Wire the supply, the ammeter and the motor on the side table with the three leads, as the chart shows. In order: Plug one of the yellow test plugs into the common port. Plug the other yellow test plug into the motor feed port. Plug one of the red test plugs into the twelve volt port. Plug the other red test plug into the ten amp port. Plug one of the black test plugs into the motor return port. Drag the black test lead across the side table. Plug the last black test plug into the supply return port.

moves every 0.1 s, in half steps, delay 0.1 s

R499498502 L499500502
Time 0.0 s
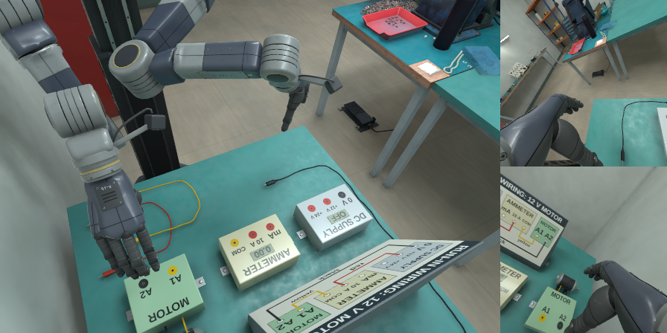C552 R461631314508600497539494408096t515488623i521606624m504606625r487607622l472604602e419640382 L535634402501600500457500410096t515512623i521394624m504394625r487393622l472396602e449602395

R500504503 L500504503
R500516503e500518500 L500516503e501518498
R500532503e501534498 L500532503e501534498
R499546502e499544502 L499546502e500544500
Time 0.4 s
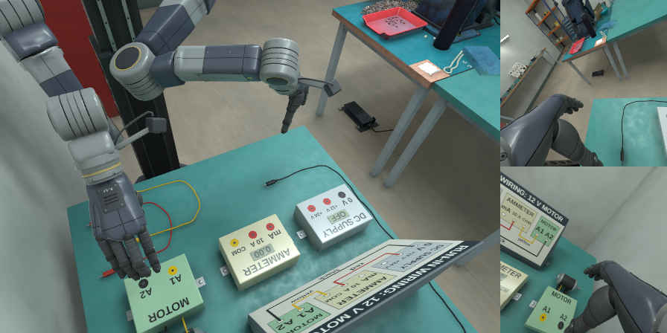C552 R461634314508600497539494408096t515488623i521606624m504606625r487607622l472604602e419642382 L535637402501600500457500410096t515512623i521394624m504394625r487393622l472396602e449603395

R499550502e496544505 L499550502e502546501
R500546503e497544503 L499546502e502544501
R500540503e500540500 L500540503e501540498
R499536502e503538497 L500536503e501538498
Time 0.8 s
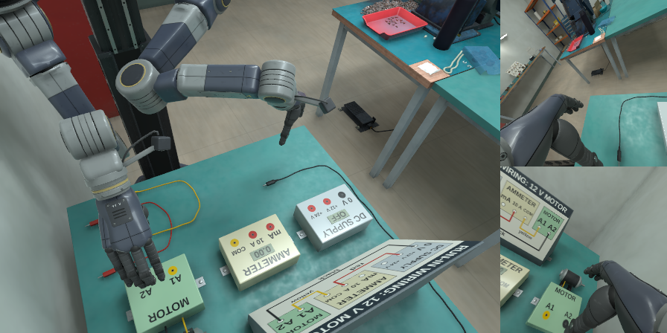C552 R462645314508600497539494408096t515488623i521606624m504606625r487607622l472604602e418651383 L535647402501600500457500410096t515512623i521394624m504394625r487393622l472396602e448613396

R499536502e501540498 L500538503e501540498
R499532502e504538495 L499532502e503538497
R499518502e506528492 L499520502e503528497
hold
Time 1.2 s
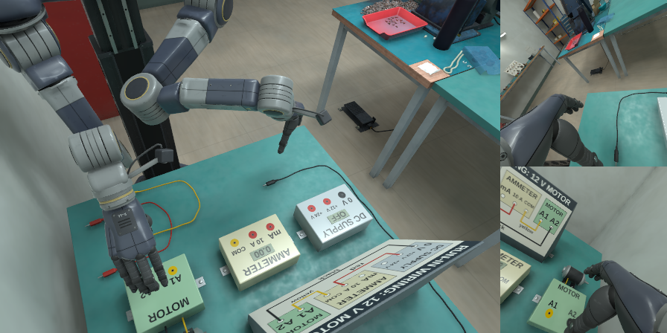C552 R461652314508600497539494408096t515488623i521606624m504606625r487607622l472604602e418660383 L535654402501600500457500410096t515512623i521394624m504394625r487393622l472396602e448622396

R500498503
hold
hold
hold
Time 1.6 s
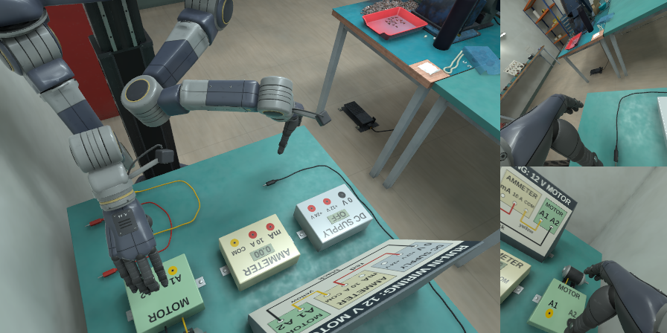C552 R461652314508600497539494408096t515488623i521606624m504606625r487607622l472604602e419661382 L535655402501600500457500410096t515512623i521394624m504394625r487393622l472396602e449623395

Lm500501500
Li498500500m500515500r500508501l500501501
Li496500500m500547485r500538496l502520507
Li495500500m501555465r502563471l505552498
Lm502542453r502554450l507563471
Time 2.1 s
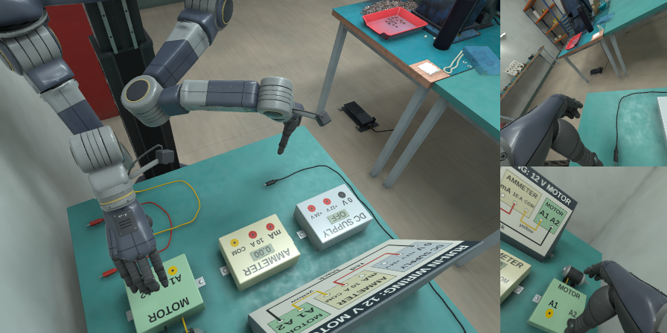C552 R461652314508600497539494408096t515488623i521606624m504606625r487607622l472604602e419661382 L535655402501600500457500410086t515512623i518395624m504427619r487419621l473408607e449623395

Li498500500m502518464r502527451l505542452
Lr501505473l502513461
Ll500499482
Lr500499497l500499496
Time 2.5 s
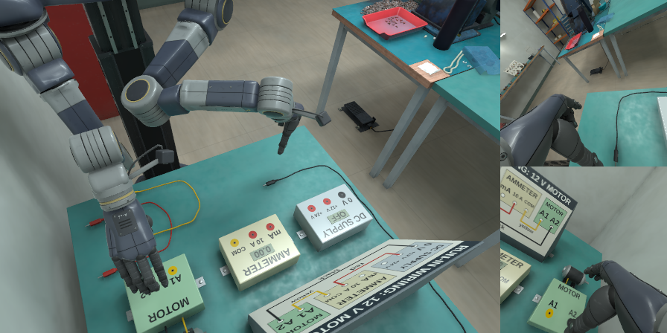C552 R461652314508600497539494408096t515488623i521606624m504606625r487607622l472604602e419661382 L535655402501600500457500410071t515512623i516395624m506456576r490460569l478462565e449623395

R492498503500496500500 L505492504501500496500t500492501i500508501l501500498
R478498507499490502500 L515482507502498488500t500488501i500511501
R454498514500482503500 L531466513502496476500t500487501i500512501
R431498520502472504500 L550446519504496461500t500489497i499513491
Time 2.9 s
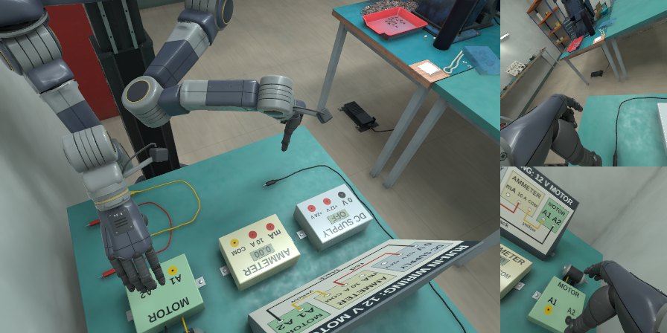C552 R458652315508600497544494410096t515488623i521606624m504606625r487607622l472604602e418662382 L538652402507600501458504409057t515503624i516404625m506457575r490459566l479461560e449624396

R415498525500464506500 L561432521506494453500t500489491i500514486
R407498529502460507500 L567428523507492448500t501487483i501512484
R420496523502464507500 L558436521508494454500t500491485i501510490
R447498515502476504500 L538454514505496467500t500489491i501510496
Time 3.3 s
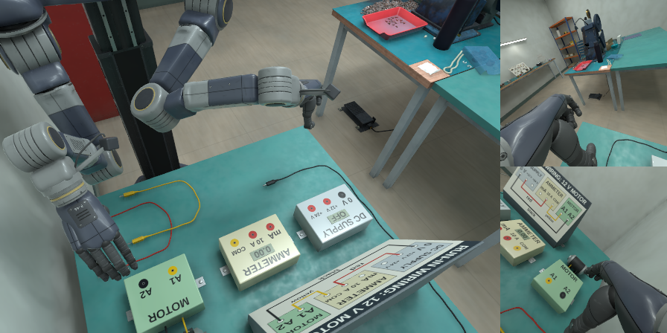C552 R440652320504600499566497425096t515488623i521606624m504606625r487607622l472604602e411664381 L552638407540591507467522408033t517487612i516422610m506457575r490459566l479461560e452629396

R464498511500484503500 L525468508501498477500t501489497i501509499
R470498511500486503500 L520472507503500481500i501505500
R469496508499488502500e481500489 L519470508503500481500t500498499i500503500
R469496508499488502500e445506482 L519470508503498479500i500501500
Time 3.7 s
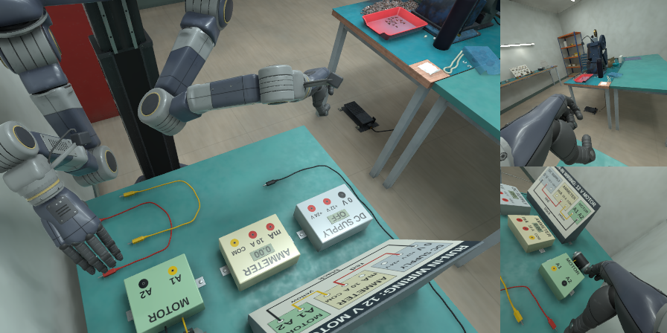C552 R432652322502600500576498434096t515488623i521606624m504606625r487607622l472604602e409664379 L559630408555583509472529409017t517476607i517431608m506457575r490459566l479461560e455633397

R468500510500486503500e419506478 L523448507505500467500t500501500
R467502511502486504500e421504482 L526420504506502456500t500501500i500501500
R478500510502492501500e448500490 L526404504507502448500t501497499i501504498m500500498r500500499l500500499
L526402504510504445500t500499500i500501500m500500499r501500500l500500499
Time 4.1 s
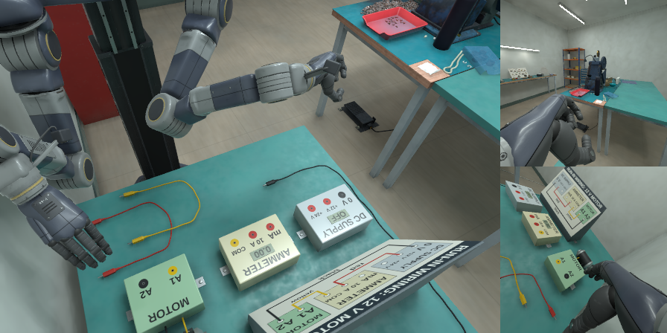C552 R425652324500600500582500442096t515488623i521606624m504606625r487607622l472604602e394665375 L565615409576564512481539410017t517477606i517432608m506457575r490459566l479461560e458637399

R500500503 L520404496510506445500t501498500i500499500l500499500
L509406487510510445500t500499501m500500501l500500501
L495406478511512447500t500499500
R499498502 L484406473513514448500r499500500
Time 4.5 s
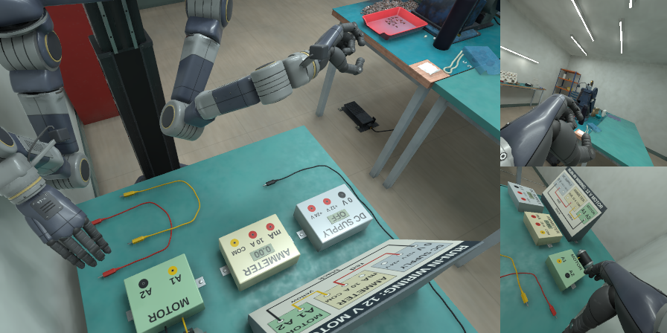C552 R425652324500600500582500442096t515488623i521606624m504606625r487607622l472604602e392665375 L568593407595528510494551414015t517474607i517432608m506457574r491459566l479461560e464644402

L476410466514518449500
L473416464514520449500
L464426453515522452500
L455434445518524455500
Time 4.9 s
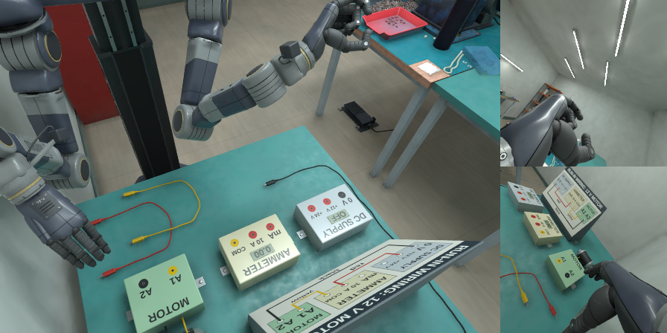C552 R424652324500600500582500442096t515488623i521606624m504606625r487607622l472604602e392665375 L563573398600491498504560420015t517474606i517432608m506457574r490460566l478461560e470651407

L444442439519526456500
L440450435521528457500
L437462433524530460500
L432476429524532463500
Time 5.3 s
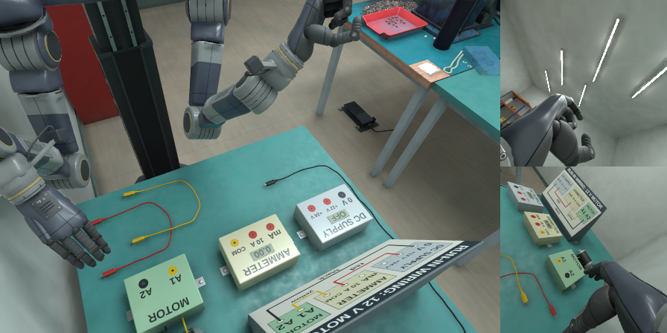C552 R424652324500600500582500442096t515488623i521606624m504606625r487607622l472604602e392665375 L550560382589462475509570429015t517474606i517432608m506457574r490460566l478461560e475657414

L427492425526534467500
L424504422528534471500
L422514425531534473500
L423524427531532476500
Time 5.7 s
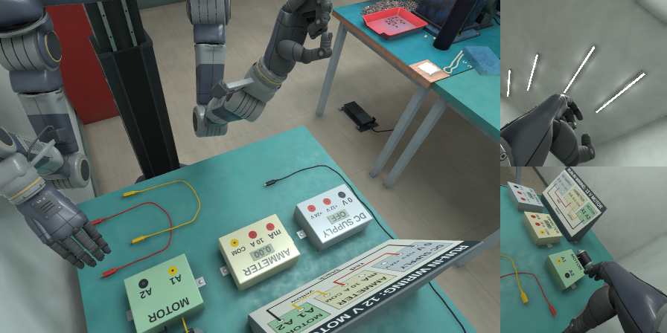C552 R424652324500600500582500442096t515488623i521606624m504606625r487607622l472604602e392665375 L534558364569452445511581442015t517474606i517432608m506457574r490460566l478461560e479662422

L424536432530532481500
L426548436531532485500
L427558440534532487500
L429562442533530489500
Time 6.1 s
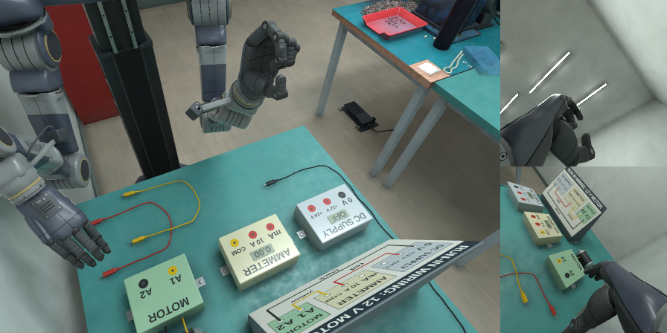C552 R424652324500600500582500442096t515488623i521606624m504606625r487607622l472604602e392665375 L518566349549458423510590458015t517474606i517432608m506457574r490460566l478461560e482666430

L431568449533528492500
L433578456536526494500
L433582464537526497500
L435586468535524499500
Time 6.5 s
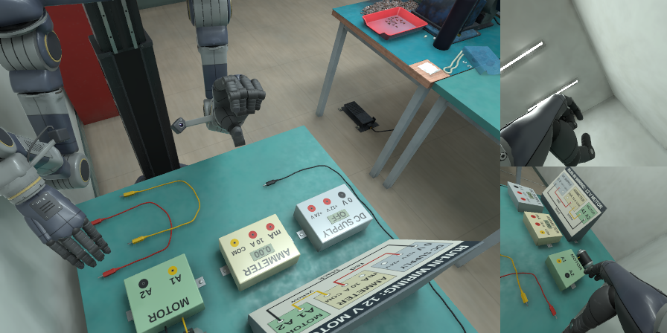C552 R424652324500600500582500442096t515488623i521606624m504606625r487607622l472604602e392665375 L500585336526482405509598484015t517474606i517432608m506457574r490460566l478461560e484669438

L437588472536522501500
L440592478536522504500
L439594488536520504500
L443596496537516506500
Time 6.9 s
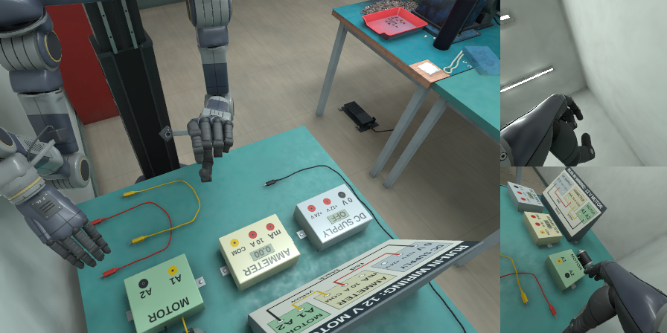C552 R424652324500600500582500442096t515488623i521606624m504606625r487607622l472604602e392665375 L488604330512505401507600506015t517474606i517432608m506457574r490460566l478461560e485671446

L441596502538516508500
L441598505538516508500
L443598512538514508500
L445598519538510511500
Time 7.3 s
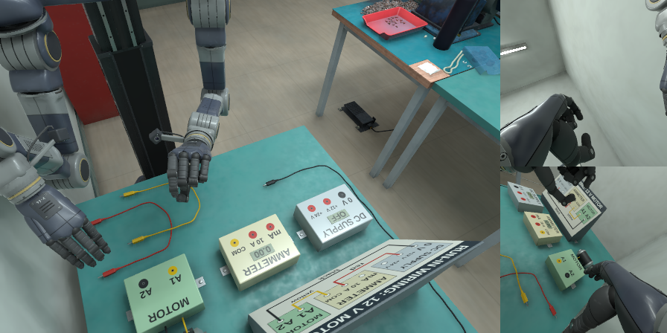C552 R424652324500600500582500442096t515488623i521606624m504606625r487607622l472604602e392665375 L473629330497536407504593536015t517474606i517432608m506457574r490460566l478461560e481672454

L444596526539508513500
L444594531538508514500
L443592538538506514500
L443590546540504515500
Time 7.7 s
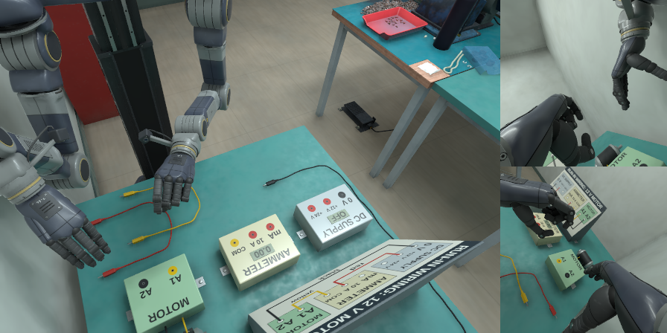C552 R424652324500600500582500442096t515488623i521606624m504606625r487607622l472604602e392665375 L462649335488558419499581558015t517474606i517432608m506457574r490460566l478461560e480672462

L443584551540502515500
L441580557541500517500
L438576563540496518500
L436570569540494518500
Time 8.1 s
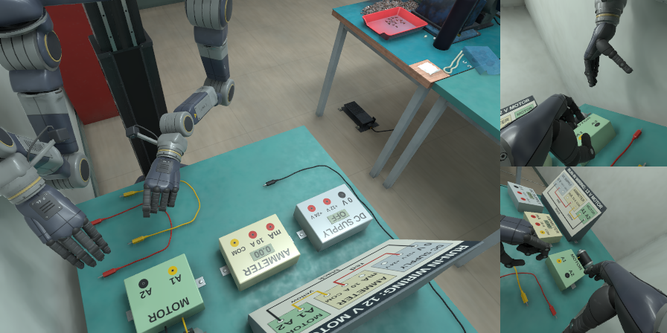C552 R424652324500600500582500442096t515488623i521606624m504606625r487607622l472604602e392665375 L447671348478579443490557582015t517474606i517432608m506457574r490460566l478461560e483671468

L436562574541492519500
L434552580541488519500
L433540585541484519500
L432530586540482521500
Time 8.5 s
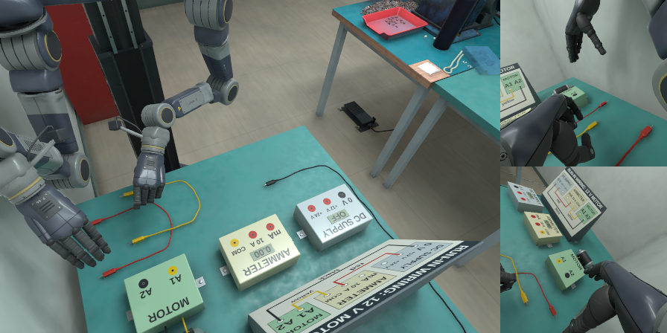C552 R424652324500600500582500442096t515488623i521606624m504606625r487607622l472604602e392665375 L435683364471588463479532592015t517474606i517432608m506457574r490460566l478461560e485671470

L441528576536482520500
L454532560528484513500
L470540538516490509500
L487548518509496505500
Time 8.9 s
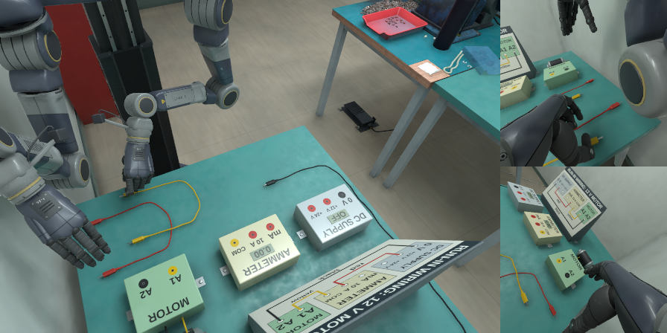C552 R424652324500600500582500442096t515488623i521606624m504606625r487607622l472604602e392665375 L421691381462591482463502593015t517474606i517432608m506457574r490460566l478461560e485671466

L498534506
L502512501
hold
hold
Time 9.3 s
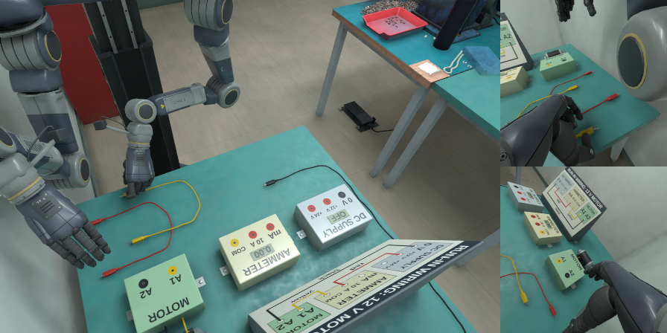C552 R424652324500600500582500442096t515488623i521606624m504606625r487607622l472604602e392665375 L420697382461591484462499592015t517474606i517432608m506457574r490460566l478461560e486671467

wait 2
R500498503
R500498506
L500498503
R500498503
hold
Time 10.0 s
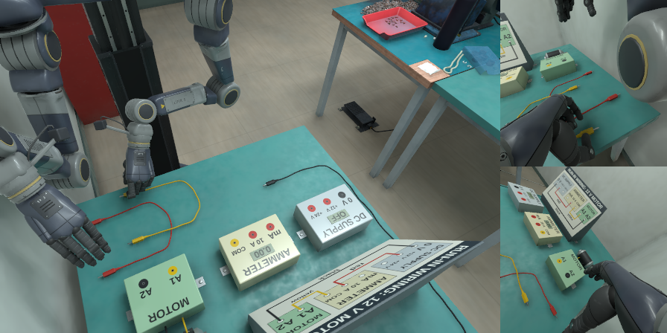C552 R424652325500600500582500442096t515488623i521606624m504606625r487607622l472604602e392665375 L420697382461591484462499592015t517474606i517432608m506457574r490460566l478461560e486671467

hold
L499508502
L499516502
L500512503
hold
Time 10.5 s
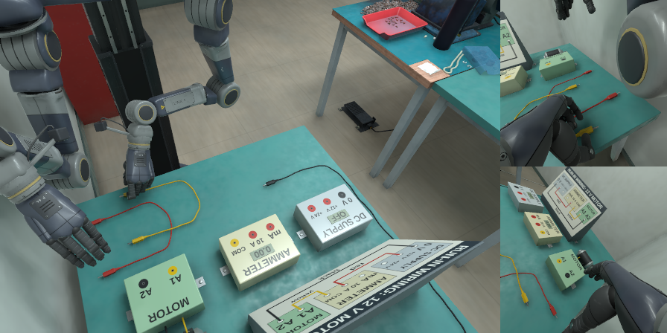C552 R424652325500600500582500442096t515488623i521606624m504606625r487607622l472604602e392665375 L420699382461591485462499593015t517474606i517432608m506457574r490460566l478461560e486671468

L502500501
hold
hold
L500510503
L502522504
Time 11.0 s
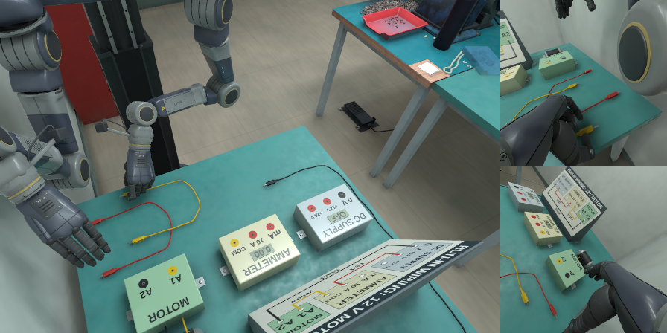C552 R424652325500600500582500442096t515488623i521606624m504606625r487607622l472604602e392665375 L420700382461591484462499593015t517474606i517432608m506457574r490460566l478461560e486671468

L503524503
L502520501
L502516501
L502512501500502500500
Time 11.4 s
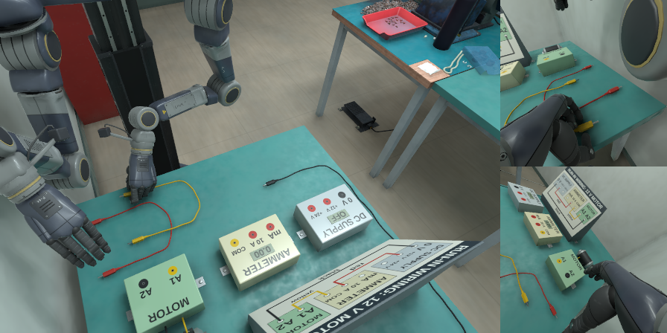C552 R424652325500600500582500442096t515488623i521606624m504606625r487607622l472604602e392665375 L421704383461591484462499592015t517474606i517432608m506457574r490460566l478461560e487671469

hold
L500504503
L500504503
hold
Lt500496501i500504501
hold
Lt500495500i500505500
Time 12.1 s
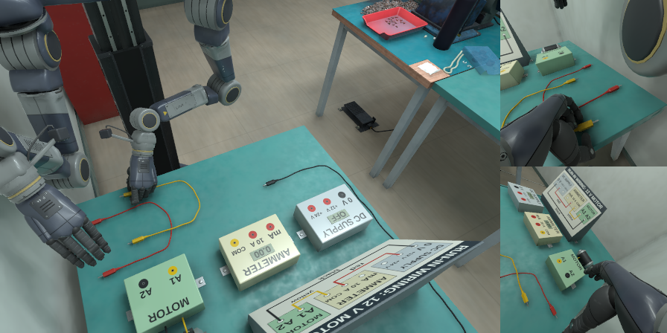C552 R424652325500600500582500442096t515488623i521606624m504606625r487607622l472604602e392665375 L421705383460591485463499593015t518474606i517432607m506457574r490460566l478461560e487671470

Li501505500
Li501505500
L499504504500500500500t499498500i500505500
Lt499498500i500505500
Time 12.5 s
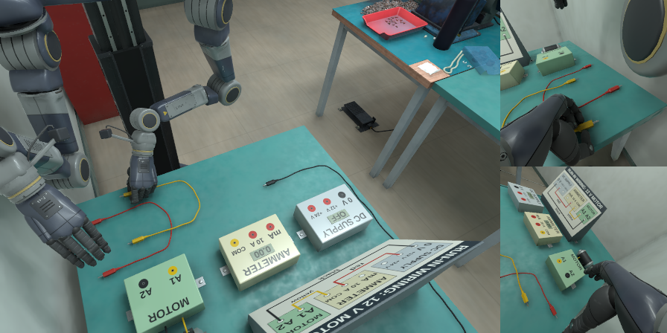C552 R424652325500600500582500442096t515488623i521606624m504606625r487607622l472604602e392665375 L421705382460591485463500593007t518469606i518439608m506457574r490460566l478461560e487671470

Lt499497500i500505500
Lt500496500i501505500
Lt500498500i500500501
Lt500498499i500502499m500500499r500500499l500500499
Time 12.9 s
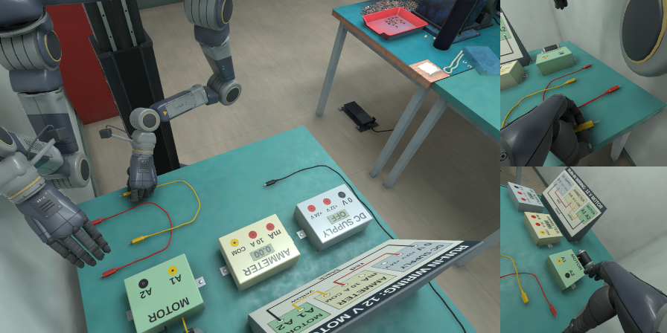C552 R424652325500600500582500442096t515488623i521606624m504606625r487607622l472604602e392665375 L421705383460590484463500593002t518467606i518443608m506457574r490460566l478461560e487671470

Lt500495497i501505496m500500497r500500497l501500497
Lt501492496i502508495
L500498503m500500497r500500497l501499497
L500490503t500492497i501509496m500500497r500500497l501499497
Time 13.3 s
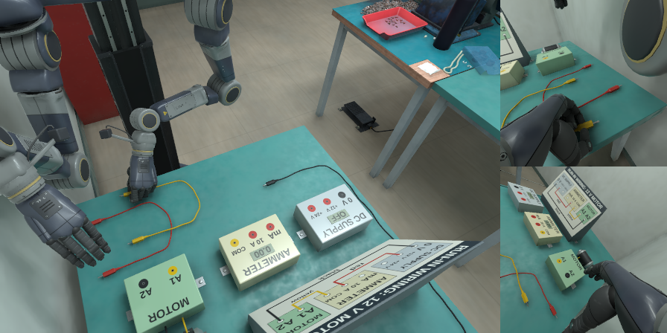C552 R424652325500600500582500442096t515488623i521606624m504606625r487607622l472604602e392665375 L421706383460590484463500593000t518466605i519444607m506457572r490460564l479461558e487671470

L499484502t500494498i500508497m500500497
L499482502t500497499i500505498m500500497r500500497l500500498
L500488503i501504498m500500497r500499497l500500498
Lm500500497l500500498
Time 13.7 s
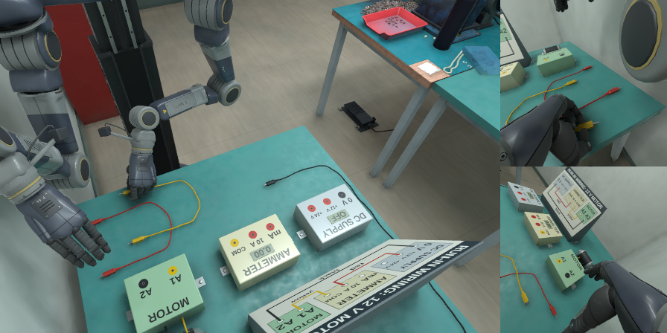C552 R424652325500600500582500442096t515488623i521606624m504606625r487607622l472604602e392665375 L421704383460591485463499593000t517465606i519444608m506457569r490460561l479460555e487671469

Lm500500497r500499498l500499498
Lm500499498r500499498
L500496500i501506497l500499499
L504484498500504494500t501492497i501509495r500499500
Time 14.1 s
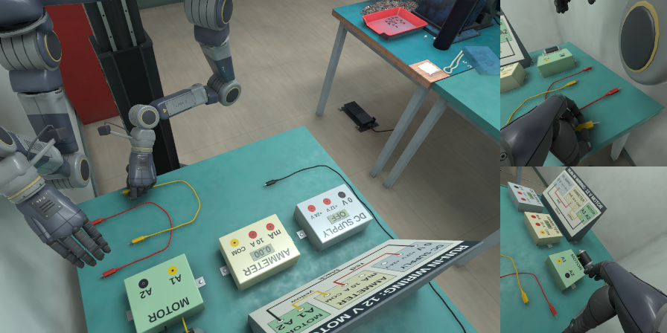C552 R424652325500600500582500442096t515488623i521606624m504606625r487607622l472604602e392665375 L421703383460591485463499593000t517465606i519444608m506457565r490459558l478459553e487671469

L511470493503508487500t502490495i502511493r500499500
L527454484507514477500m500499499r500499499
L543442474509520465500t502488494i503512493l500499499
L560442464508524457500t501488495
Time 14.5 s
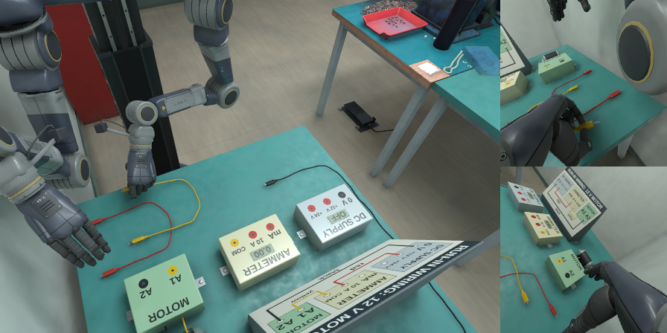C552 R424652325500600500582500442096t515488623i521606624m504606625r487607622l472604602e392665375 L424697381469594489468501595000t518465606i519444608m506455564r490458557l478459552e485672465

L570448458508526454500m500500499
L577456456506528453500
L581462454503528450500
L581468454500528450500t502487494i503513492
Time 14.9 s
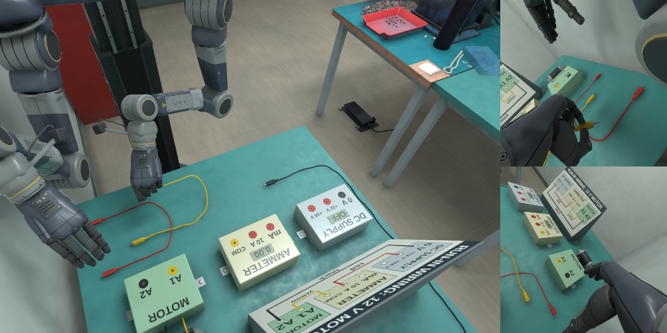C552 R424652325500600500582500442096t515488623i521606624m504606625r487607622l472604602e392665375 L440686372500600498488502599000t518465606i519444608m507455563r490457556l478458551e480672453

L581472454496526452500t502485492i503515490e491498479
L583474455493526452500t503482490i504517488
L585478456492528451500t503480488i505519486
L589482455489528451500t503478486i505521484
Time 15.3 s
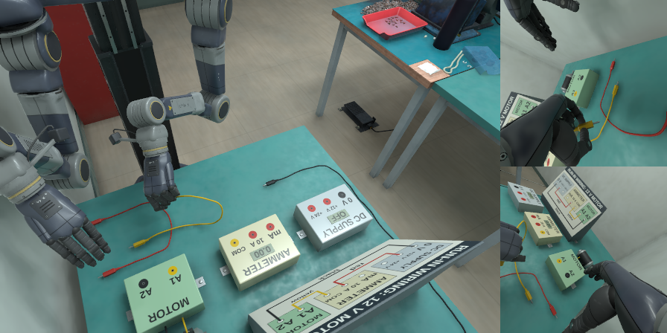C552 R424652325500600500582500442096t515488623i521606624m504606625r487607622l472604602e392665375 L457680363531595494506504600000t518465606i519444608m507455563r490457556l478458551e479671448

L587486456485528453500t504476484i506523482
L587488456484528454500
L589492458481528455500
L589500458478526458500
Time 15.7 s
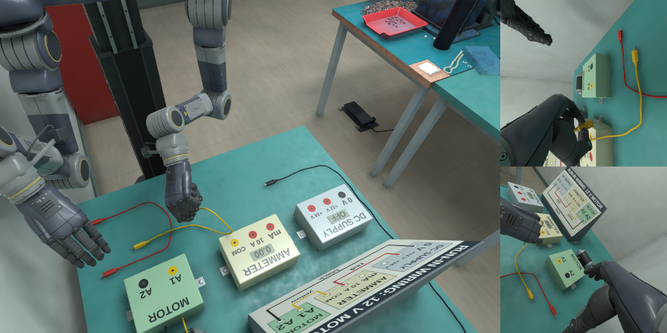C552 R424652325500600500582500442096t515488623i521606624m504606625r487607622l472604602e392665375 L477676352559578477529506596000t518464606i519445608m507455563r490457556l478458551e481672452

L583508458477526459500
L570516465480522467500
L553522475485516477500
L531518485490510487500
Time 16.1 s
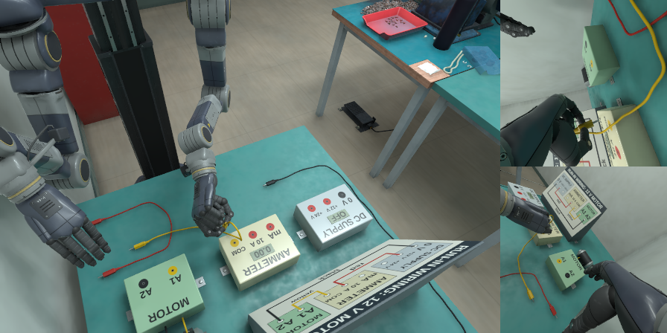C552 R424652325500600500582500442096t515488623i521606624m504606625r487607622l472604602e392665375 L498676340573550453550507586000t518464606i519445608m507455562r490457556l478458551e481672459

L512510495
L503504500t503478486i505521484
Lt502482489i504518487m500499499r499499499l500500499
L499500502t502486492i503514491m500499498r499499498
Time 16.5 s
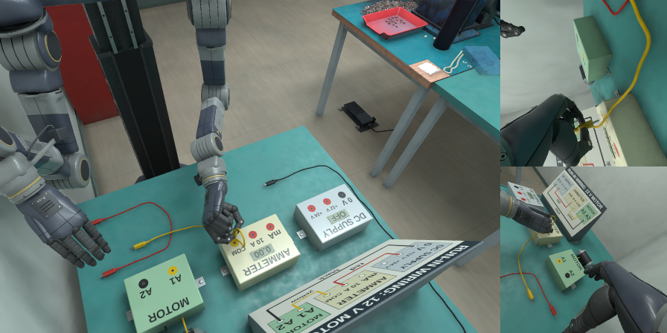C552 R424652325500600500582500442096t515488623i521606624m504606625r487607622l472604602e392665375 L502678338574543448555507583000t518464606i519445608m507455562r490457556l478458551e480672461

Lt501489494i502512493m500500499
hold
Lm500501501r500500501
hold
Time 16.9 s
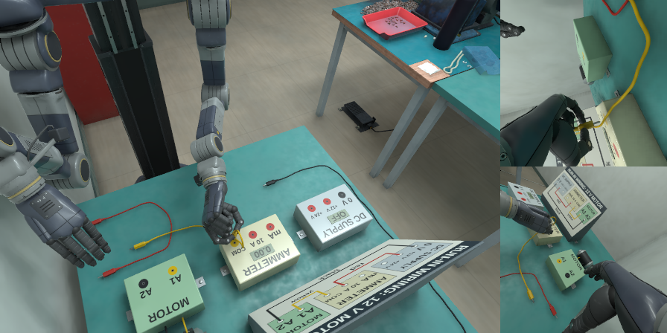C552 R424652325500600500582500442096t515488623i521606624m504606625r487607622l472604602e392665375 L502679338574543448555508583000t518465606i521445608m507455561r489457555l478458550e480672461

hold
hold
hold
hold
L499500502500488500500
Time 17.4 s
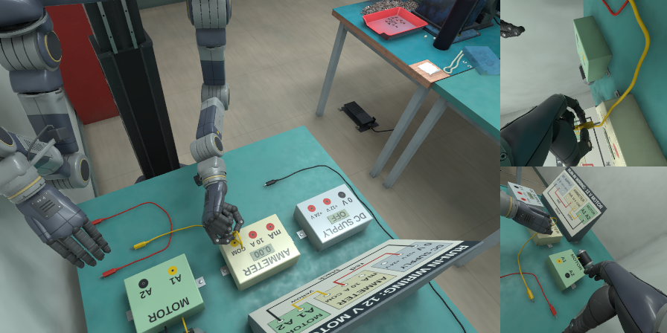C552 R424652325500600500582500442096t515488623i521606624m504606625r487607622l472604602e392665375 L502679338574543448555508583000t517465606i521445608m507455562r490457556l478458550e480672461

L500500500500476500500
L498498499500470500500t503488494i500512492m500500501l501500501
L498498499500470500500
L500498500498470499500
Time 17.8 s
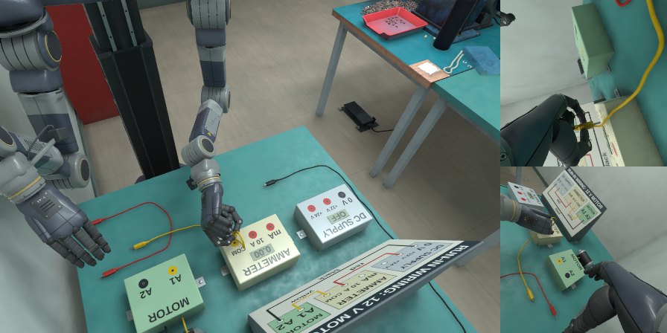C552 R424652325500600500582500442096t515488623i521606624m504606625r487607622l472604602e392665375 L502679338580543459542507590000t517465606i521445608m507455562r490457556l478458550e481672457

L500498503500470500500
L499498502500470500500
L500498500500472500500
L500500500500482500500
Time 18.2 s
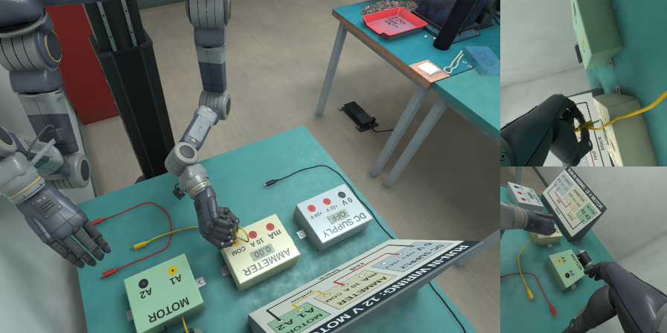C552 R424652325500600500582500442096t515488623i521606624m504606625r487607622l472604602e392665375 L502678338588543478521508598000t518465606i519445608m507455563r490457556l478458551e481671449

hold
L500498503
hold
hold
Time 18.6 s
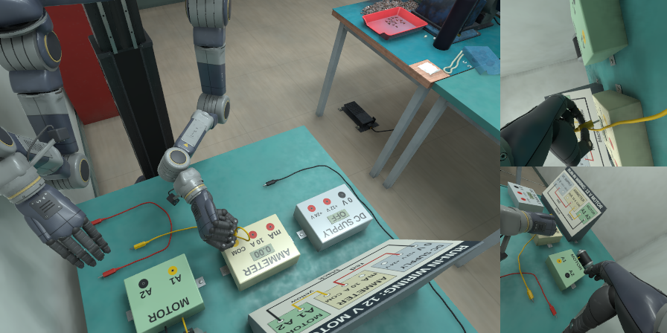C552 R424652325500600500582500442096t515488623i521606624m504606625r487607622l472604602e392665375 L503679338589543485513508599000t519465606i519445608m507455563r490457556l478458551e480671445

hold
L503504503
L505510504
L505512504
L503510503
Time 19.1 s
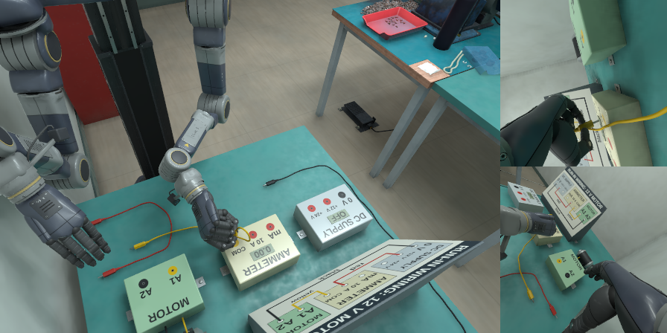C552 R424652325500600500582500442096t515488623i521606624m504606625r487607622l472604602e392665375 L503680338589543485513507599000t519465606i519445608m507455563r490457556l478458551e480671446

L500508503
L499508502501500498500
L497506500502500494500
L497504500505500491500
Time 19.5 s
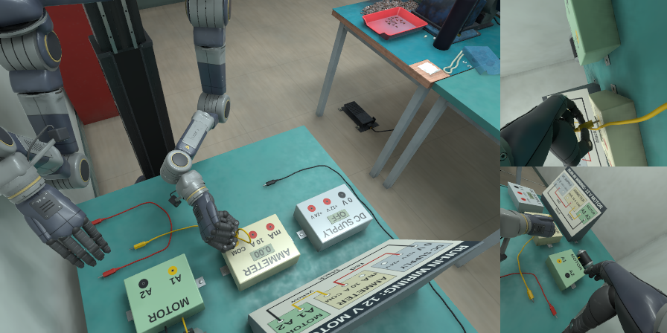C552 R424652325500600500582500442096t515488623i521606624m504606625r487607622l472604602e392665375 L503682339589543485513507599000t519465606i519445608m507455563r490457556l478458551e480671446

L497506500506500490500
L497508500508500491500
L499512502t502486493i503514491
L500518503t503483491i504516489
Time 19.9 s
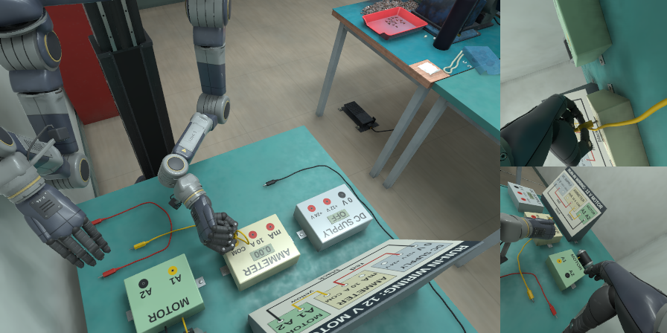C552 R424652325500600500582500442096t515488623i521606624m504606625r487607622l472604602e392665375 L503682338592537487513503599000t518465606i519445608m507455563r490457556l478458551e480671444

L500520506t503481489i504518487
L502520507t504479487i505520485
L503524508t505477486i506522483
L502526510t505476485i505523482
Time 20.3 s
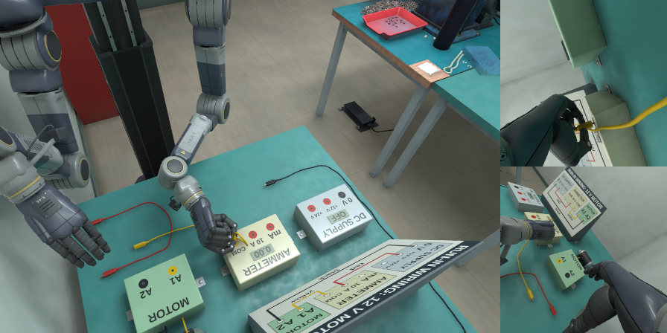C552 R424652325500600500582500442096t515488623i521606624m504606625r487607622l472604602e392665375 L502684338592536487513502599000t517465605i519445608m507455563r490457556l478458551e480671445

L502526510503500500500i506523482
Lt505476484
L503514505
L502504504
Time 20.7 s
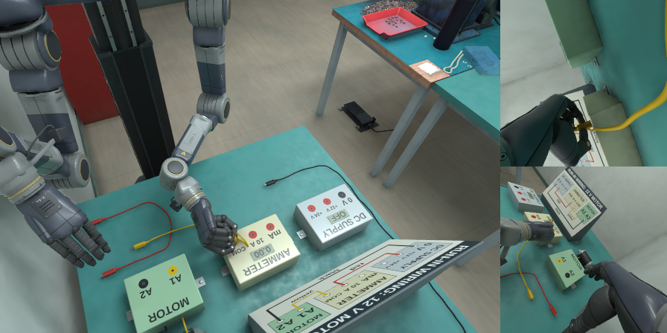C552 R424652325500600500582500442096t515488623i521606624m504606625r487607622l472604602e392665375 L502685338592536486514502599000t516464606i519444608m507455563r490457556l478458551e480671445

L502502504
hold
hold
Lt502487493i503513492
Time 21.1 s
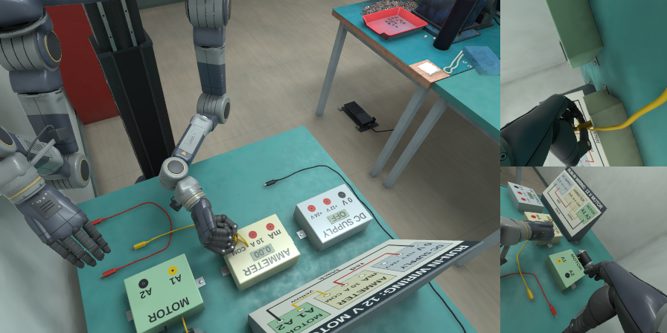C552 R424652325500600500582500442096t515488623i521606624m504606625r487607622l472604602e392665375 L503685338592536487514501599000t517464606i519445608m507455563r490457556l478458551e480671445

Lt499500500i500501500
R500498503 Lt500502500i500499500
L502504504t500503501i500498500
Lt501504499i500497499
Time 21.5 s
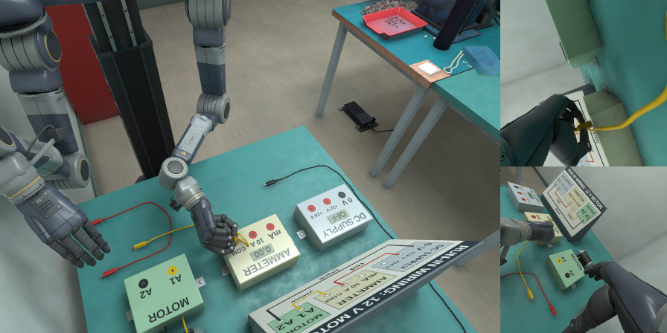C552 R424651325500600500582500442096t515488623i521606624m504606625r487607622l472604602e392665375 L502685338592536487514501599002t516466606i518443609m507455563r490457556l478458551e480671445

Lt500507501i499492499m500501503r500501502l500501501
Lt501505500i499491499m500501507r500502506l501502505
Lt500502500i499495500m500502507r500501504l500501503
Lt501499500m500500506r500503504l501502506
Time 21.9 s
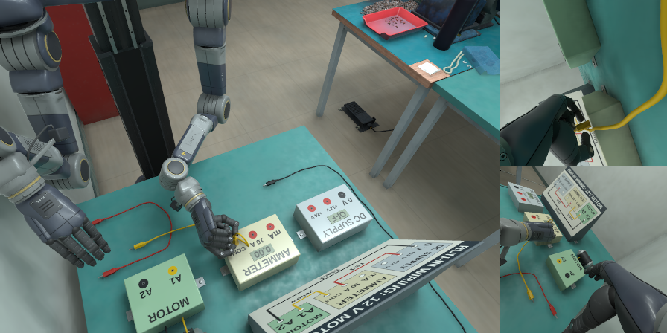C552 R424651325500600500582500442096t515488623i521606624m504606625r487607622l472604602e392665375 L503686338592536487513501599012t517472607i517434608m507456568r490458560l478459554e480671445

Li500501500m500500505r500501504
L495498503r500501504
L485496503l500500502
R497498503 L469490505499498507500r500500502
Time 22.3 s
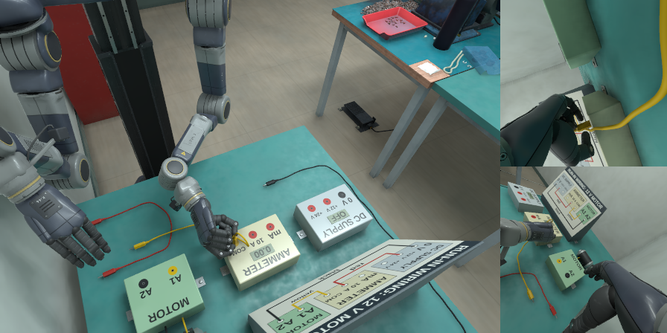C552 R424651325500600500582500442096t515488623i521606624m504606625r487607622l472604602e392665375 L502686339592536487513501599011t518471607i517434608m507457573r490460564l479461558e480671445

L451486508501494517500
L437482509504490527500
L433478508504486538500
L431476507504484545500
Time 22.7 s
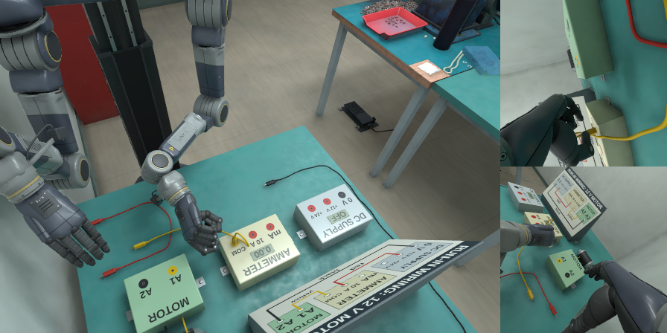C552 R424651325500600500582500442096t515488623i521606624m504606625r487607622l472604602e392665375 L490683340586550493508501600010t518471607i517434608m507457574r490460566l478461559e478670441

L430474508501484548500
L430474508501484548500
L431476507498482548500
L433478508497482547500
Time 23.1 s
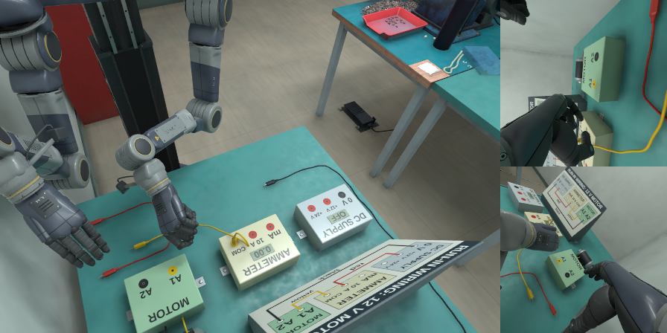C552 R424651325500600500582500442096t515488623i521606624m504606625r487607622l472604602e392665375 L474679342564577502495501600010t518471607i517434608m507457574r490460566l478461559e474667432

L433480508497484547500
L432482505494484547500
L434488504492484549500
L434496504491484548500
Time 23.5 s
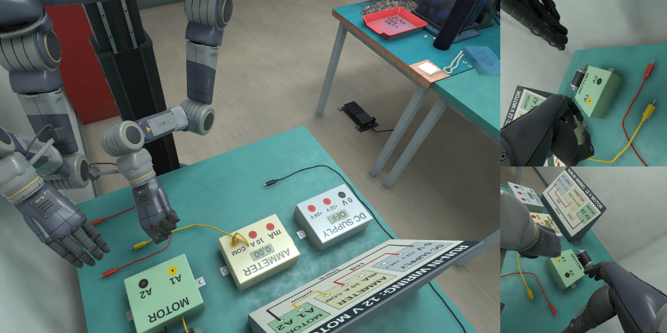C552 R424651325500600500582500442096t515488623i521606624m504606625r487607622l472604602e392665375 L460676343537593505484501599010t518471607i517434608m507457574r490460566l478461559e468664427

L435508505489482546500
L442524506488482545500
L451540505487484546500
L463554503485484545500
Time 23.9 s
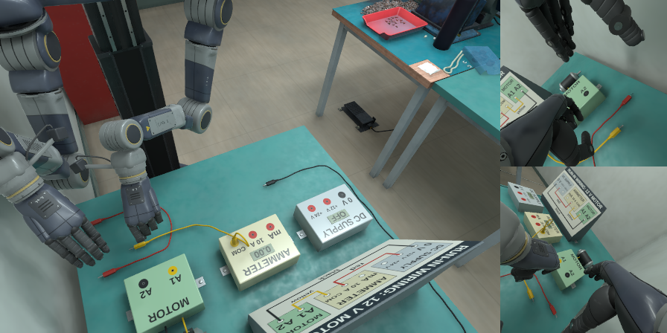C552 R424651325500600500582500442096t515488623i521606624m504606625r487607622l472604602e392665375 L444678343502600500471500596010t518471607i517434608m507457574r490460566l478461559e466665429

L479564503484484544500
L490568505483486538500
L496562505486488532500
L499548504489492522500
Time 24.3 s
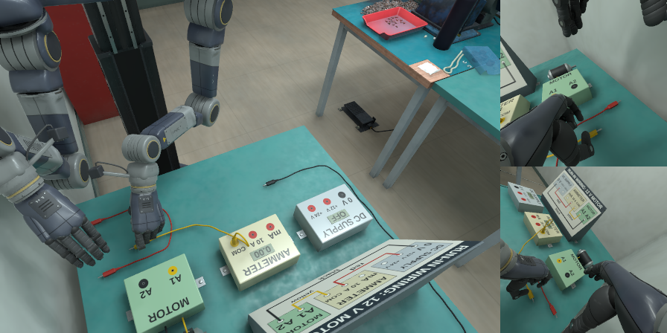C552 R424651325500600500582500442096t515488623i521606624m504606625r487607622l472604602e392665375 L437692343471595487460500592010t518471607i517434608m507457574r490460566l478461559e471670442

L502530504494496510500
L502516504
L502504501
hold
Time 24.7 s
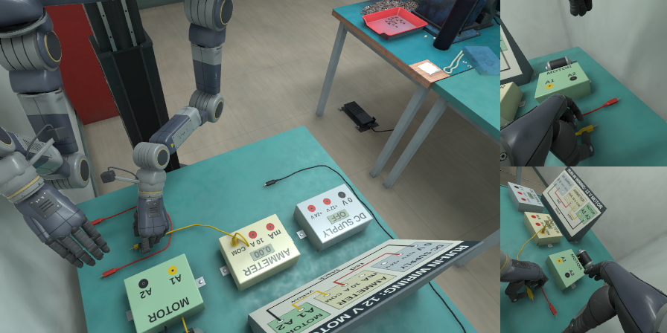C552 R424651325500600500582500442096t515488623i521606624m504606625r487607622l472604602e392665375 L437699343462591482456500590010t518471607i517434608m507457574r490460566l478461559e474671448

L500498503500500500500
hold
L500504503
L502516501
L502522501
L502522501
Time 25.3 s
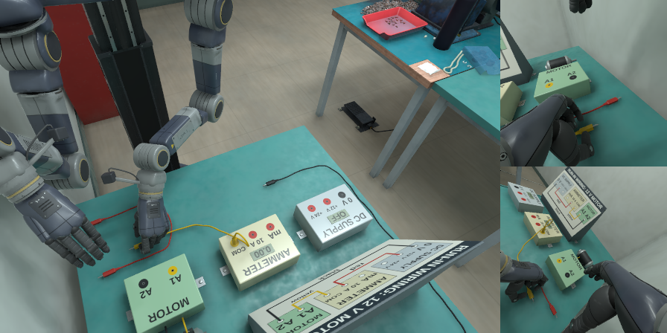C552 R424651325500600500582500442096t515488623i521606624m504606625r487607622l472604602e392665375 L437700343462591482456500590010t518471607i517434608m507457574r490460566l478461559e474671448

L502518501
L502516501
L500510503
hold
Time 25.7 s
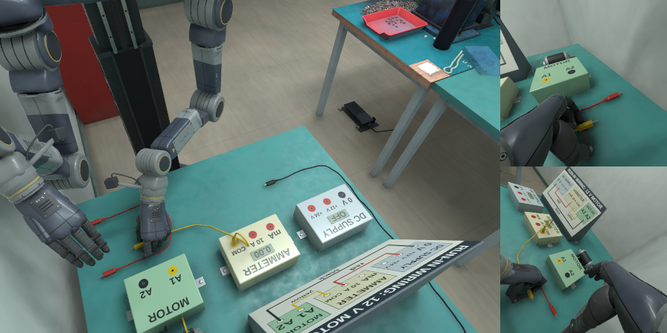C552 R424651325500600500582500442096t515488623i521606624m504606625r487607622l472604602e392665375 L437705343462591482456500590010t518471607i517434608m507457574r490460566l478461559e475671448

hold
hold
Lt499497500i500504500
Lt500496500i501505500
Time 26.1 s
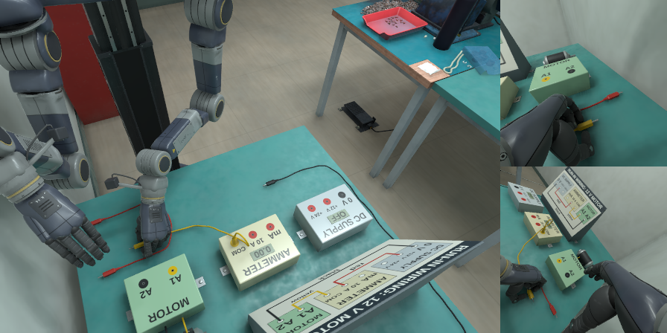C552 R424651325500600500582500442096t515488623i521606624m504606625r487607622l472604602e392665375 L437706343462591481456500590010t518471606i517435608m507457574r490460566l478461559e475671449

hold
Lt500497500i501505500
Li500505500
Lt499498500i500505500
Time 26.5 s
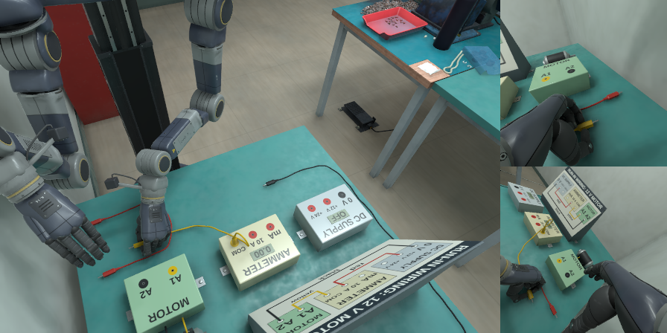C552 R424651325500600500582500442096t515488623i521606624m504606625r487607622l472604602e392665375 L437706343462591482456500590003t518467606i519441608m507457574r490460566l478461559e475671449

Li499500500
Lt500498499i501503499
Lt500494497i501507497m500500497r500500497l501500498
Lt501491495i502510495
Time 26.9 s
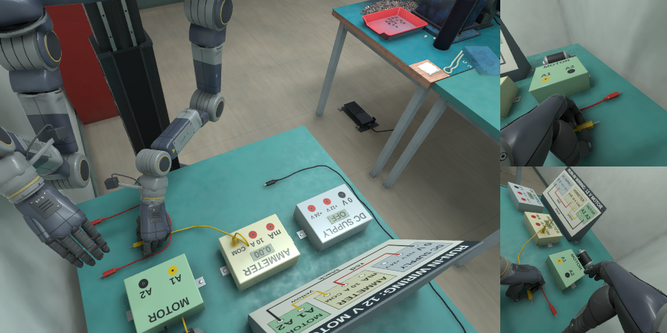C552 R424651325500600500582500442096t515488623i521606624m504606625r487607622l472604602e392665375 L437706343462591481456500590002t518466606i518442608m507457574r490460566l478461559e475671449

L502500501m500500497r500500497l501499497
L502494501m500500497r500500497
L502488501t500492497i501507497m500500497l501500498
L500482500t500495498i501505498m500500497r500500497l500500498
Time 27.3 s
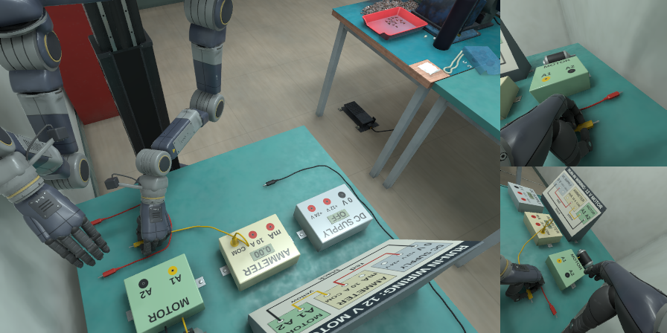C552 R424651325500600500582500442096t515488623i521606624m504606625r487607622l472604602e392665375 L437705343462591482456500590000t518465606i519444607m507457569r490460562l479460556e475671448

L499480502t500496499i501504499m500500497l500500498
Lt500496498m500500497r500499497l500500498
Lm500500497l500499498
L500498503m500499498r500499498
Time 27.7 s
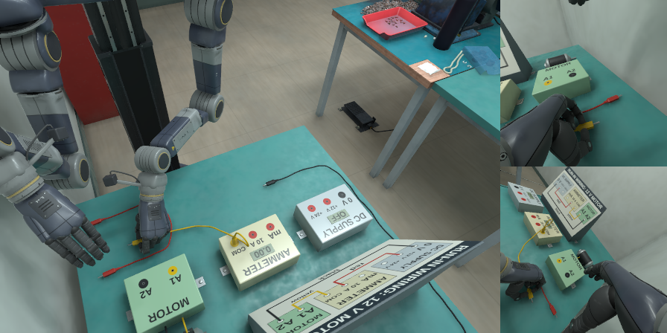C552 R424651325500600500582500442096t515488623i521606624m504606625r487607622l472604602e392665375 L437702343462591482456500590001t518466607i519444608m507457566r490460559l479460554e474671448

hold
L502496501t501495497i501505497r500499499l500499499
L500490500502502494500t501491495i501509495
L500480500505506488500t502488493i502511493r500499499
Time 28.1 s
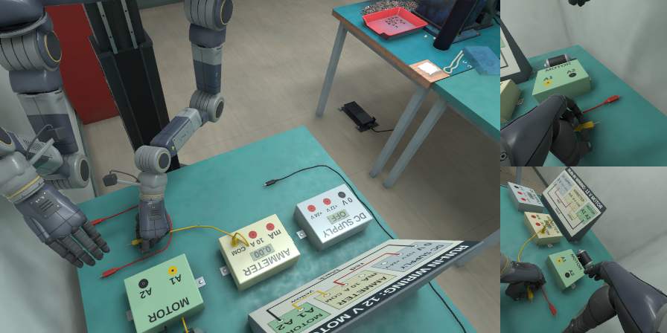C552 R424651325500600500582500442096t515488623i521606624m504606625r487607622l472604602e392665375 L437702343462591482456500590001t518466606i519444608m507456564r490458557l478459552e474671448

L501466496508512478500m500499499
L504454493510516467500t501487494i502511494r500499499
L506450487512520458500l500500499e467480443
L509452484513522454500e464476440
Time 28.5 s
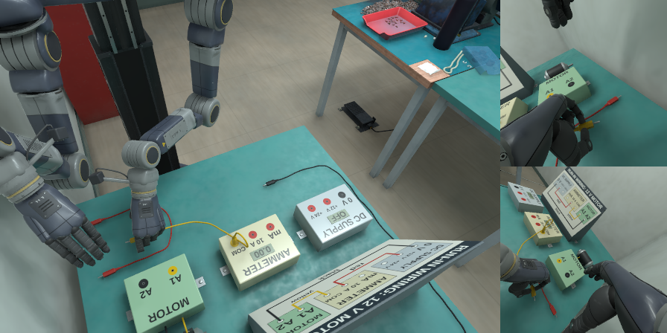C552 R424651325500600500582500442096t515488623i521606624m504606625r487607622l472604602e392665375 L438695342480598491465502594001t518465606i521444608m507455563r490457556l478458552e471670441

L514454480511522454500
L518456479509520452500
L522460477506520453500t504488493i498511493
L522464477506522453500
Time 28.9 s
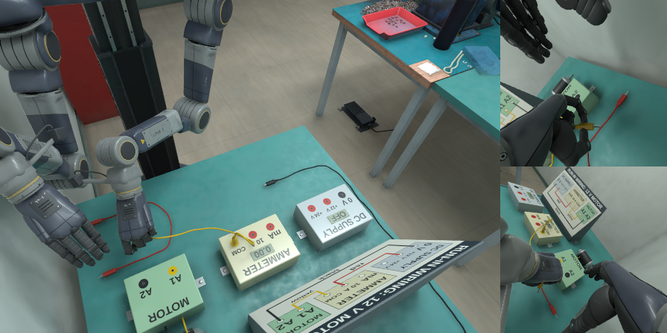C552 R424651325500600500582500442096t515488623i521606624m504606625r487607622l472604602e392665375 L443685337515599500482503598000t516465606i523445608m507455563r490457556l478458551e465664429

L524468475503522453500
L526472475499522452500
L529476475496522452500t503486492i503512493
L531480473495520454500t502487493i502511494
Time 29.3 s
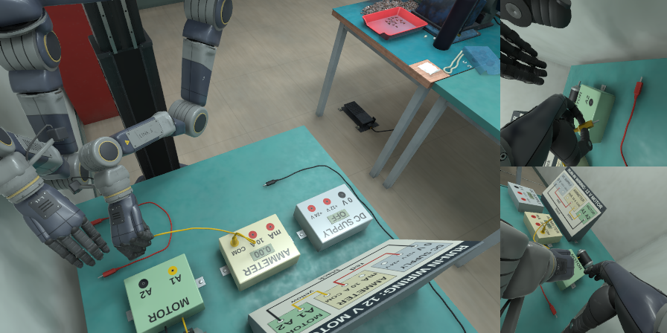C552 R424651325500600500582500442096t515488623i521606624m504606625r487607622l472604602e392665375 L450678331549587496500504600000t518465606i519445607m507455563r490457556l478458551e464660422

L533484473493520452500
L535490475491522453500t502486493i503512493
L536500476489522454500i499513492
L537510479488520458500
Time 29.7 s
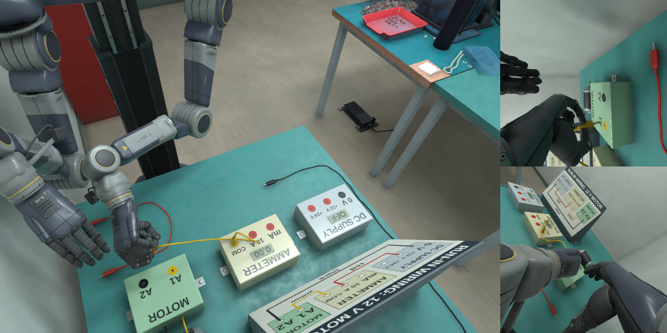C552 R424651325500600500582500442096t515488623i521606624m504606625r487607622l472604602e392665375 L457675325572568484516506599000t518465606i521445608m507455563r490457556l478458551e467660420

L533516483490518465500i503512493
L526520491491512474500t502487493
L517516496495506485500
L510510498i503511494
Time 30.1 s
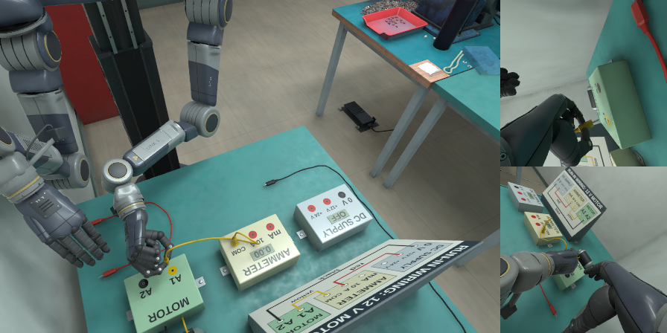C552 R424651325500600500582500442096t515488623i521606624m504606625r487607622l472604602e392665375 L464677320584545471530507595000t519465606i519445608m507455563r490457556l478458551e472663424

hold
L500502503499502502500
L500500503
L502498504500500500500
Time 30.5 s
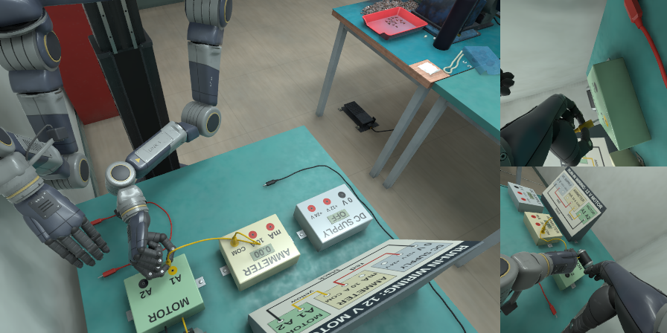C552 R424651325500600500582500442096t515488623i521606624m504606625r487607622l472604602e392665375 L465679319585543469531507595000t519465606i519445608m507455563r490457556l478458551e473664425

hold
hold
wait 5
L507500504
L514504502
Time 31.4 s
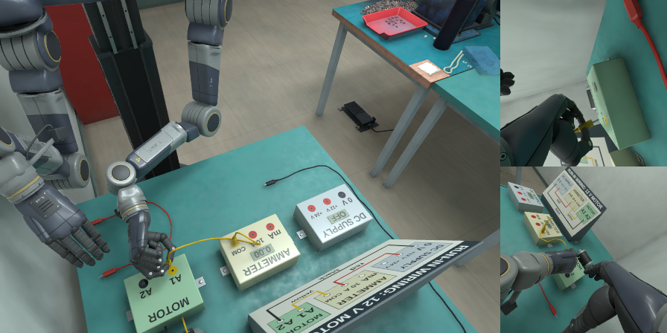C552 R424651325500600500582500442096t515488623i521606624m504606625r487607622l472604602e392665375 L466678320585543469531507595000t519465606i519445608m507455563r490457556l478458551e473664425

L512506502
L506506502
L502508501
L500510503t501488494
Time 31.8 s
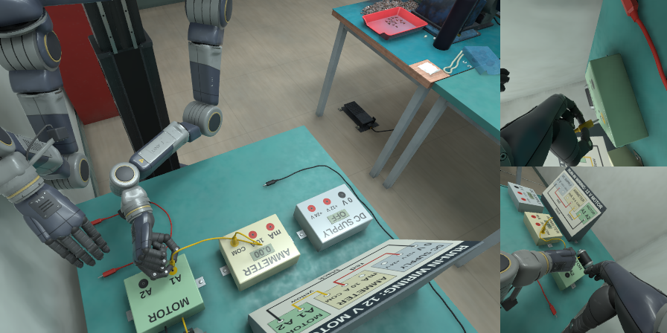C552 R424651325500600500582500442096t515488623i521606624m504606625r487607622l472604602e392665375 L467680320585543469531507595000t519465606i519445608m507455563r490457556l478458551e474664426

L500508503500500497500
L499506502500500494500
L496504502501500490500
L493506502503500484500
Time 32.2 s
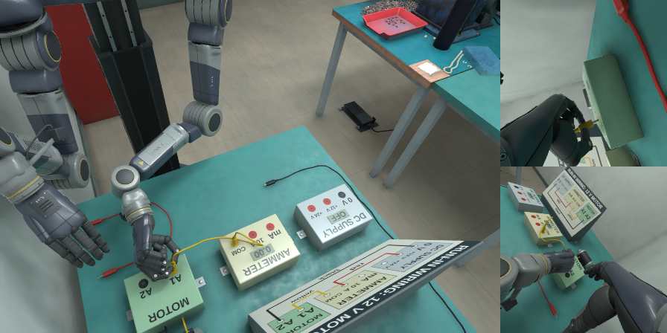C552 R424651325500600500582500442096t515488623i521606624m504606625r487607622l472604602e392665375 L467682320586541469531506595000t519465606i519445608m507455563r490457556l478458551e474664426

L494506500504500480500
L496506502504500480500
L497510503502500488500t502486493i503513492
L500516506t502484491i503515490
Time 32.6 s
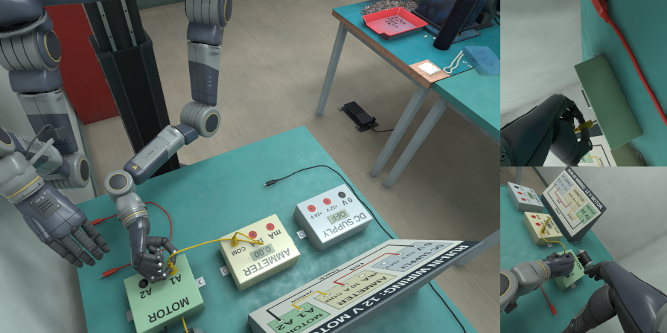C552 R424651325500600500582500442096t515488623i521606624m504606625r487607622l472604602e392665375 L466682319591530470532500595000t518465606i519445608m507455563r490457556l478458551e472663423

L503518505t502482489i504517488
L503520505t503479487i504519486
L503522508t504478486i505521484
R502500501 L505524510t505476484i506523482
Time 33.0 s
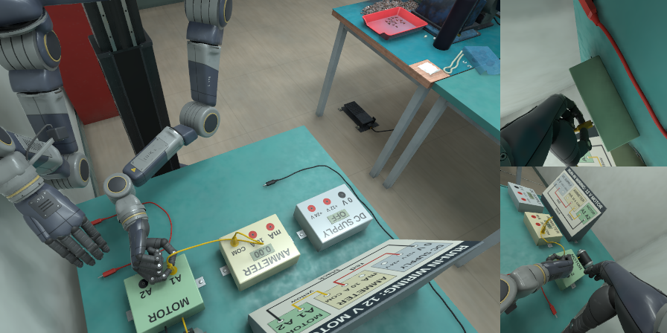C552 R424651325500600500582500442096t515488623i521606624m504606625r487607622l472604602e392665375 L466684319591528469532500595000t517464606i519445608m507455563r490457556l478458551e472663423

L503524508503500500500
hold
L502512507
L502504504
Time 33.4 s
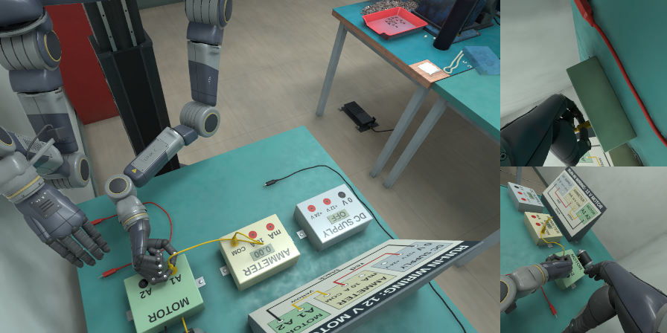C552 R424651325500600500582500442096t515488623i521606624m504606625r487607622l472604602e392665375 L466685319591528469532500595000t517464606i519444608m507455563r490457556l478458551e472663423

L502502504
hold
hold
R500486503493500496500 Lt502487493i503513492
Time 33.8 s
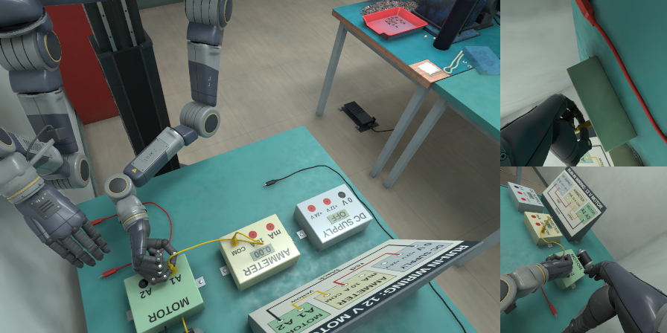C552 R424652325500600500582500442096t515488623i521606624m504606625r487607622l472604602e392665375 L466685319591529470532499595000t518464606i519445608m507455563r490457556l478458551e472663423

R502472501484500491500 L499504504t499500500i500501500
R503454503472500487500 L491502508t500502500i500499500
R504440501462500483500 L482498511502498504500t500503500i500498500
R503430500457500479500 L470490514504494511500t501503499i500498499
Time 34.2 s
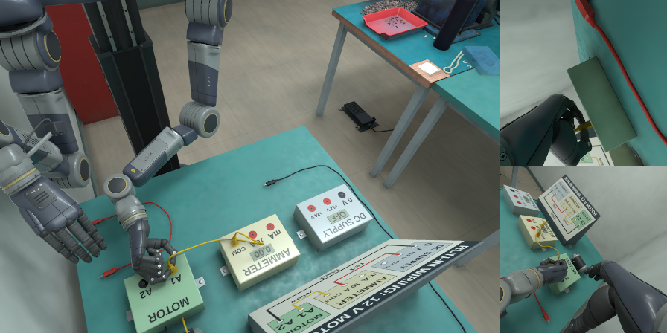C552 R424646324506599488581488443096t515488623i521606624m504606625r487607622l472604602e392666376 L465685320591528470532499595002t517466607i518443609m507455563r490457556l478458551e472663423

R503426500454500477500 L460484513506490521500t500506500i499492499m500501503r500501502l500501501
R504428498453500475500 L455484509508484533500t500504500m500502506r500502504l501503503
R505430497451500477500 L458486506510478543500i499495500m500502507r500501503l500501504
R504432498454500479500 L459490505508476549500m500501507r500501506l501501503
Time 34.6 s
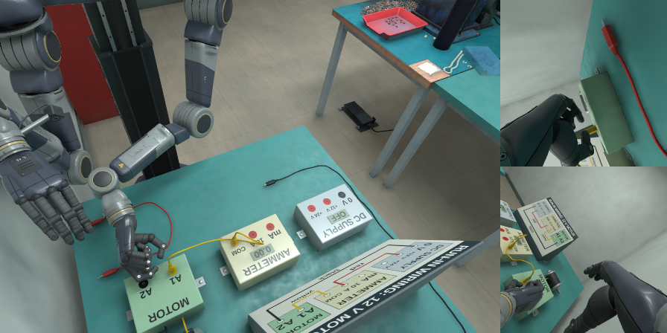C552 R426630322522587456576456452096t515488623i521606624m504606625r487607622l472604602e391667380 L457683322587543478525499597010t518471606i518436607m507456566r490458558l478460552e467660420

R506436500459500481500 L459494505507476551500m500500505l500499504
R504452498469500484500 L459496505505476549500r500501505l501501505
R503470500479500487500 L461498503502476549500r500500502
R502486501490500494500 L462502502501476551500m499500501r500500502
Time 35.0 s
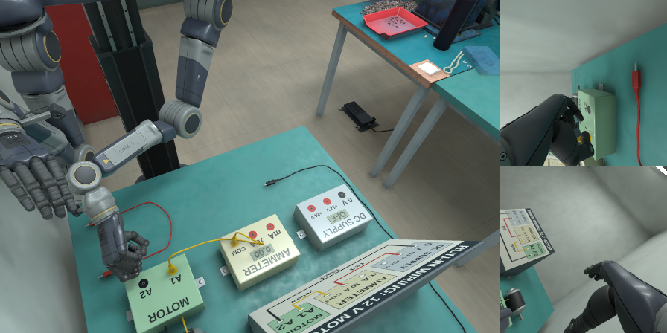C552 R427616320533566433569434469096t515488623i521606624m504606625r487607622l472604602e391670387 L447683323568573496507499600010t518471606i517435608m507457573r490460564l478460557e460654415

L465504501498476551500
L465504504497478550500
L465506504492478549500
L466510503490476549500
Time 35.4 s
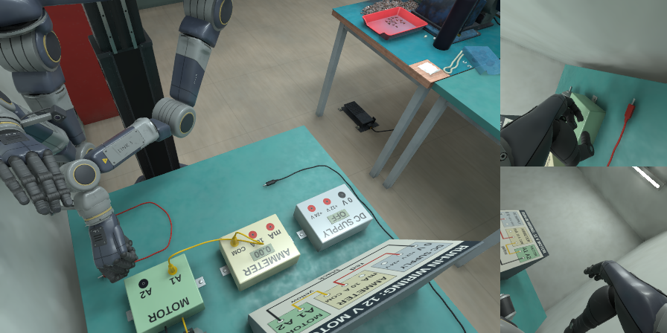C552 R427614320535562430567431472096t515488623i521606624m504606625r487607622l472604602e391670389 L439685324540592504491499600010t518471606i517435608m506457574r490460566l479461559e456652413

L468512504490476549500
L469516505488476548500
L469520505485476548500
L472526505482478545500
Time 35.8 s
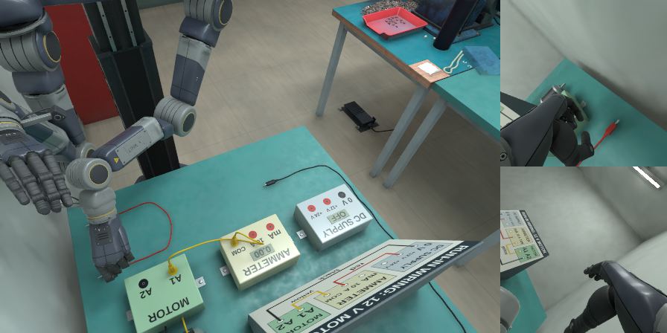C552 R427614320535562430567431472096t515488623i521606624m504606625r487607622l472604602e391670389 L430688324504600501473500596010t518471606i517435608m506457574r490460566l479461559e457656418

L478530505481478544500
L485534505484480537500
L492534506488486526500
L496526505491492516500
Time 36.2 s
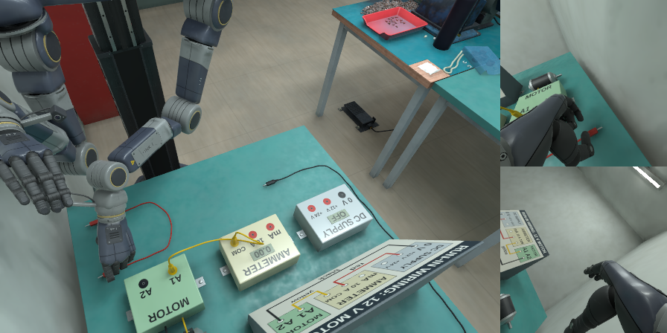C552 R427614320535562430567431472096t515488623i521606624m504606625r487607622l472604602e391670389 L423694324471595487457500590010t518471606i517435608m506457574r490460566l479461559e459662426

L500518503
hold
L502502501
hold
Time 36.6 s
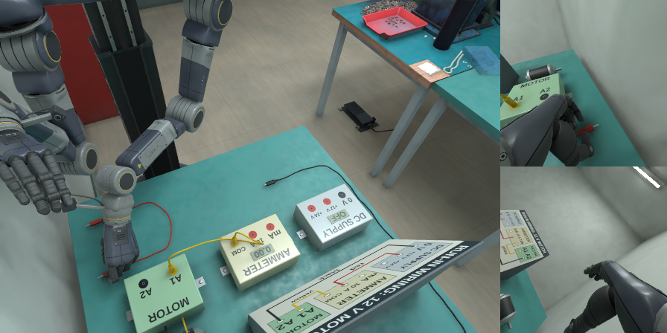C552 R427614320535562430567431472096t515488623i521606624m504606625r487607622l472604602e391670389 L422699324463591480452499588010t518471606i517435608m506457574r490460566l479461559e461663429

hold
L500508503
L500520503
L502522501
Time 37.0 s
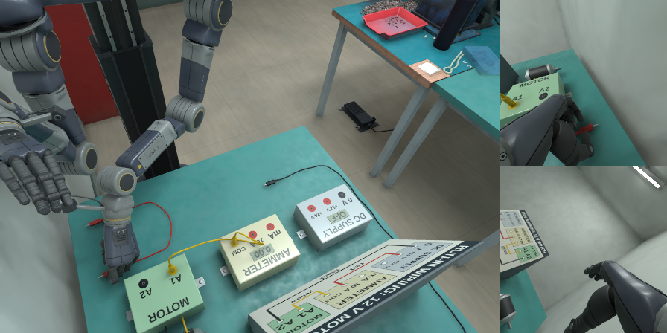C552 R427614320535562430567431472096t515488623i521606624m504606625r487607622l472604602e391670389 L422701324463591481453499588010t518471606i517435608m506457574r490460566l479461559e461663429

L502518501
L502516501499500502500
L502512501
L502506501
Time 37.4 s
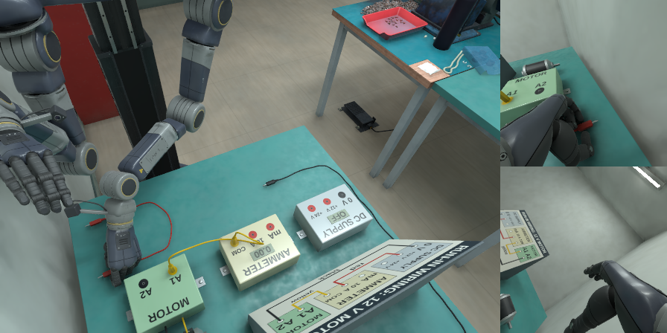C552 R427614320535562430567431472096t515488623i521606624m504606625r487607622l472604602e391670389 L422705324462591480453500588010t518471606i517435608m506457574r490460566l479461559e461664429

hold
hold
Lt500495500i501505500
hold
hold
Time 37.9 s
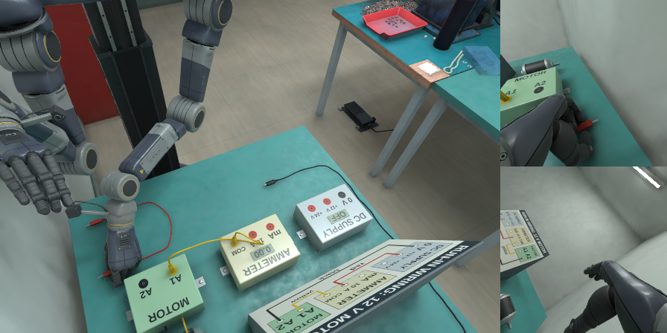C552 R427614320535562430567431472096t515488623i521606624m504606625r487607622l472604602e391670389 L422706324462591480453500588009t518470606i518435608m506457574r490460566l479461559e461664429

Li500505500
Li500505500
Lt500499500i500505500
Lt500502500i500501500
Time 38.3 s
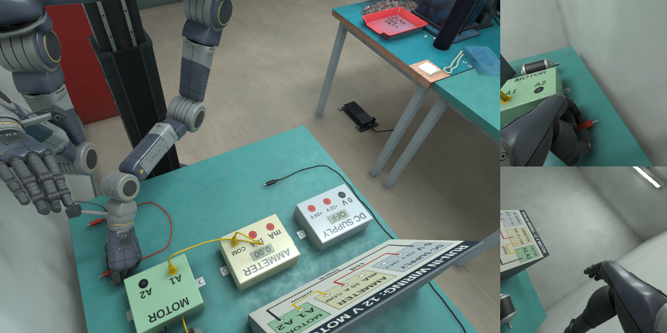C552 R427614320535562430567431472096t515488623i521606624m504606625r487607622l472604602e391670389 L422706324462591480453500588002t518466606i518442608m506457574r490460566l479461559e461664429

Lt501498499i501503498m500499499r500500499l500500499
Lt501494497i501506496m501500497r500500497l500500497
Lt501491496i502508495l501500497
L500496503t500495498i501504498m500500497r500500497
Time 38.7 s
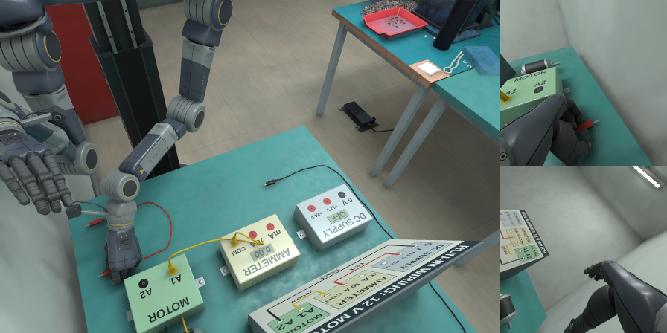C552 R427614320535562430567431472096t515488623i521606624m504606625r487607622l472604602e391670389 L422706324462591480453500588000t518465605i519443607m506457572r490460564l479461558e461664429

L500490503t500497499i500503499m500500497r500500497l501499497
L500484503m500500497
L500480503m500500497r500500497
L500484503m500500497r500500497l500500498
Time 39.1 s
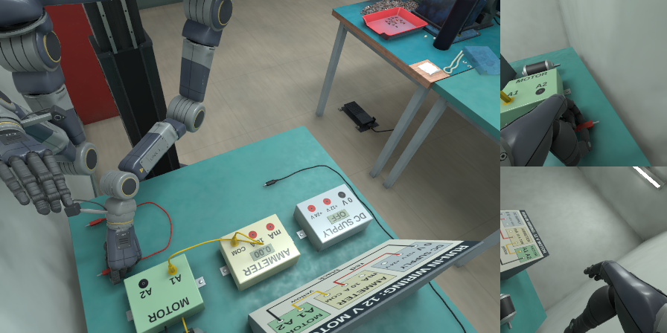C552 R427614320535562430567431472096t515488623i521606624m504606625r487607622l472604602e391670389 L422704324462591480453500588000t518465606i518443608m507457568r491460561l479460554e461664430

L502492501
Lm500499498r499499498l500499498
hold
hold
L498484512501502496500t500494498i501507497r500498500l500499500
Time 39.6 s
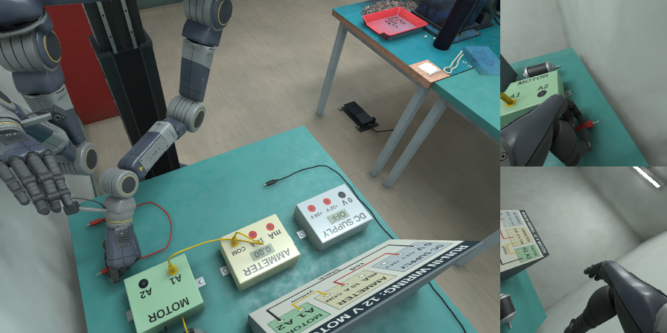C552 R427614320535562430567431472096t515488623i521606624m504606625r487607622l472604602e391670389 L422702324462591480453500588001t518465606i518443608m506456565r490459558l479459552e461664429

L498470524504504493500t501490495i502510494m500500499
L504450545506508487500t501489495i502511494r500499499
L516436561508512478500t501488495i502511494m500499499l500500499e500508521
L535432572509514474500t502487494i503512493m500499499
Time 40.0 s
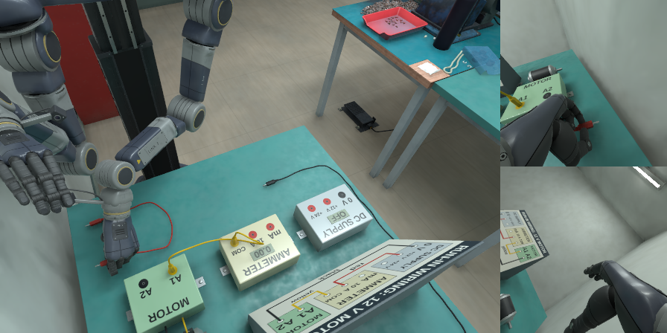C552 R427614320535562430567431472096t515488623i521606624m504606625r487607622l472604602e391670389 L422698327466592483454500589000t517465605i519444608m507456564r490457558l479459552e462664431

L554436575512514474500t502485492i503515491r500499499
L571444574512516471500t503483490i504517489
R502498501 L583454569510516469500t503480488i504519487
L589462565510514469500t504478486i505521485
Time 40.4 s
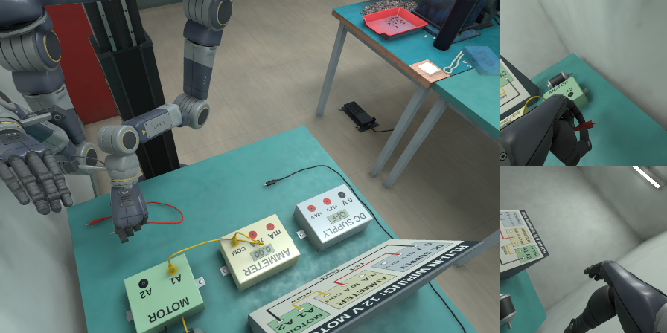C552 R427614320535562430567431472096t515488623i521606624m504606625r487607622l472604602e391670390 L434683345485599493465501594000t517464606i519444608m507455563r490457556l478459551e464667436

L594466562510514469500t504476484i506522483
L598470560508516470500i505522483
L601474557506516468500
L604478554506514468500
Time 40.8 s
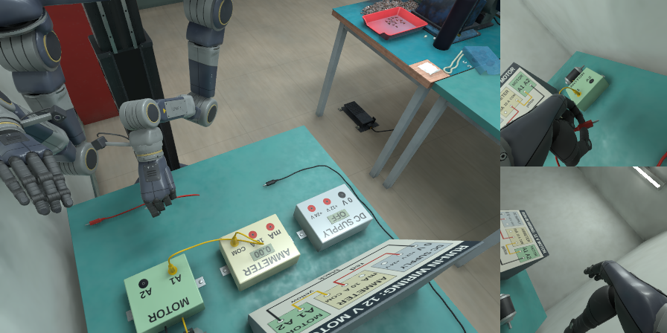C552 R427614320535562430567431472096t515488623i521606624m504606625r487607622l472604602e391670389 L452676357504600499475502597000t518464606i519444608m507455563r490457556l478459551e470670442

L606482551506514468500
L607484547505514470500
L607486544503514469500t503480487i504519486m500500499r500500499l500499499
L608490543502516467500t502484491i503516490m500499498r500499498
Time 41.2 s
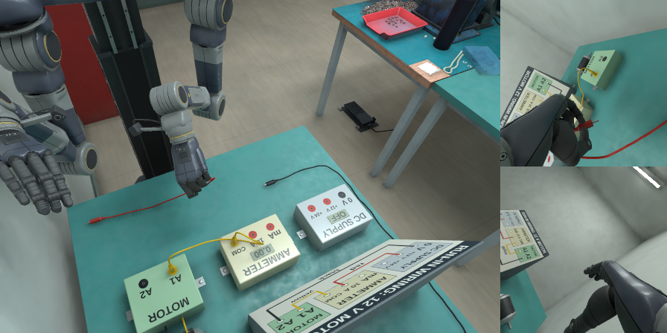C552 R427614320535562430567431472096t515488623i521606624m504606625r487607622l472604602e391670389 L478671369529596501488502599000t518464606i519444608m507455563r490457556l478459551e477672451

L610494541500516469500t502488494i503512493l500499499
L611496537500514469500t502489494i502511493m500500499
L610496534499514467500t502486492i503513491m500501500r499500500
L612500530498514469500t502487493i503512492m500501501
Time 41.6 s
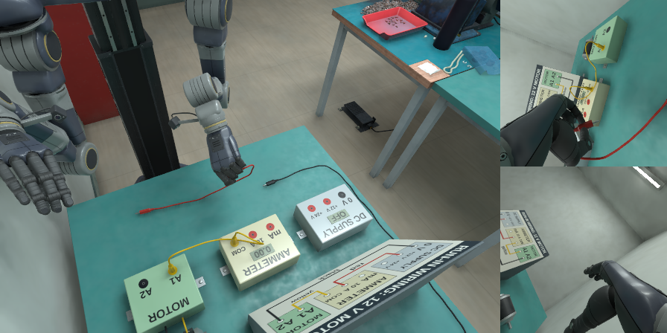C552 R427614320535562430567431472096t515488623i521606624m504606625r487607622l472604602e391670389 L503669377551586498500503600000t518464606i519444608m507454561r490456555l478457550e480672465

L614504524496516468500t502485491i503514490r500501501l501501501
L613506518496516468500t502483490i504517489e495490546
L615510514495514469500t502480488i504519487e495494527
L614514502493514471500t503478486i505520485e491498508
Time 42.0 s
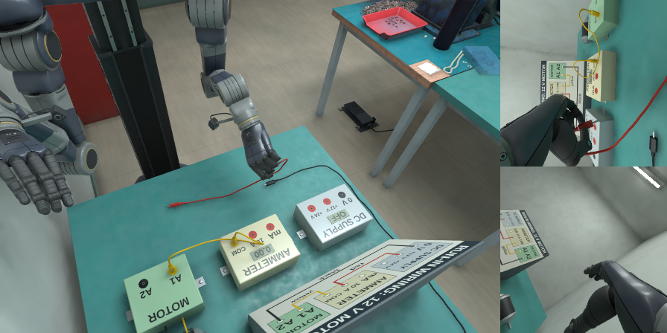C552 R427614320535562430567431472096t515488623i521606624m504606625r487607622l472604602e391670389 L525669382566574490511503599000t518464606i519444608m507455562r490457555l478458550e479670477

L613520491492514469500t503476484i505522483e490502487
L606526475492516469500t504476484
L595530463492516469500
L575530456492512475500
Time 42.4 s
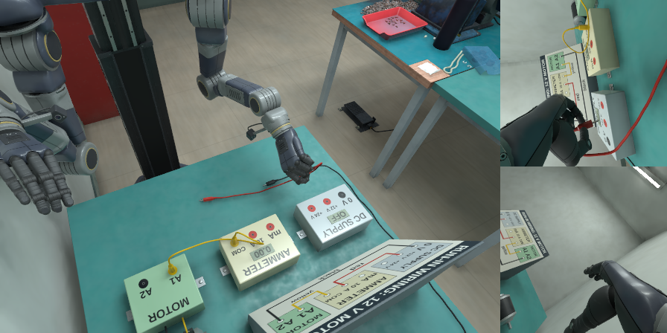C552 R427614320535562430567431472096t515488623i521606624m504606625r487607622l472604602e391670389 L553673380581555478524504597000t518464606i519444608m507455562r490457556l478458551e477670474

L550526456494508482500
L524516468
L509506484498504496500
L501502493t503478485i505521484
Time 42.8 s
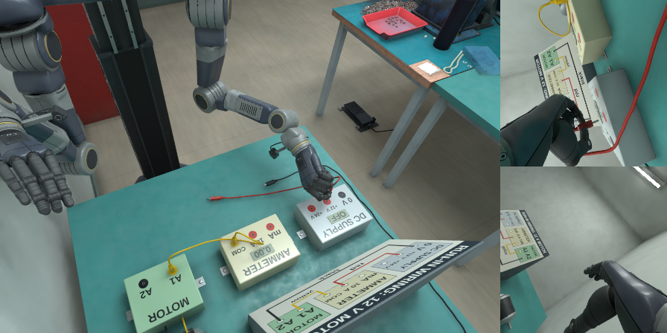C552 R428614320535562430567431472096t515488623i521606624m504606625r487607622l472604602e391670389 L566678371586543471530504595000t518464606i519444608m507455562r490457556l478458551e476672460

Lt503482489i504518488m500500499r500499499l500499499
Lt502486492i503514491m500499498r500499498
Lt501489494i502511493m500499499
Lr499500500
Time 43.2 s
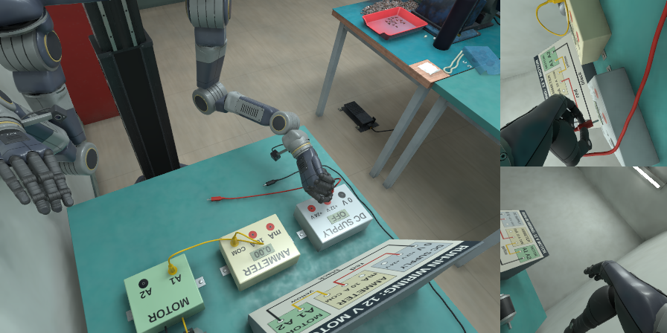C552 R427614320535562430567431472096t515488623i521606624m504606625r487607622l472604602e391670389 L567679371586542470531504595000t518464606i519444608m507455562r490457555l478458550e476672459

Lm500501501l500500501
hold
hold
hold
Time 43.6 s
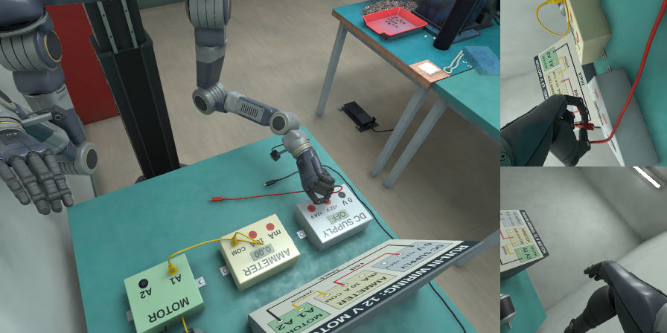C552 R427614320535562430567431472096t515488623i521606624m504606625r487607622l472604602e391670389 L566679370586542470531504595000t516464606i526446607m507455562r489456555l478457550e476672459

hold
hold
hold
hold
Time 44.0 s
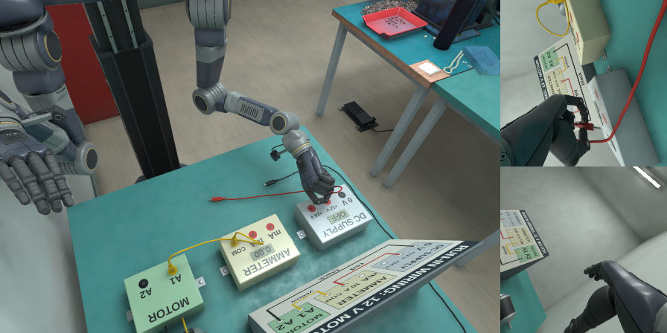C552 R427614320535562430567431472096t515488623i521606624m504606625r487607622l472604602e391670389 L566679370586542470531504595000t515463605i526446607m507455562r489456555l477457550e476672459

hold
L499500502
Le494500492
hold
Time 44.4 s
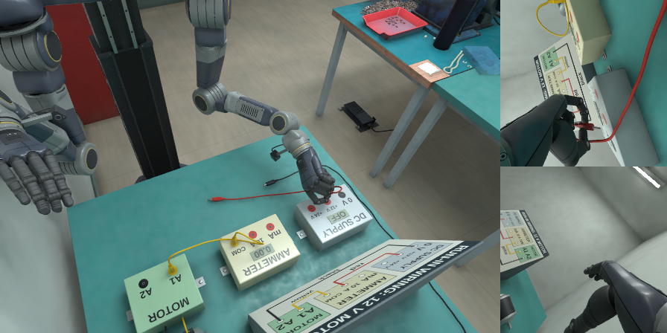C552 R427614320535562430567431472096t515488623i521606624m504606625r487607622l472604602e391670389 L566679370586542470531504595000t515463605i526446607m507455562r489456555l477457550e476672459

Le492500488
L500498503
Le487498481
Le479496472
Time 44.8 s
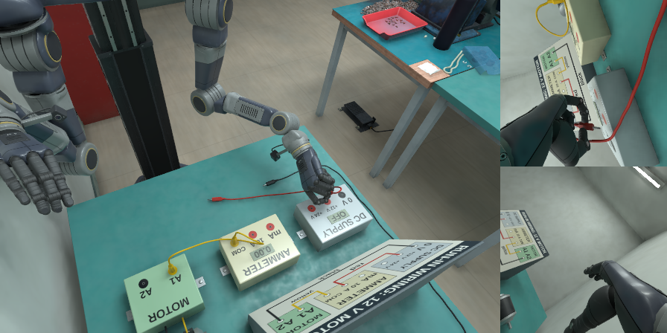C552 R427614320535562430567431472096t515488623i521606624m504606625r487607622l472604602e391670389 L566679370585542470532504595000t515463605i526446607m507455562r489456555l477457550e475672457

L496502502499500502500e483498480
L496504505493498502500e511502530
L499498502483500499500
L502492501471500497500
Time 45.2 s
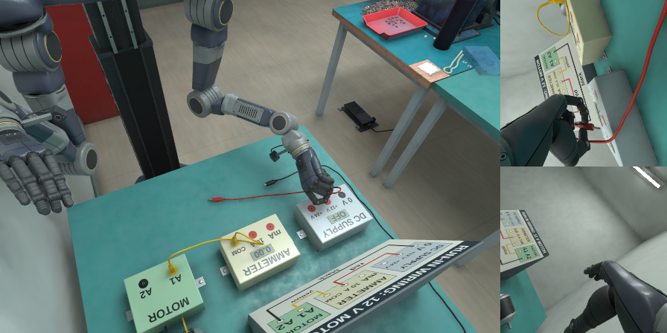C552 R427614320535562430567431472096t515488623i521606624m504606625r487607622l472604602e391670389 L566679370585542469531506595000t515463605i526446607m507455562r489456555l477457550e473672457

L500496503463500497500t504487493i495511493m500500501r500500501
L499504507460500497500t504484491i496514492e633450622
L502502507459498496500t505482489i497516489l501501500
L502498504459500496500t505480487i501520486
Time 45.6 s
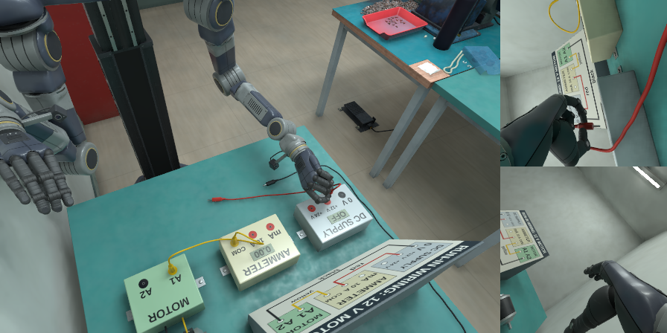C552 R427614320535562430567431472096t515488623i521606624m504606625r487607622l472604602e391670389 L566678370586532460531529591000t515463605i522445608m507455562r489456556l477457551e495666483

L500498503461500496500t505478485i504522482
L499498502470500495500t506477484i505523481
L497498503483500496500t506477484i505523482
L497500503t505478486i504522484r500500499
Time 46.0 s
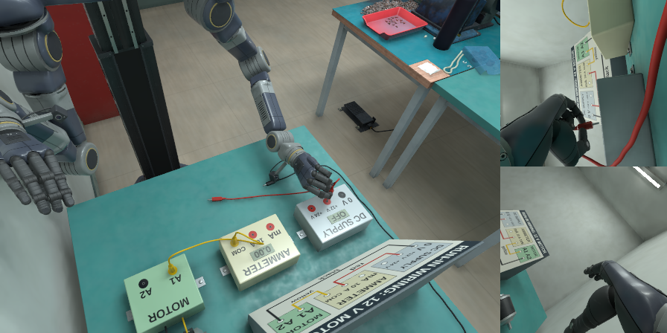C552 R428614320535562430567431472096t515488623i521606624m504606625r487607622l472604602e391670389 L567678370587518453532552579000t515463605i519445607m507455563r489456556l478458551e512658487

Lt504482489i504518487m500499499l500499500
Lt503486493i503515491m500499498r500499498l500499499
Lt503490495i502512493
Lm500501500
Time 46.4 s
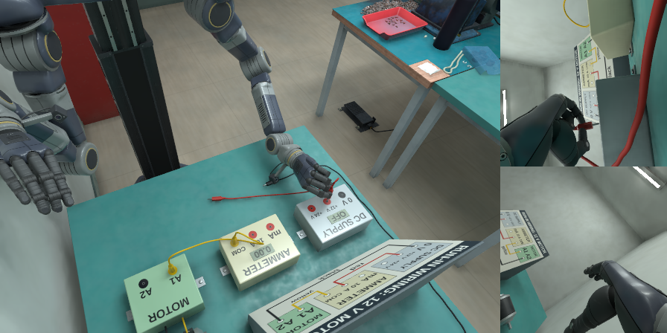C552 R428614320535562430567431472096t515488623i521606624m504606625r487607622l472604602e391670389 L567678370587516453533553578000t514464605i519445607m507454562r490456555l478458550e513658487

Lr500501500l501500501
hold
hold
hold
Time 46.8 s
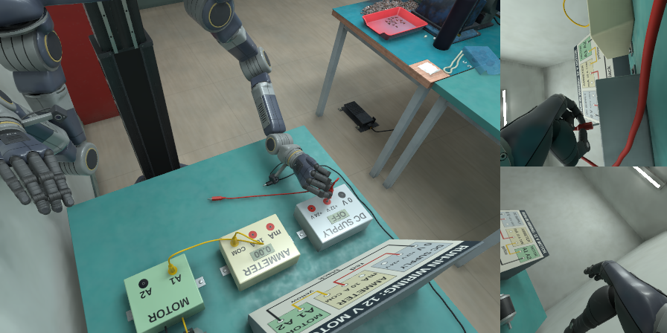C552 R428614320535562430567431472096t515488623i521606624m504606625r487607622l472604602e391670389 L567678370587516453533553578000t514464606i519445608m507455562r490457555l478458550e513658487

hold
Lt501489495i502512492m500500501r500500501l500501500
hold
hold
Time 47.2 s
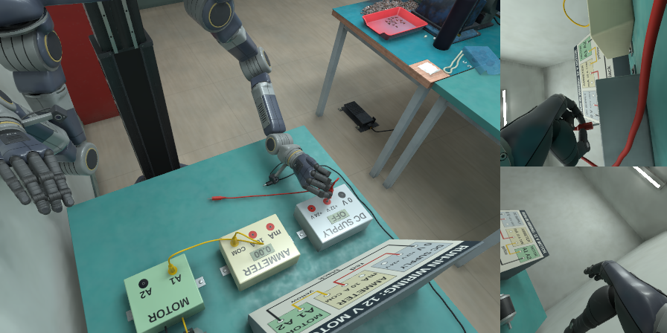C552 R428614320535562430567431472096t515488623i521606624m504606625r487607622l472604602e391670389 L567678370587516453533553578000t514464606i519445608m507455562r490457555l478458550e513658487

hold
hold
L500498500506500500500
L498496499513500498500
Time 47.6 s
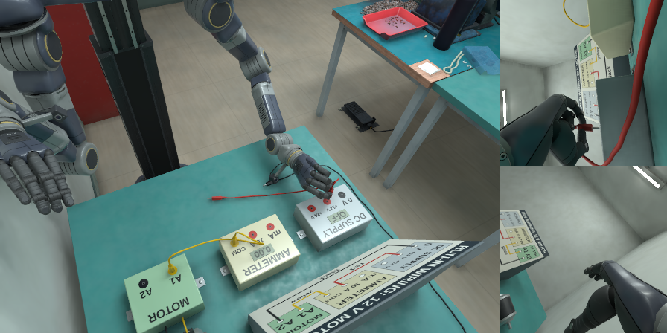C552 R428614320535562430567431472096t515488623i521606624m504606625r487607622l472604602e391670389 L567678370587516453533553578000t512464606i520445607m507455562r490457556l478458550e513658487

L497494497524500494500t507488494i501511494
L497496497532500493500
L498500496534500495500
L498502496528500495500
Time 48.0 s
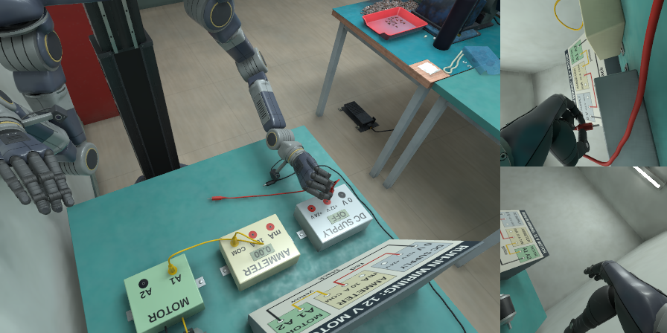C552 R428614320535562430567431472096t515488623i521606624m504606625r487607622l472604602e391670389 L567678370588520456534539586000t514465606i519445608m507455562r490457556l478458550e508660488

L498502499518500497500
L499500502510500498500
L499500502
hold
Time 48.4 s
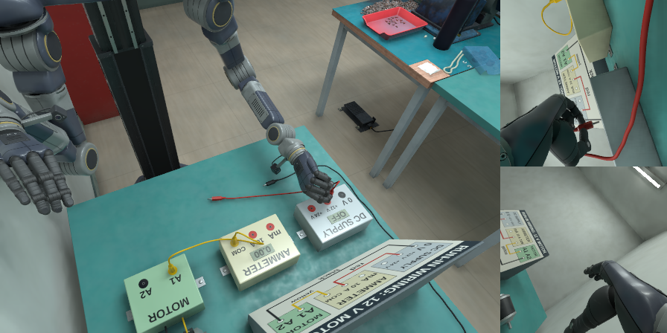C552 R427614320535562430567431472096t515488623i521606624m504606625r487607622l472604602e391670389 L567679369588524460535525590000t516465606i519445608m507455562r490457556l478458550e499665484

hold
hold
hold
hold
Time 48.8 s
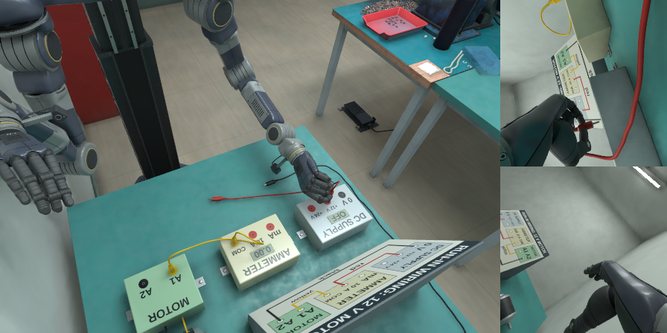C552 R428614320535562430567431472096t515488623i521606624m504606625r487607622l472604602e391670389 L567679369588524460535524591000t516465606i519445608m507455562r490457556l478458550e499665484

hold
hold
hold
hold
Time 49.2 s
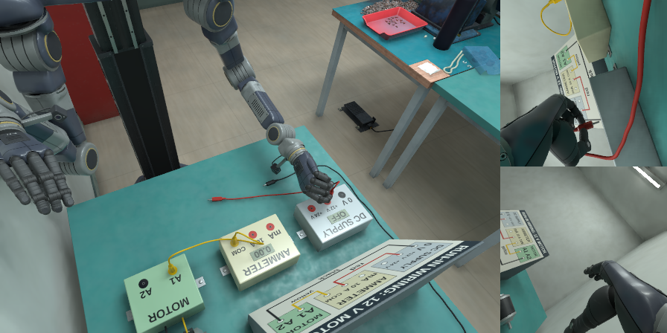C552 R427614320535562430567431472096t515488623i521606624m504606625r487607622l472604602e391670389 L567679369588524460535524591000t516465606i519445608m507455562r490457556l478458550e499665484

hold
hold
hold
hold
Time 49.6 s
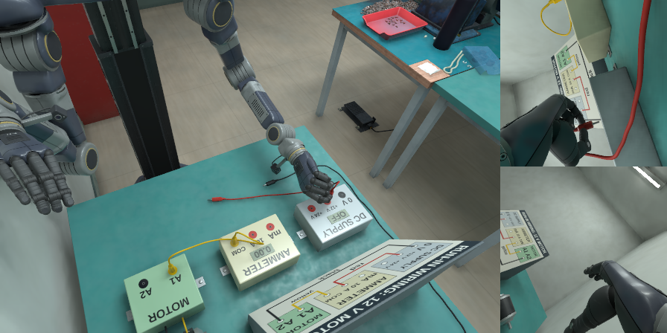C552 R427614320535562430567431472096t515488623i521606624m504606625r487607622l472604602e391670389 L567679369588524460535524591000t516465606i519445608m507455562r490457556l478458550e499665484

hold
hold
hold
hold
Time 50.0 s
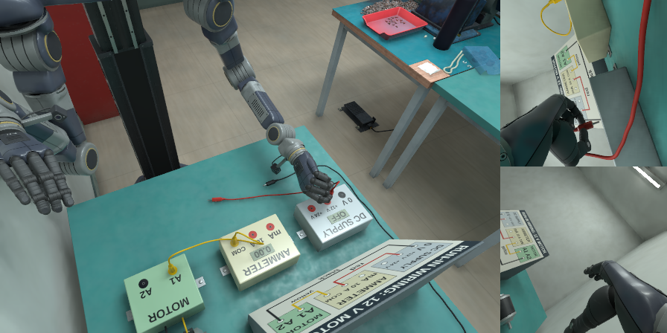C552 R427614320535562430567431472096t515488623i521606624m504606625r487607622l472604602e391670389 L567679369588524460535524591000t516465606i519445608m507455562r490457556l478458550e499665484

hold
hold
hold
hold
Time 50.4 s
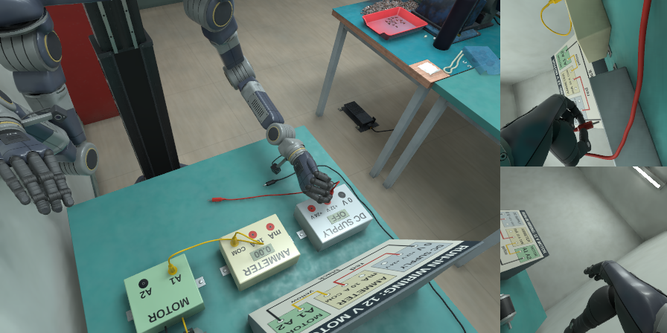C552 R427614320535562430567431472096t515488623i521606624m504606625r487607622l472604602e391670389 L567679369588524460535524591000t516465606i519445608m507455562r490457556l478458550e499665484

L499500507
L501502511
L501504508
L500508503
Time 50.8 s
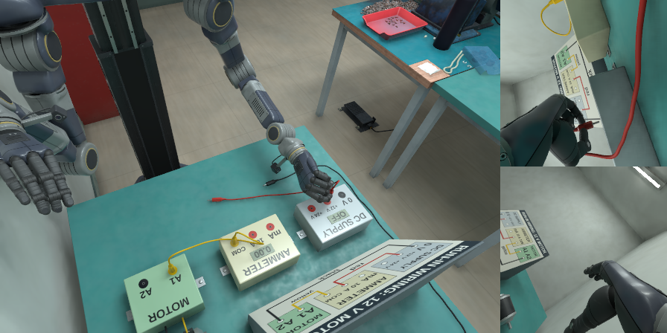C552 R427614320535562430567431472096t515488623i521606624m504606625r487607622l472604602e391670389 L567679370588524460535524591000t516465606i519445608m507455562r490457556l478458550e500664485

L499508502
L499506502501500498500
L498506499507500498500
L497504497513500498500
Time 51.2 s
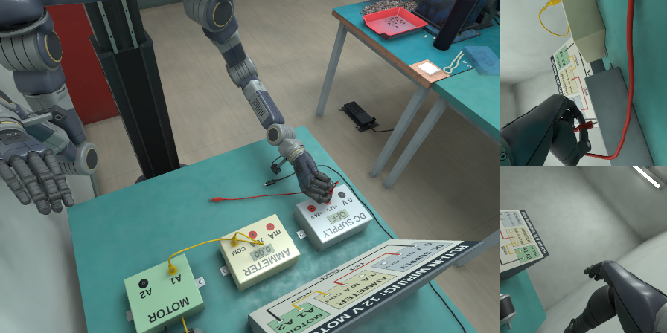C552 R428614320535562430567431472096t515488623i521606624m504606625r487607622l472604602e391670389 L567681371588524460535524591000t516465606i519445608m507455562r490457556l478458550e501664486

L495504496514500499500
L497506497516502503500
L498510499514502512500e450522454
L502514501511500518500t504485492i503514491e452520451
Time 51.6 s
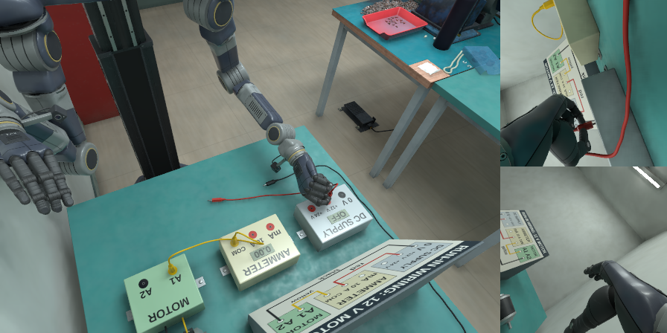C552 R427614320535562430567431472096t515488623i521606624m504606625r487607622l472604602e391670389 L567682370588528462535514592000t516465606i519445608m507455562r490457556l478458550e493668480

L500516503507500514500r500500499e475508474
L499518504
L500520506t505483490i504516489
L500520506t505480488i504518487
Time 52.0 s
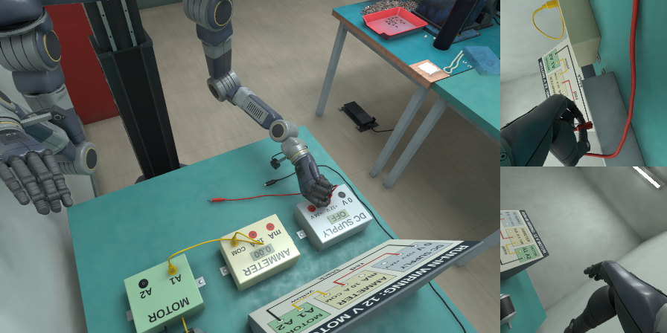C552 R427614320535562430567431472096t515488623i521606624m504606625r487607622l472604602e391670389 L567684370585537464534512593000t515464606i519445608m507455562r490457556l478458550e487670474

L500520506t506478487i505520485
Lt507477485i506523483
L499510502t507476484i506524482
L499502502
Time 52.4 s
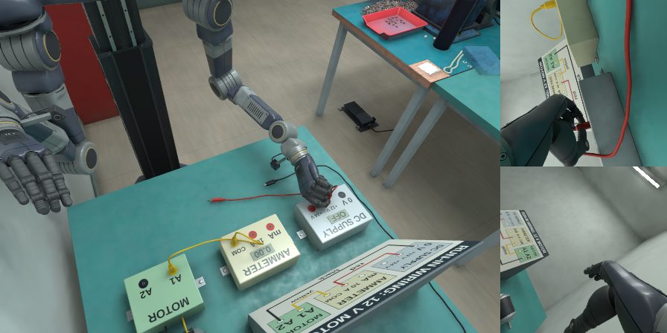C552 R427614320535562430567431472096t515488623i521606624m504606625r487607622l472604602e391670390 L567685370586537464534513593000t514463606i518444608m507455562r490457555l478458550e488670475

L499502502
L499502502
hold
hold
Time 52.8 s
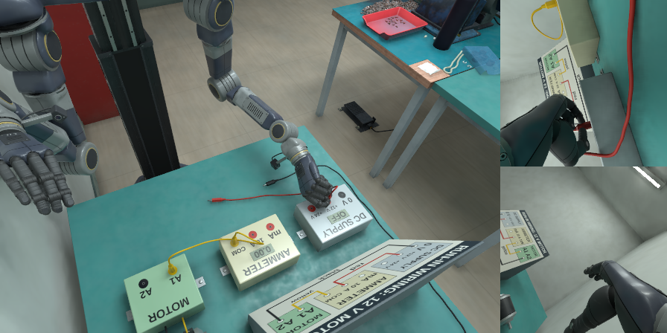C552 R428614320535562430567431472096t515488623i521606624m504606625r487607622l472604602e391670389 L567685370585538464534513593000t514463606i519444608m507455562r490457555l478458550e487670474

hold
Lt503487492i503513492
Lt499500500i500501500
Lt500501500i500499500
Lt501503500i500498500
Lt501503500i500497499
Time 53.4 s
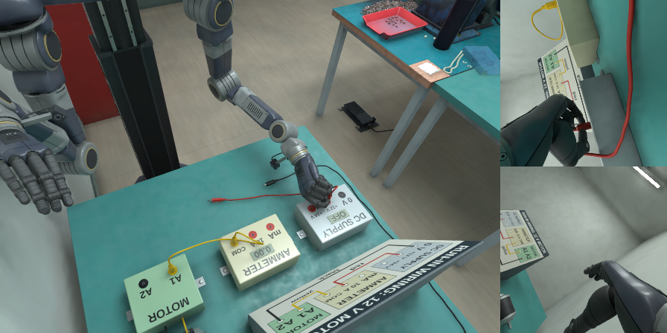C552 R427614320535562430567431472096t515488623i521606624m504606625r487607622l472604602e391670389 L566685370585538464534512593001t514465606i518442609m507455562r490457555l478458550e487670474

Lt501507501i499492499m500501503r500501502l500501501
Lt502507501i499492499m500501507r500502506l500501503
Lt502503500i499495500m500502507r500501504l501502506
Li500499500m500501507r500502504l501501504
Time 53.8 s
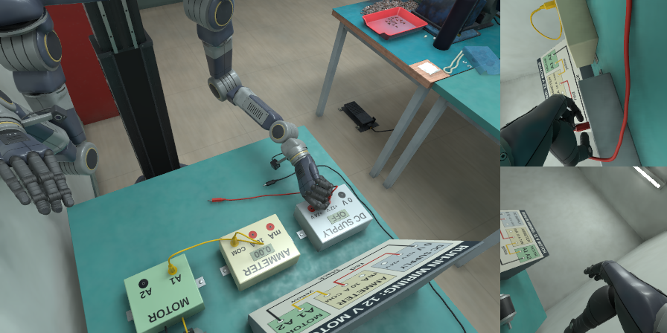C552 R428614320535562430567431472096t515488623i521606624m504606625r487607622l472604602e391670389 L567686370585538464534512593012t515472607i517435608m507456567r490459559l478460552e487670474

Lt501499499m500500505r500501505
L496498507l501500502
L490496515t501500500m500499502r500499503
L481492526503498505500r500500502
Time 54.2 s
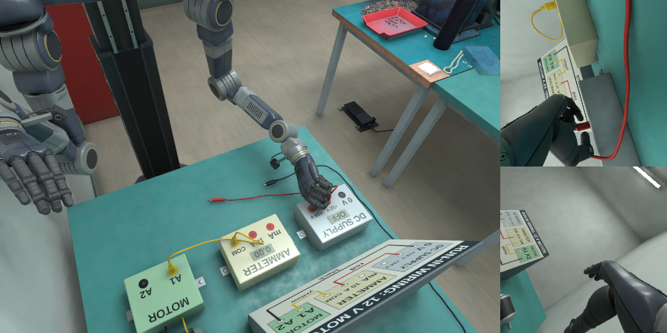C552 R427614320535562430567431472096t515488623i521606624m504606625r487607622l472604602e391670389 L566686371585538464534512593011t517471606i518434608m507457573r490460564l479461556e487670475

L469488539504496514500l500500502
L460486547507496522500
L446486554514494533500l500500502
L432486555518490544500
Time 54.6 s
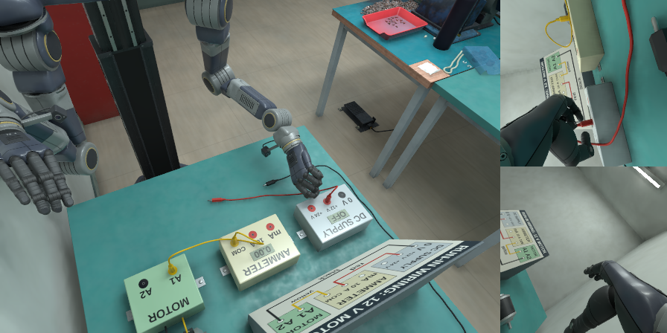C552 R427614320535562430567431472096t515488623i521606624m504606625r487607622l472604602e391670389 L558684379581550468531512595011t517472606i518434608m507456574r490460566l479461559e482669480

L422486549518488550500
L414490539517488551500
L408494524514488551500
L407496513513488553500
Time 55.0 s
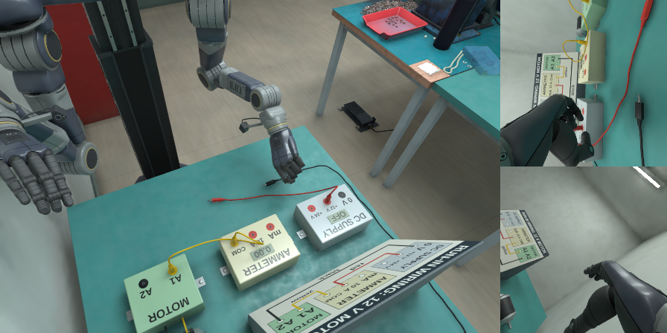C552 R427614320535562430567431472096t515488623i521606624m504606625r487607622l472604602e391670389 L540683389559578482518509598011t517472606i518434608m507456574r490460566l479461559e477667484

L405498503511488554500
L405502495511488554500
L407508486510488553500
L409512480509490555500
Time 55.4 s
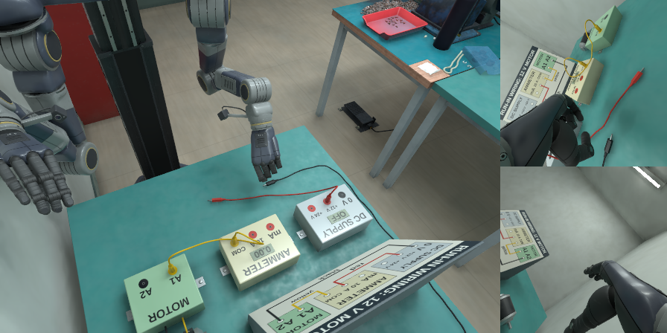C552 R427614320535562430567431472096t515488623i521606624m504606625r487607622l472604602e391670389 L519684390526596493506505600011t517472606i518434608m507456574r490460566l479461559e477669480

L410516476506490555500
L413520473504488554500
L420530471501488554500
L430540471500490550500
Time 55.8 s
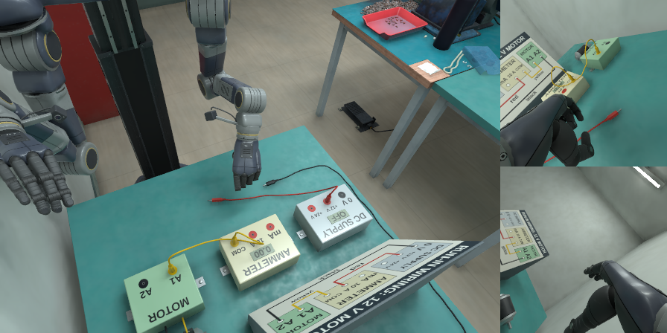C552 R427614320535562430567431472096t515488623i521606624m504606625r487607622l472604602e391670389 L498688384486599498496502600011t517472606i518434608m507456574r490460566l479461559e478670475

L447546479499492541500
L465546486500492531500
L482534493499496517500
L496520499499498507500
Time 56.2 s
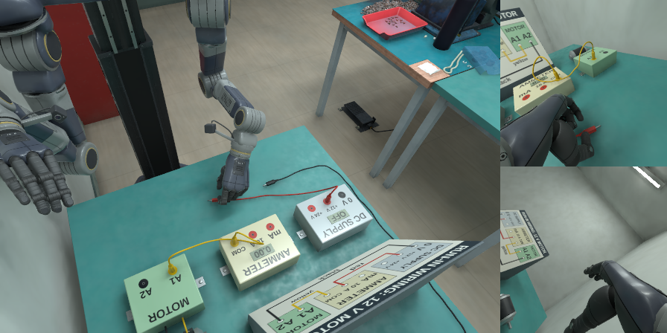C552 R427614320535562430567431472096t515488623i521606624m504606625r487607622l472604602e391670389 L487698380459591496489499599011t517472606i518434608m507456574r490460566l479461559e478670476

hold
L500502503
hold
hold
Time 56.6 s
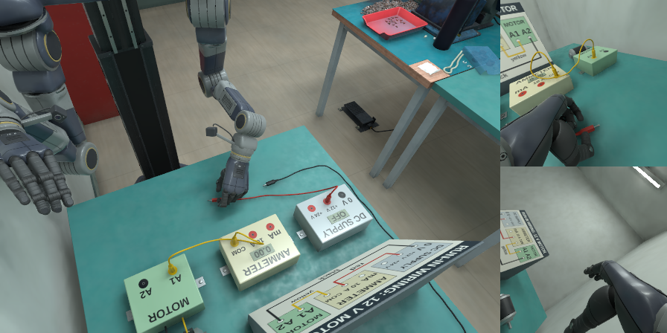C552 R427614320535562430567431472096t515488623i521606624m504606625r487607622l472604602e391670389 L486699379458590496489499599011t517472606i518434608m507456574r490460566l479461559e478670477

L499510502
L499520502
L499524502
L499520502
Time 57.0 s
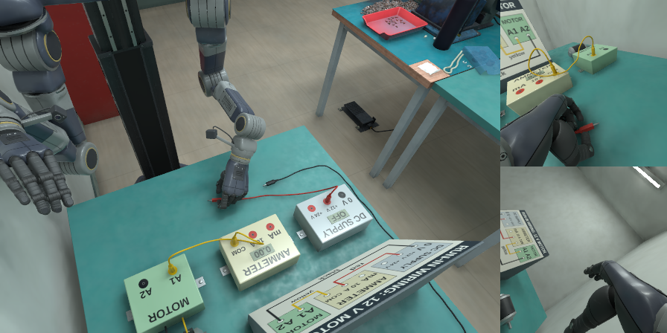C552 R427614320535562430567431472096t515488623i521606624m504606625r487607622l472604602e391670389 L486702379458590496489499599011t517472606i518434608m507456574r490460566l479461559e478669478

L499516502498502499500
L499512502
L499506502500500500500
hold
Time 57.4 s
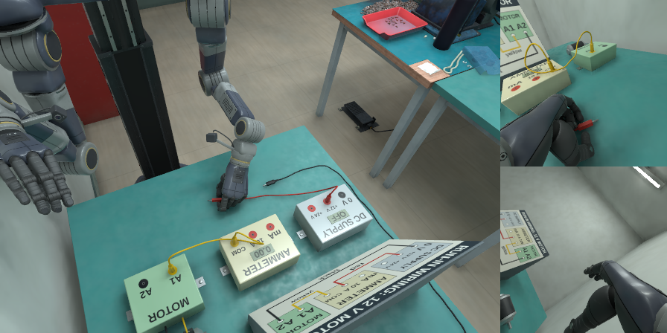C552 R427614320535562430567431472096t515488623i521606624m504606625r487607622l472604602e391670389 L486705380458591496490500599011t517471606i518434608m507456574r490460566l479461559e478669478

hold
Lt500495500i500505500
hold
Li501505500
Li501505500
Li501505500
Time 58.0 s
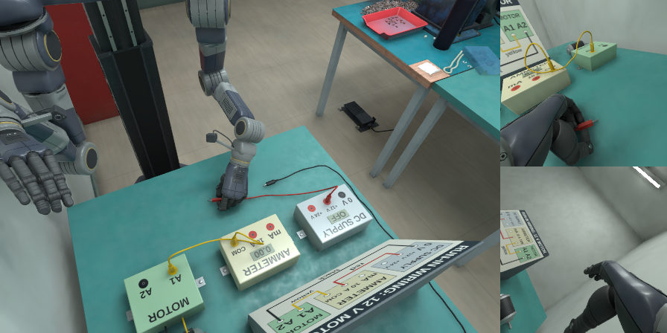C552 R427614320535562430567431472096t515488623i521606624m504606625r487607622l472604602e391670389 L486705379458591496489500599005t518468606i518438608m507456574r490460566l479461559e478669478

Lt499499500i500505500
Lt500502500i499500500
Lt500498499i500503498m500500499r500500499l500500499
Lt501494497i501506496m500500497r500500497l500500497
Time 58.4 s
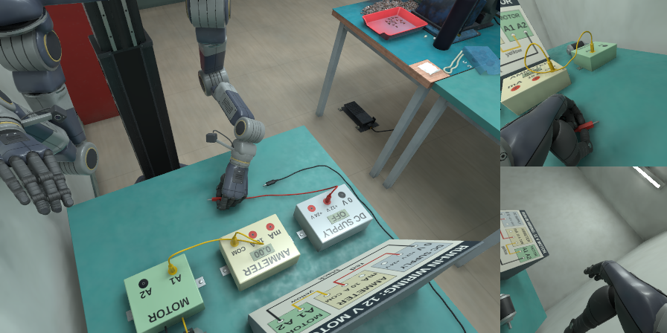C552 R427614320535562430567431472096t515488623i521606624m504606625r487607622l472604602e391670389 L486705379458591496489500599002t518467606i518443608m507456574r490460566l479461559e478669478

Lt501491496i502507496l501500497
L500498500m500500497r500500497
L500494500t500495498i501505498m500500497r500500497l501499498
L500486500t500497499i500503500m500500497l500500498
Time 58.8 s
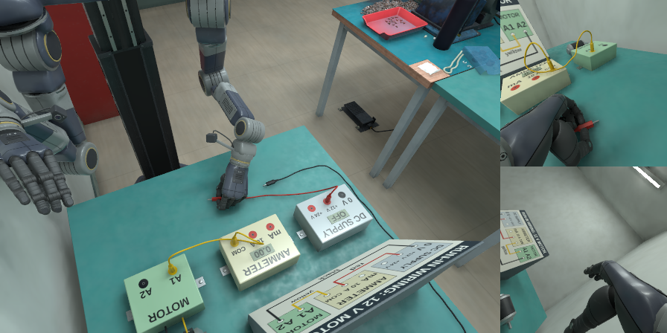C552 R427614320535562430567431472096t515488623i521606624m504606625r487607622l472604602e391670389 L486706379458591496489499599001t518466605i520443607m507456571r490460563l479461557e478669478

L500480503m500500497r500500497l500500498
L500484503m500500497r500500497l500500498
L499492502t500496498i500505498m500500497l500499498
hold
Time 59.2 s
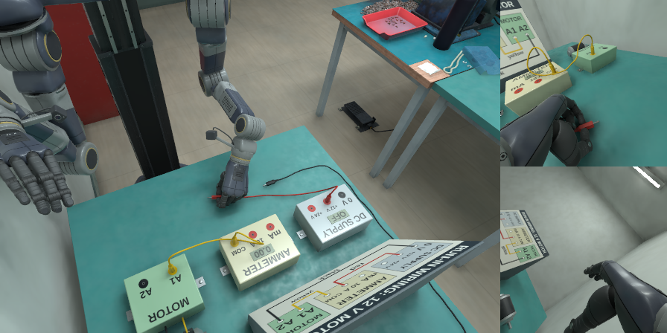C552 R427614320535562430567431472096t515488623i521606624m504606625r487607622l472604602e391670389 L486703380458591496489499599001t518466606i519443608m507456567r490460559l479460554e478669478

Lm500499498r500499499l500499499
hold
L499494502500502497500t500493497i501507496r500498499
L500484500499506492500t501489495i502511494
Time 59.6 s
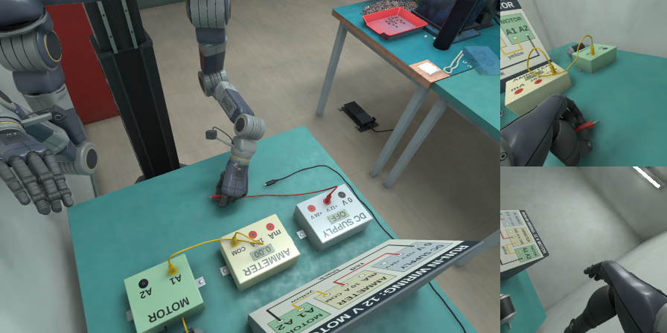C552 R427614320535562430567431472096t515488623i521606624m504606625r487607622l472604602e391670389 L486702379458591496490499599001t518466606i518443608m507455564r490459558l478459552e478669478

L500470497499512483500t501488494i502512493l500500499
L500456494499520473500t501488494m500500499r499499499
L499446492499528465500l500499499
L503444487498532459500t502487493
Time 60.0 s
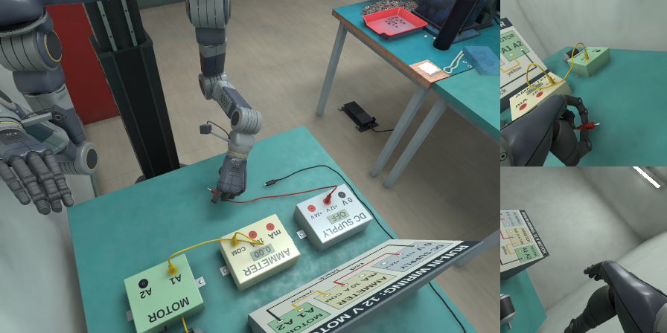C552 R427614320535562430567431472096t515488623i521606624m504606625r487607622l472604602e391670389 L487695378472596499501501600000t517465607i526446608m507455564r490458557l478459551e478670474

L507444482495532456500t504484491i495511493r500499499
L510446479492532457500t504485491m500500499
L512450476490532460500t504487492i496510494
L515454473487532460500
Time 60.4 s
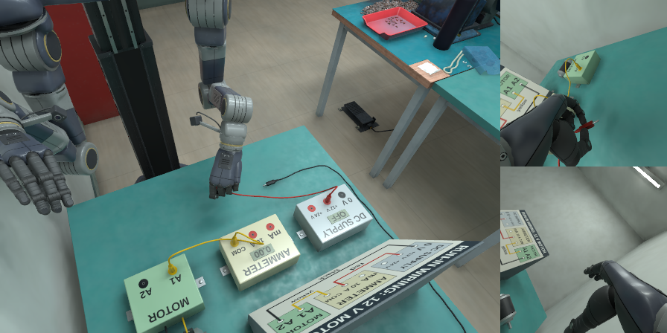C552 R427614320535562430567431472096t515488623i521606624m504606625r487607622l472604602e391670389 L490683374504600498526501597000t517465607i520444608m507455563r490457556l478458551e478672463

L519456472483532459500
L520460470481532460500
L522462469479532463500
L524466468476534464500
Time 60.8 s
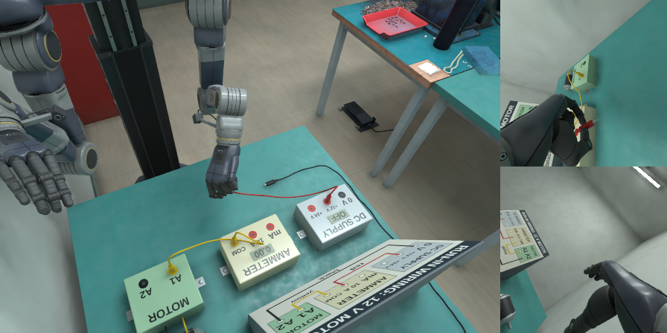C552 R427614320535562430567431472096t515488623i521606624m504606625r487607622l472604602e391670389 L495675367528595484546501589000t518465606i520444609m507455562r490457556l478458551e478672456

L527470468473534464500t503485491i502514491
L529472467470532467500t503486492i501513491
L530476465469532468500i502512492
L531482464468532470500t503484490i503515490
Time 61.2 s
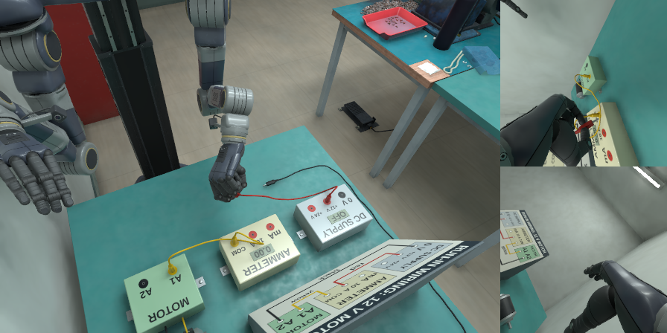C552 R427614320535562430567431472096t515488623i521606624m504606625r487607622l472604602e391670389 L501668359544579458567502574000t518465606i519444609m507455562r490457556l478458551e478672455

L532492462467532474500t503485491i503514490
L531504464465532476500t502488493i502511493
L530518468469528478500
L524534475476522485500
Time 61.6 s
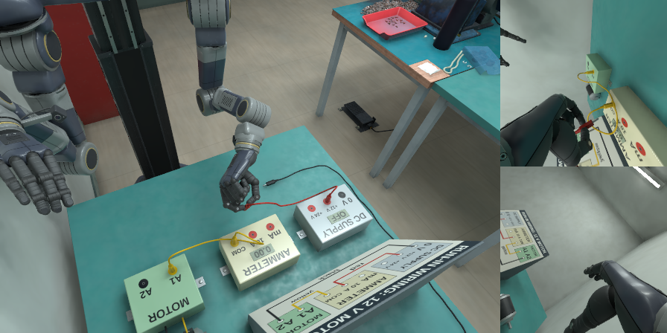C552 R427614320535562430567431472096t515488623i521606624m504606625r487607622l472604602e391670389 L508666348543553427585503553000t519465606i520444609m507455562r490457556l478458551e478672456

L516544482484512491500
L509548487491506495500i499512492
L503542490t502487493i499513491
L501530496t502484491i500515489
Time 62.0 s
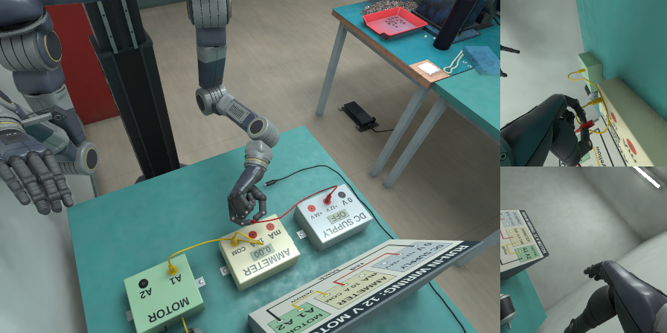C552 R427614320535562430567431472096t515488623i521606624m504606625r487607622l472604602e391670389 L512675343540543419589503545000t519465606i522444609m507455562r490457556l478458551e478672457

L500516500t503482489i501517487
L500506500t504479487i503519485
Lt504477485i505521484
Lt504475483i505523482
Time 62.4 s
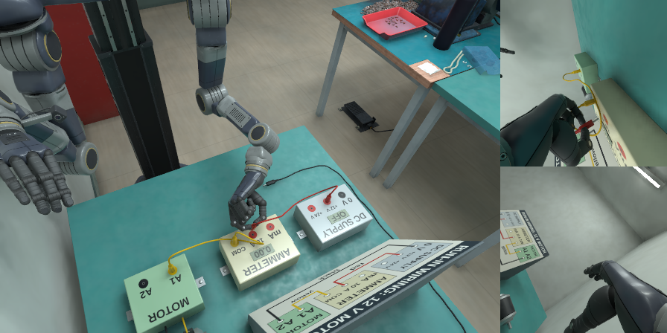C552 R427614320535562430567431472096t515488623i521606624m504606625r487607622l472604602e391670389 L512678343540543419589502545000t519465606i519444609m507455562r490457556l478458551e478672457

Li506522482
hold
hold
L499498502498500496500
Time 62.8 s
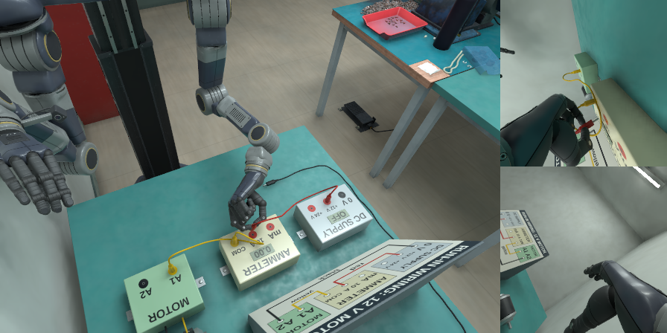C552 R427614320535562430567431472096t515488623i521606624m504606625r487607622l472604602e391670389 L512678343540543419589502545000t519465607i519444608m507455562r490457556l478458551e478672457

L499500504492500491500
L499500504487500484500
L497500503483500480500
L497502503483500480500
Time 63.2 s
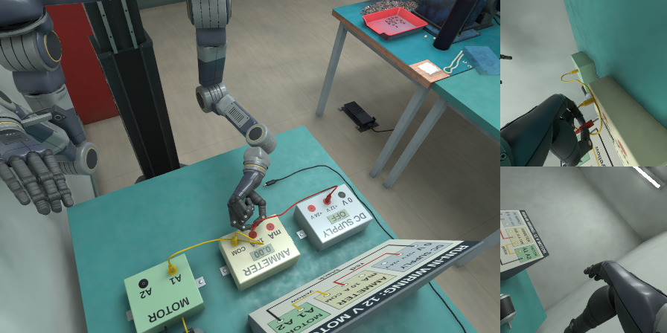C552 R427614320535562430567431472096t515488623i521606624m504606625r487607622l472604602e391670389 L512678343543534416589498545000t519464607i519444608m507455562r490457556l478458551e478672460

L499506502486500483500
L499504502491500489500
L499502502
L499502502498500499500
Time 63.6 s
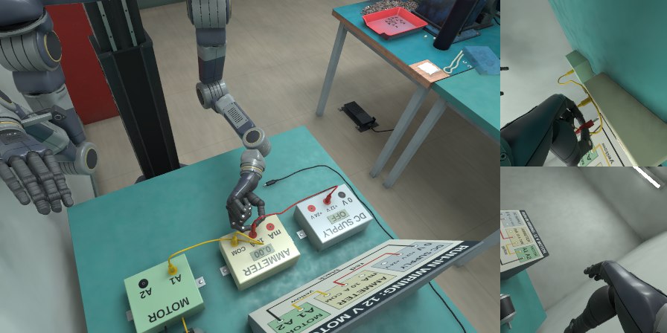C552 R427614320535562430567431472096t515488623i521606624m504606625r487607622l472604602e391670389 L512679343546521414589492545000t519464607i519444608m507455562r490457556l478458551e477672464

hold
hold
L500498503
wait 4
L502502501
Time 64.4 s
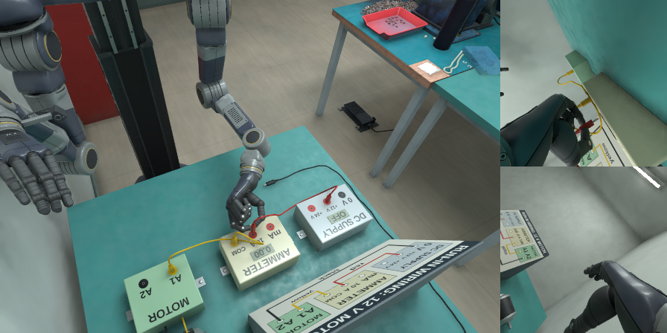C552 R427614320535562430567431472096t515488623i521606624m504606625r487607622l472604602e391670389 L512679343546521414589492545000t519464607i519444608m507455562r490457556l478458551e477672465

L502506501
L502508501
L499506502
L499506502
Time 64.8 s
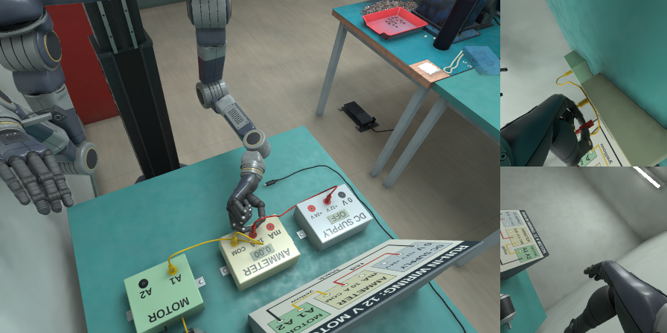C552 R427614320535562430567431472096t515488623i521606624m504606625r487607622l472604602e391670389 L512680343546521414589492545000t519464607i519444608m507455562r490457556l478458551e477672465

L499506502t502479485i505520485l500500499
L499508502503500500500t502483489i504516489m500499499r500499498
L499510502506500500500t501487492i503512492
L502514501509500502500t501488493r500500499
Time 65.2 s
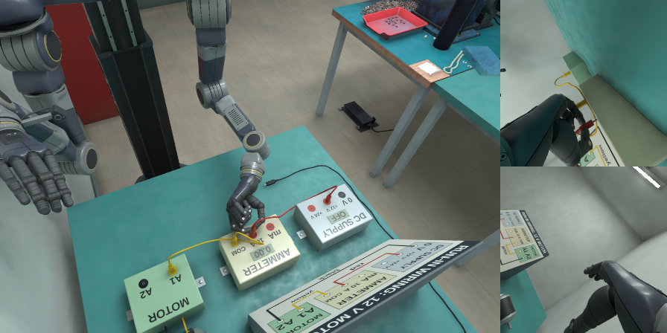C552 R427614320535562430567431472096t515488623i521606624m504606625r487607622l472604602e391670389 L512682343546522414589492545000t519465607i519444608m507455562r490456555l478458550e477672465

L503518503509500505500t501487492
L503518503507500504500t502484490i503515490m500500501r500500501
L503520503t503482489i504517488l501500501
L505522504t504480487i505519486r500500501
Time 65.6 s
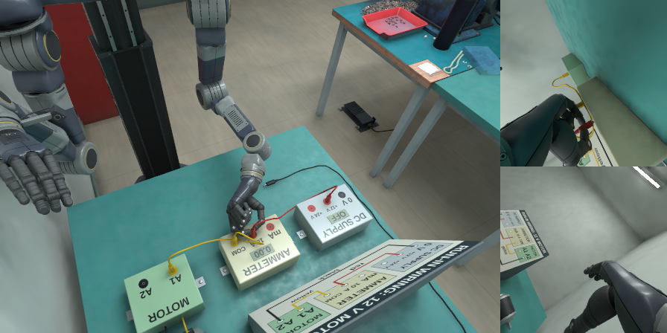C552 R427614320535562430567431472096t515488623i521606624m504606625r487607622l472604602e391670389 L512684343545527415589491545000t517464606i519444609m507454562r490456555l478458550e478672463

L506524505t504478485i505521484
L506520505t505476482i506523481
Lt505476483
L505512504t504476483
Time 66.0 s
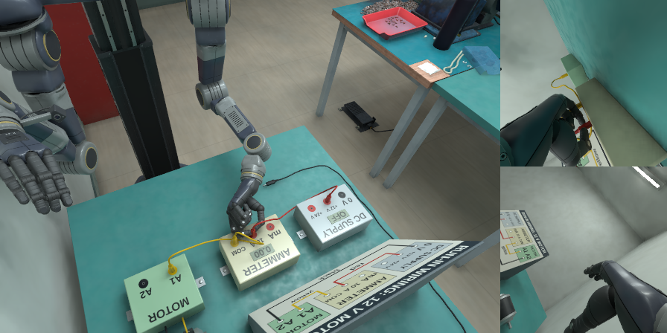C552 R427614320535562430567431472096t515488623i521606624m504606625r487607622l472604602e391670389 L512685343545527415589492545000t517464606i518444608m507454562r490457556l478458551e478672463

L502506504
L502504504
hold
hold
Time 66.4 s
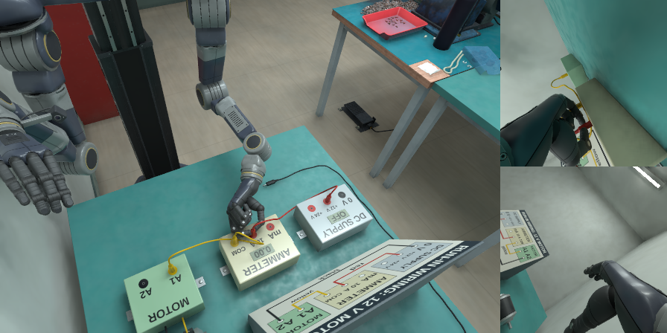C552 R427614320535562430567431472096t515488623i521606624m504606625r487607622l472604602e391670389 L512685343545528415589492545000t517464606i518444609m507454562r490457556l478458551e478672463

L503504503t503481488i504519487
Lt501493496i502507496
Lt500501500i500499500
Lt500502500i500498500
Lt500504500i499497500
Lt500505502i499496500
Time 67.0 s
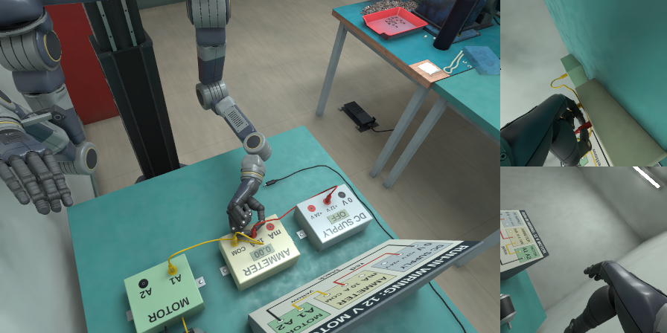C552 R427614320535562430567431472096t515488623i521606624m504606625r487607622l472604602e391670389 L512686343545528415589491545002t517465606i519442609m507454562r490457556l478458551e478672463

Lt500506500i498491499m500501505r500502503l500502503
Lt500504500i499492499m500501506r500501503l500501503
Lt500502499i499496499m500502508r500502506l501502506
Li500501500m500501507r500501503l500501504
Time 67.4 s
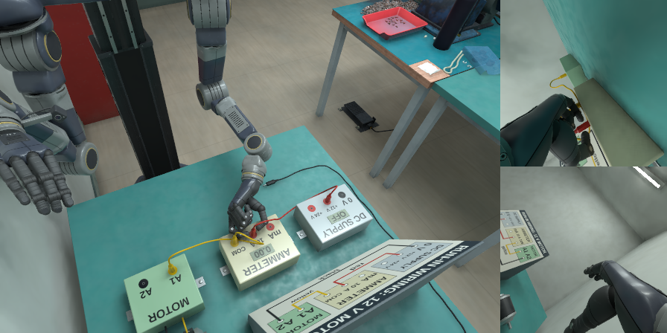C552 R427614320535562430567431472096t515488623i521606624m504606625r487607622l472604602e391670389 L513686343545528415589491545010t517471607i517436608m507455565r490458558l478459552e478672463

L497498503l500500503
L494496510i500501500m500500503r500500502l500500502
L489492519502498501500r500500503
L485490530506490505500r500500502
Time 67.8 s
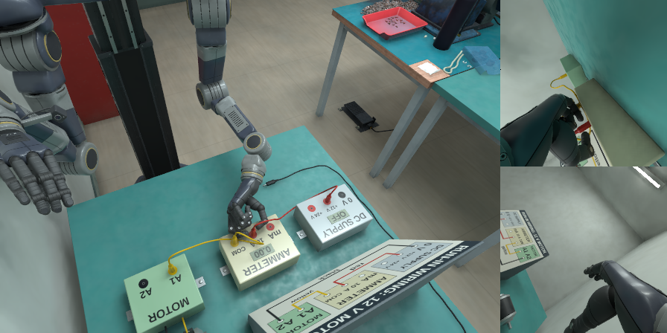C552 R427614320535562430567431472096t515488623i521606624m504606625r487607622l472604602e391670389 L512685344545528415589491545011t517472606i517435608m507456573r490459562l478460557e477672464

L485488540513484509500r500500502l501500501
L488488542521476515500
L495490540527470521500r500500502
L500492537529466525500r500501501l500501501
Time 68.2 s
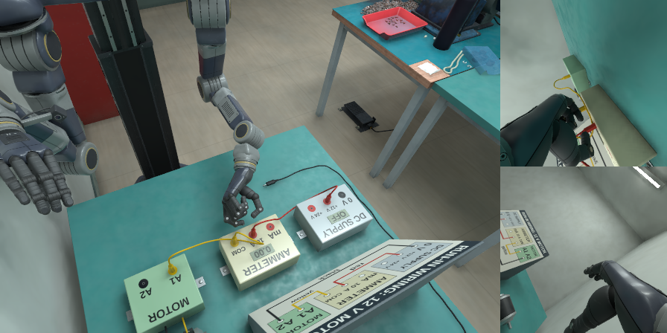C552 R427614320535562430567431472096t515488623i521606624m504606625r487607622l472604602e391670389 L509684351552539424584492554011t517472606i517435608m507457574r490459565l479460559e477671472

L509494536528462526500r500501501
L511496536525462529500
L513498537524462531500
L514500539522464529500
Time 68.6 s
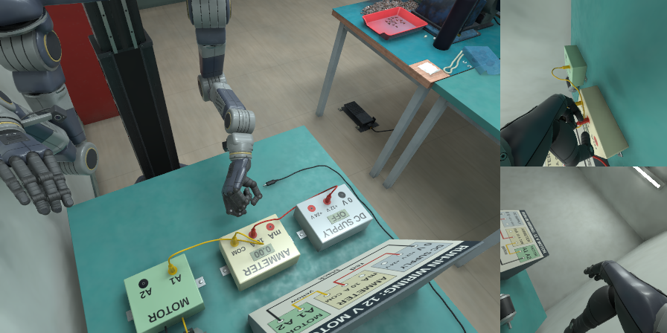C552 R427614320535562430567431472096t515488623i521606624m504606625r487607622l472604602e391670389 L510683359559560446571493571011t517472606i517435608m507457574r490460566l479461560e477671472

L516500537521464531500
L517500536518464534500
L518502534516464537500
L520504535514464536500
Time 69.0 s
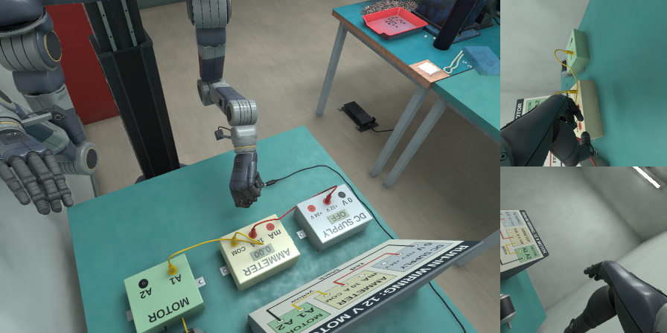C552 R427614320535562430567431472096t515488623i521606624m504606625r487607622l472604602e391670389 L514684369552582477547495588011t517472606i517435608m507457574r490460566l479461560e478671467

L520504535511466536500
L521504537509466536500
L523506538506464536500
L524508536504464538500
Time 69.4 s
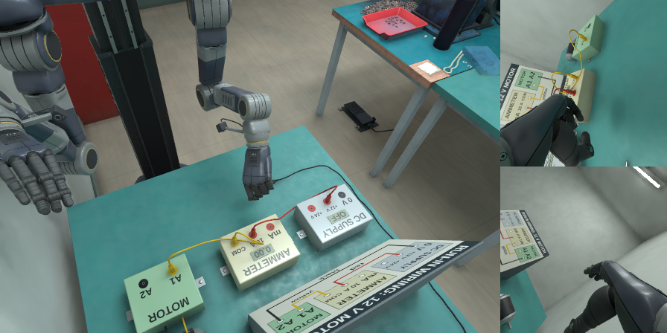C552 R427614320535562430567431472096t515488623i521606624m504606625r487607622l472604602e391670389 L518686377531595495524497597011t517472606i517435608m507457574r490460566l479461560e478672462

L524510536502464538500
L523512538500466537500
L523514538497466537500
L523514538494464537500
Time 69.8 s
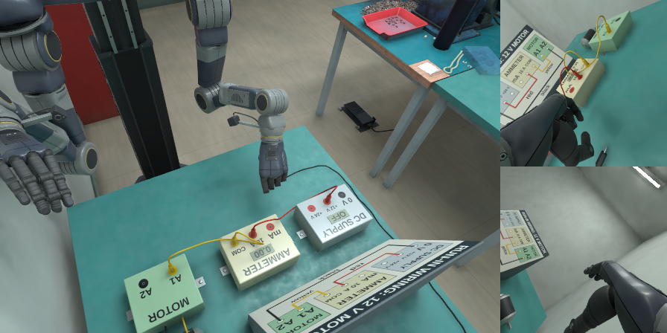C552 R427614320535562430567431472096t515488623i521606624m504606625r487607622l472604602e391670389 L521688384506600501500498600011t517472606i517435608m507457574r490460566l479461560e477672460

L523518538493464536500
L521522537489466535500
L520526533487468534500
L513530524489472528500
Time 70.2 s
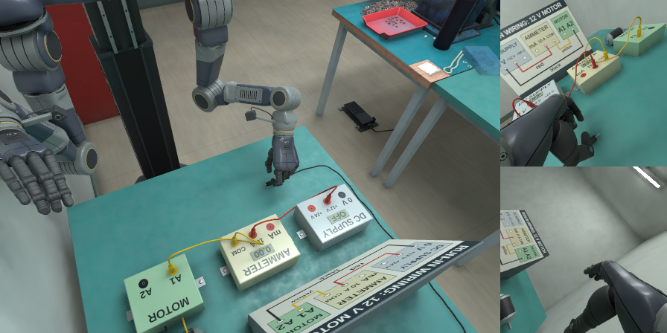C552 R427614320535562430567431472096t515488623i521606624m504606625r487607622l472604602e391670389 L525692393475597493471500596011t517472606i517435608m507457574r490460566l479461560e475672463

L508532518493478520500
L505526510495488512500
L500518503497494503500
L499508502
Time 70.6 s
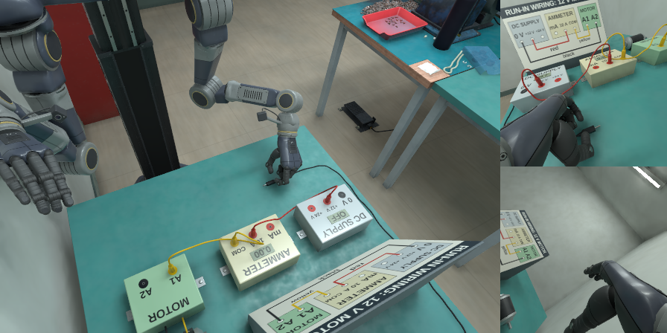C552 R427614320535562430567431472096t515488623i521606624m504606625r487607622l472604602e391670389 L527698396462591482455500590011t517472606i517435608m507457574r490460566l479461560e472671466

L499502502
hold
hold
L499510502
L497520500500502500500
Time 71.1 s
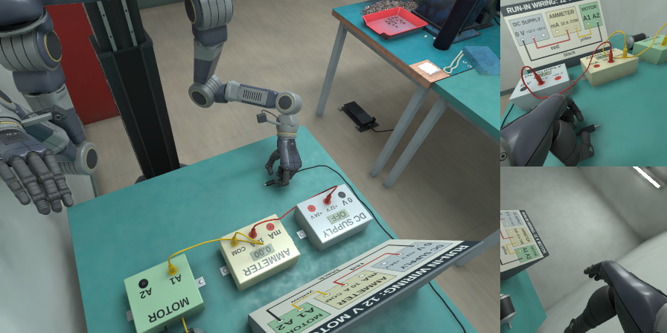C552 R427614320535562430567431472096t515488623i521606624m504606625r487607622l472604602e391670389 L527699396462591481454500589011t517472606i517435608m507457574r490460566l479461560e472671467

L496524502e501500511
L496520502e502500513
L499516502
L500512503
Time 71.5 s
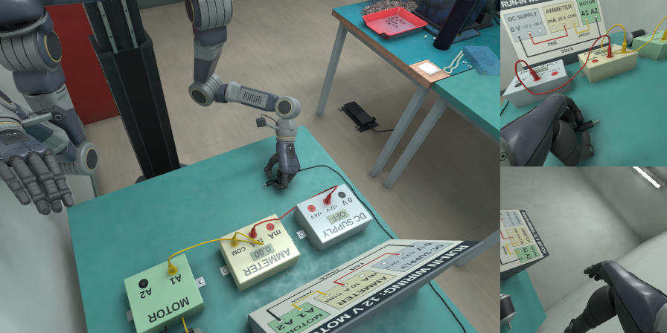C552 R427614320535562430567431472096t515488623i521606624m504606625r487607622l472604602e391670389 L527704396462591482455500590011t517472606i517435608m507457574r490460566l479461560e472671469

L499508502
hold
Lt500500501
hold
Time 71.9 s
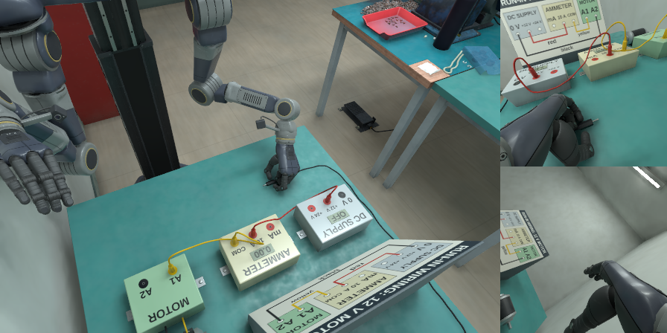C552 R427614320535562430567431472096t515488623i521606624m504606625r487607622l472604602e391670389 L527705396462591481455500589011t517471606i517435608m507457574r490460566l479461560e472671469

Lt500496501i500504500
Li500505500
Lt500496500i501505500
Lt500497500i501505500
Li501505500
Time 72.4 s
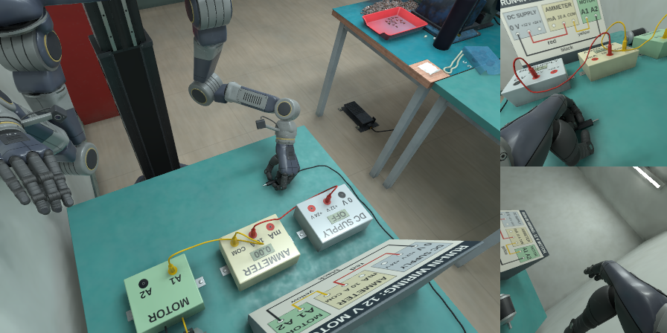C552 R427614320535562430567431472096t515488623i521606624m504606625r487607622l472604602e391670389 L527705396462591481455500589005t518468606i518439608m507457574r490460566l479461560e472671469

Lt499498500i500505500
Lt499497500i499500500
Lt500498499i500502499r500500499l500500499
Lt500495497i501505497m500500497r500500497l501500498
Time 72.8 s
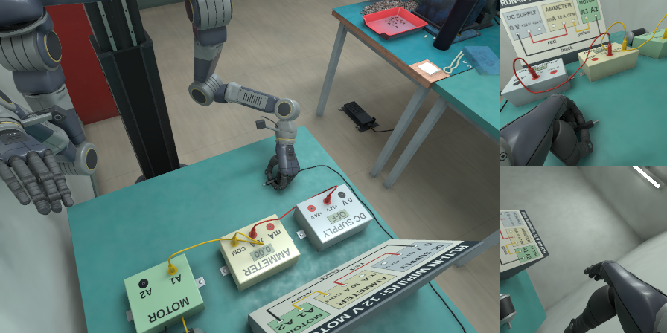C552 R427614320535562430567431472096t515488623i521606624m504606625r487607622l472604602e391670389 L527705396462591481455500589002t518467606i518442608m507457574r490460566l479461560e472671469

Lt501493496i502509495l501500497
Lm500500497r500500497
L497496503t500492497i501509496m500500497r500500497l501500497
L497490503m500500497r500500497
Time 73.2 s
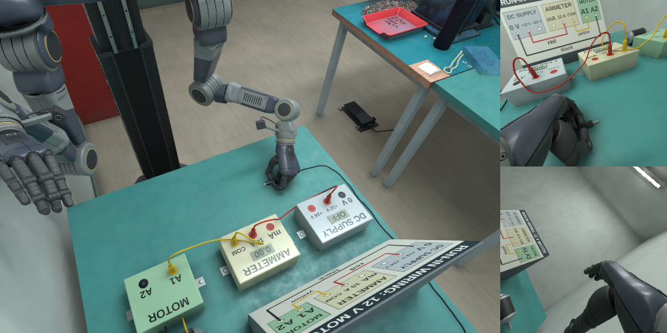C552 R427614320535562430567431472096t515488623i521606624m504606625r487607622l472604602e391670389 L527706396462591481455500589000t518465605i519444607m507456571r490460563l479461557e472671469

L499484502t500494498i501507497m500500497r500500497l501499498
L502480501t501497499i501505498m500500497r500500497l500500498
Lt501498499i501504498m500500497l500500498
L499496502m500500497r499499498l500499498
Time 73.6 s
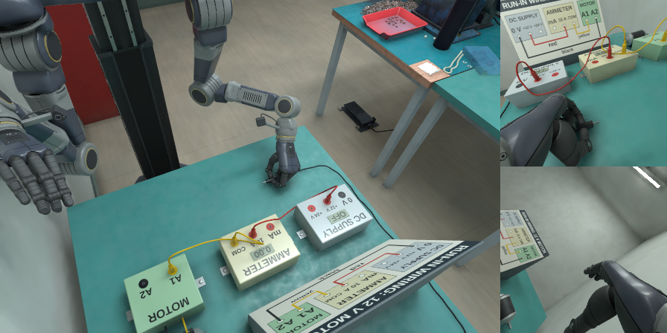C552 R427614320535562430567431472096t515488623i521606624m504606625r487607622l472604602e391670389 L527703396462591481455500589000t518465606i519444608m507456567r491460559l479461554e472671469

Lm500499498
Lm500499498l500499499
L497498500500502500500t500496499i501505497m500499499r500498499l500499499
L483496496500506500500t500492497i501509495l500499500
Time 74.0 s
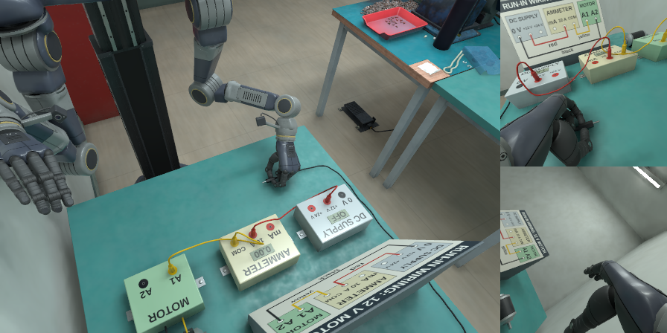C552 R427614320535562430567431472096t515488623i521606624m504606625r487607622l472604602e391670389 L527703396462591481455500589001t518465606i519443608m507456564r490459558l479460552e472671469

L464496490500514497500t501490495i502511493l500499500
L435494481501528496500r500499499l500499499
L407490473501540496500t501488494i502512493
L390488466501548493500t501489495m500500499
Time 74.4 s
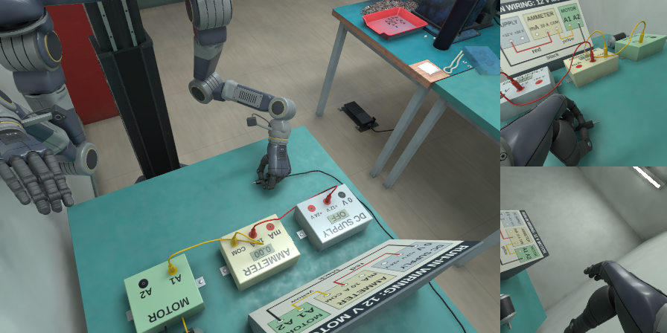C552 R427614320535562430567431472096t515488623i521606624m504606625r487607622l472604602e391670389 L519702394462591486466500594000t518465605i519444608m507455564r490458557l478458552e472671471

L381488464501552493500t501488494i501513492
L378486464499552489500t502488494
L380484465497552485500i498511493
L380482465497550482500
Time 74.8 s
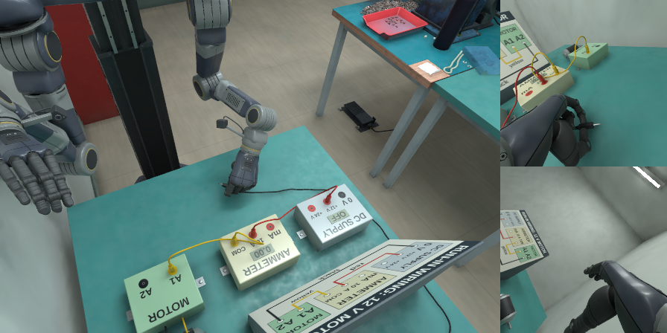C552 R427614320535562430567431472096t515488623i521606624m504606625r487607622l472604602e391670389 L491699386467594502508500600000t516465606i521445608m507455563r490457556l478458551e474670474

L378480464494550482500t504489494
L378478464490548478500
L380480465485544474500
L380478465481542473500t502487494i503512493
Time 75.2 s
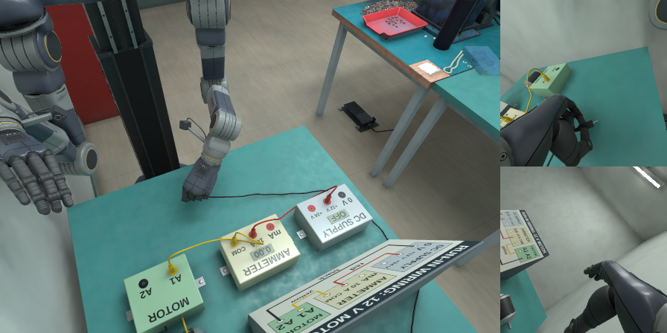C552 R427614320535562430567431472096t515488623i521606624m504606625r487607622l472604602e391670389 L465695378485599507544501590000t519465606i519445608m507455563r490457556l478458551e479671469

L379476463479540472500t501485492i503515490
L383474458475536471500t502482490i504517488
L389472455469532471500t501485492i503515490
L396470446467528471500t502483490i504517488
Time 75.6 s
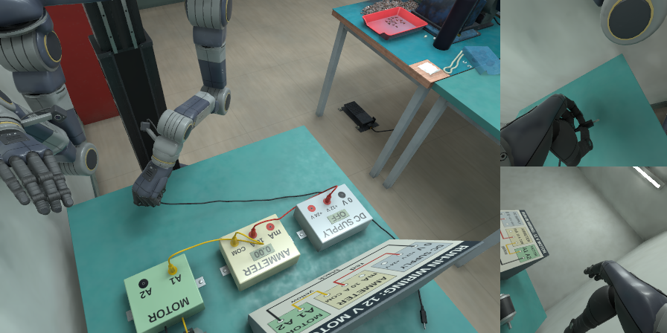C552 R427614320535562430567431472096t515488623i521606624m504606625r487607622l472604602e391670389 L440690368507599491569502573000t519465605i519444608m507455563r490457556l478458551e480672457

L407470436464526472500t502481489i504519486
L429470423460522473500t502478487i504521484
L458470411457518474500t503476485i506522482e473486451
L494474403455516472500
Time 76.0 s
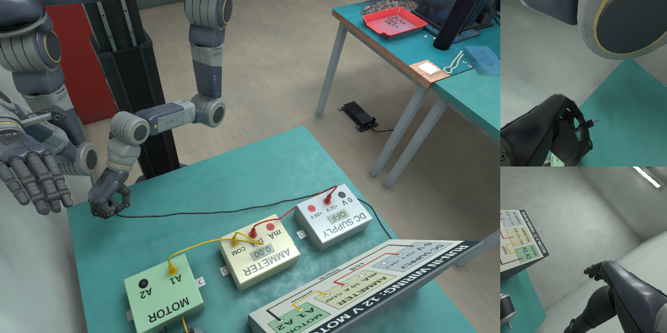C552 R427614320535562430567431472096t515488623i521606624m504606625r487607622l472604602e391670389 L424684354522591465580503560000t519464606i519445608m507455563r490457556l478458551e475670441

L528482400454514474500i505523482
L558490402453510475500
L575496409451506477500
L580500421457504479500
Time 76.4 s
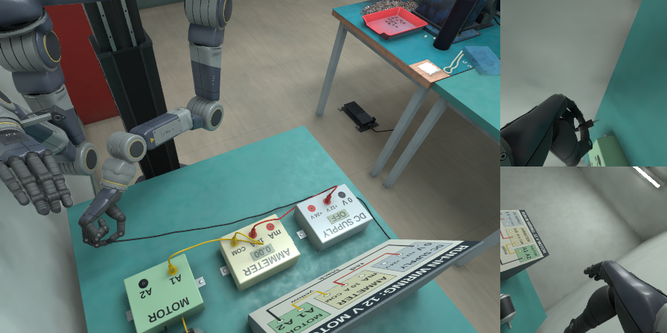C552 R427614320535562430567431472096t515488623i521606624m504606625r487607622l472604602e391670389 L429679328535565432587504549000t519464606i519444608m507455563r490457556l478458551e474668436

L581504433465504483500
L570502446475502489500
L554502462487500494500
L536498476494500498500t502480488i505520485r499499499
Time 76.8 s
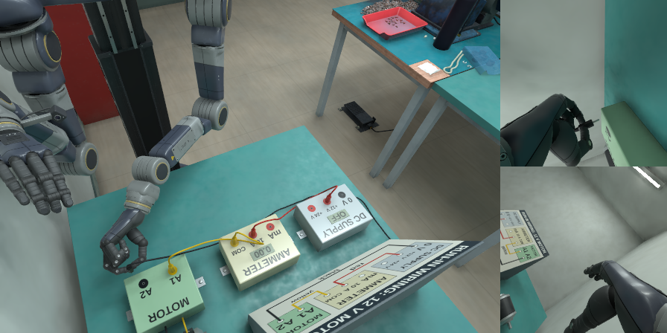C552 R427614320535562430567431472096t515488623i521606624m504606625r487607622l472604602e391670389 L444678314539544419589505545000t519464606i519444608m507455563r490457556l478458551e478669436

L523500485t502484491i504517488m500499498r499499498l500499499
Lt501489495i503513492
L504498501t501490495i503512492m500500499l500500499
Lm500500501l500501500
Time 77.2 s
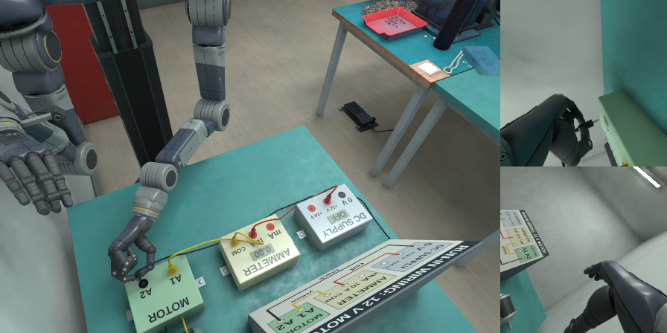C552 R427614320535562430567431472096t515488623i521606624m504606625r487607622l472604602e391670389 L448679311539542418589505545000t519464606i519444608m507454561r489457555l478457550e480668434

hold
Lr500500501
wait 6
L506500500
L510502495
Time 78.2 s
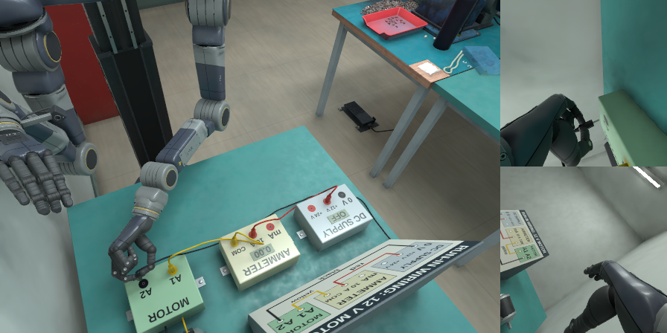C552 R427614320535562430567431472096t515488623i521606624m504606625r487607622l472604602e391670389 L448678311539542418589505545000t519465606i519445608m507454562r490457555l477458550e480668434

L508506497
L503508500
L500508503
L500508503
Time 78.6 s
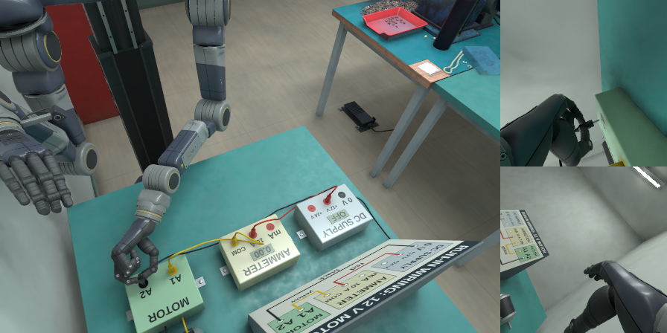C552 R427614320535562430567431472096t515488623i521606624m504606625r487607622l472604602e391670389 L450680310539542418589505545000t519465606i519445608m507454562r490457555l477458550e480668434

L500508503
L500508503498500499500
L497506503497500495500
L496504505495500490500
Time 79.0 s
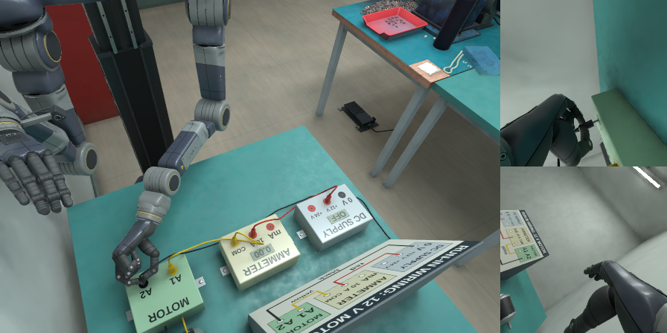C552 R427614320535562430567431472096t515488623i521606624m504606625r487607622l472604602e391670389 L450682310539541418589505545000t519465606i519445608m507454562r490457555l477458550e480668434

L496504505493500489500
L496508505495500490500
L499512504498500493500t501488494i503513491l501500501
L502516504t501485493i503515489
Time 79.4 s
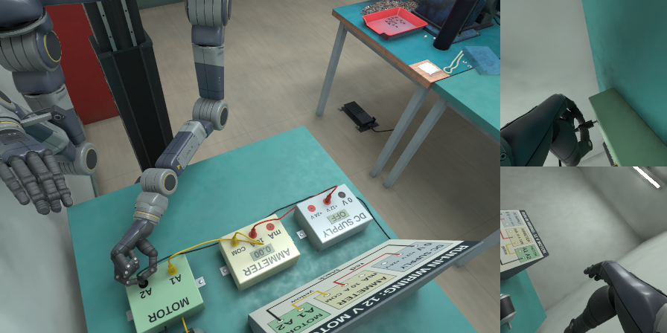C552 R427614320535562430567431472096t515488623i521606624m504606625r487607622l472604602e391670389 L449682310542535416589501545000t518465606i519445608m507454562r490457555l477458550e479668435

L505520504t502483491i504517487
L505520504t503481489i505519485
L506524505t504479488i505521483
L509526505t504477486i506523481
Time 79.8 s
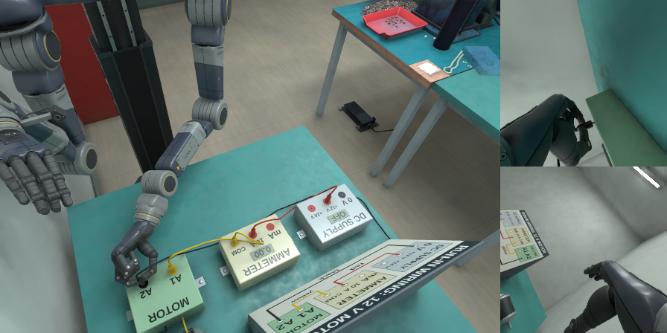C552 R427614320535562430567431472096t515488623i521606624m504606625r487607622l472604602e391670389 L449684310542534416589500545000t517464605i519444608m507454562r490457556l478458551e478668436

L509526505
hold
L505512504
L502504504
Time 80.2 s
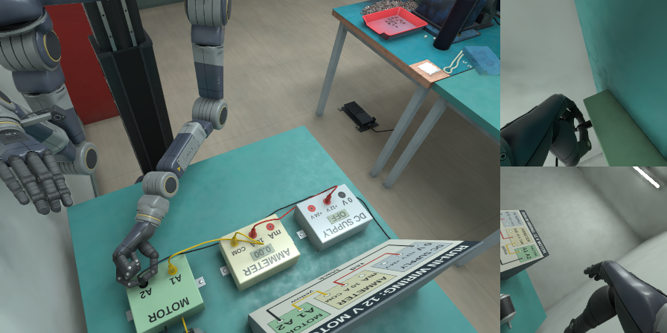C552 R427614320535562430567431472096t515488623i521606624m504606625r487607622l472604602e391670389 L449685310542534416589501545000t517464605i519444608m507454562r490457556l478458551e478669436

L502502504
hold
hold
Lt503482490i504519486
Lt501494497i502507496
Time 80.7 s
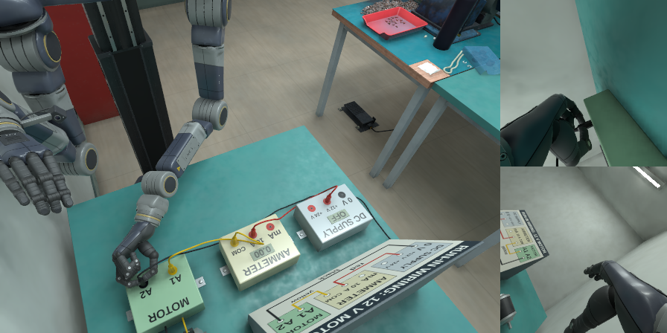C552 R427614320535562430567431472096t515488623i521606624m504606625r487607622l472604602e391670389 L449685310542535416589500545000t517464606i519444608m507454562r490457556l478458551e478669436

Lt500501500i500499500
Lt499502500i499498500
Lt500503500i499498499
Lt500504500i499497499
Lt500508501i499492499m500501505r500502503l501502502
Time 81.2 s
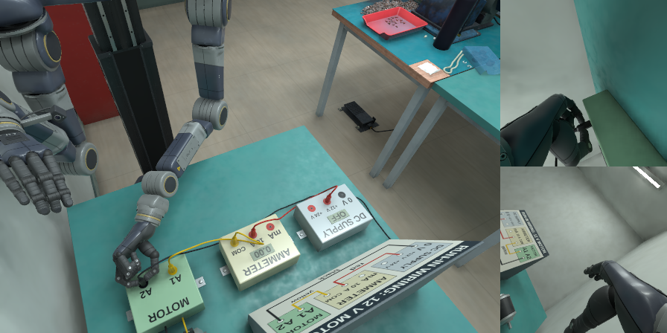C552 R427614320535562430567431472096t515488623i521606624m504606625r487607622l472604602e391670389 L449686311542535417589499545004t517467606i518441608m507454562r490457556l478458551e478669436

L502498501t500504501i499492500m500501506r500501503l500501503
Li499495500m500502508r500502506l501502506
Li500499500m499501507r500501503l501501504
L500496503i500501500r500500502l500500502
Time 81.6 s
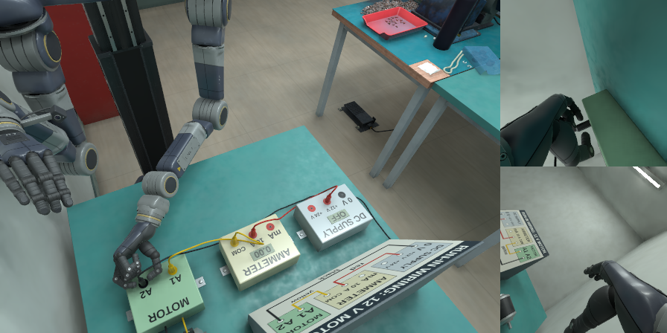C552 R427614320535562430567431472096t515488623i521606624m504606625r487607622l472604602e391670389 L449686310542535417589499545012t517472607i517433608m507456569r490459561l478460555e478669436

L496488507m500500503r500502503l500500502
L494478516502498501500m500500502l501501503
L494458529505488504500r500501503
L497438540508478506500r500500502l501500502
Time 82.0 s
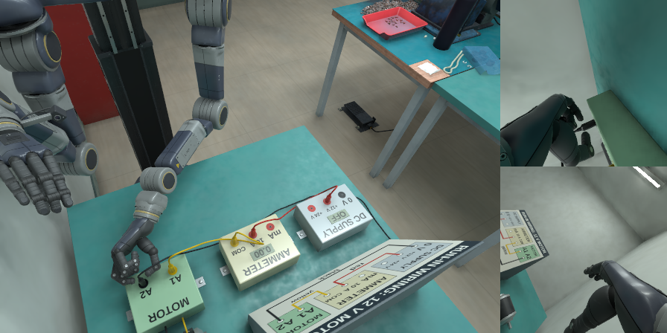C552 R427614320535562430567431472096t515488623i521606624m504606625r487607622l472604602e391670389 L449683313544536418589499547011t517472607i517434608m506457574r490461564l479461558e478669437

L515426550514466512500
L540424552517456514500
L563434549518450516500
L583446545520448517500
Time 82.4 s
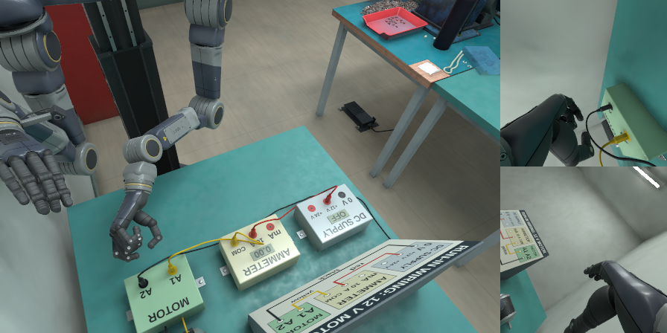C552 R427614320535562430567431472096t515488623i521606624m504606625r487607622l472604602e391670389 L454668323560548436573501568011t517472607i517434608m506457574r490460566l479461560e475669438

L595458539516450519500
L602470535513450522500e487492481
L609478530512448523500
L609482527509450523500
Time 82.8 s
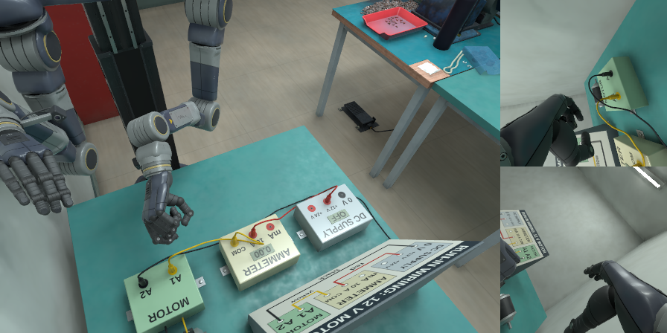C552 R427614320535562430567431472096t515488623i521606624m504606625r487607622l472604602e391670389 L473661331569562463547501589011t517472607i517434608m506457574r490460566l479461560e472667434

L614488524506450524500
L612492522506450524500
L614496521503450524500
L614498521498450524500
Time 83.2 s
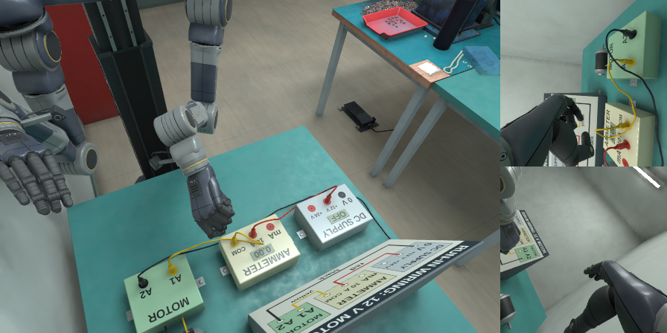C552 R427614320535562430567431472096t515488623i521606624m504606625r487607622l472604602e391670389 L500659338563578496505500600011t517472607i517434608m506457574r490460566l479461560e473665427

L617502521498450524500
L617504521498452524500
L615506519493452523500
L615510519489452522500
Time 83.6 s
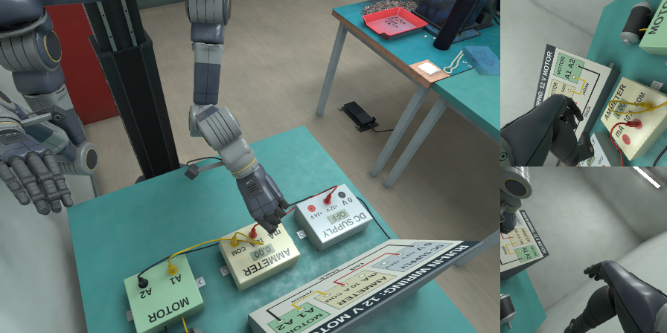C552 R427614320535562430567431472096t515488623i521606624m504606625r487607622l472604602e391670389 L521660343548587514473500596011t517472607i517434608m506457574r490460566l479461560e476661419

L615512519486450520500e524478465
L615514519486450520500e528474464
L615516519484452518500e537472466
L615520519483452517500e543470471
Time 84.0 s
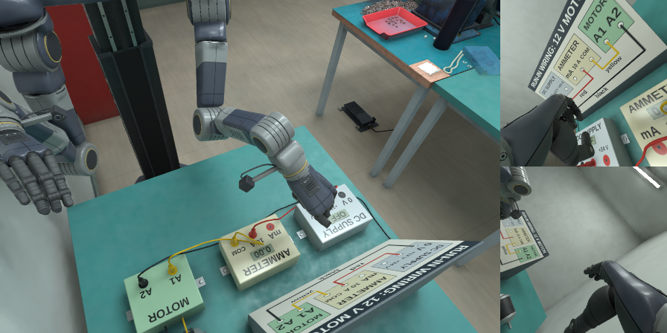C552 R427614320535562430567431472096t515488623i521606624m504606625r487607622l472604602e391670389 L549663347523595519435500576011t517472607i517434608m506457574r490460566l479461560e482656412

L614524521480452514500e545472475
L612526520480452512500
L611530518480450512500
L608534519478450510500
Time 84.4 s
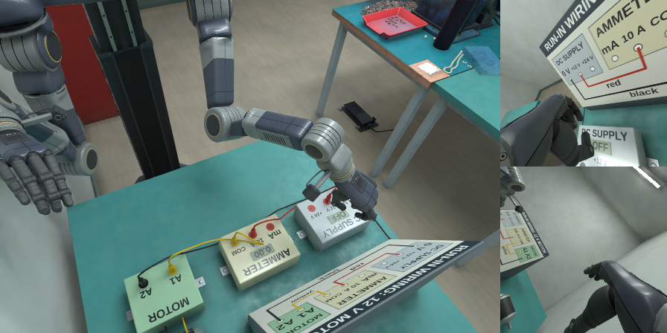C552 R427614320535562430567431472096t515488623i521606624m504606625r487607622l472604602e391670389 L570669351507599512414500552011t517472607i517434608m506457574r490460566l479461560e492649406

L605540519476452506500
L601546518475452502500
L592558515473450501500
L578568514474452499500
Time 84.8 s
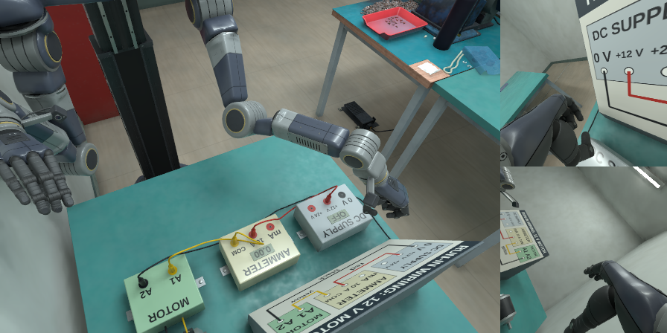C552 R427614320535562430567431472096t515488623i521606624m504606625r487607622l472604602e391670389 L595679354499600494401500512011t517472607i517434608m506457574r490460566l479461560e505643404

L558570510480460499500
L536562507486470498500
L516544503491484498500
L503526503496494499500
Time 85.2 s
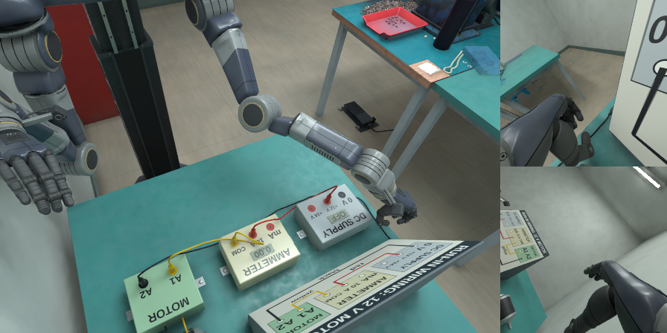C552 R428614320535562430567431472096t515488623i521606624m504606625r487607622l472604602e391670389 L607694355502598481401499485011t517472607i517434608m506457574r490460566l479461560e514640407

L499510502498498499500
hold
hold
hold
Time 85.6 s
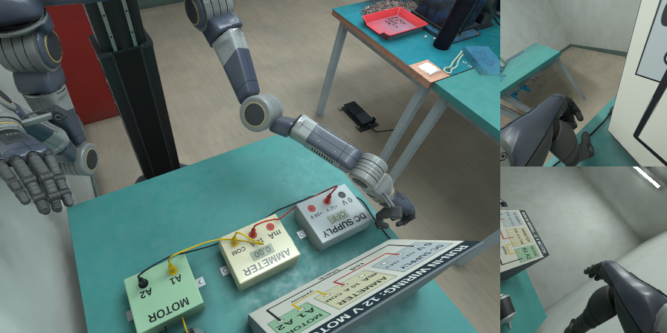C552 R427614320535562430567431472096t515488623i521606624m504606625r487607622l472604602e391670389 L607696355503598479401500483011t517472607i517434608m506457574r490460566l479461560e515640408

hold
L496498502
hold
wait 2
L499514502
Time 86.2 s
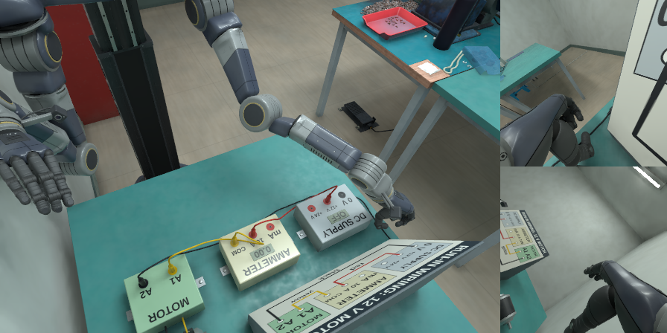C552 R427614320535562430567431472096t515488623i521606624m504606625r487607622l472604602e391670389 L607696355503598479401500483011t517472607i517434608m506457574r490460566l479461560e515640408

L499530502
L499536502
L499530502
L497526503
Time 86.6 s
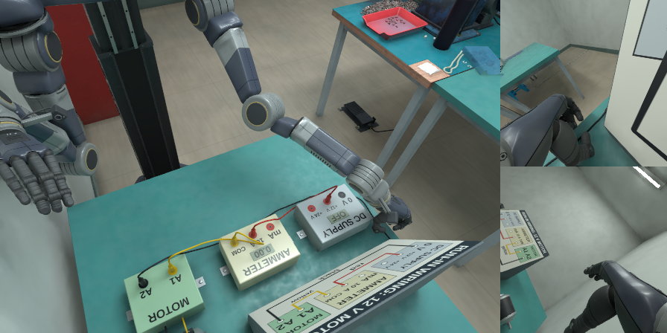C552 R428614320535562430567431472096t515488623i521606624m504606625r487607622l472604602e391670389 L607702355503598479401500483011t518472607i517434608m506457574r490460566l479461560e517640409

L496522502
L497510503
hold
hold
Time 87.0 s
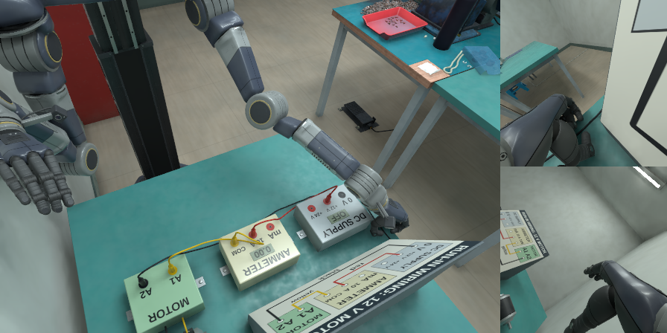C552 R427614320535562430567431472096t515488623i521606624m504606625r487607622l472604602e391670389 L607706355503598480401500483011t518472607i517434608m506457574r490460566l479461560e519639410

Lt499495500i500505500
Li501505500
Li501505500
Lt500498500i501505500
Li500505500
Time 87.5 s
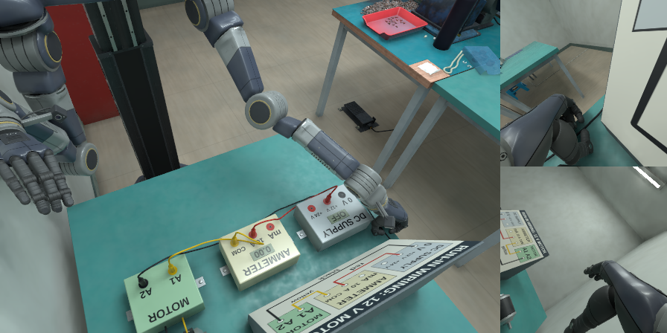C552 R427614320535562430567431472096t515488623i521606624m504606625r487607622l472604602e391670389 L607706355503598480401500483004t518467607i518439608m506457574r490460566l479461560e519639410

Lt500499500i500505500
Lt500498500i501505500
Lt500497500i501505500
Li501505500
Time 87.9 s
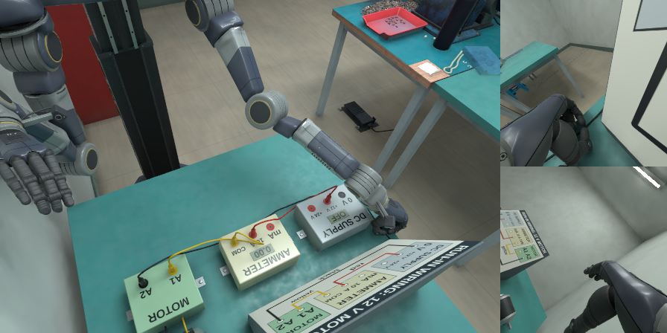C552 R428614320535562430567431472096t515488623i521606624m504606625r487607622l472604602e391670389 L607706355503598480401500483000t518464607i519445608m506457574r490460566l479461560e519639410

Lt499497500
Lt499497500i500505499
Lt499496500
Lt500495500
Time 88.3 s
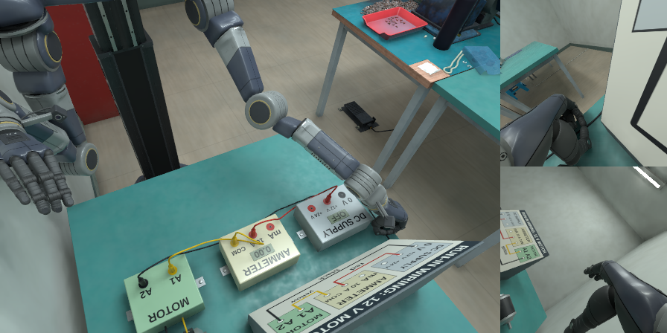C552 R427614320535562430567431472096t515488623i521606624m504606625r487607622l472604602e391670389 L607706355503598480401500483000t518462607i519448609m506457574r490460566l479461560e519639410

Lt500497498i501503497
Lt501493496i502507495m500500498r500499498l500500498
Lt501490493i502511492m500500497r500500497
Lt500491494i501510493m500500497l501500497
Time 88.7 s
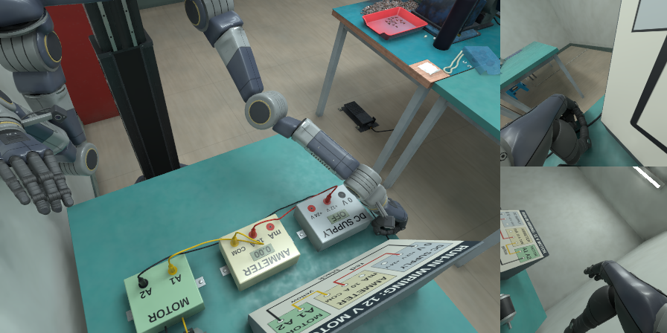C552 R427614320535562430567431472096t515488623i521606624m504606625r487607622l472604602e391670389 L607706355503598480401500483000t519461607i521449609m506457573r490460565l479461559e519639410

Lt500492495i500509494m500500497r500500497
L497494503t500495497i500506496m500500497r500500497l501499497
L497488503m500500497
L499478502m500500497r500500497l500500498
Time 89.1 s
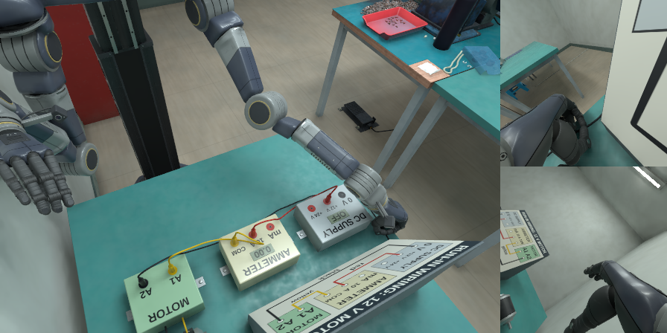C552 R428614320535562430567431472096t515488623i521606624m504606625r487607622l472604602e391670389 L607706355503598480401500483000t518461607i519449609m506457570r490460562l479461556e518640410

L499470502t500493496i501507495m500500497l500500498
L497476503t500495497i501506496m500500497r500499497l500500498
L499488502i500506496m500500497l500499498
L499496502m500499498
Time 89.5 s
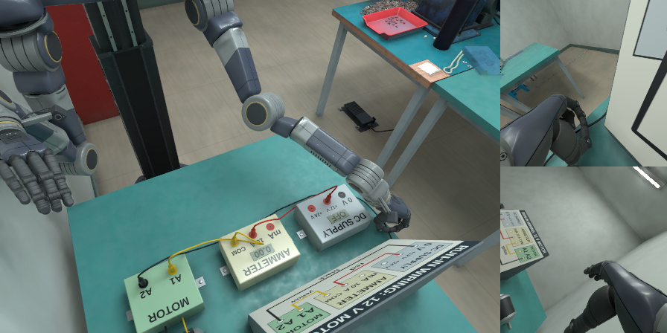C552 R427614320535562430567431472096t515488623i521606624m504606625r487607622l472604602e391670389 L607701355503598479401500483000t519461607i521449609m506456566r490460559l479460553e517640409

Lr500498499l500499499
Ll500499499
hold
L497496503
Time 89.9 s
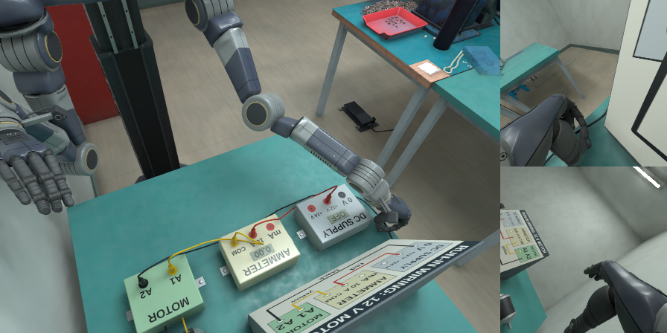C552 R428614320535562430567431472096t515488623i521606624m504606625r487607622l472604602e391670389 L607701355503598479401500483000t518462607i519449608m506456564r490458557l478459552e517640409

L497488503
L495478506
L486462517
L474452530e456524494
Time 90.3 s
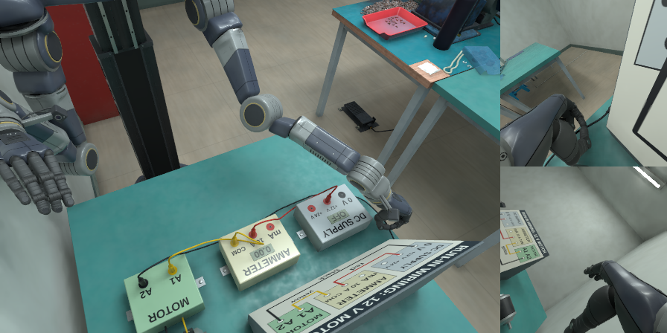C552 R428614320535562430567431472096t515488623i521606624m504606625r487607622l472604602e391670389 L607699355503598479401500483000t518462607i519449608m506456564r490458557l478459551e515641409

L461454548500498500500t500494497e442536500
L453466568500496500500t501493497i502507496m500499499
L448482582500494500500t501492496i502508495r499499499
L449494591500492500500t500491495i501509494
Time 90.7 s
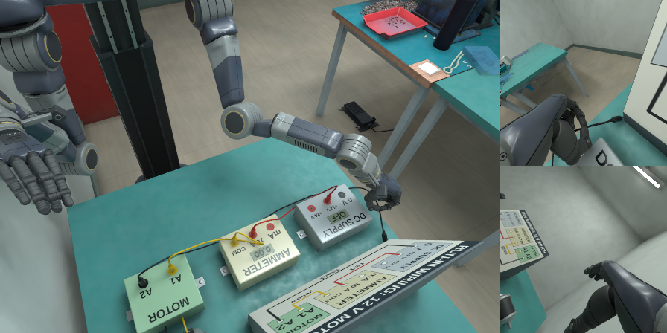C552 R427614320535562430567431472096t515488623i521606624m504606625r487607622l472604602e391670389 L598689367504598479402500481000t519461607i522449609m506455563r490458557l478459551e503649410

L448500595502492501500i499509493
L448500595502492501500t501489494i502511493
L445502592499492502500
L442506590499490502500
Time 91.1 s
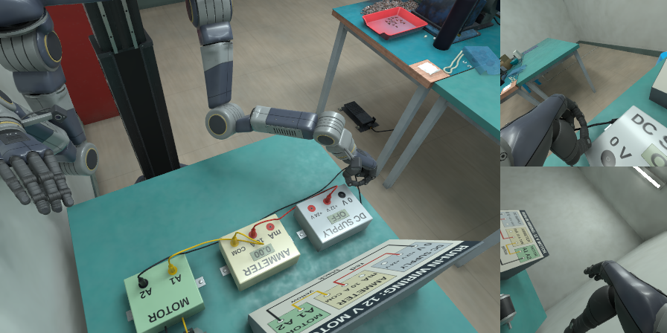C552 R427614320535562430567431472096t515488623i521606624m504606625r487607622l472604602e391670389 L587689387505598480403500475000t518461607i520449609m506455563r490457556l478458551e491661421

L436512584502486501500
L428520578502482501500
L425524573499480502500
L422526570499478502500
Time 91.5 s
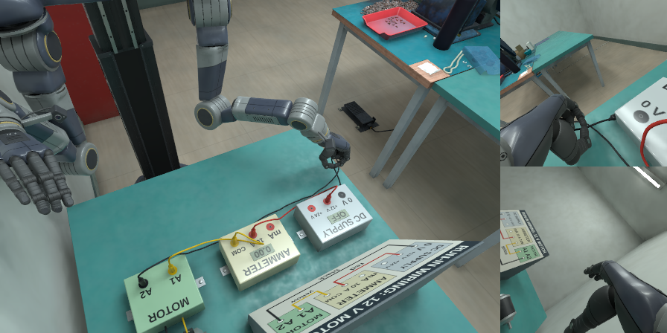C552 R427614320535562430567431472096t515488623i521606624m504606625r487607622l472604602e391670389 L572692405508598480406500465000t518461607i520449609m506455563r490457556l478458551e480669439

L420526569500480503500
L419528567502482501500
L417532563502488501500
L415532556500492503500
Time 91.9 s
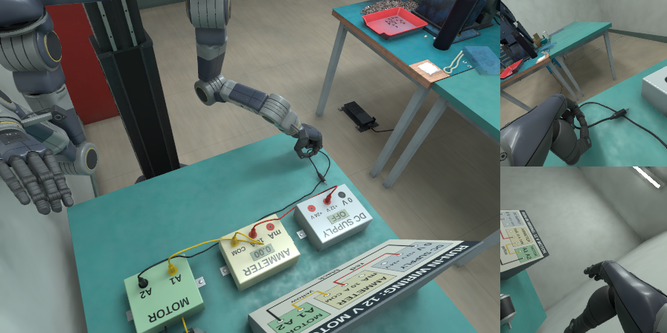C552 R427614320535562430567431472096t515488623i521606624m504606625r487607622l472604602e391670389 L555697419511598482412501453000t518461607i520449609m506455563r490457556l478458551e477671469

L416532552
L423530547
L442524534e505462568
L463516521
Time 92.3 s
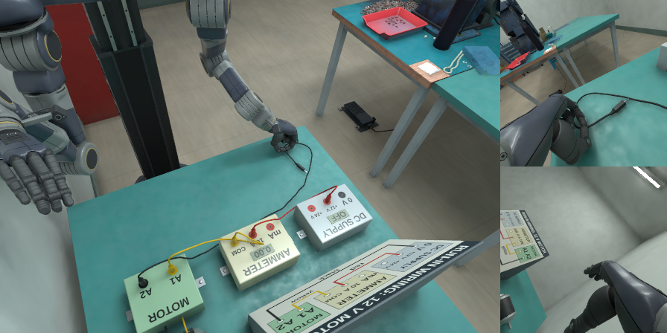C552 R427614320535562430567431472096t515488623i521606624m504606625r487607622l472604602e391670389 L538703430511598482413500451000t518461607i520449609m506455563r490457556l478458551e478662496

L484508510t500491495i501509493
Lt500494496i501507495l500500499
L499500502t500495497i501506496
Li500506496l501500500
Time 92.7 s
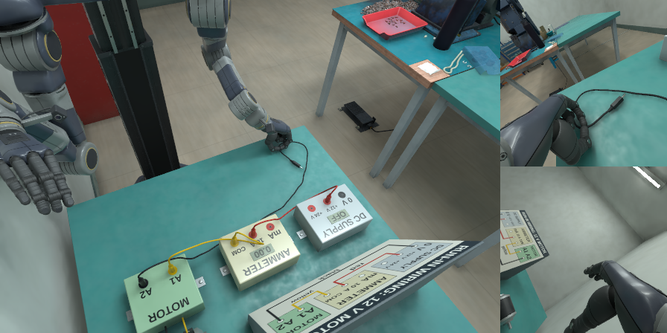C552 R428614320535562430567431472096t515488623i521606624m504606625r487607622l472604602e391670389 L535704431510598482413500451000t519461607i521449609m506455563r490457556l478458551e479659501

Lm500500501
L499500502r500500501
hold
L500502500
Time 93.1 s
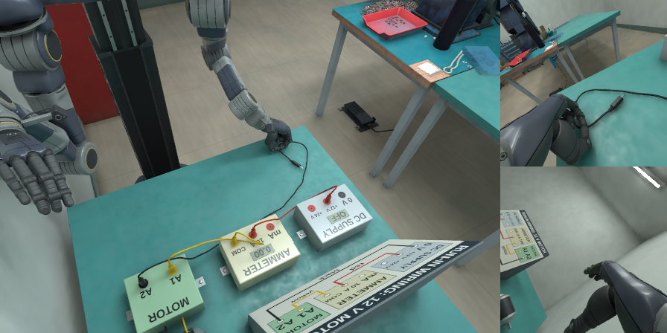C552 R427614320535562430567431472096t515488623i521606624m504606625r487607622l472604602e391670389 L535704432510598482413500451000t518462607i520449609m506455564r490457556l478458551e479659501

hold
hold
L500498503
Lt500496498i500503497m500501501r500501501l500500501
Lt499502499i499496498m500501505r500502504l501502502
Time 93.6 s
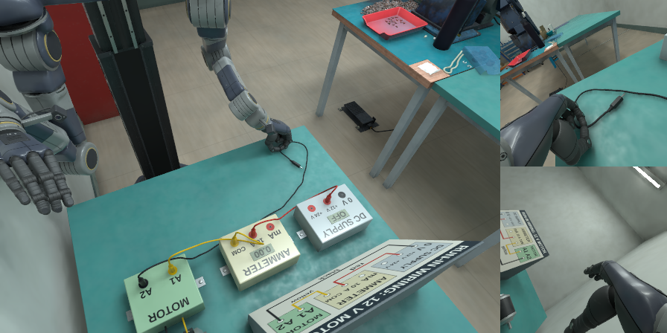C552 R427614320535562430567431472096t515488623i521606624m504606625r487607622l472604602e391670389 L535705431510598482413500451000t518462607i520449609m506455564r490457557l478458551e479659501

Lt499508500i498488499m500502508r500502506l500501504
Lt500510502i498487500m500501509r500501504l501502507
Lt500508502
Lt500503499i499496500m500500502r500500502
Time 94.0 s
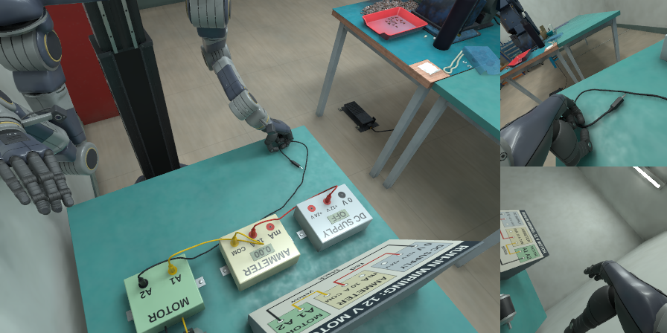C552 R427614320535562430567431472096t515488623i521606624m504606625r487607622l472604602e391670389 L536705432510598482413500451002t517466606i519442607m506457570r490459561l478460554e479659501

Lm500500501
Lt500500499r500500502l500500501
L499492502r500500502
L499482502498498499500
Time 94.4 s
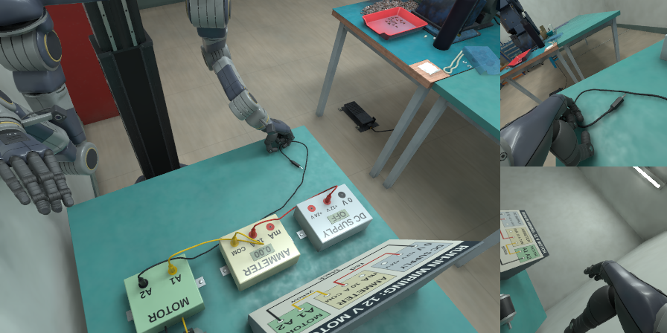C552 R427614320535562430567431472096t515488623i521606624m504606625r487607622l472604602e391670389 L535704432510598482413500451010t518471606i517435608m506457574r490459564l479461559e479659501

L505462494495494496500
L513442482491486495500
L526446464487474491500
L542466444482466487500
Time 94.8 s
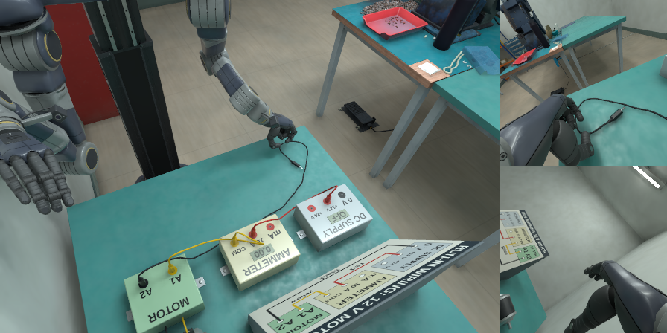C552 R427614320535562430567431472096t515488623i521606624m504606625r487607622l472604602e391670389 L538695429514597478417500444010t518471606i517435608m506457574r490459565l479461560e478661497

L545498441482466484500
L536528452486472485500
L522536471491482489500
L508528491494492495500
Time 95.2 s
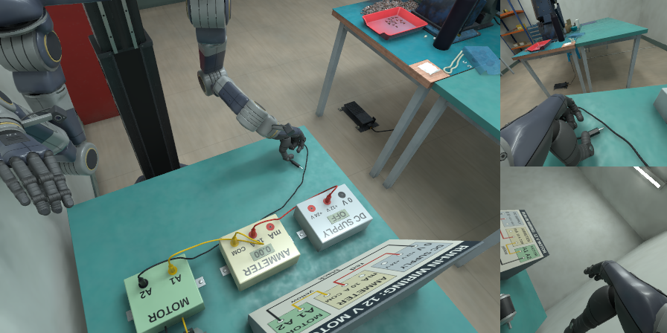C552 R428614320535562430567431472096t515488623i521606624m504606625r487607622l472604602e391670389 L547697417530591472432500427010t518471606i517435608m506457574r490459565l479461560e477669479

L500516500
L499506502500498500500
hold
hold
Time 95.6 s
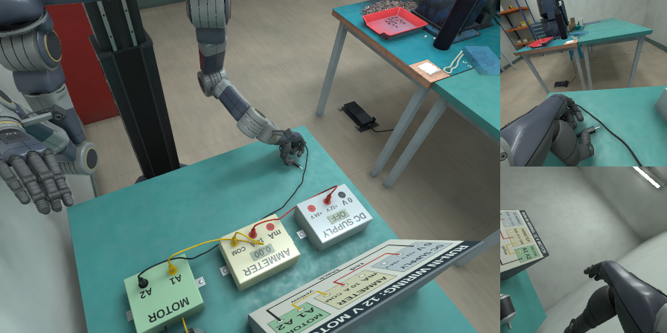C552 R427614320535562430567431472096t515488623i521606624m504606625r487607622l472604602e391670389 L548699416532591472434500425010t518471606i517435608m506457574r490459565l479461560e477669478

L499500502
L497510500500502500500
L497520500
L497522500500502500500
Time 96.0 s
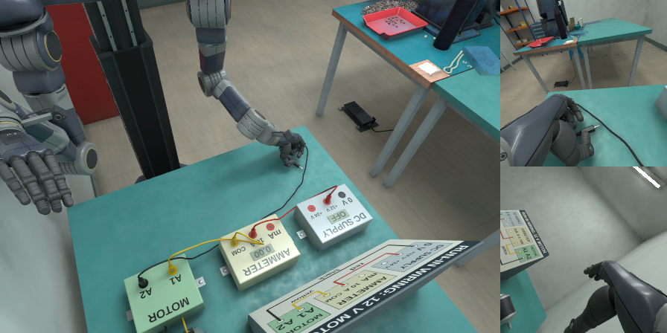C552 R427614320535562430567431472096t515488623i521606624m504606625r487607622l472604602e391670389 L548701416532591472434500425010t518471606i517435608m506457574r490459565l479461560e477669478

L497520500500502500500
L497516500500502500500
L497512500500502500500
L499506502
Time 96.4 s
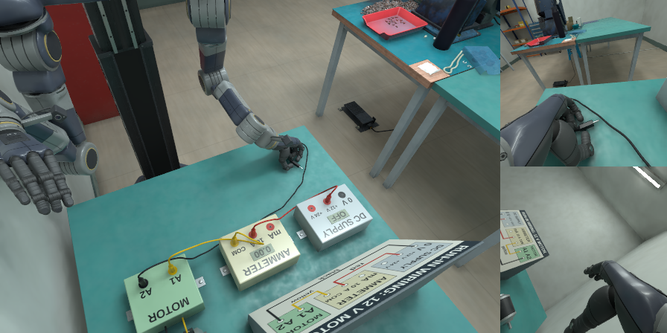C552 R427614320535562430567431472096t515488623i521606624m504606625r487607622l472604602e391670389 L547705416531591472433500426010t518471606i517435608m506457574r490459565l479461560e478669479

hold
Lt499501500
hold
Lt499496501i500504501
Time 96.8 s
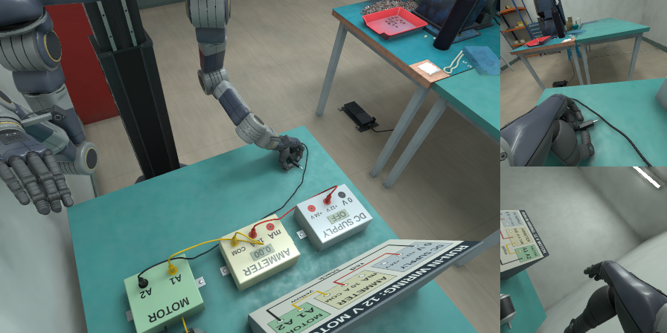C552 R427614320535562430567431472096t515488623i521606624m504606625r487607622l472604602e391670389 L547705416531591472432500426010t518471606i518435607m506457574r490459565l479461560e478669479

hold
Lt500496500i501505500
Lt500497500i501505500
Li501505500
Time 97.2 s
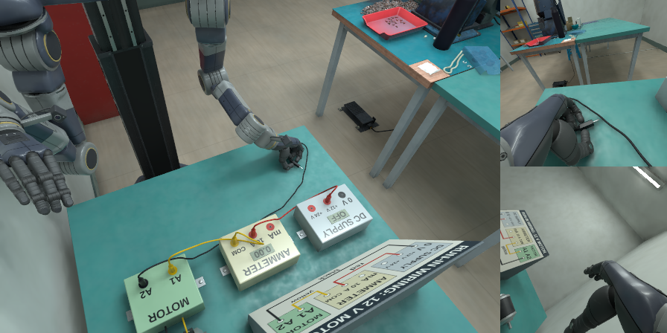C552 R427614320535562430567431472096t515488623i521606624m504606625r487607622l472604602e391670389 L547705416531591472432500426005t518468606i518439608m506457574r490459565l479461560e478669479

Lt499498500i500505500
Li499500500
Lt499498499i500503499m500500499l500500499
Lt500494497i501507497m500500497r500500497l501500497
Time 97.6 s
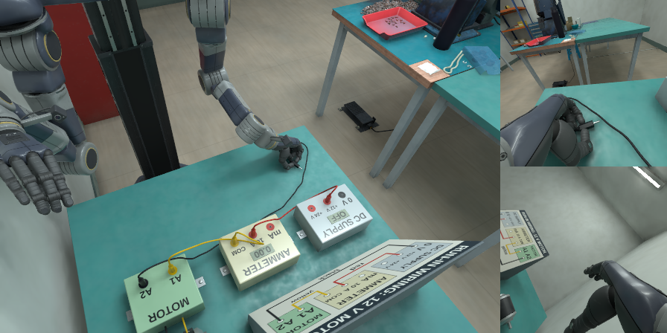C552 R427614320535562430567431472096t515488623i521606624m504606625r487607622l472604602e391670389 L547705416531591471432500426002t518466606i518442608m506457574r490459565l479461560e478669479

Lt501491496i502509496
Li502509496m500500497r500500497
L500498503m500500497r500500497l501499497
L500492503t500491496m500500497
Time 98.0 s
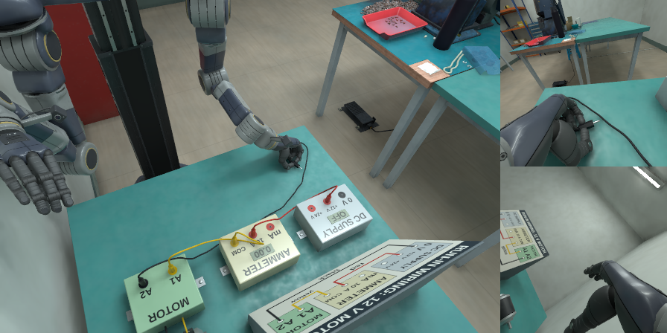C552 R427614320535562430567431472096t515488623i521606624m504606625r487607622l472604602e391670389 L547705416531591471432500426000t518466606i519444607m506457571r490459563l479461557e478669479

L502484501t500492497i500507497m500500497r500500497
L499482502t500495498i500504498m500500497r500499497l500500498
L499488502t501497498i500503498m500500497l500500498
Lm500500497r500499498
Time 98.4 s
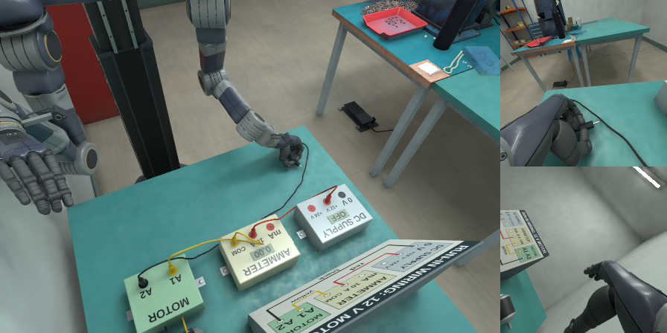C552 R427614320535562430567431472096t515488623i521606624m504606625r487607622l472604602e391670389 L547703416531591472432500426000t517466606i519444607m506457567r490459559l479460554e477669479

Lm500499498r500499498l500499499
Lt500496498
L499498502t500495498i501505498
L499492502500506500500t501491496i502508496r500499500
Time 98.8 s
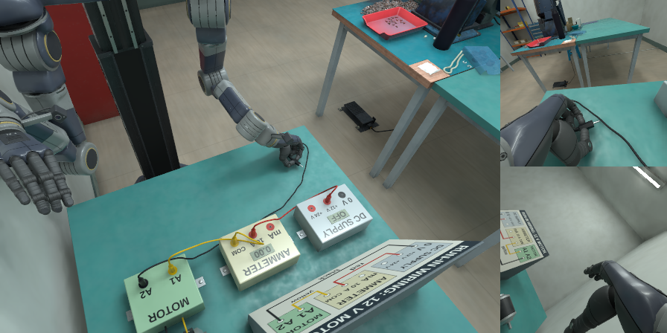C552 R427614320535562430567431472096t515488623i521606624m504606625r487607622l472604602e391670389 L547702416531591472432500426001t518466606i519444607m506456564r490458557l479459552e477669479

L500486500500514500500t501489494i502511494e507494519
L502480501500528500500t501488494m500499499r499499499l500499499e508490533
L504474501503540500500i501511494e503486542
L506470500503548500500t502488494e501482545
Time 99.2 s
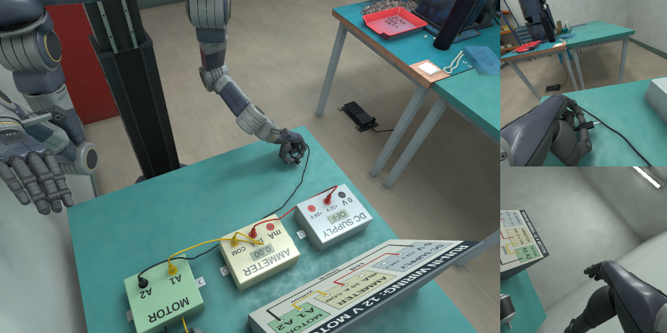C552 R427614320535562430567431472096t515488623i521606624m504606625r487607622l472604602e391670389 L547700415527591469424500434000t517465606i520445607m506456564r490457557l478459552e478668483

L505470497502550501500m500500499e502480544
L507472495502552501500e503482539
L508470494503554500500e505484534
L509470492503554500500e510486525
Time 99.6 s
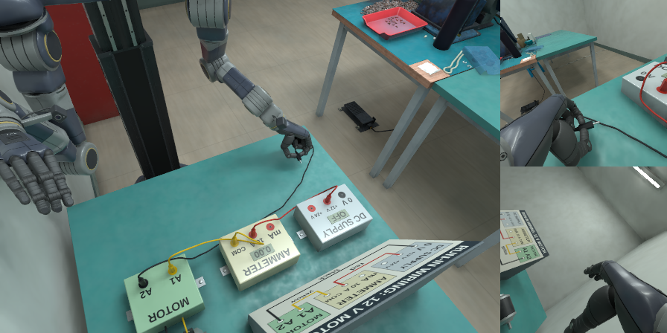C552 R427614320535562430567431472096t515488623i521606624m504606625r487607622l472604602e391670389 L548693414511592462404500471000t517465606i519445607m506455563r489457556l478458551e479664492

L511472491503552500500e517488520
L511474491503552500500e527490515
L511474491503552500500e536492513
L510476488505552497500e548488512
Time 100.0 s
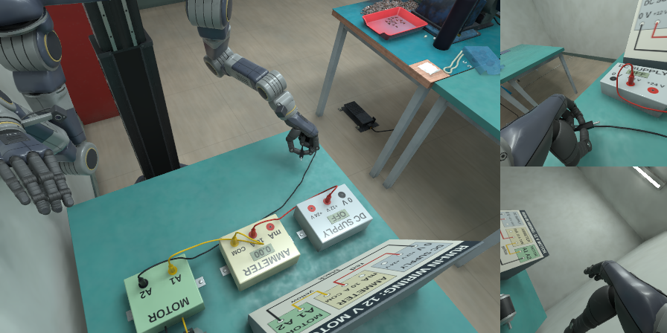C552 R428614320535562430567431472096t515488623i521606624m504606625r487607622l472604602e391670389 L550687412496593463401500511000t517465606i519445607m506455563r489457556l478458551e483662496

L510476485507554495500e561482515
L511476483507554495500e571472519
L511476483505552494500e578464519
L511478483506550492500
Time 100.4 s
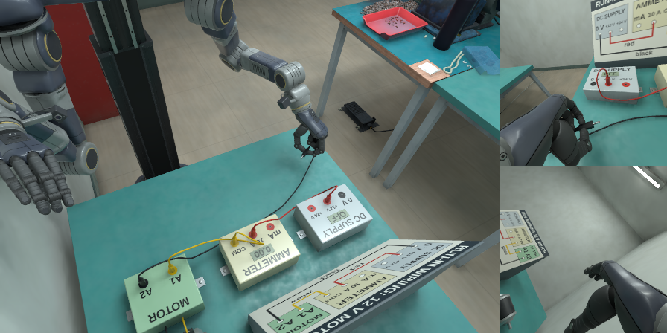C552 R428614320535562430567431472096t515488623i521606624m504606625r487607622l472604602e391670389 L553682408486595472413501549000t517465606i519445607m506455563r489457556l478458551e496658500

L511478483508550494500
L511478481507552495500
L511478481505552494500
L511478481503550490500e560466485
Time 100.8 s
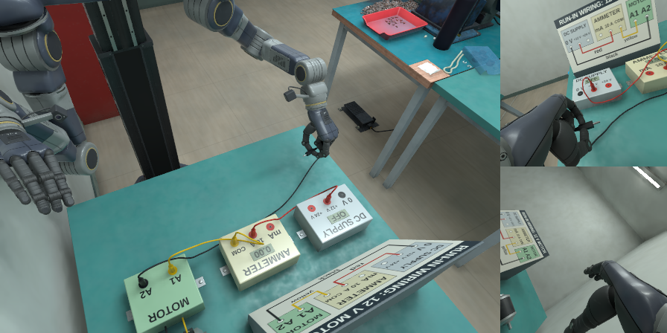C552 R428614320535562430567431472096t515488623i521606624m504606625r487607622l472604602e391670389 L556678405481597485438501579000t517465606i519445607m506455563r489457556l478458551e514648502

L511480481503550487500t502485492i502513492e545486472
L510482479503550484500t503483490i503515491e540488471
L508482481501550483500t503481489i503517489e536490467
L508482481501550483500t504479487i503519487e533494465
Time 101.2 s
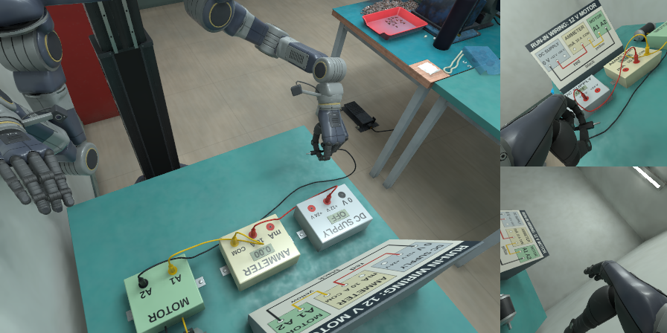C552 R428614320535562430567431472096t515488623i521606624m504606625r487607622l472604602e391670389 L559673400487599494472503596000t517465606i520445607m506455563r489457556l478458551e526642497

L510484479501550483500t504477485i504520485e537486466
L511484481501548480500e537478472
L511484481498548477500e527488468
L510484482494546476500t505476484i505521484e514504468
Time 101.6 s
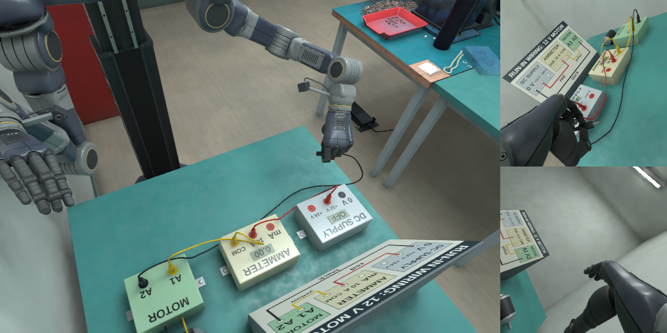C552 R428614320535562430567431472096t515488623i521606624m504606625r487607622l472604602e391670389 L562670396499600497510503599000t517464606i519445607m506455563r489457556l478458551e533639490

L510486482490544475500t504479487i504518487r500500499l500500499e509506474
L510488482488544474500t503484491i503515491m500499498r500499498l500499498
L511488483487544473500t503488494i502511494
L510488482484542473500m500500499
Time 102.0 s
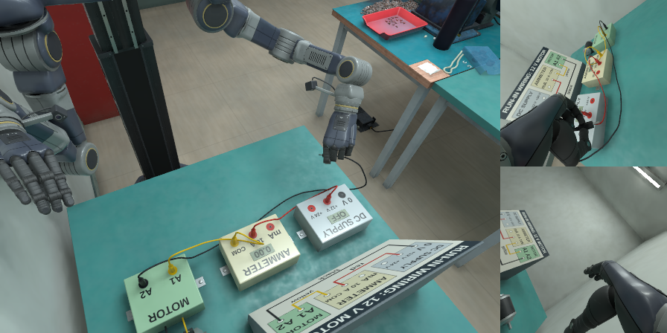C552 R428614320535562430567431472096t515488623i521606624m504606625r487607622l472604602e391670389 L565667391516598488543505590000t517465606i519445607m506454562r490457555l478458550e536639485

L511490483481540473500t503486492i502513492m500500501r500500501l500501501
L511492483475536471500t502488494i501510494
L513494485471534470500m500500501
L513494485469532471500
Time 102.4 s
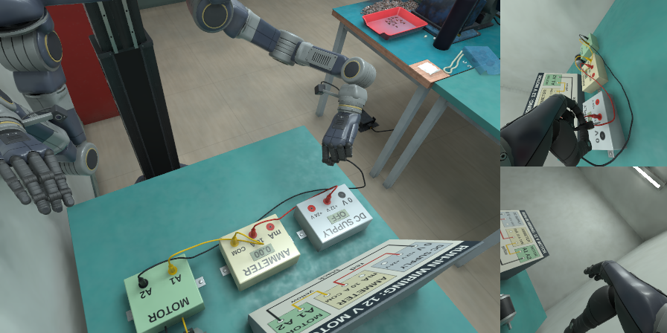C552 R428614320535562430567431472096t515488623i521606624m504606625r487607622l472604602e391670389 L569665386529589466568506573000t517465606i520445608m506454562r490456555l477458550e536640483

L514498483468530473500t503488494l501500500e487518497
L516502482462524473500
L514504483458518472500
L513510485457514474500
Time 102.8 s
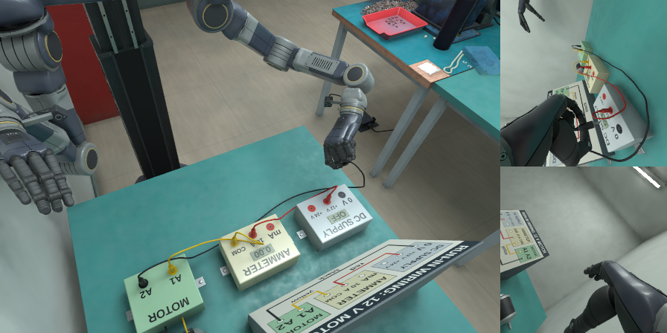C552 R428614320535562430567431472096t515488623i521606624m504606625r487607622l472604602e391670389 L573665381536570438583507555000t517465606i520445608m506454562r490456556l478458550e532645483

L510518485457512476500e464538487
L507530485466510481500e477524490
L508540488478506486500e485516487
L505546488488504492500
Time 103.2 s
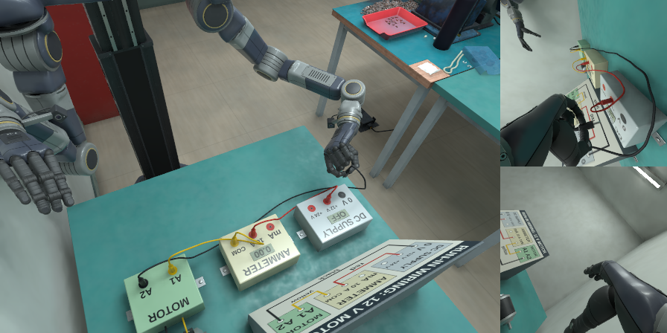C552 R428614320535562430567431472096t515488623i521606624m504606625r487607622l472604602e391670389 L575668378539546420588508547000t517465606i520445608m506454562r490456556l478458550e525653481

L503546490
L501536493
L498522496t501487493i501511493
L498510499
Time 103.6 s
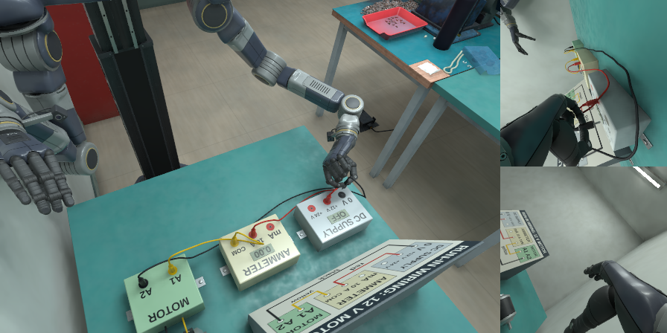C552 R428614320535562430567431472096t515488623i521606624m504606625r487607622l472604602e391670389 L576677375538540417589508545000t517465606i520445608m506454562r490456556l478458550e524655477

hold
hold
hold
hold
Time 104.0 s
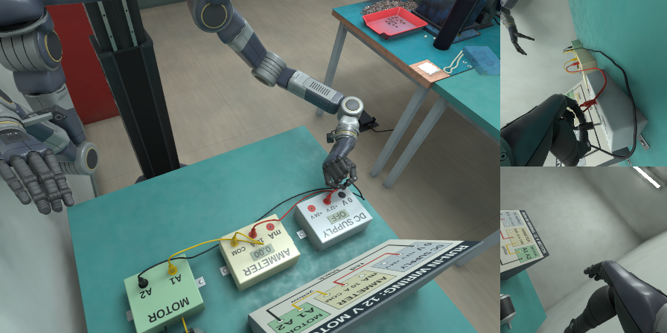C552 R428614320535562430567431472096t515488623i521606624m504606625r487607622l472604602e391670389 L577679375538540417589508545000t516465606i521445607m506454562r490456556l478458550e524655477

hold
L497498500
hold
L497498500
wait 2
L498498499497500503500
L500498497495500509500
L502498494490500515500e511494491
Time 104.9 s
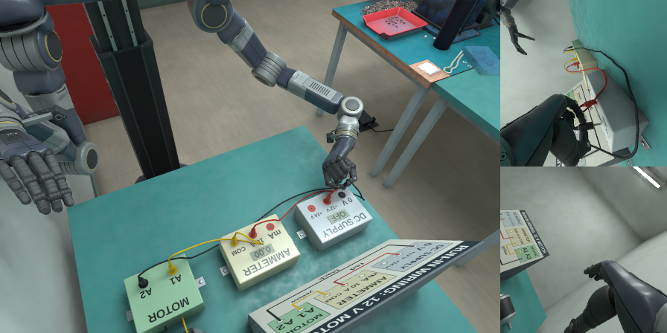C552 R428614320535562430567431472096t515488623i521606624m504606625r487607622l472604602e391670389 L576678375538540417589508545000t516465606i521445607m506454562r490456556l478458550e524655477

L504498493487500518500
L502498494490500515500e514492493
L501498498495500509500
L500500500499500504500
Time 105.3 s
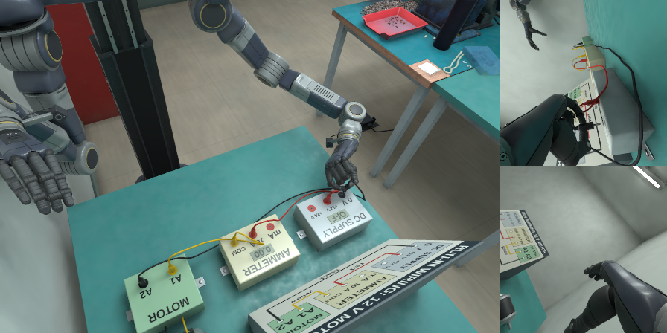C552 R428614320535562430567431472096t515488623i521606624m504606625r487607622l472604602e391670389 L577678373533538414587523544000t516465606i521445607m506454562r490456556l478458550e526654475

hold
hold
hold
L497502500
L494506500
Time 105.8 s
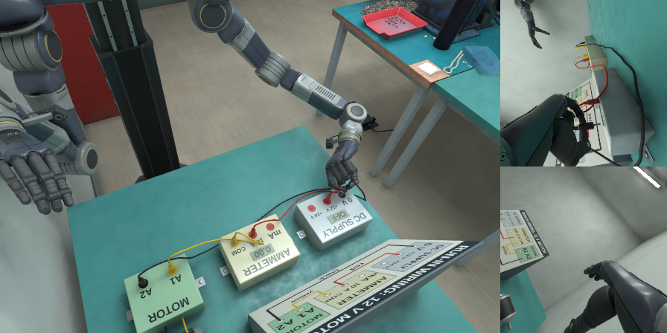C552 R428614320535562430567431472096t515488623i521606624m504606625r487607622l472604602e391670389 L577679373532538414587525544000t516465606i521445607m506454562r490456556l478458550e527654475

L494506500
L497504500
L499504502
L499506502
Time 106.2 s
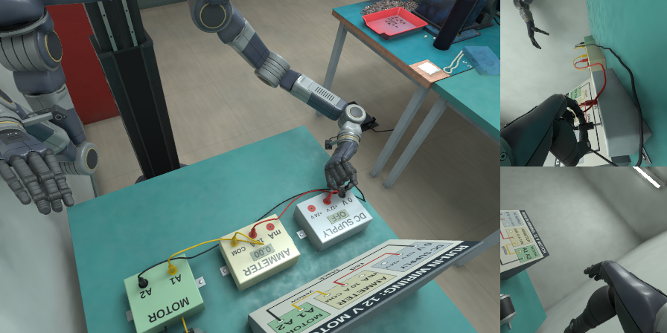C552 R428614320535562430567431472096t515488623i521606624m504606625r487607622l472604602e391670389 L577680373533538414587525544000t516465606i521445607m506454562r490456556l478458550e526654474

L497506503
L496504505
L496504505502500501500
L496504505504500501500
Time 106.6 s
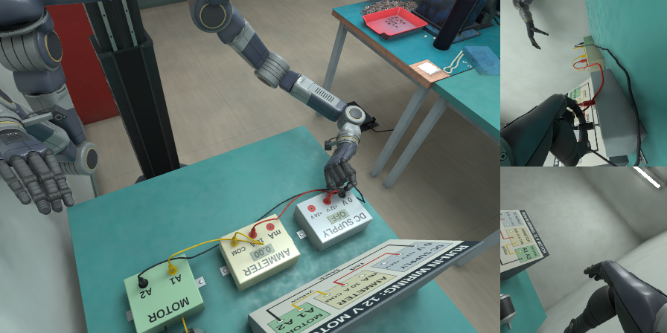C552 R428614320535562430567431472096t515488623i521606624m504606625r487607622l472604602e391670389 L577681373532538414587525544000t515465606i521445607m506454562r490456556l478458550e526654474

L499510504509500502500t504485492i501514492
L500514503510500503500t505483490i502516490
L500516503t505480488i502518488
L500518503504500501500t506478486i504520486e507494501
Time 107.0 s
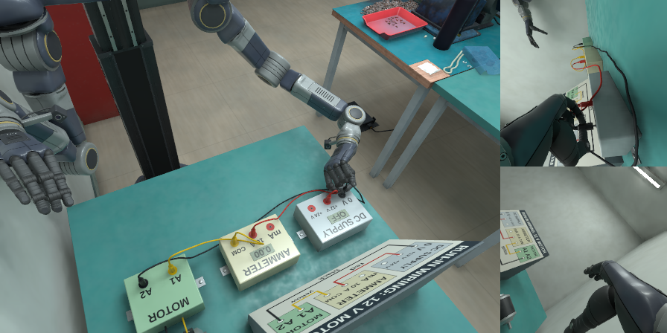C552 R427614320535562430567431472096t515488623i521606624m504606625r487607622l472604602e391670389 L577683374532542415586524544000t515465606i520445608m506454562r490456556l478458550e527654474

L502518504t506476484i505522484e509492502
L503518505t507475483i505523483e509492502
L502516504e507494501
L502516504e504496501
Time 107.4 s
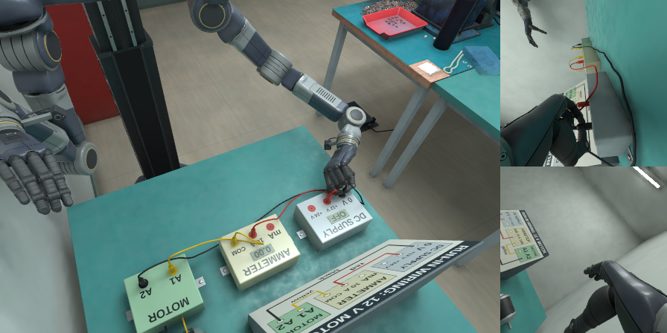C552 R427614320535562430567431472096t515488623i521606624m504606625r487607622l472604602e391670389 L577685374531544416586524545000t514463606i519445608m506454562r490456556l478458550e528652475

L500508503e503498503
L499500502
L499500502
hold
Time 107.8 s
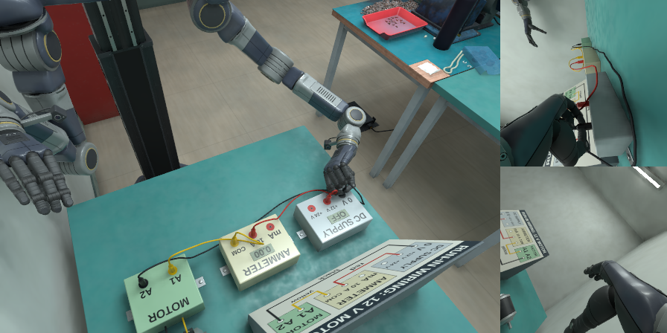C552 R427614320535562430567431472096t515488623i521606624m504606625r487607622l472604602e391670389 L577685374531545416586524545000t514463606i519445608m506454562r490456556l478458550e529651476

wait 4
Lt507478485i505521485m500501501r500501501l500500501
Lt505488494i502510493m500501505r500501502l501502502
Lt504501500i500496499m500501507r500504506l501503505
Lt504507500i499491500m500502509r500502509l501502508
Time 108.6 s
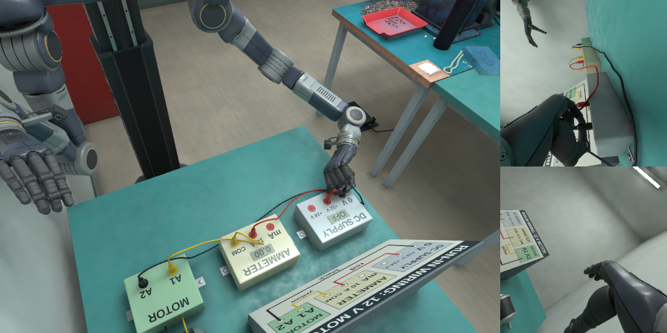C552 R428614320535562430567431472096t515488623i521606624m504606625r487607622l472604602e391670389 L577685374531544416586524545000t514464606i519445608m506455563r490457556l478458551e529651476

Lt503508500i498490500m500501508r500501508
Lt502508500i498492500r500500506
Lt500502500r500500504
L497496500i499497500r500500503
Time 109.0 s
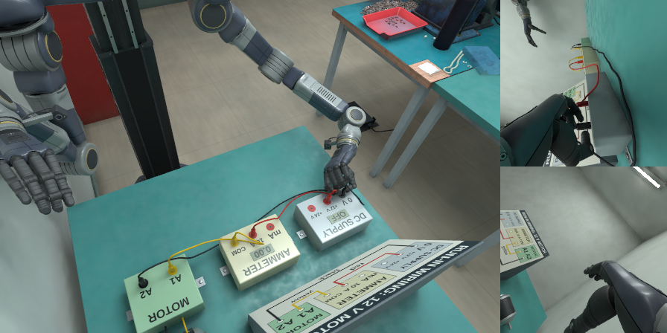C552 R428614320535562430567431472096t515488623i521606624m504606625r487607622l472604602e391670389 L577685374531545416586524545010t518471606i518435607m506457574r490460566l479461559e529651476

L496494505
L492490512i500500501
L487480528
L481466544i500501500r500500498
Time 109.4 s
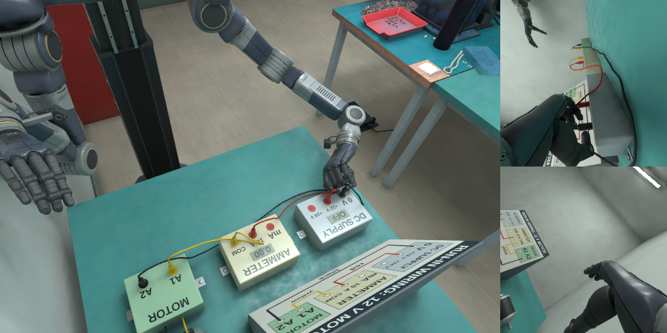C552 R428614320535562430567431472096t515488623i521606624m504606625r487607622l472604602e391670389 L577684375531545416586524545011t518471606i517432607m506457574r490460568l479461559e528652477

L479452553i500502500
L479444556
L482448545i500502500
L487462531
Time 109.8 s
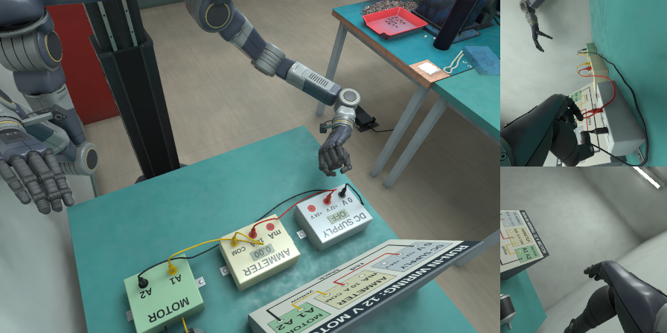C552 R428614320535562430567431472096t515488623i521606624m504606625r487607622l472604602e391670389 L573677384532545416586524545011t518471606i517434608m506457574r490460567l479461559e522652487

L492478519
hold
hold
hold
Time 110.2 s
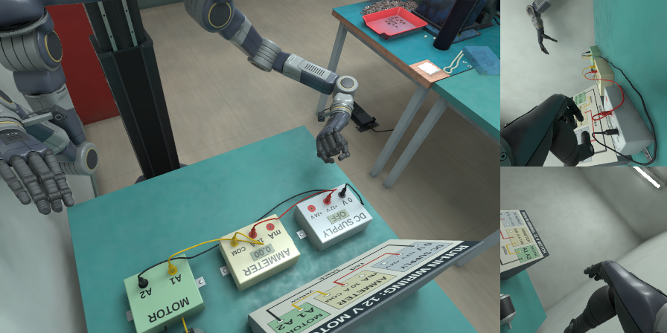C552 R428614320535562430567431472096t515488623i521606624m504606625r487607622l472604602e391670389 L571670391532545416586524545010t518471606i517435608m506457574r490460567l479461559e520651491

hold
hold
hold
hold
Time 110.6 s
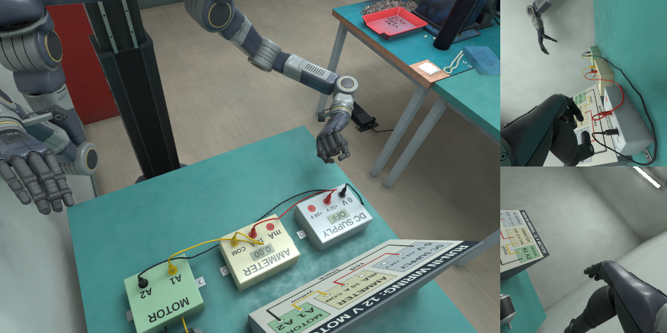C552 R428614320535562430567431472096t515488623i521606624m504606625r487607622l472604602e391670389 L571670391531545416586524545010t518471606i517435608m506457574r490460567l479461559e520651491

hold
hold
hold
hold
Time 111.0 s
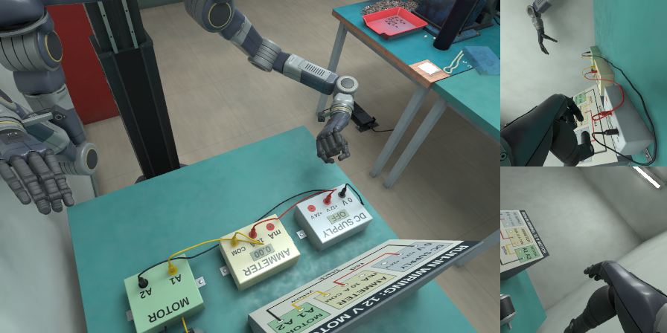C552 R428614320535562430567431472096t515488623i521606624m504606625r487607622l472604602e391670389 L571670391531545416586524545010t518471606i517435608m506457574r490460567l479461559e520651491

done
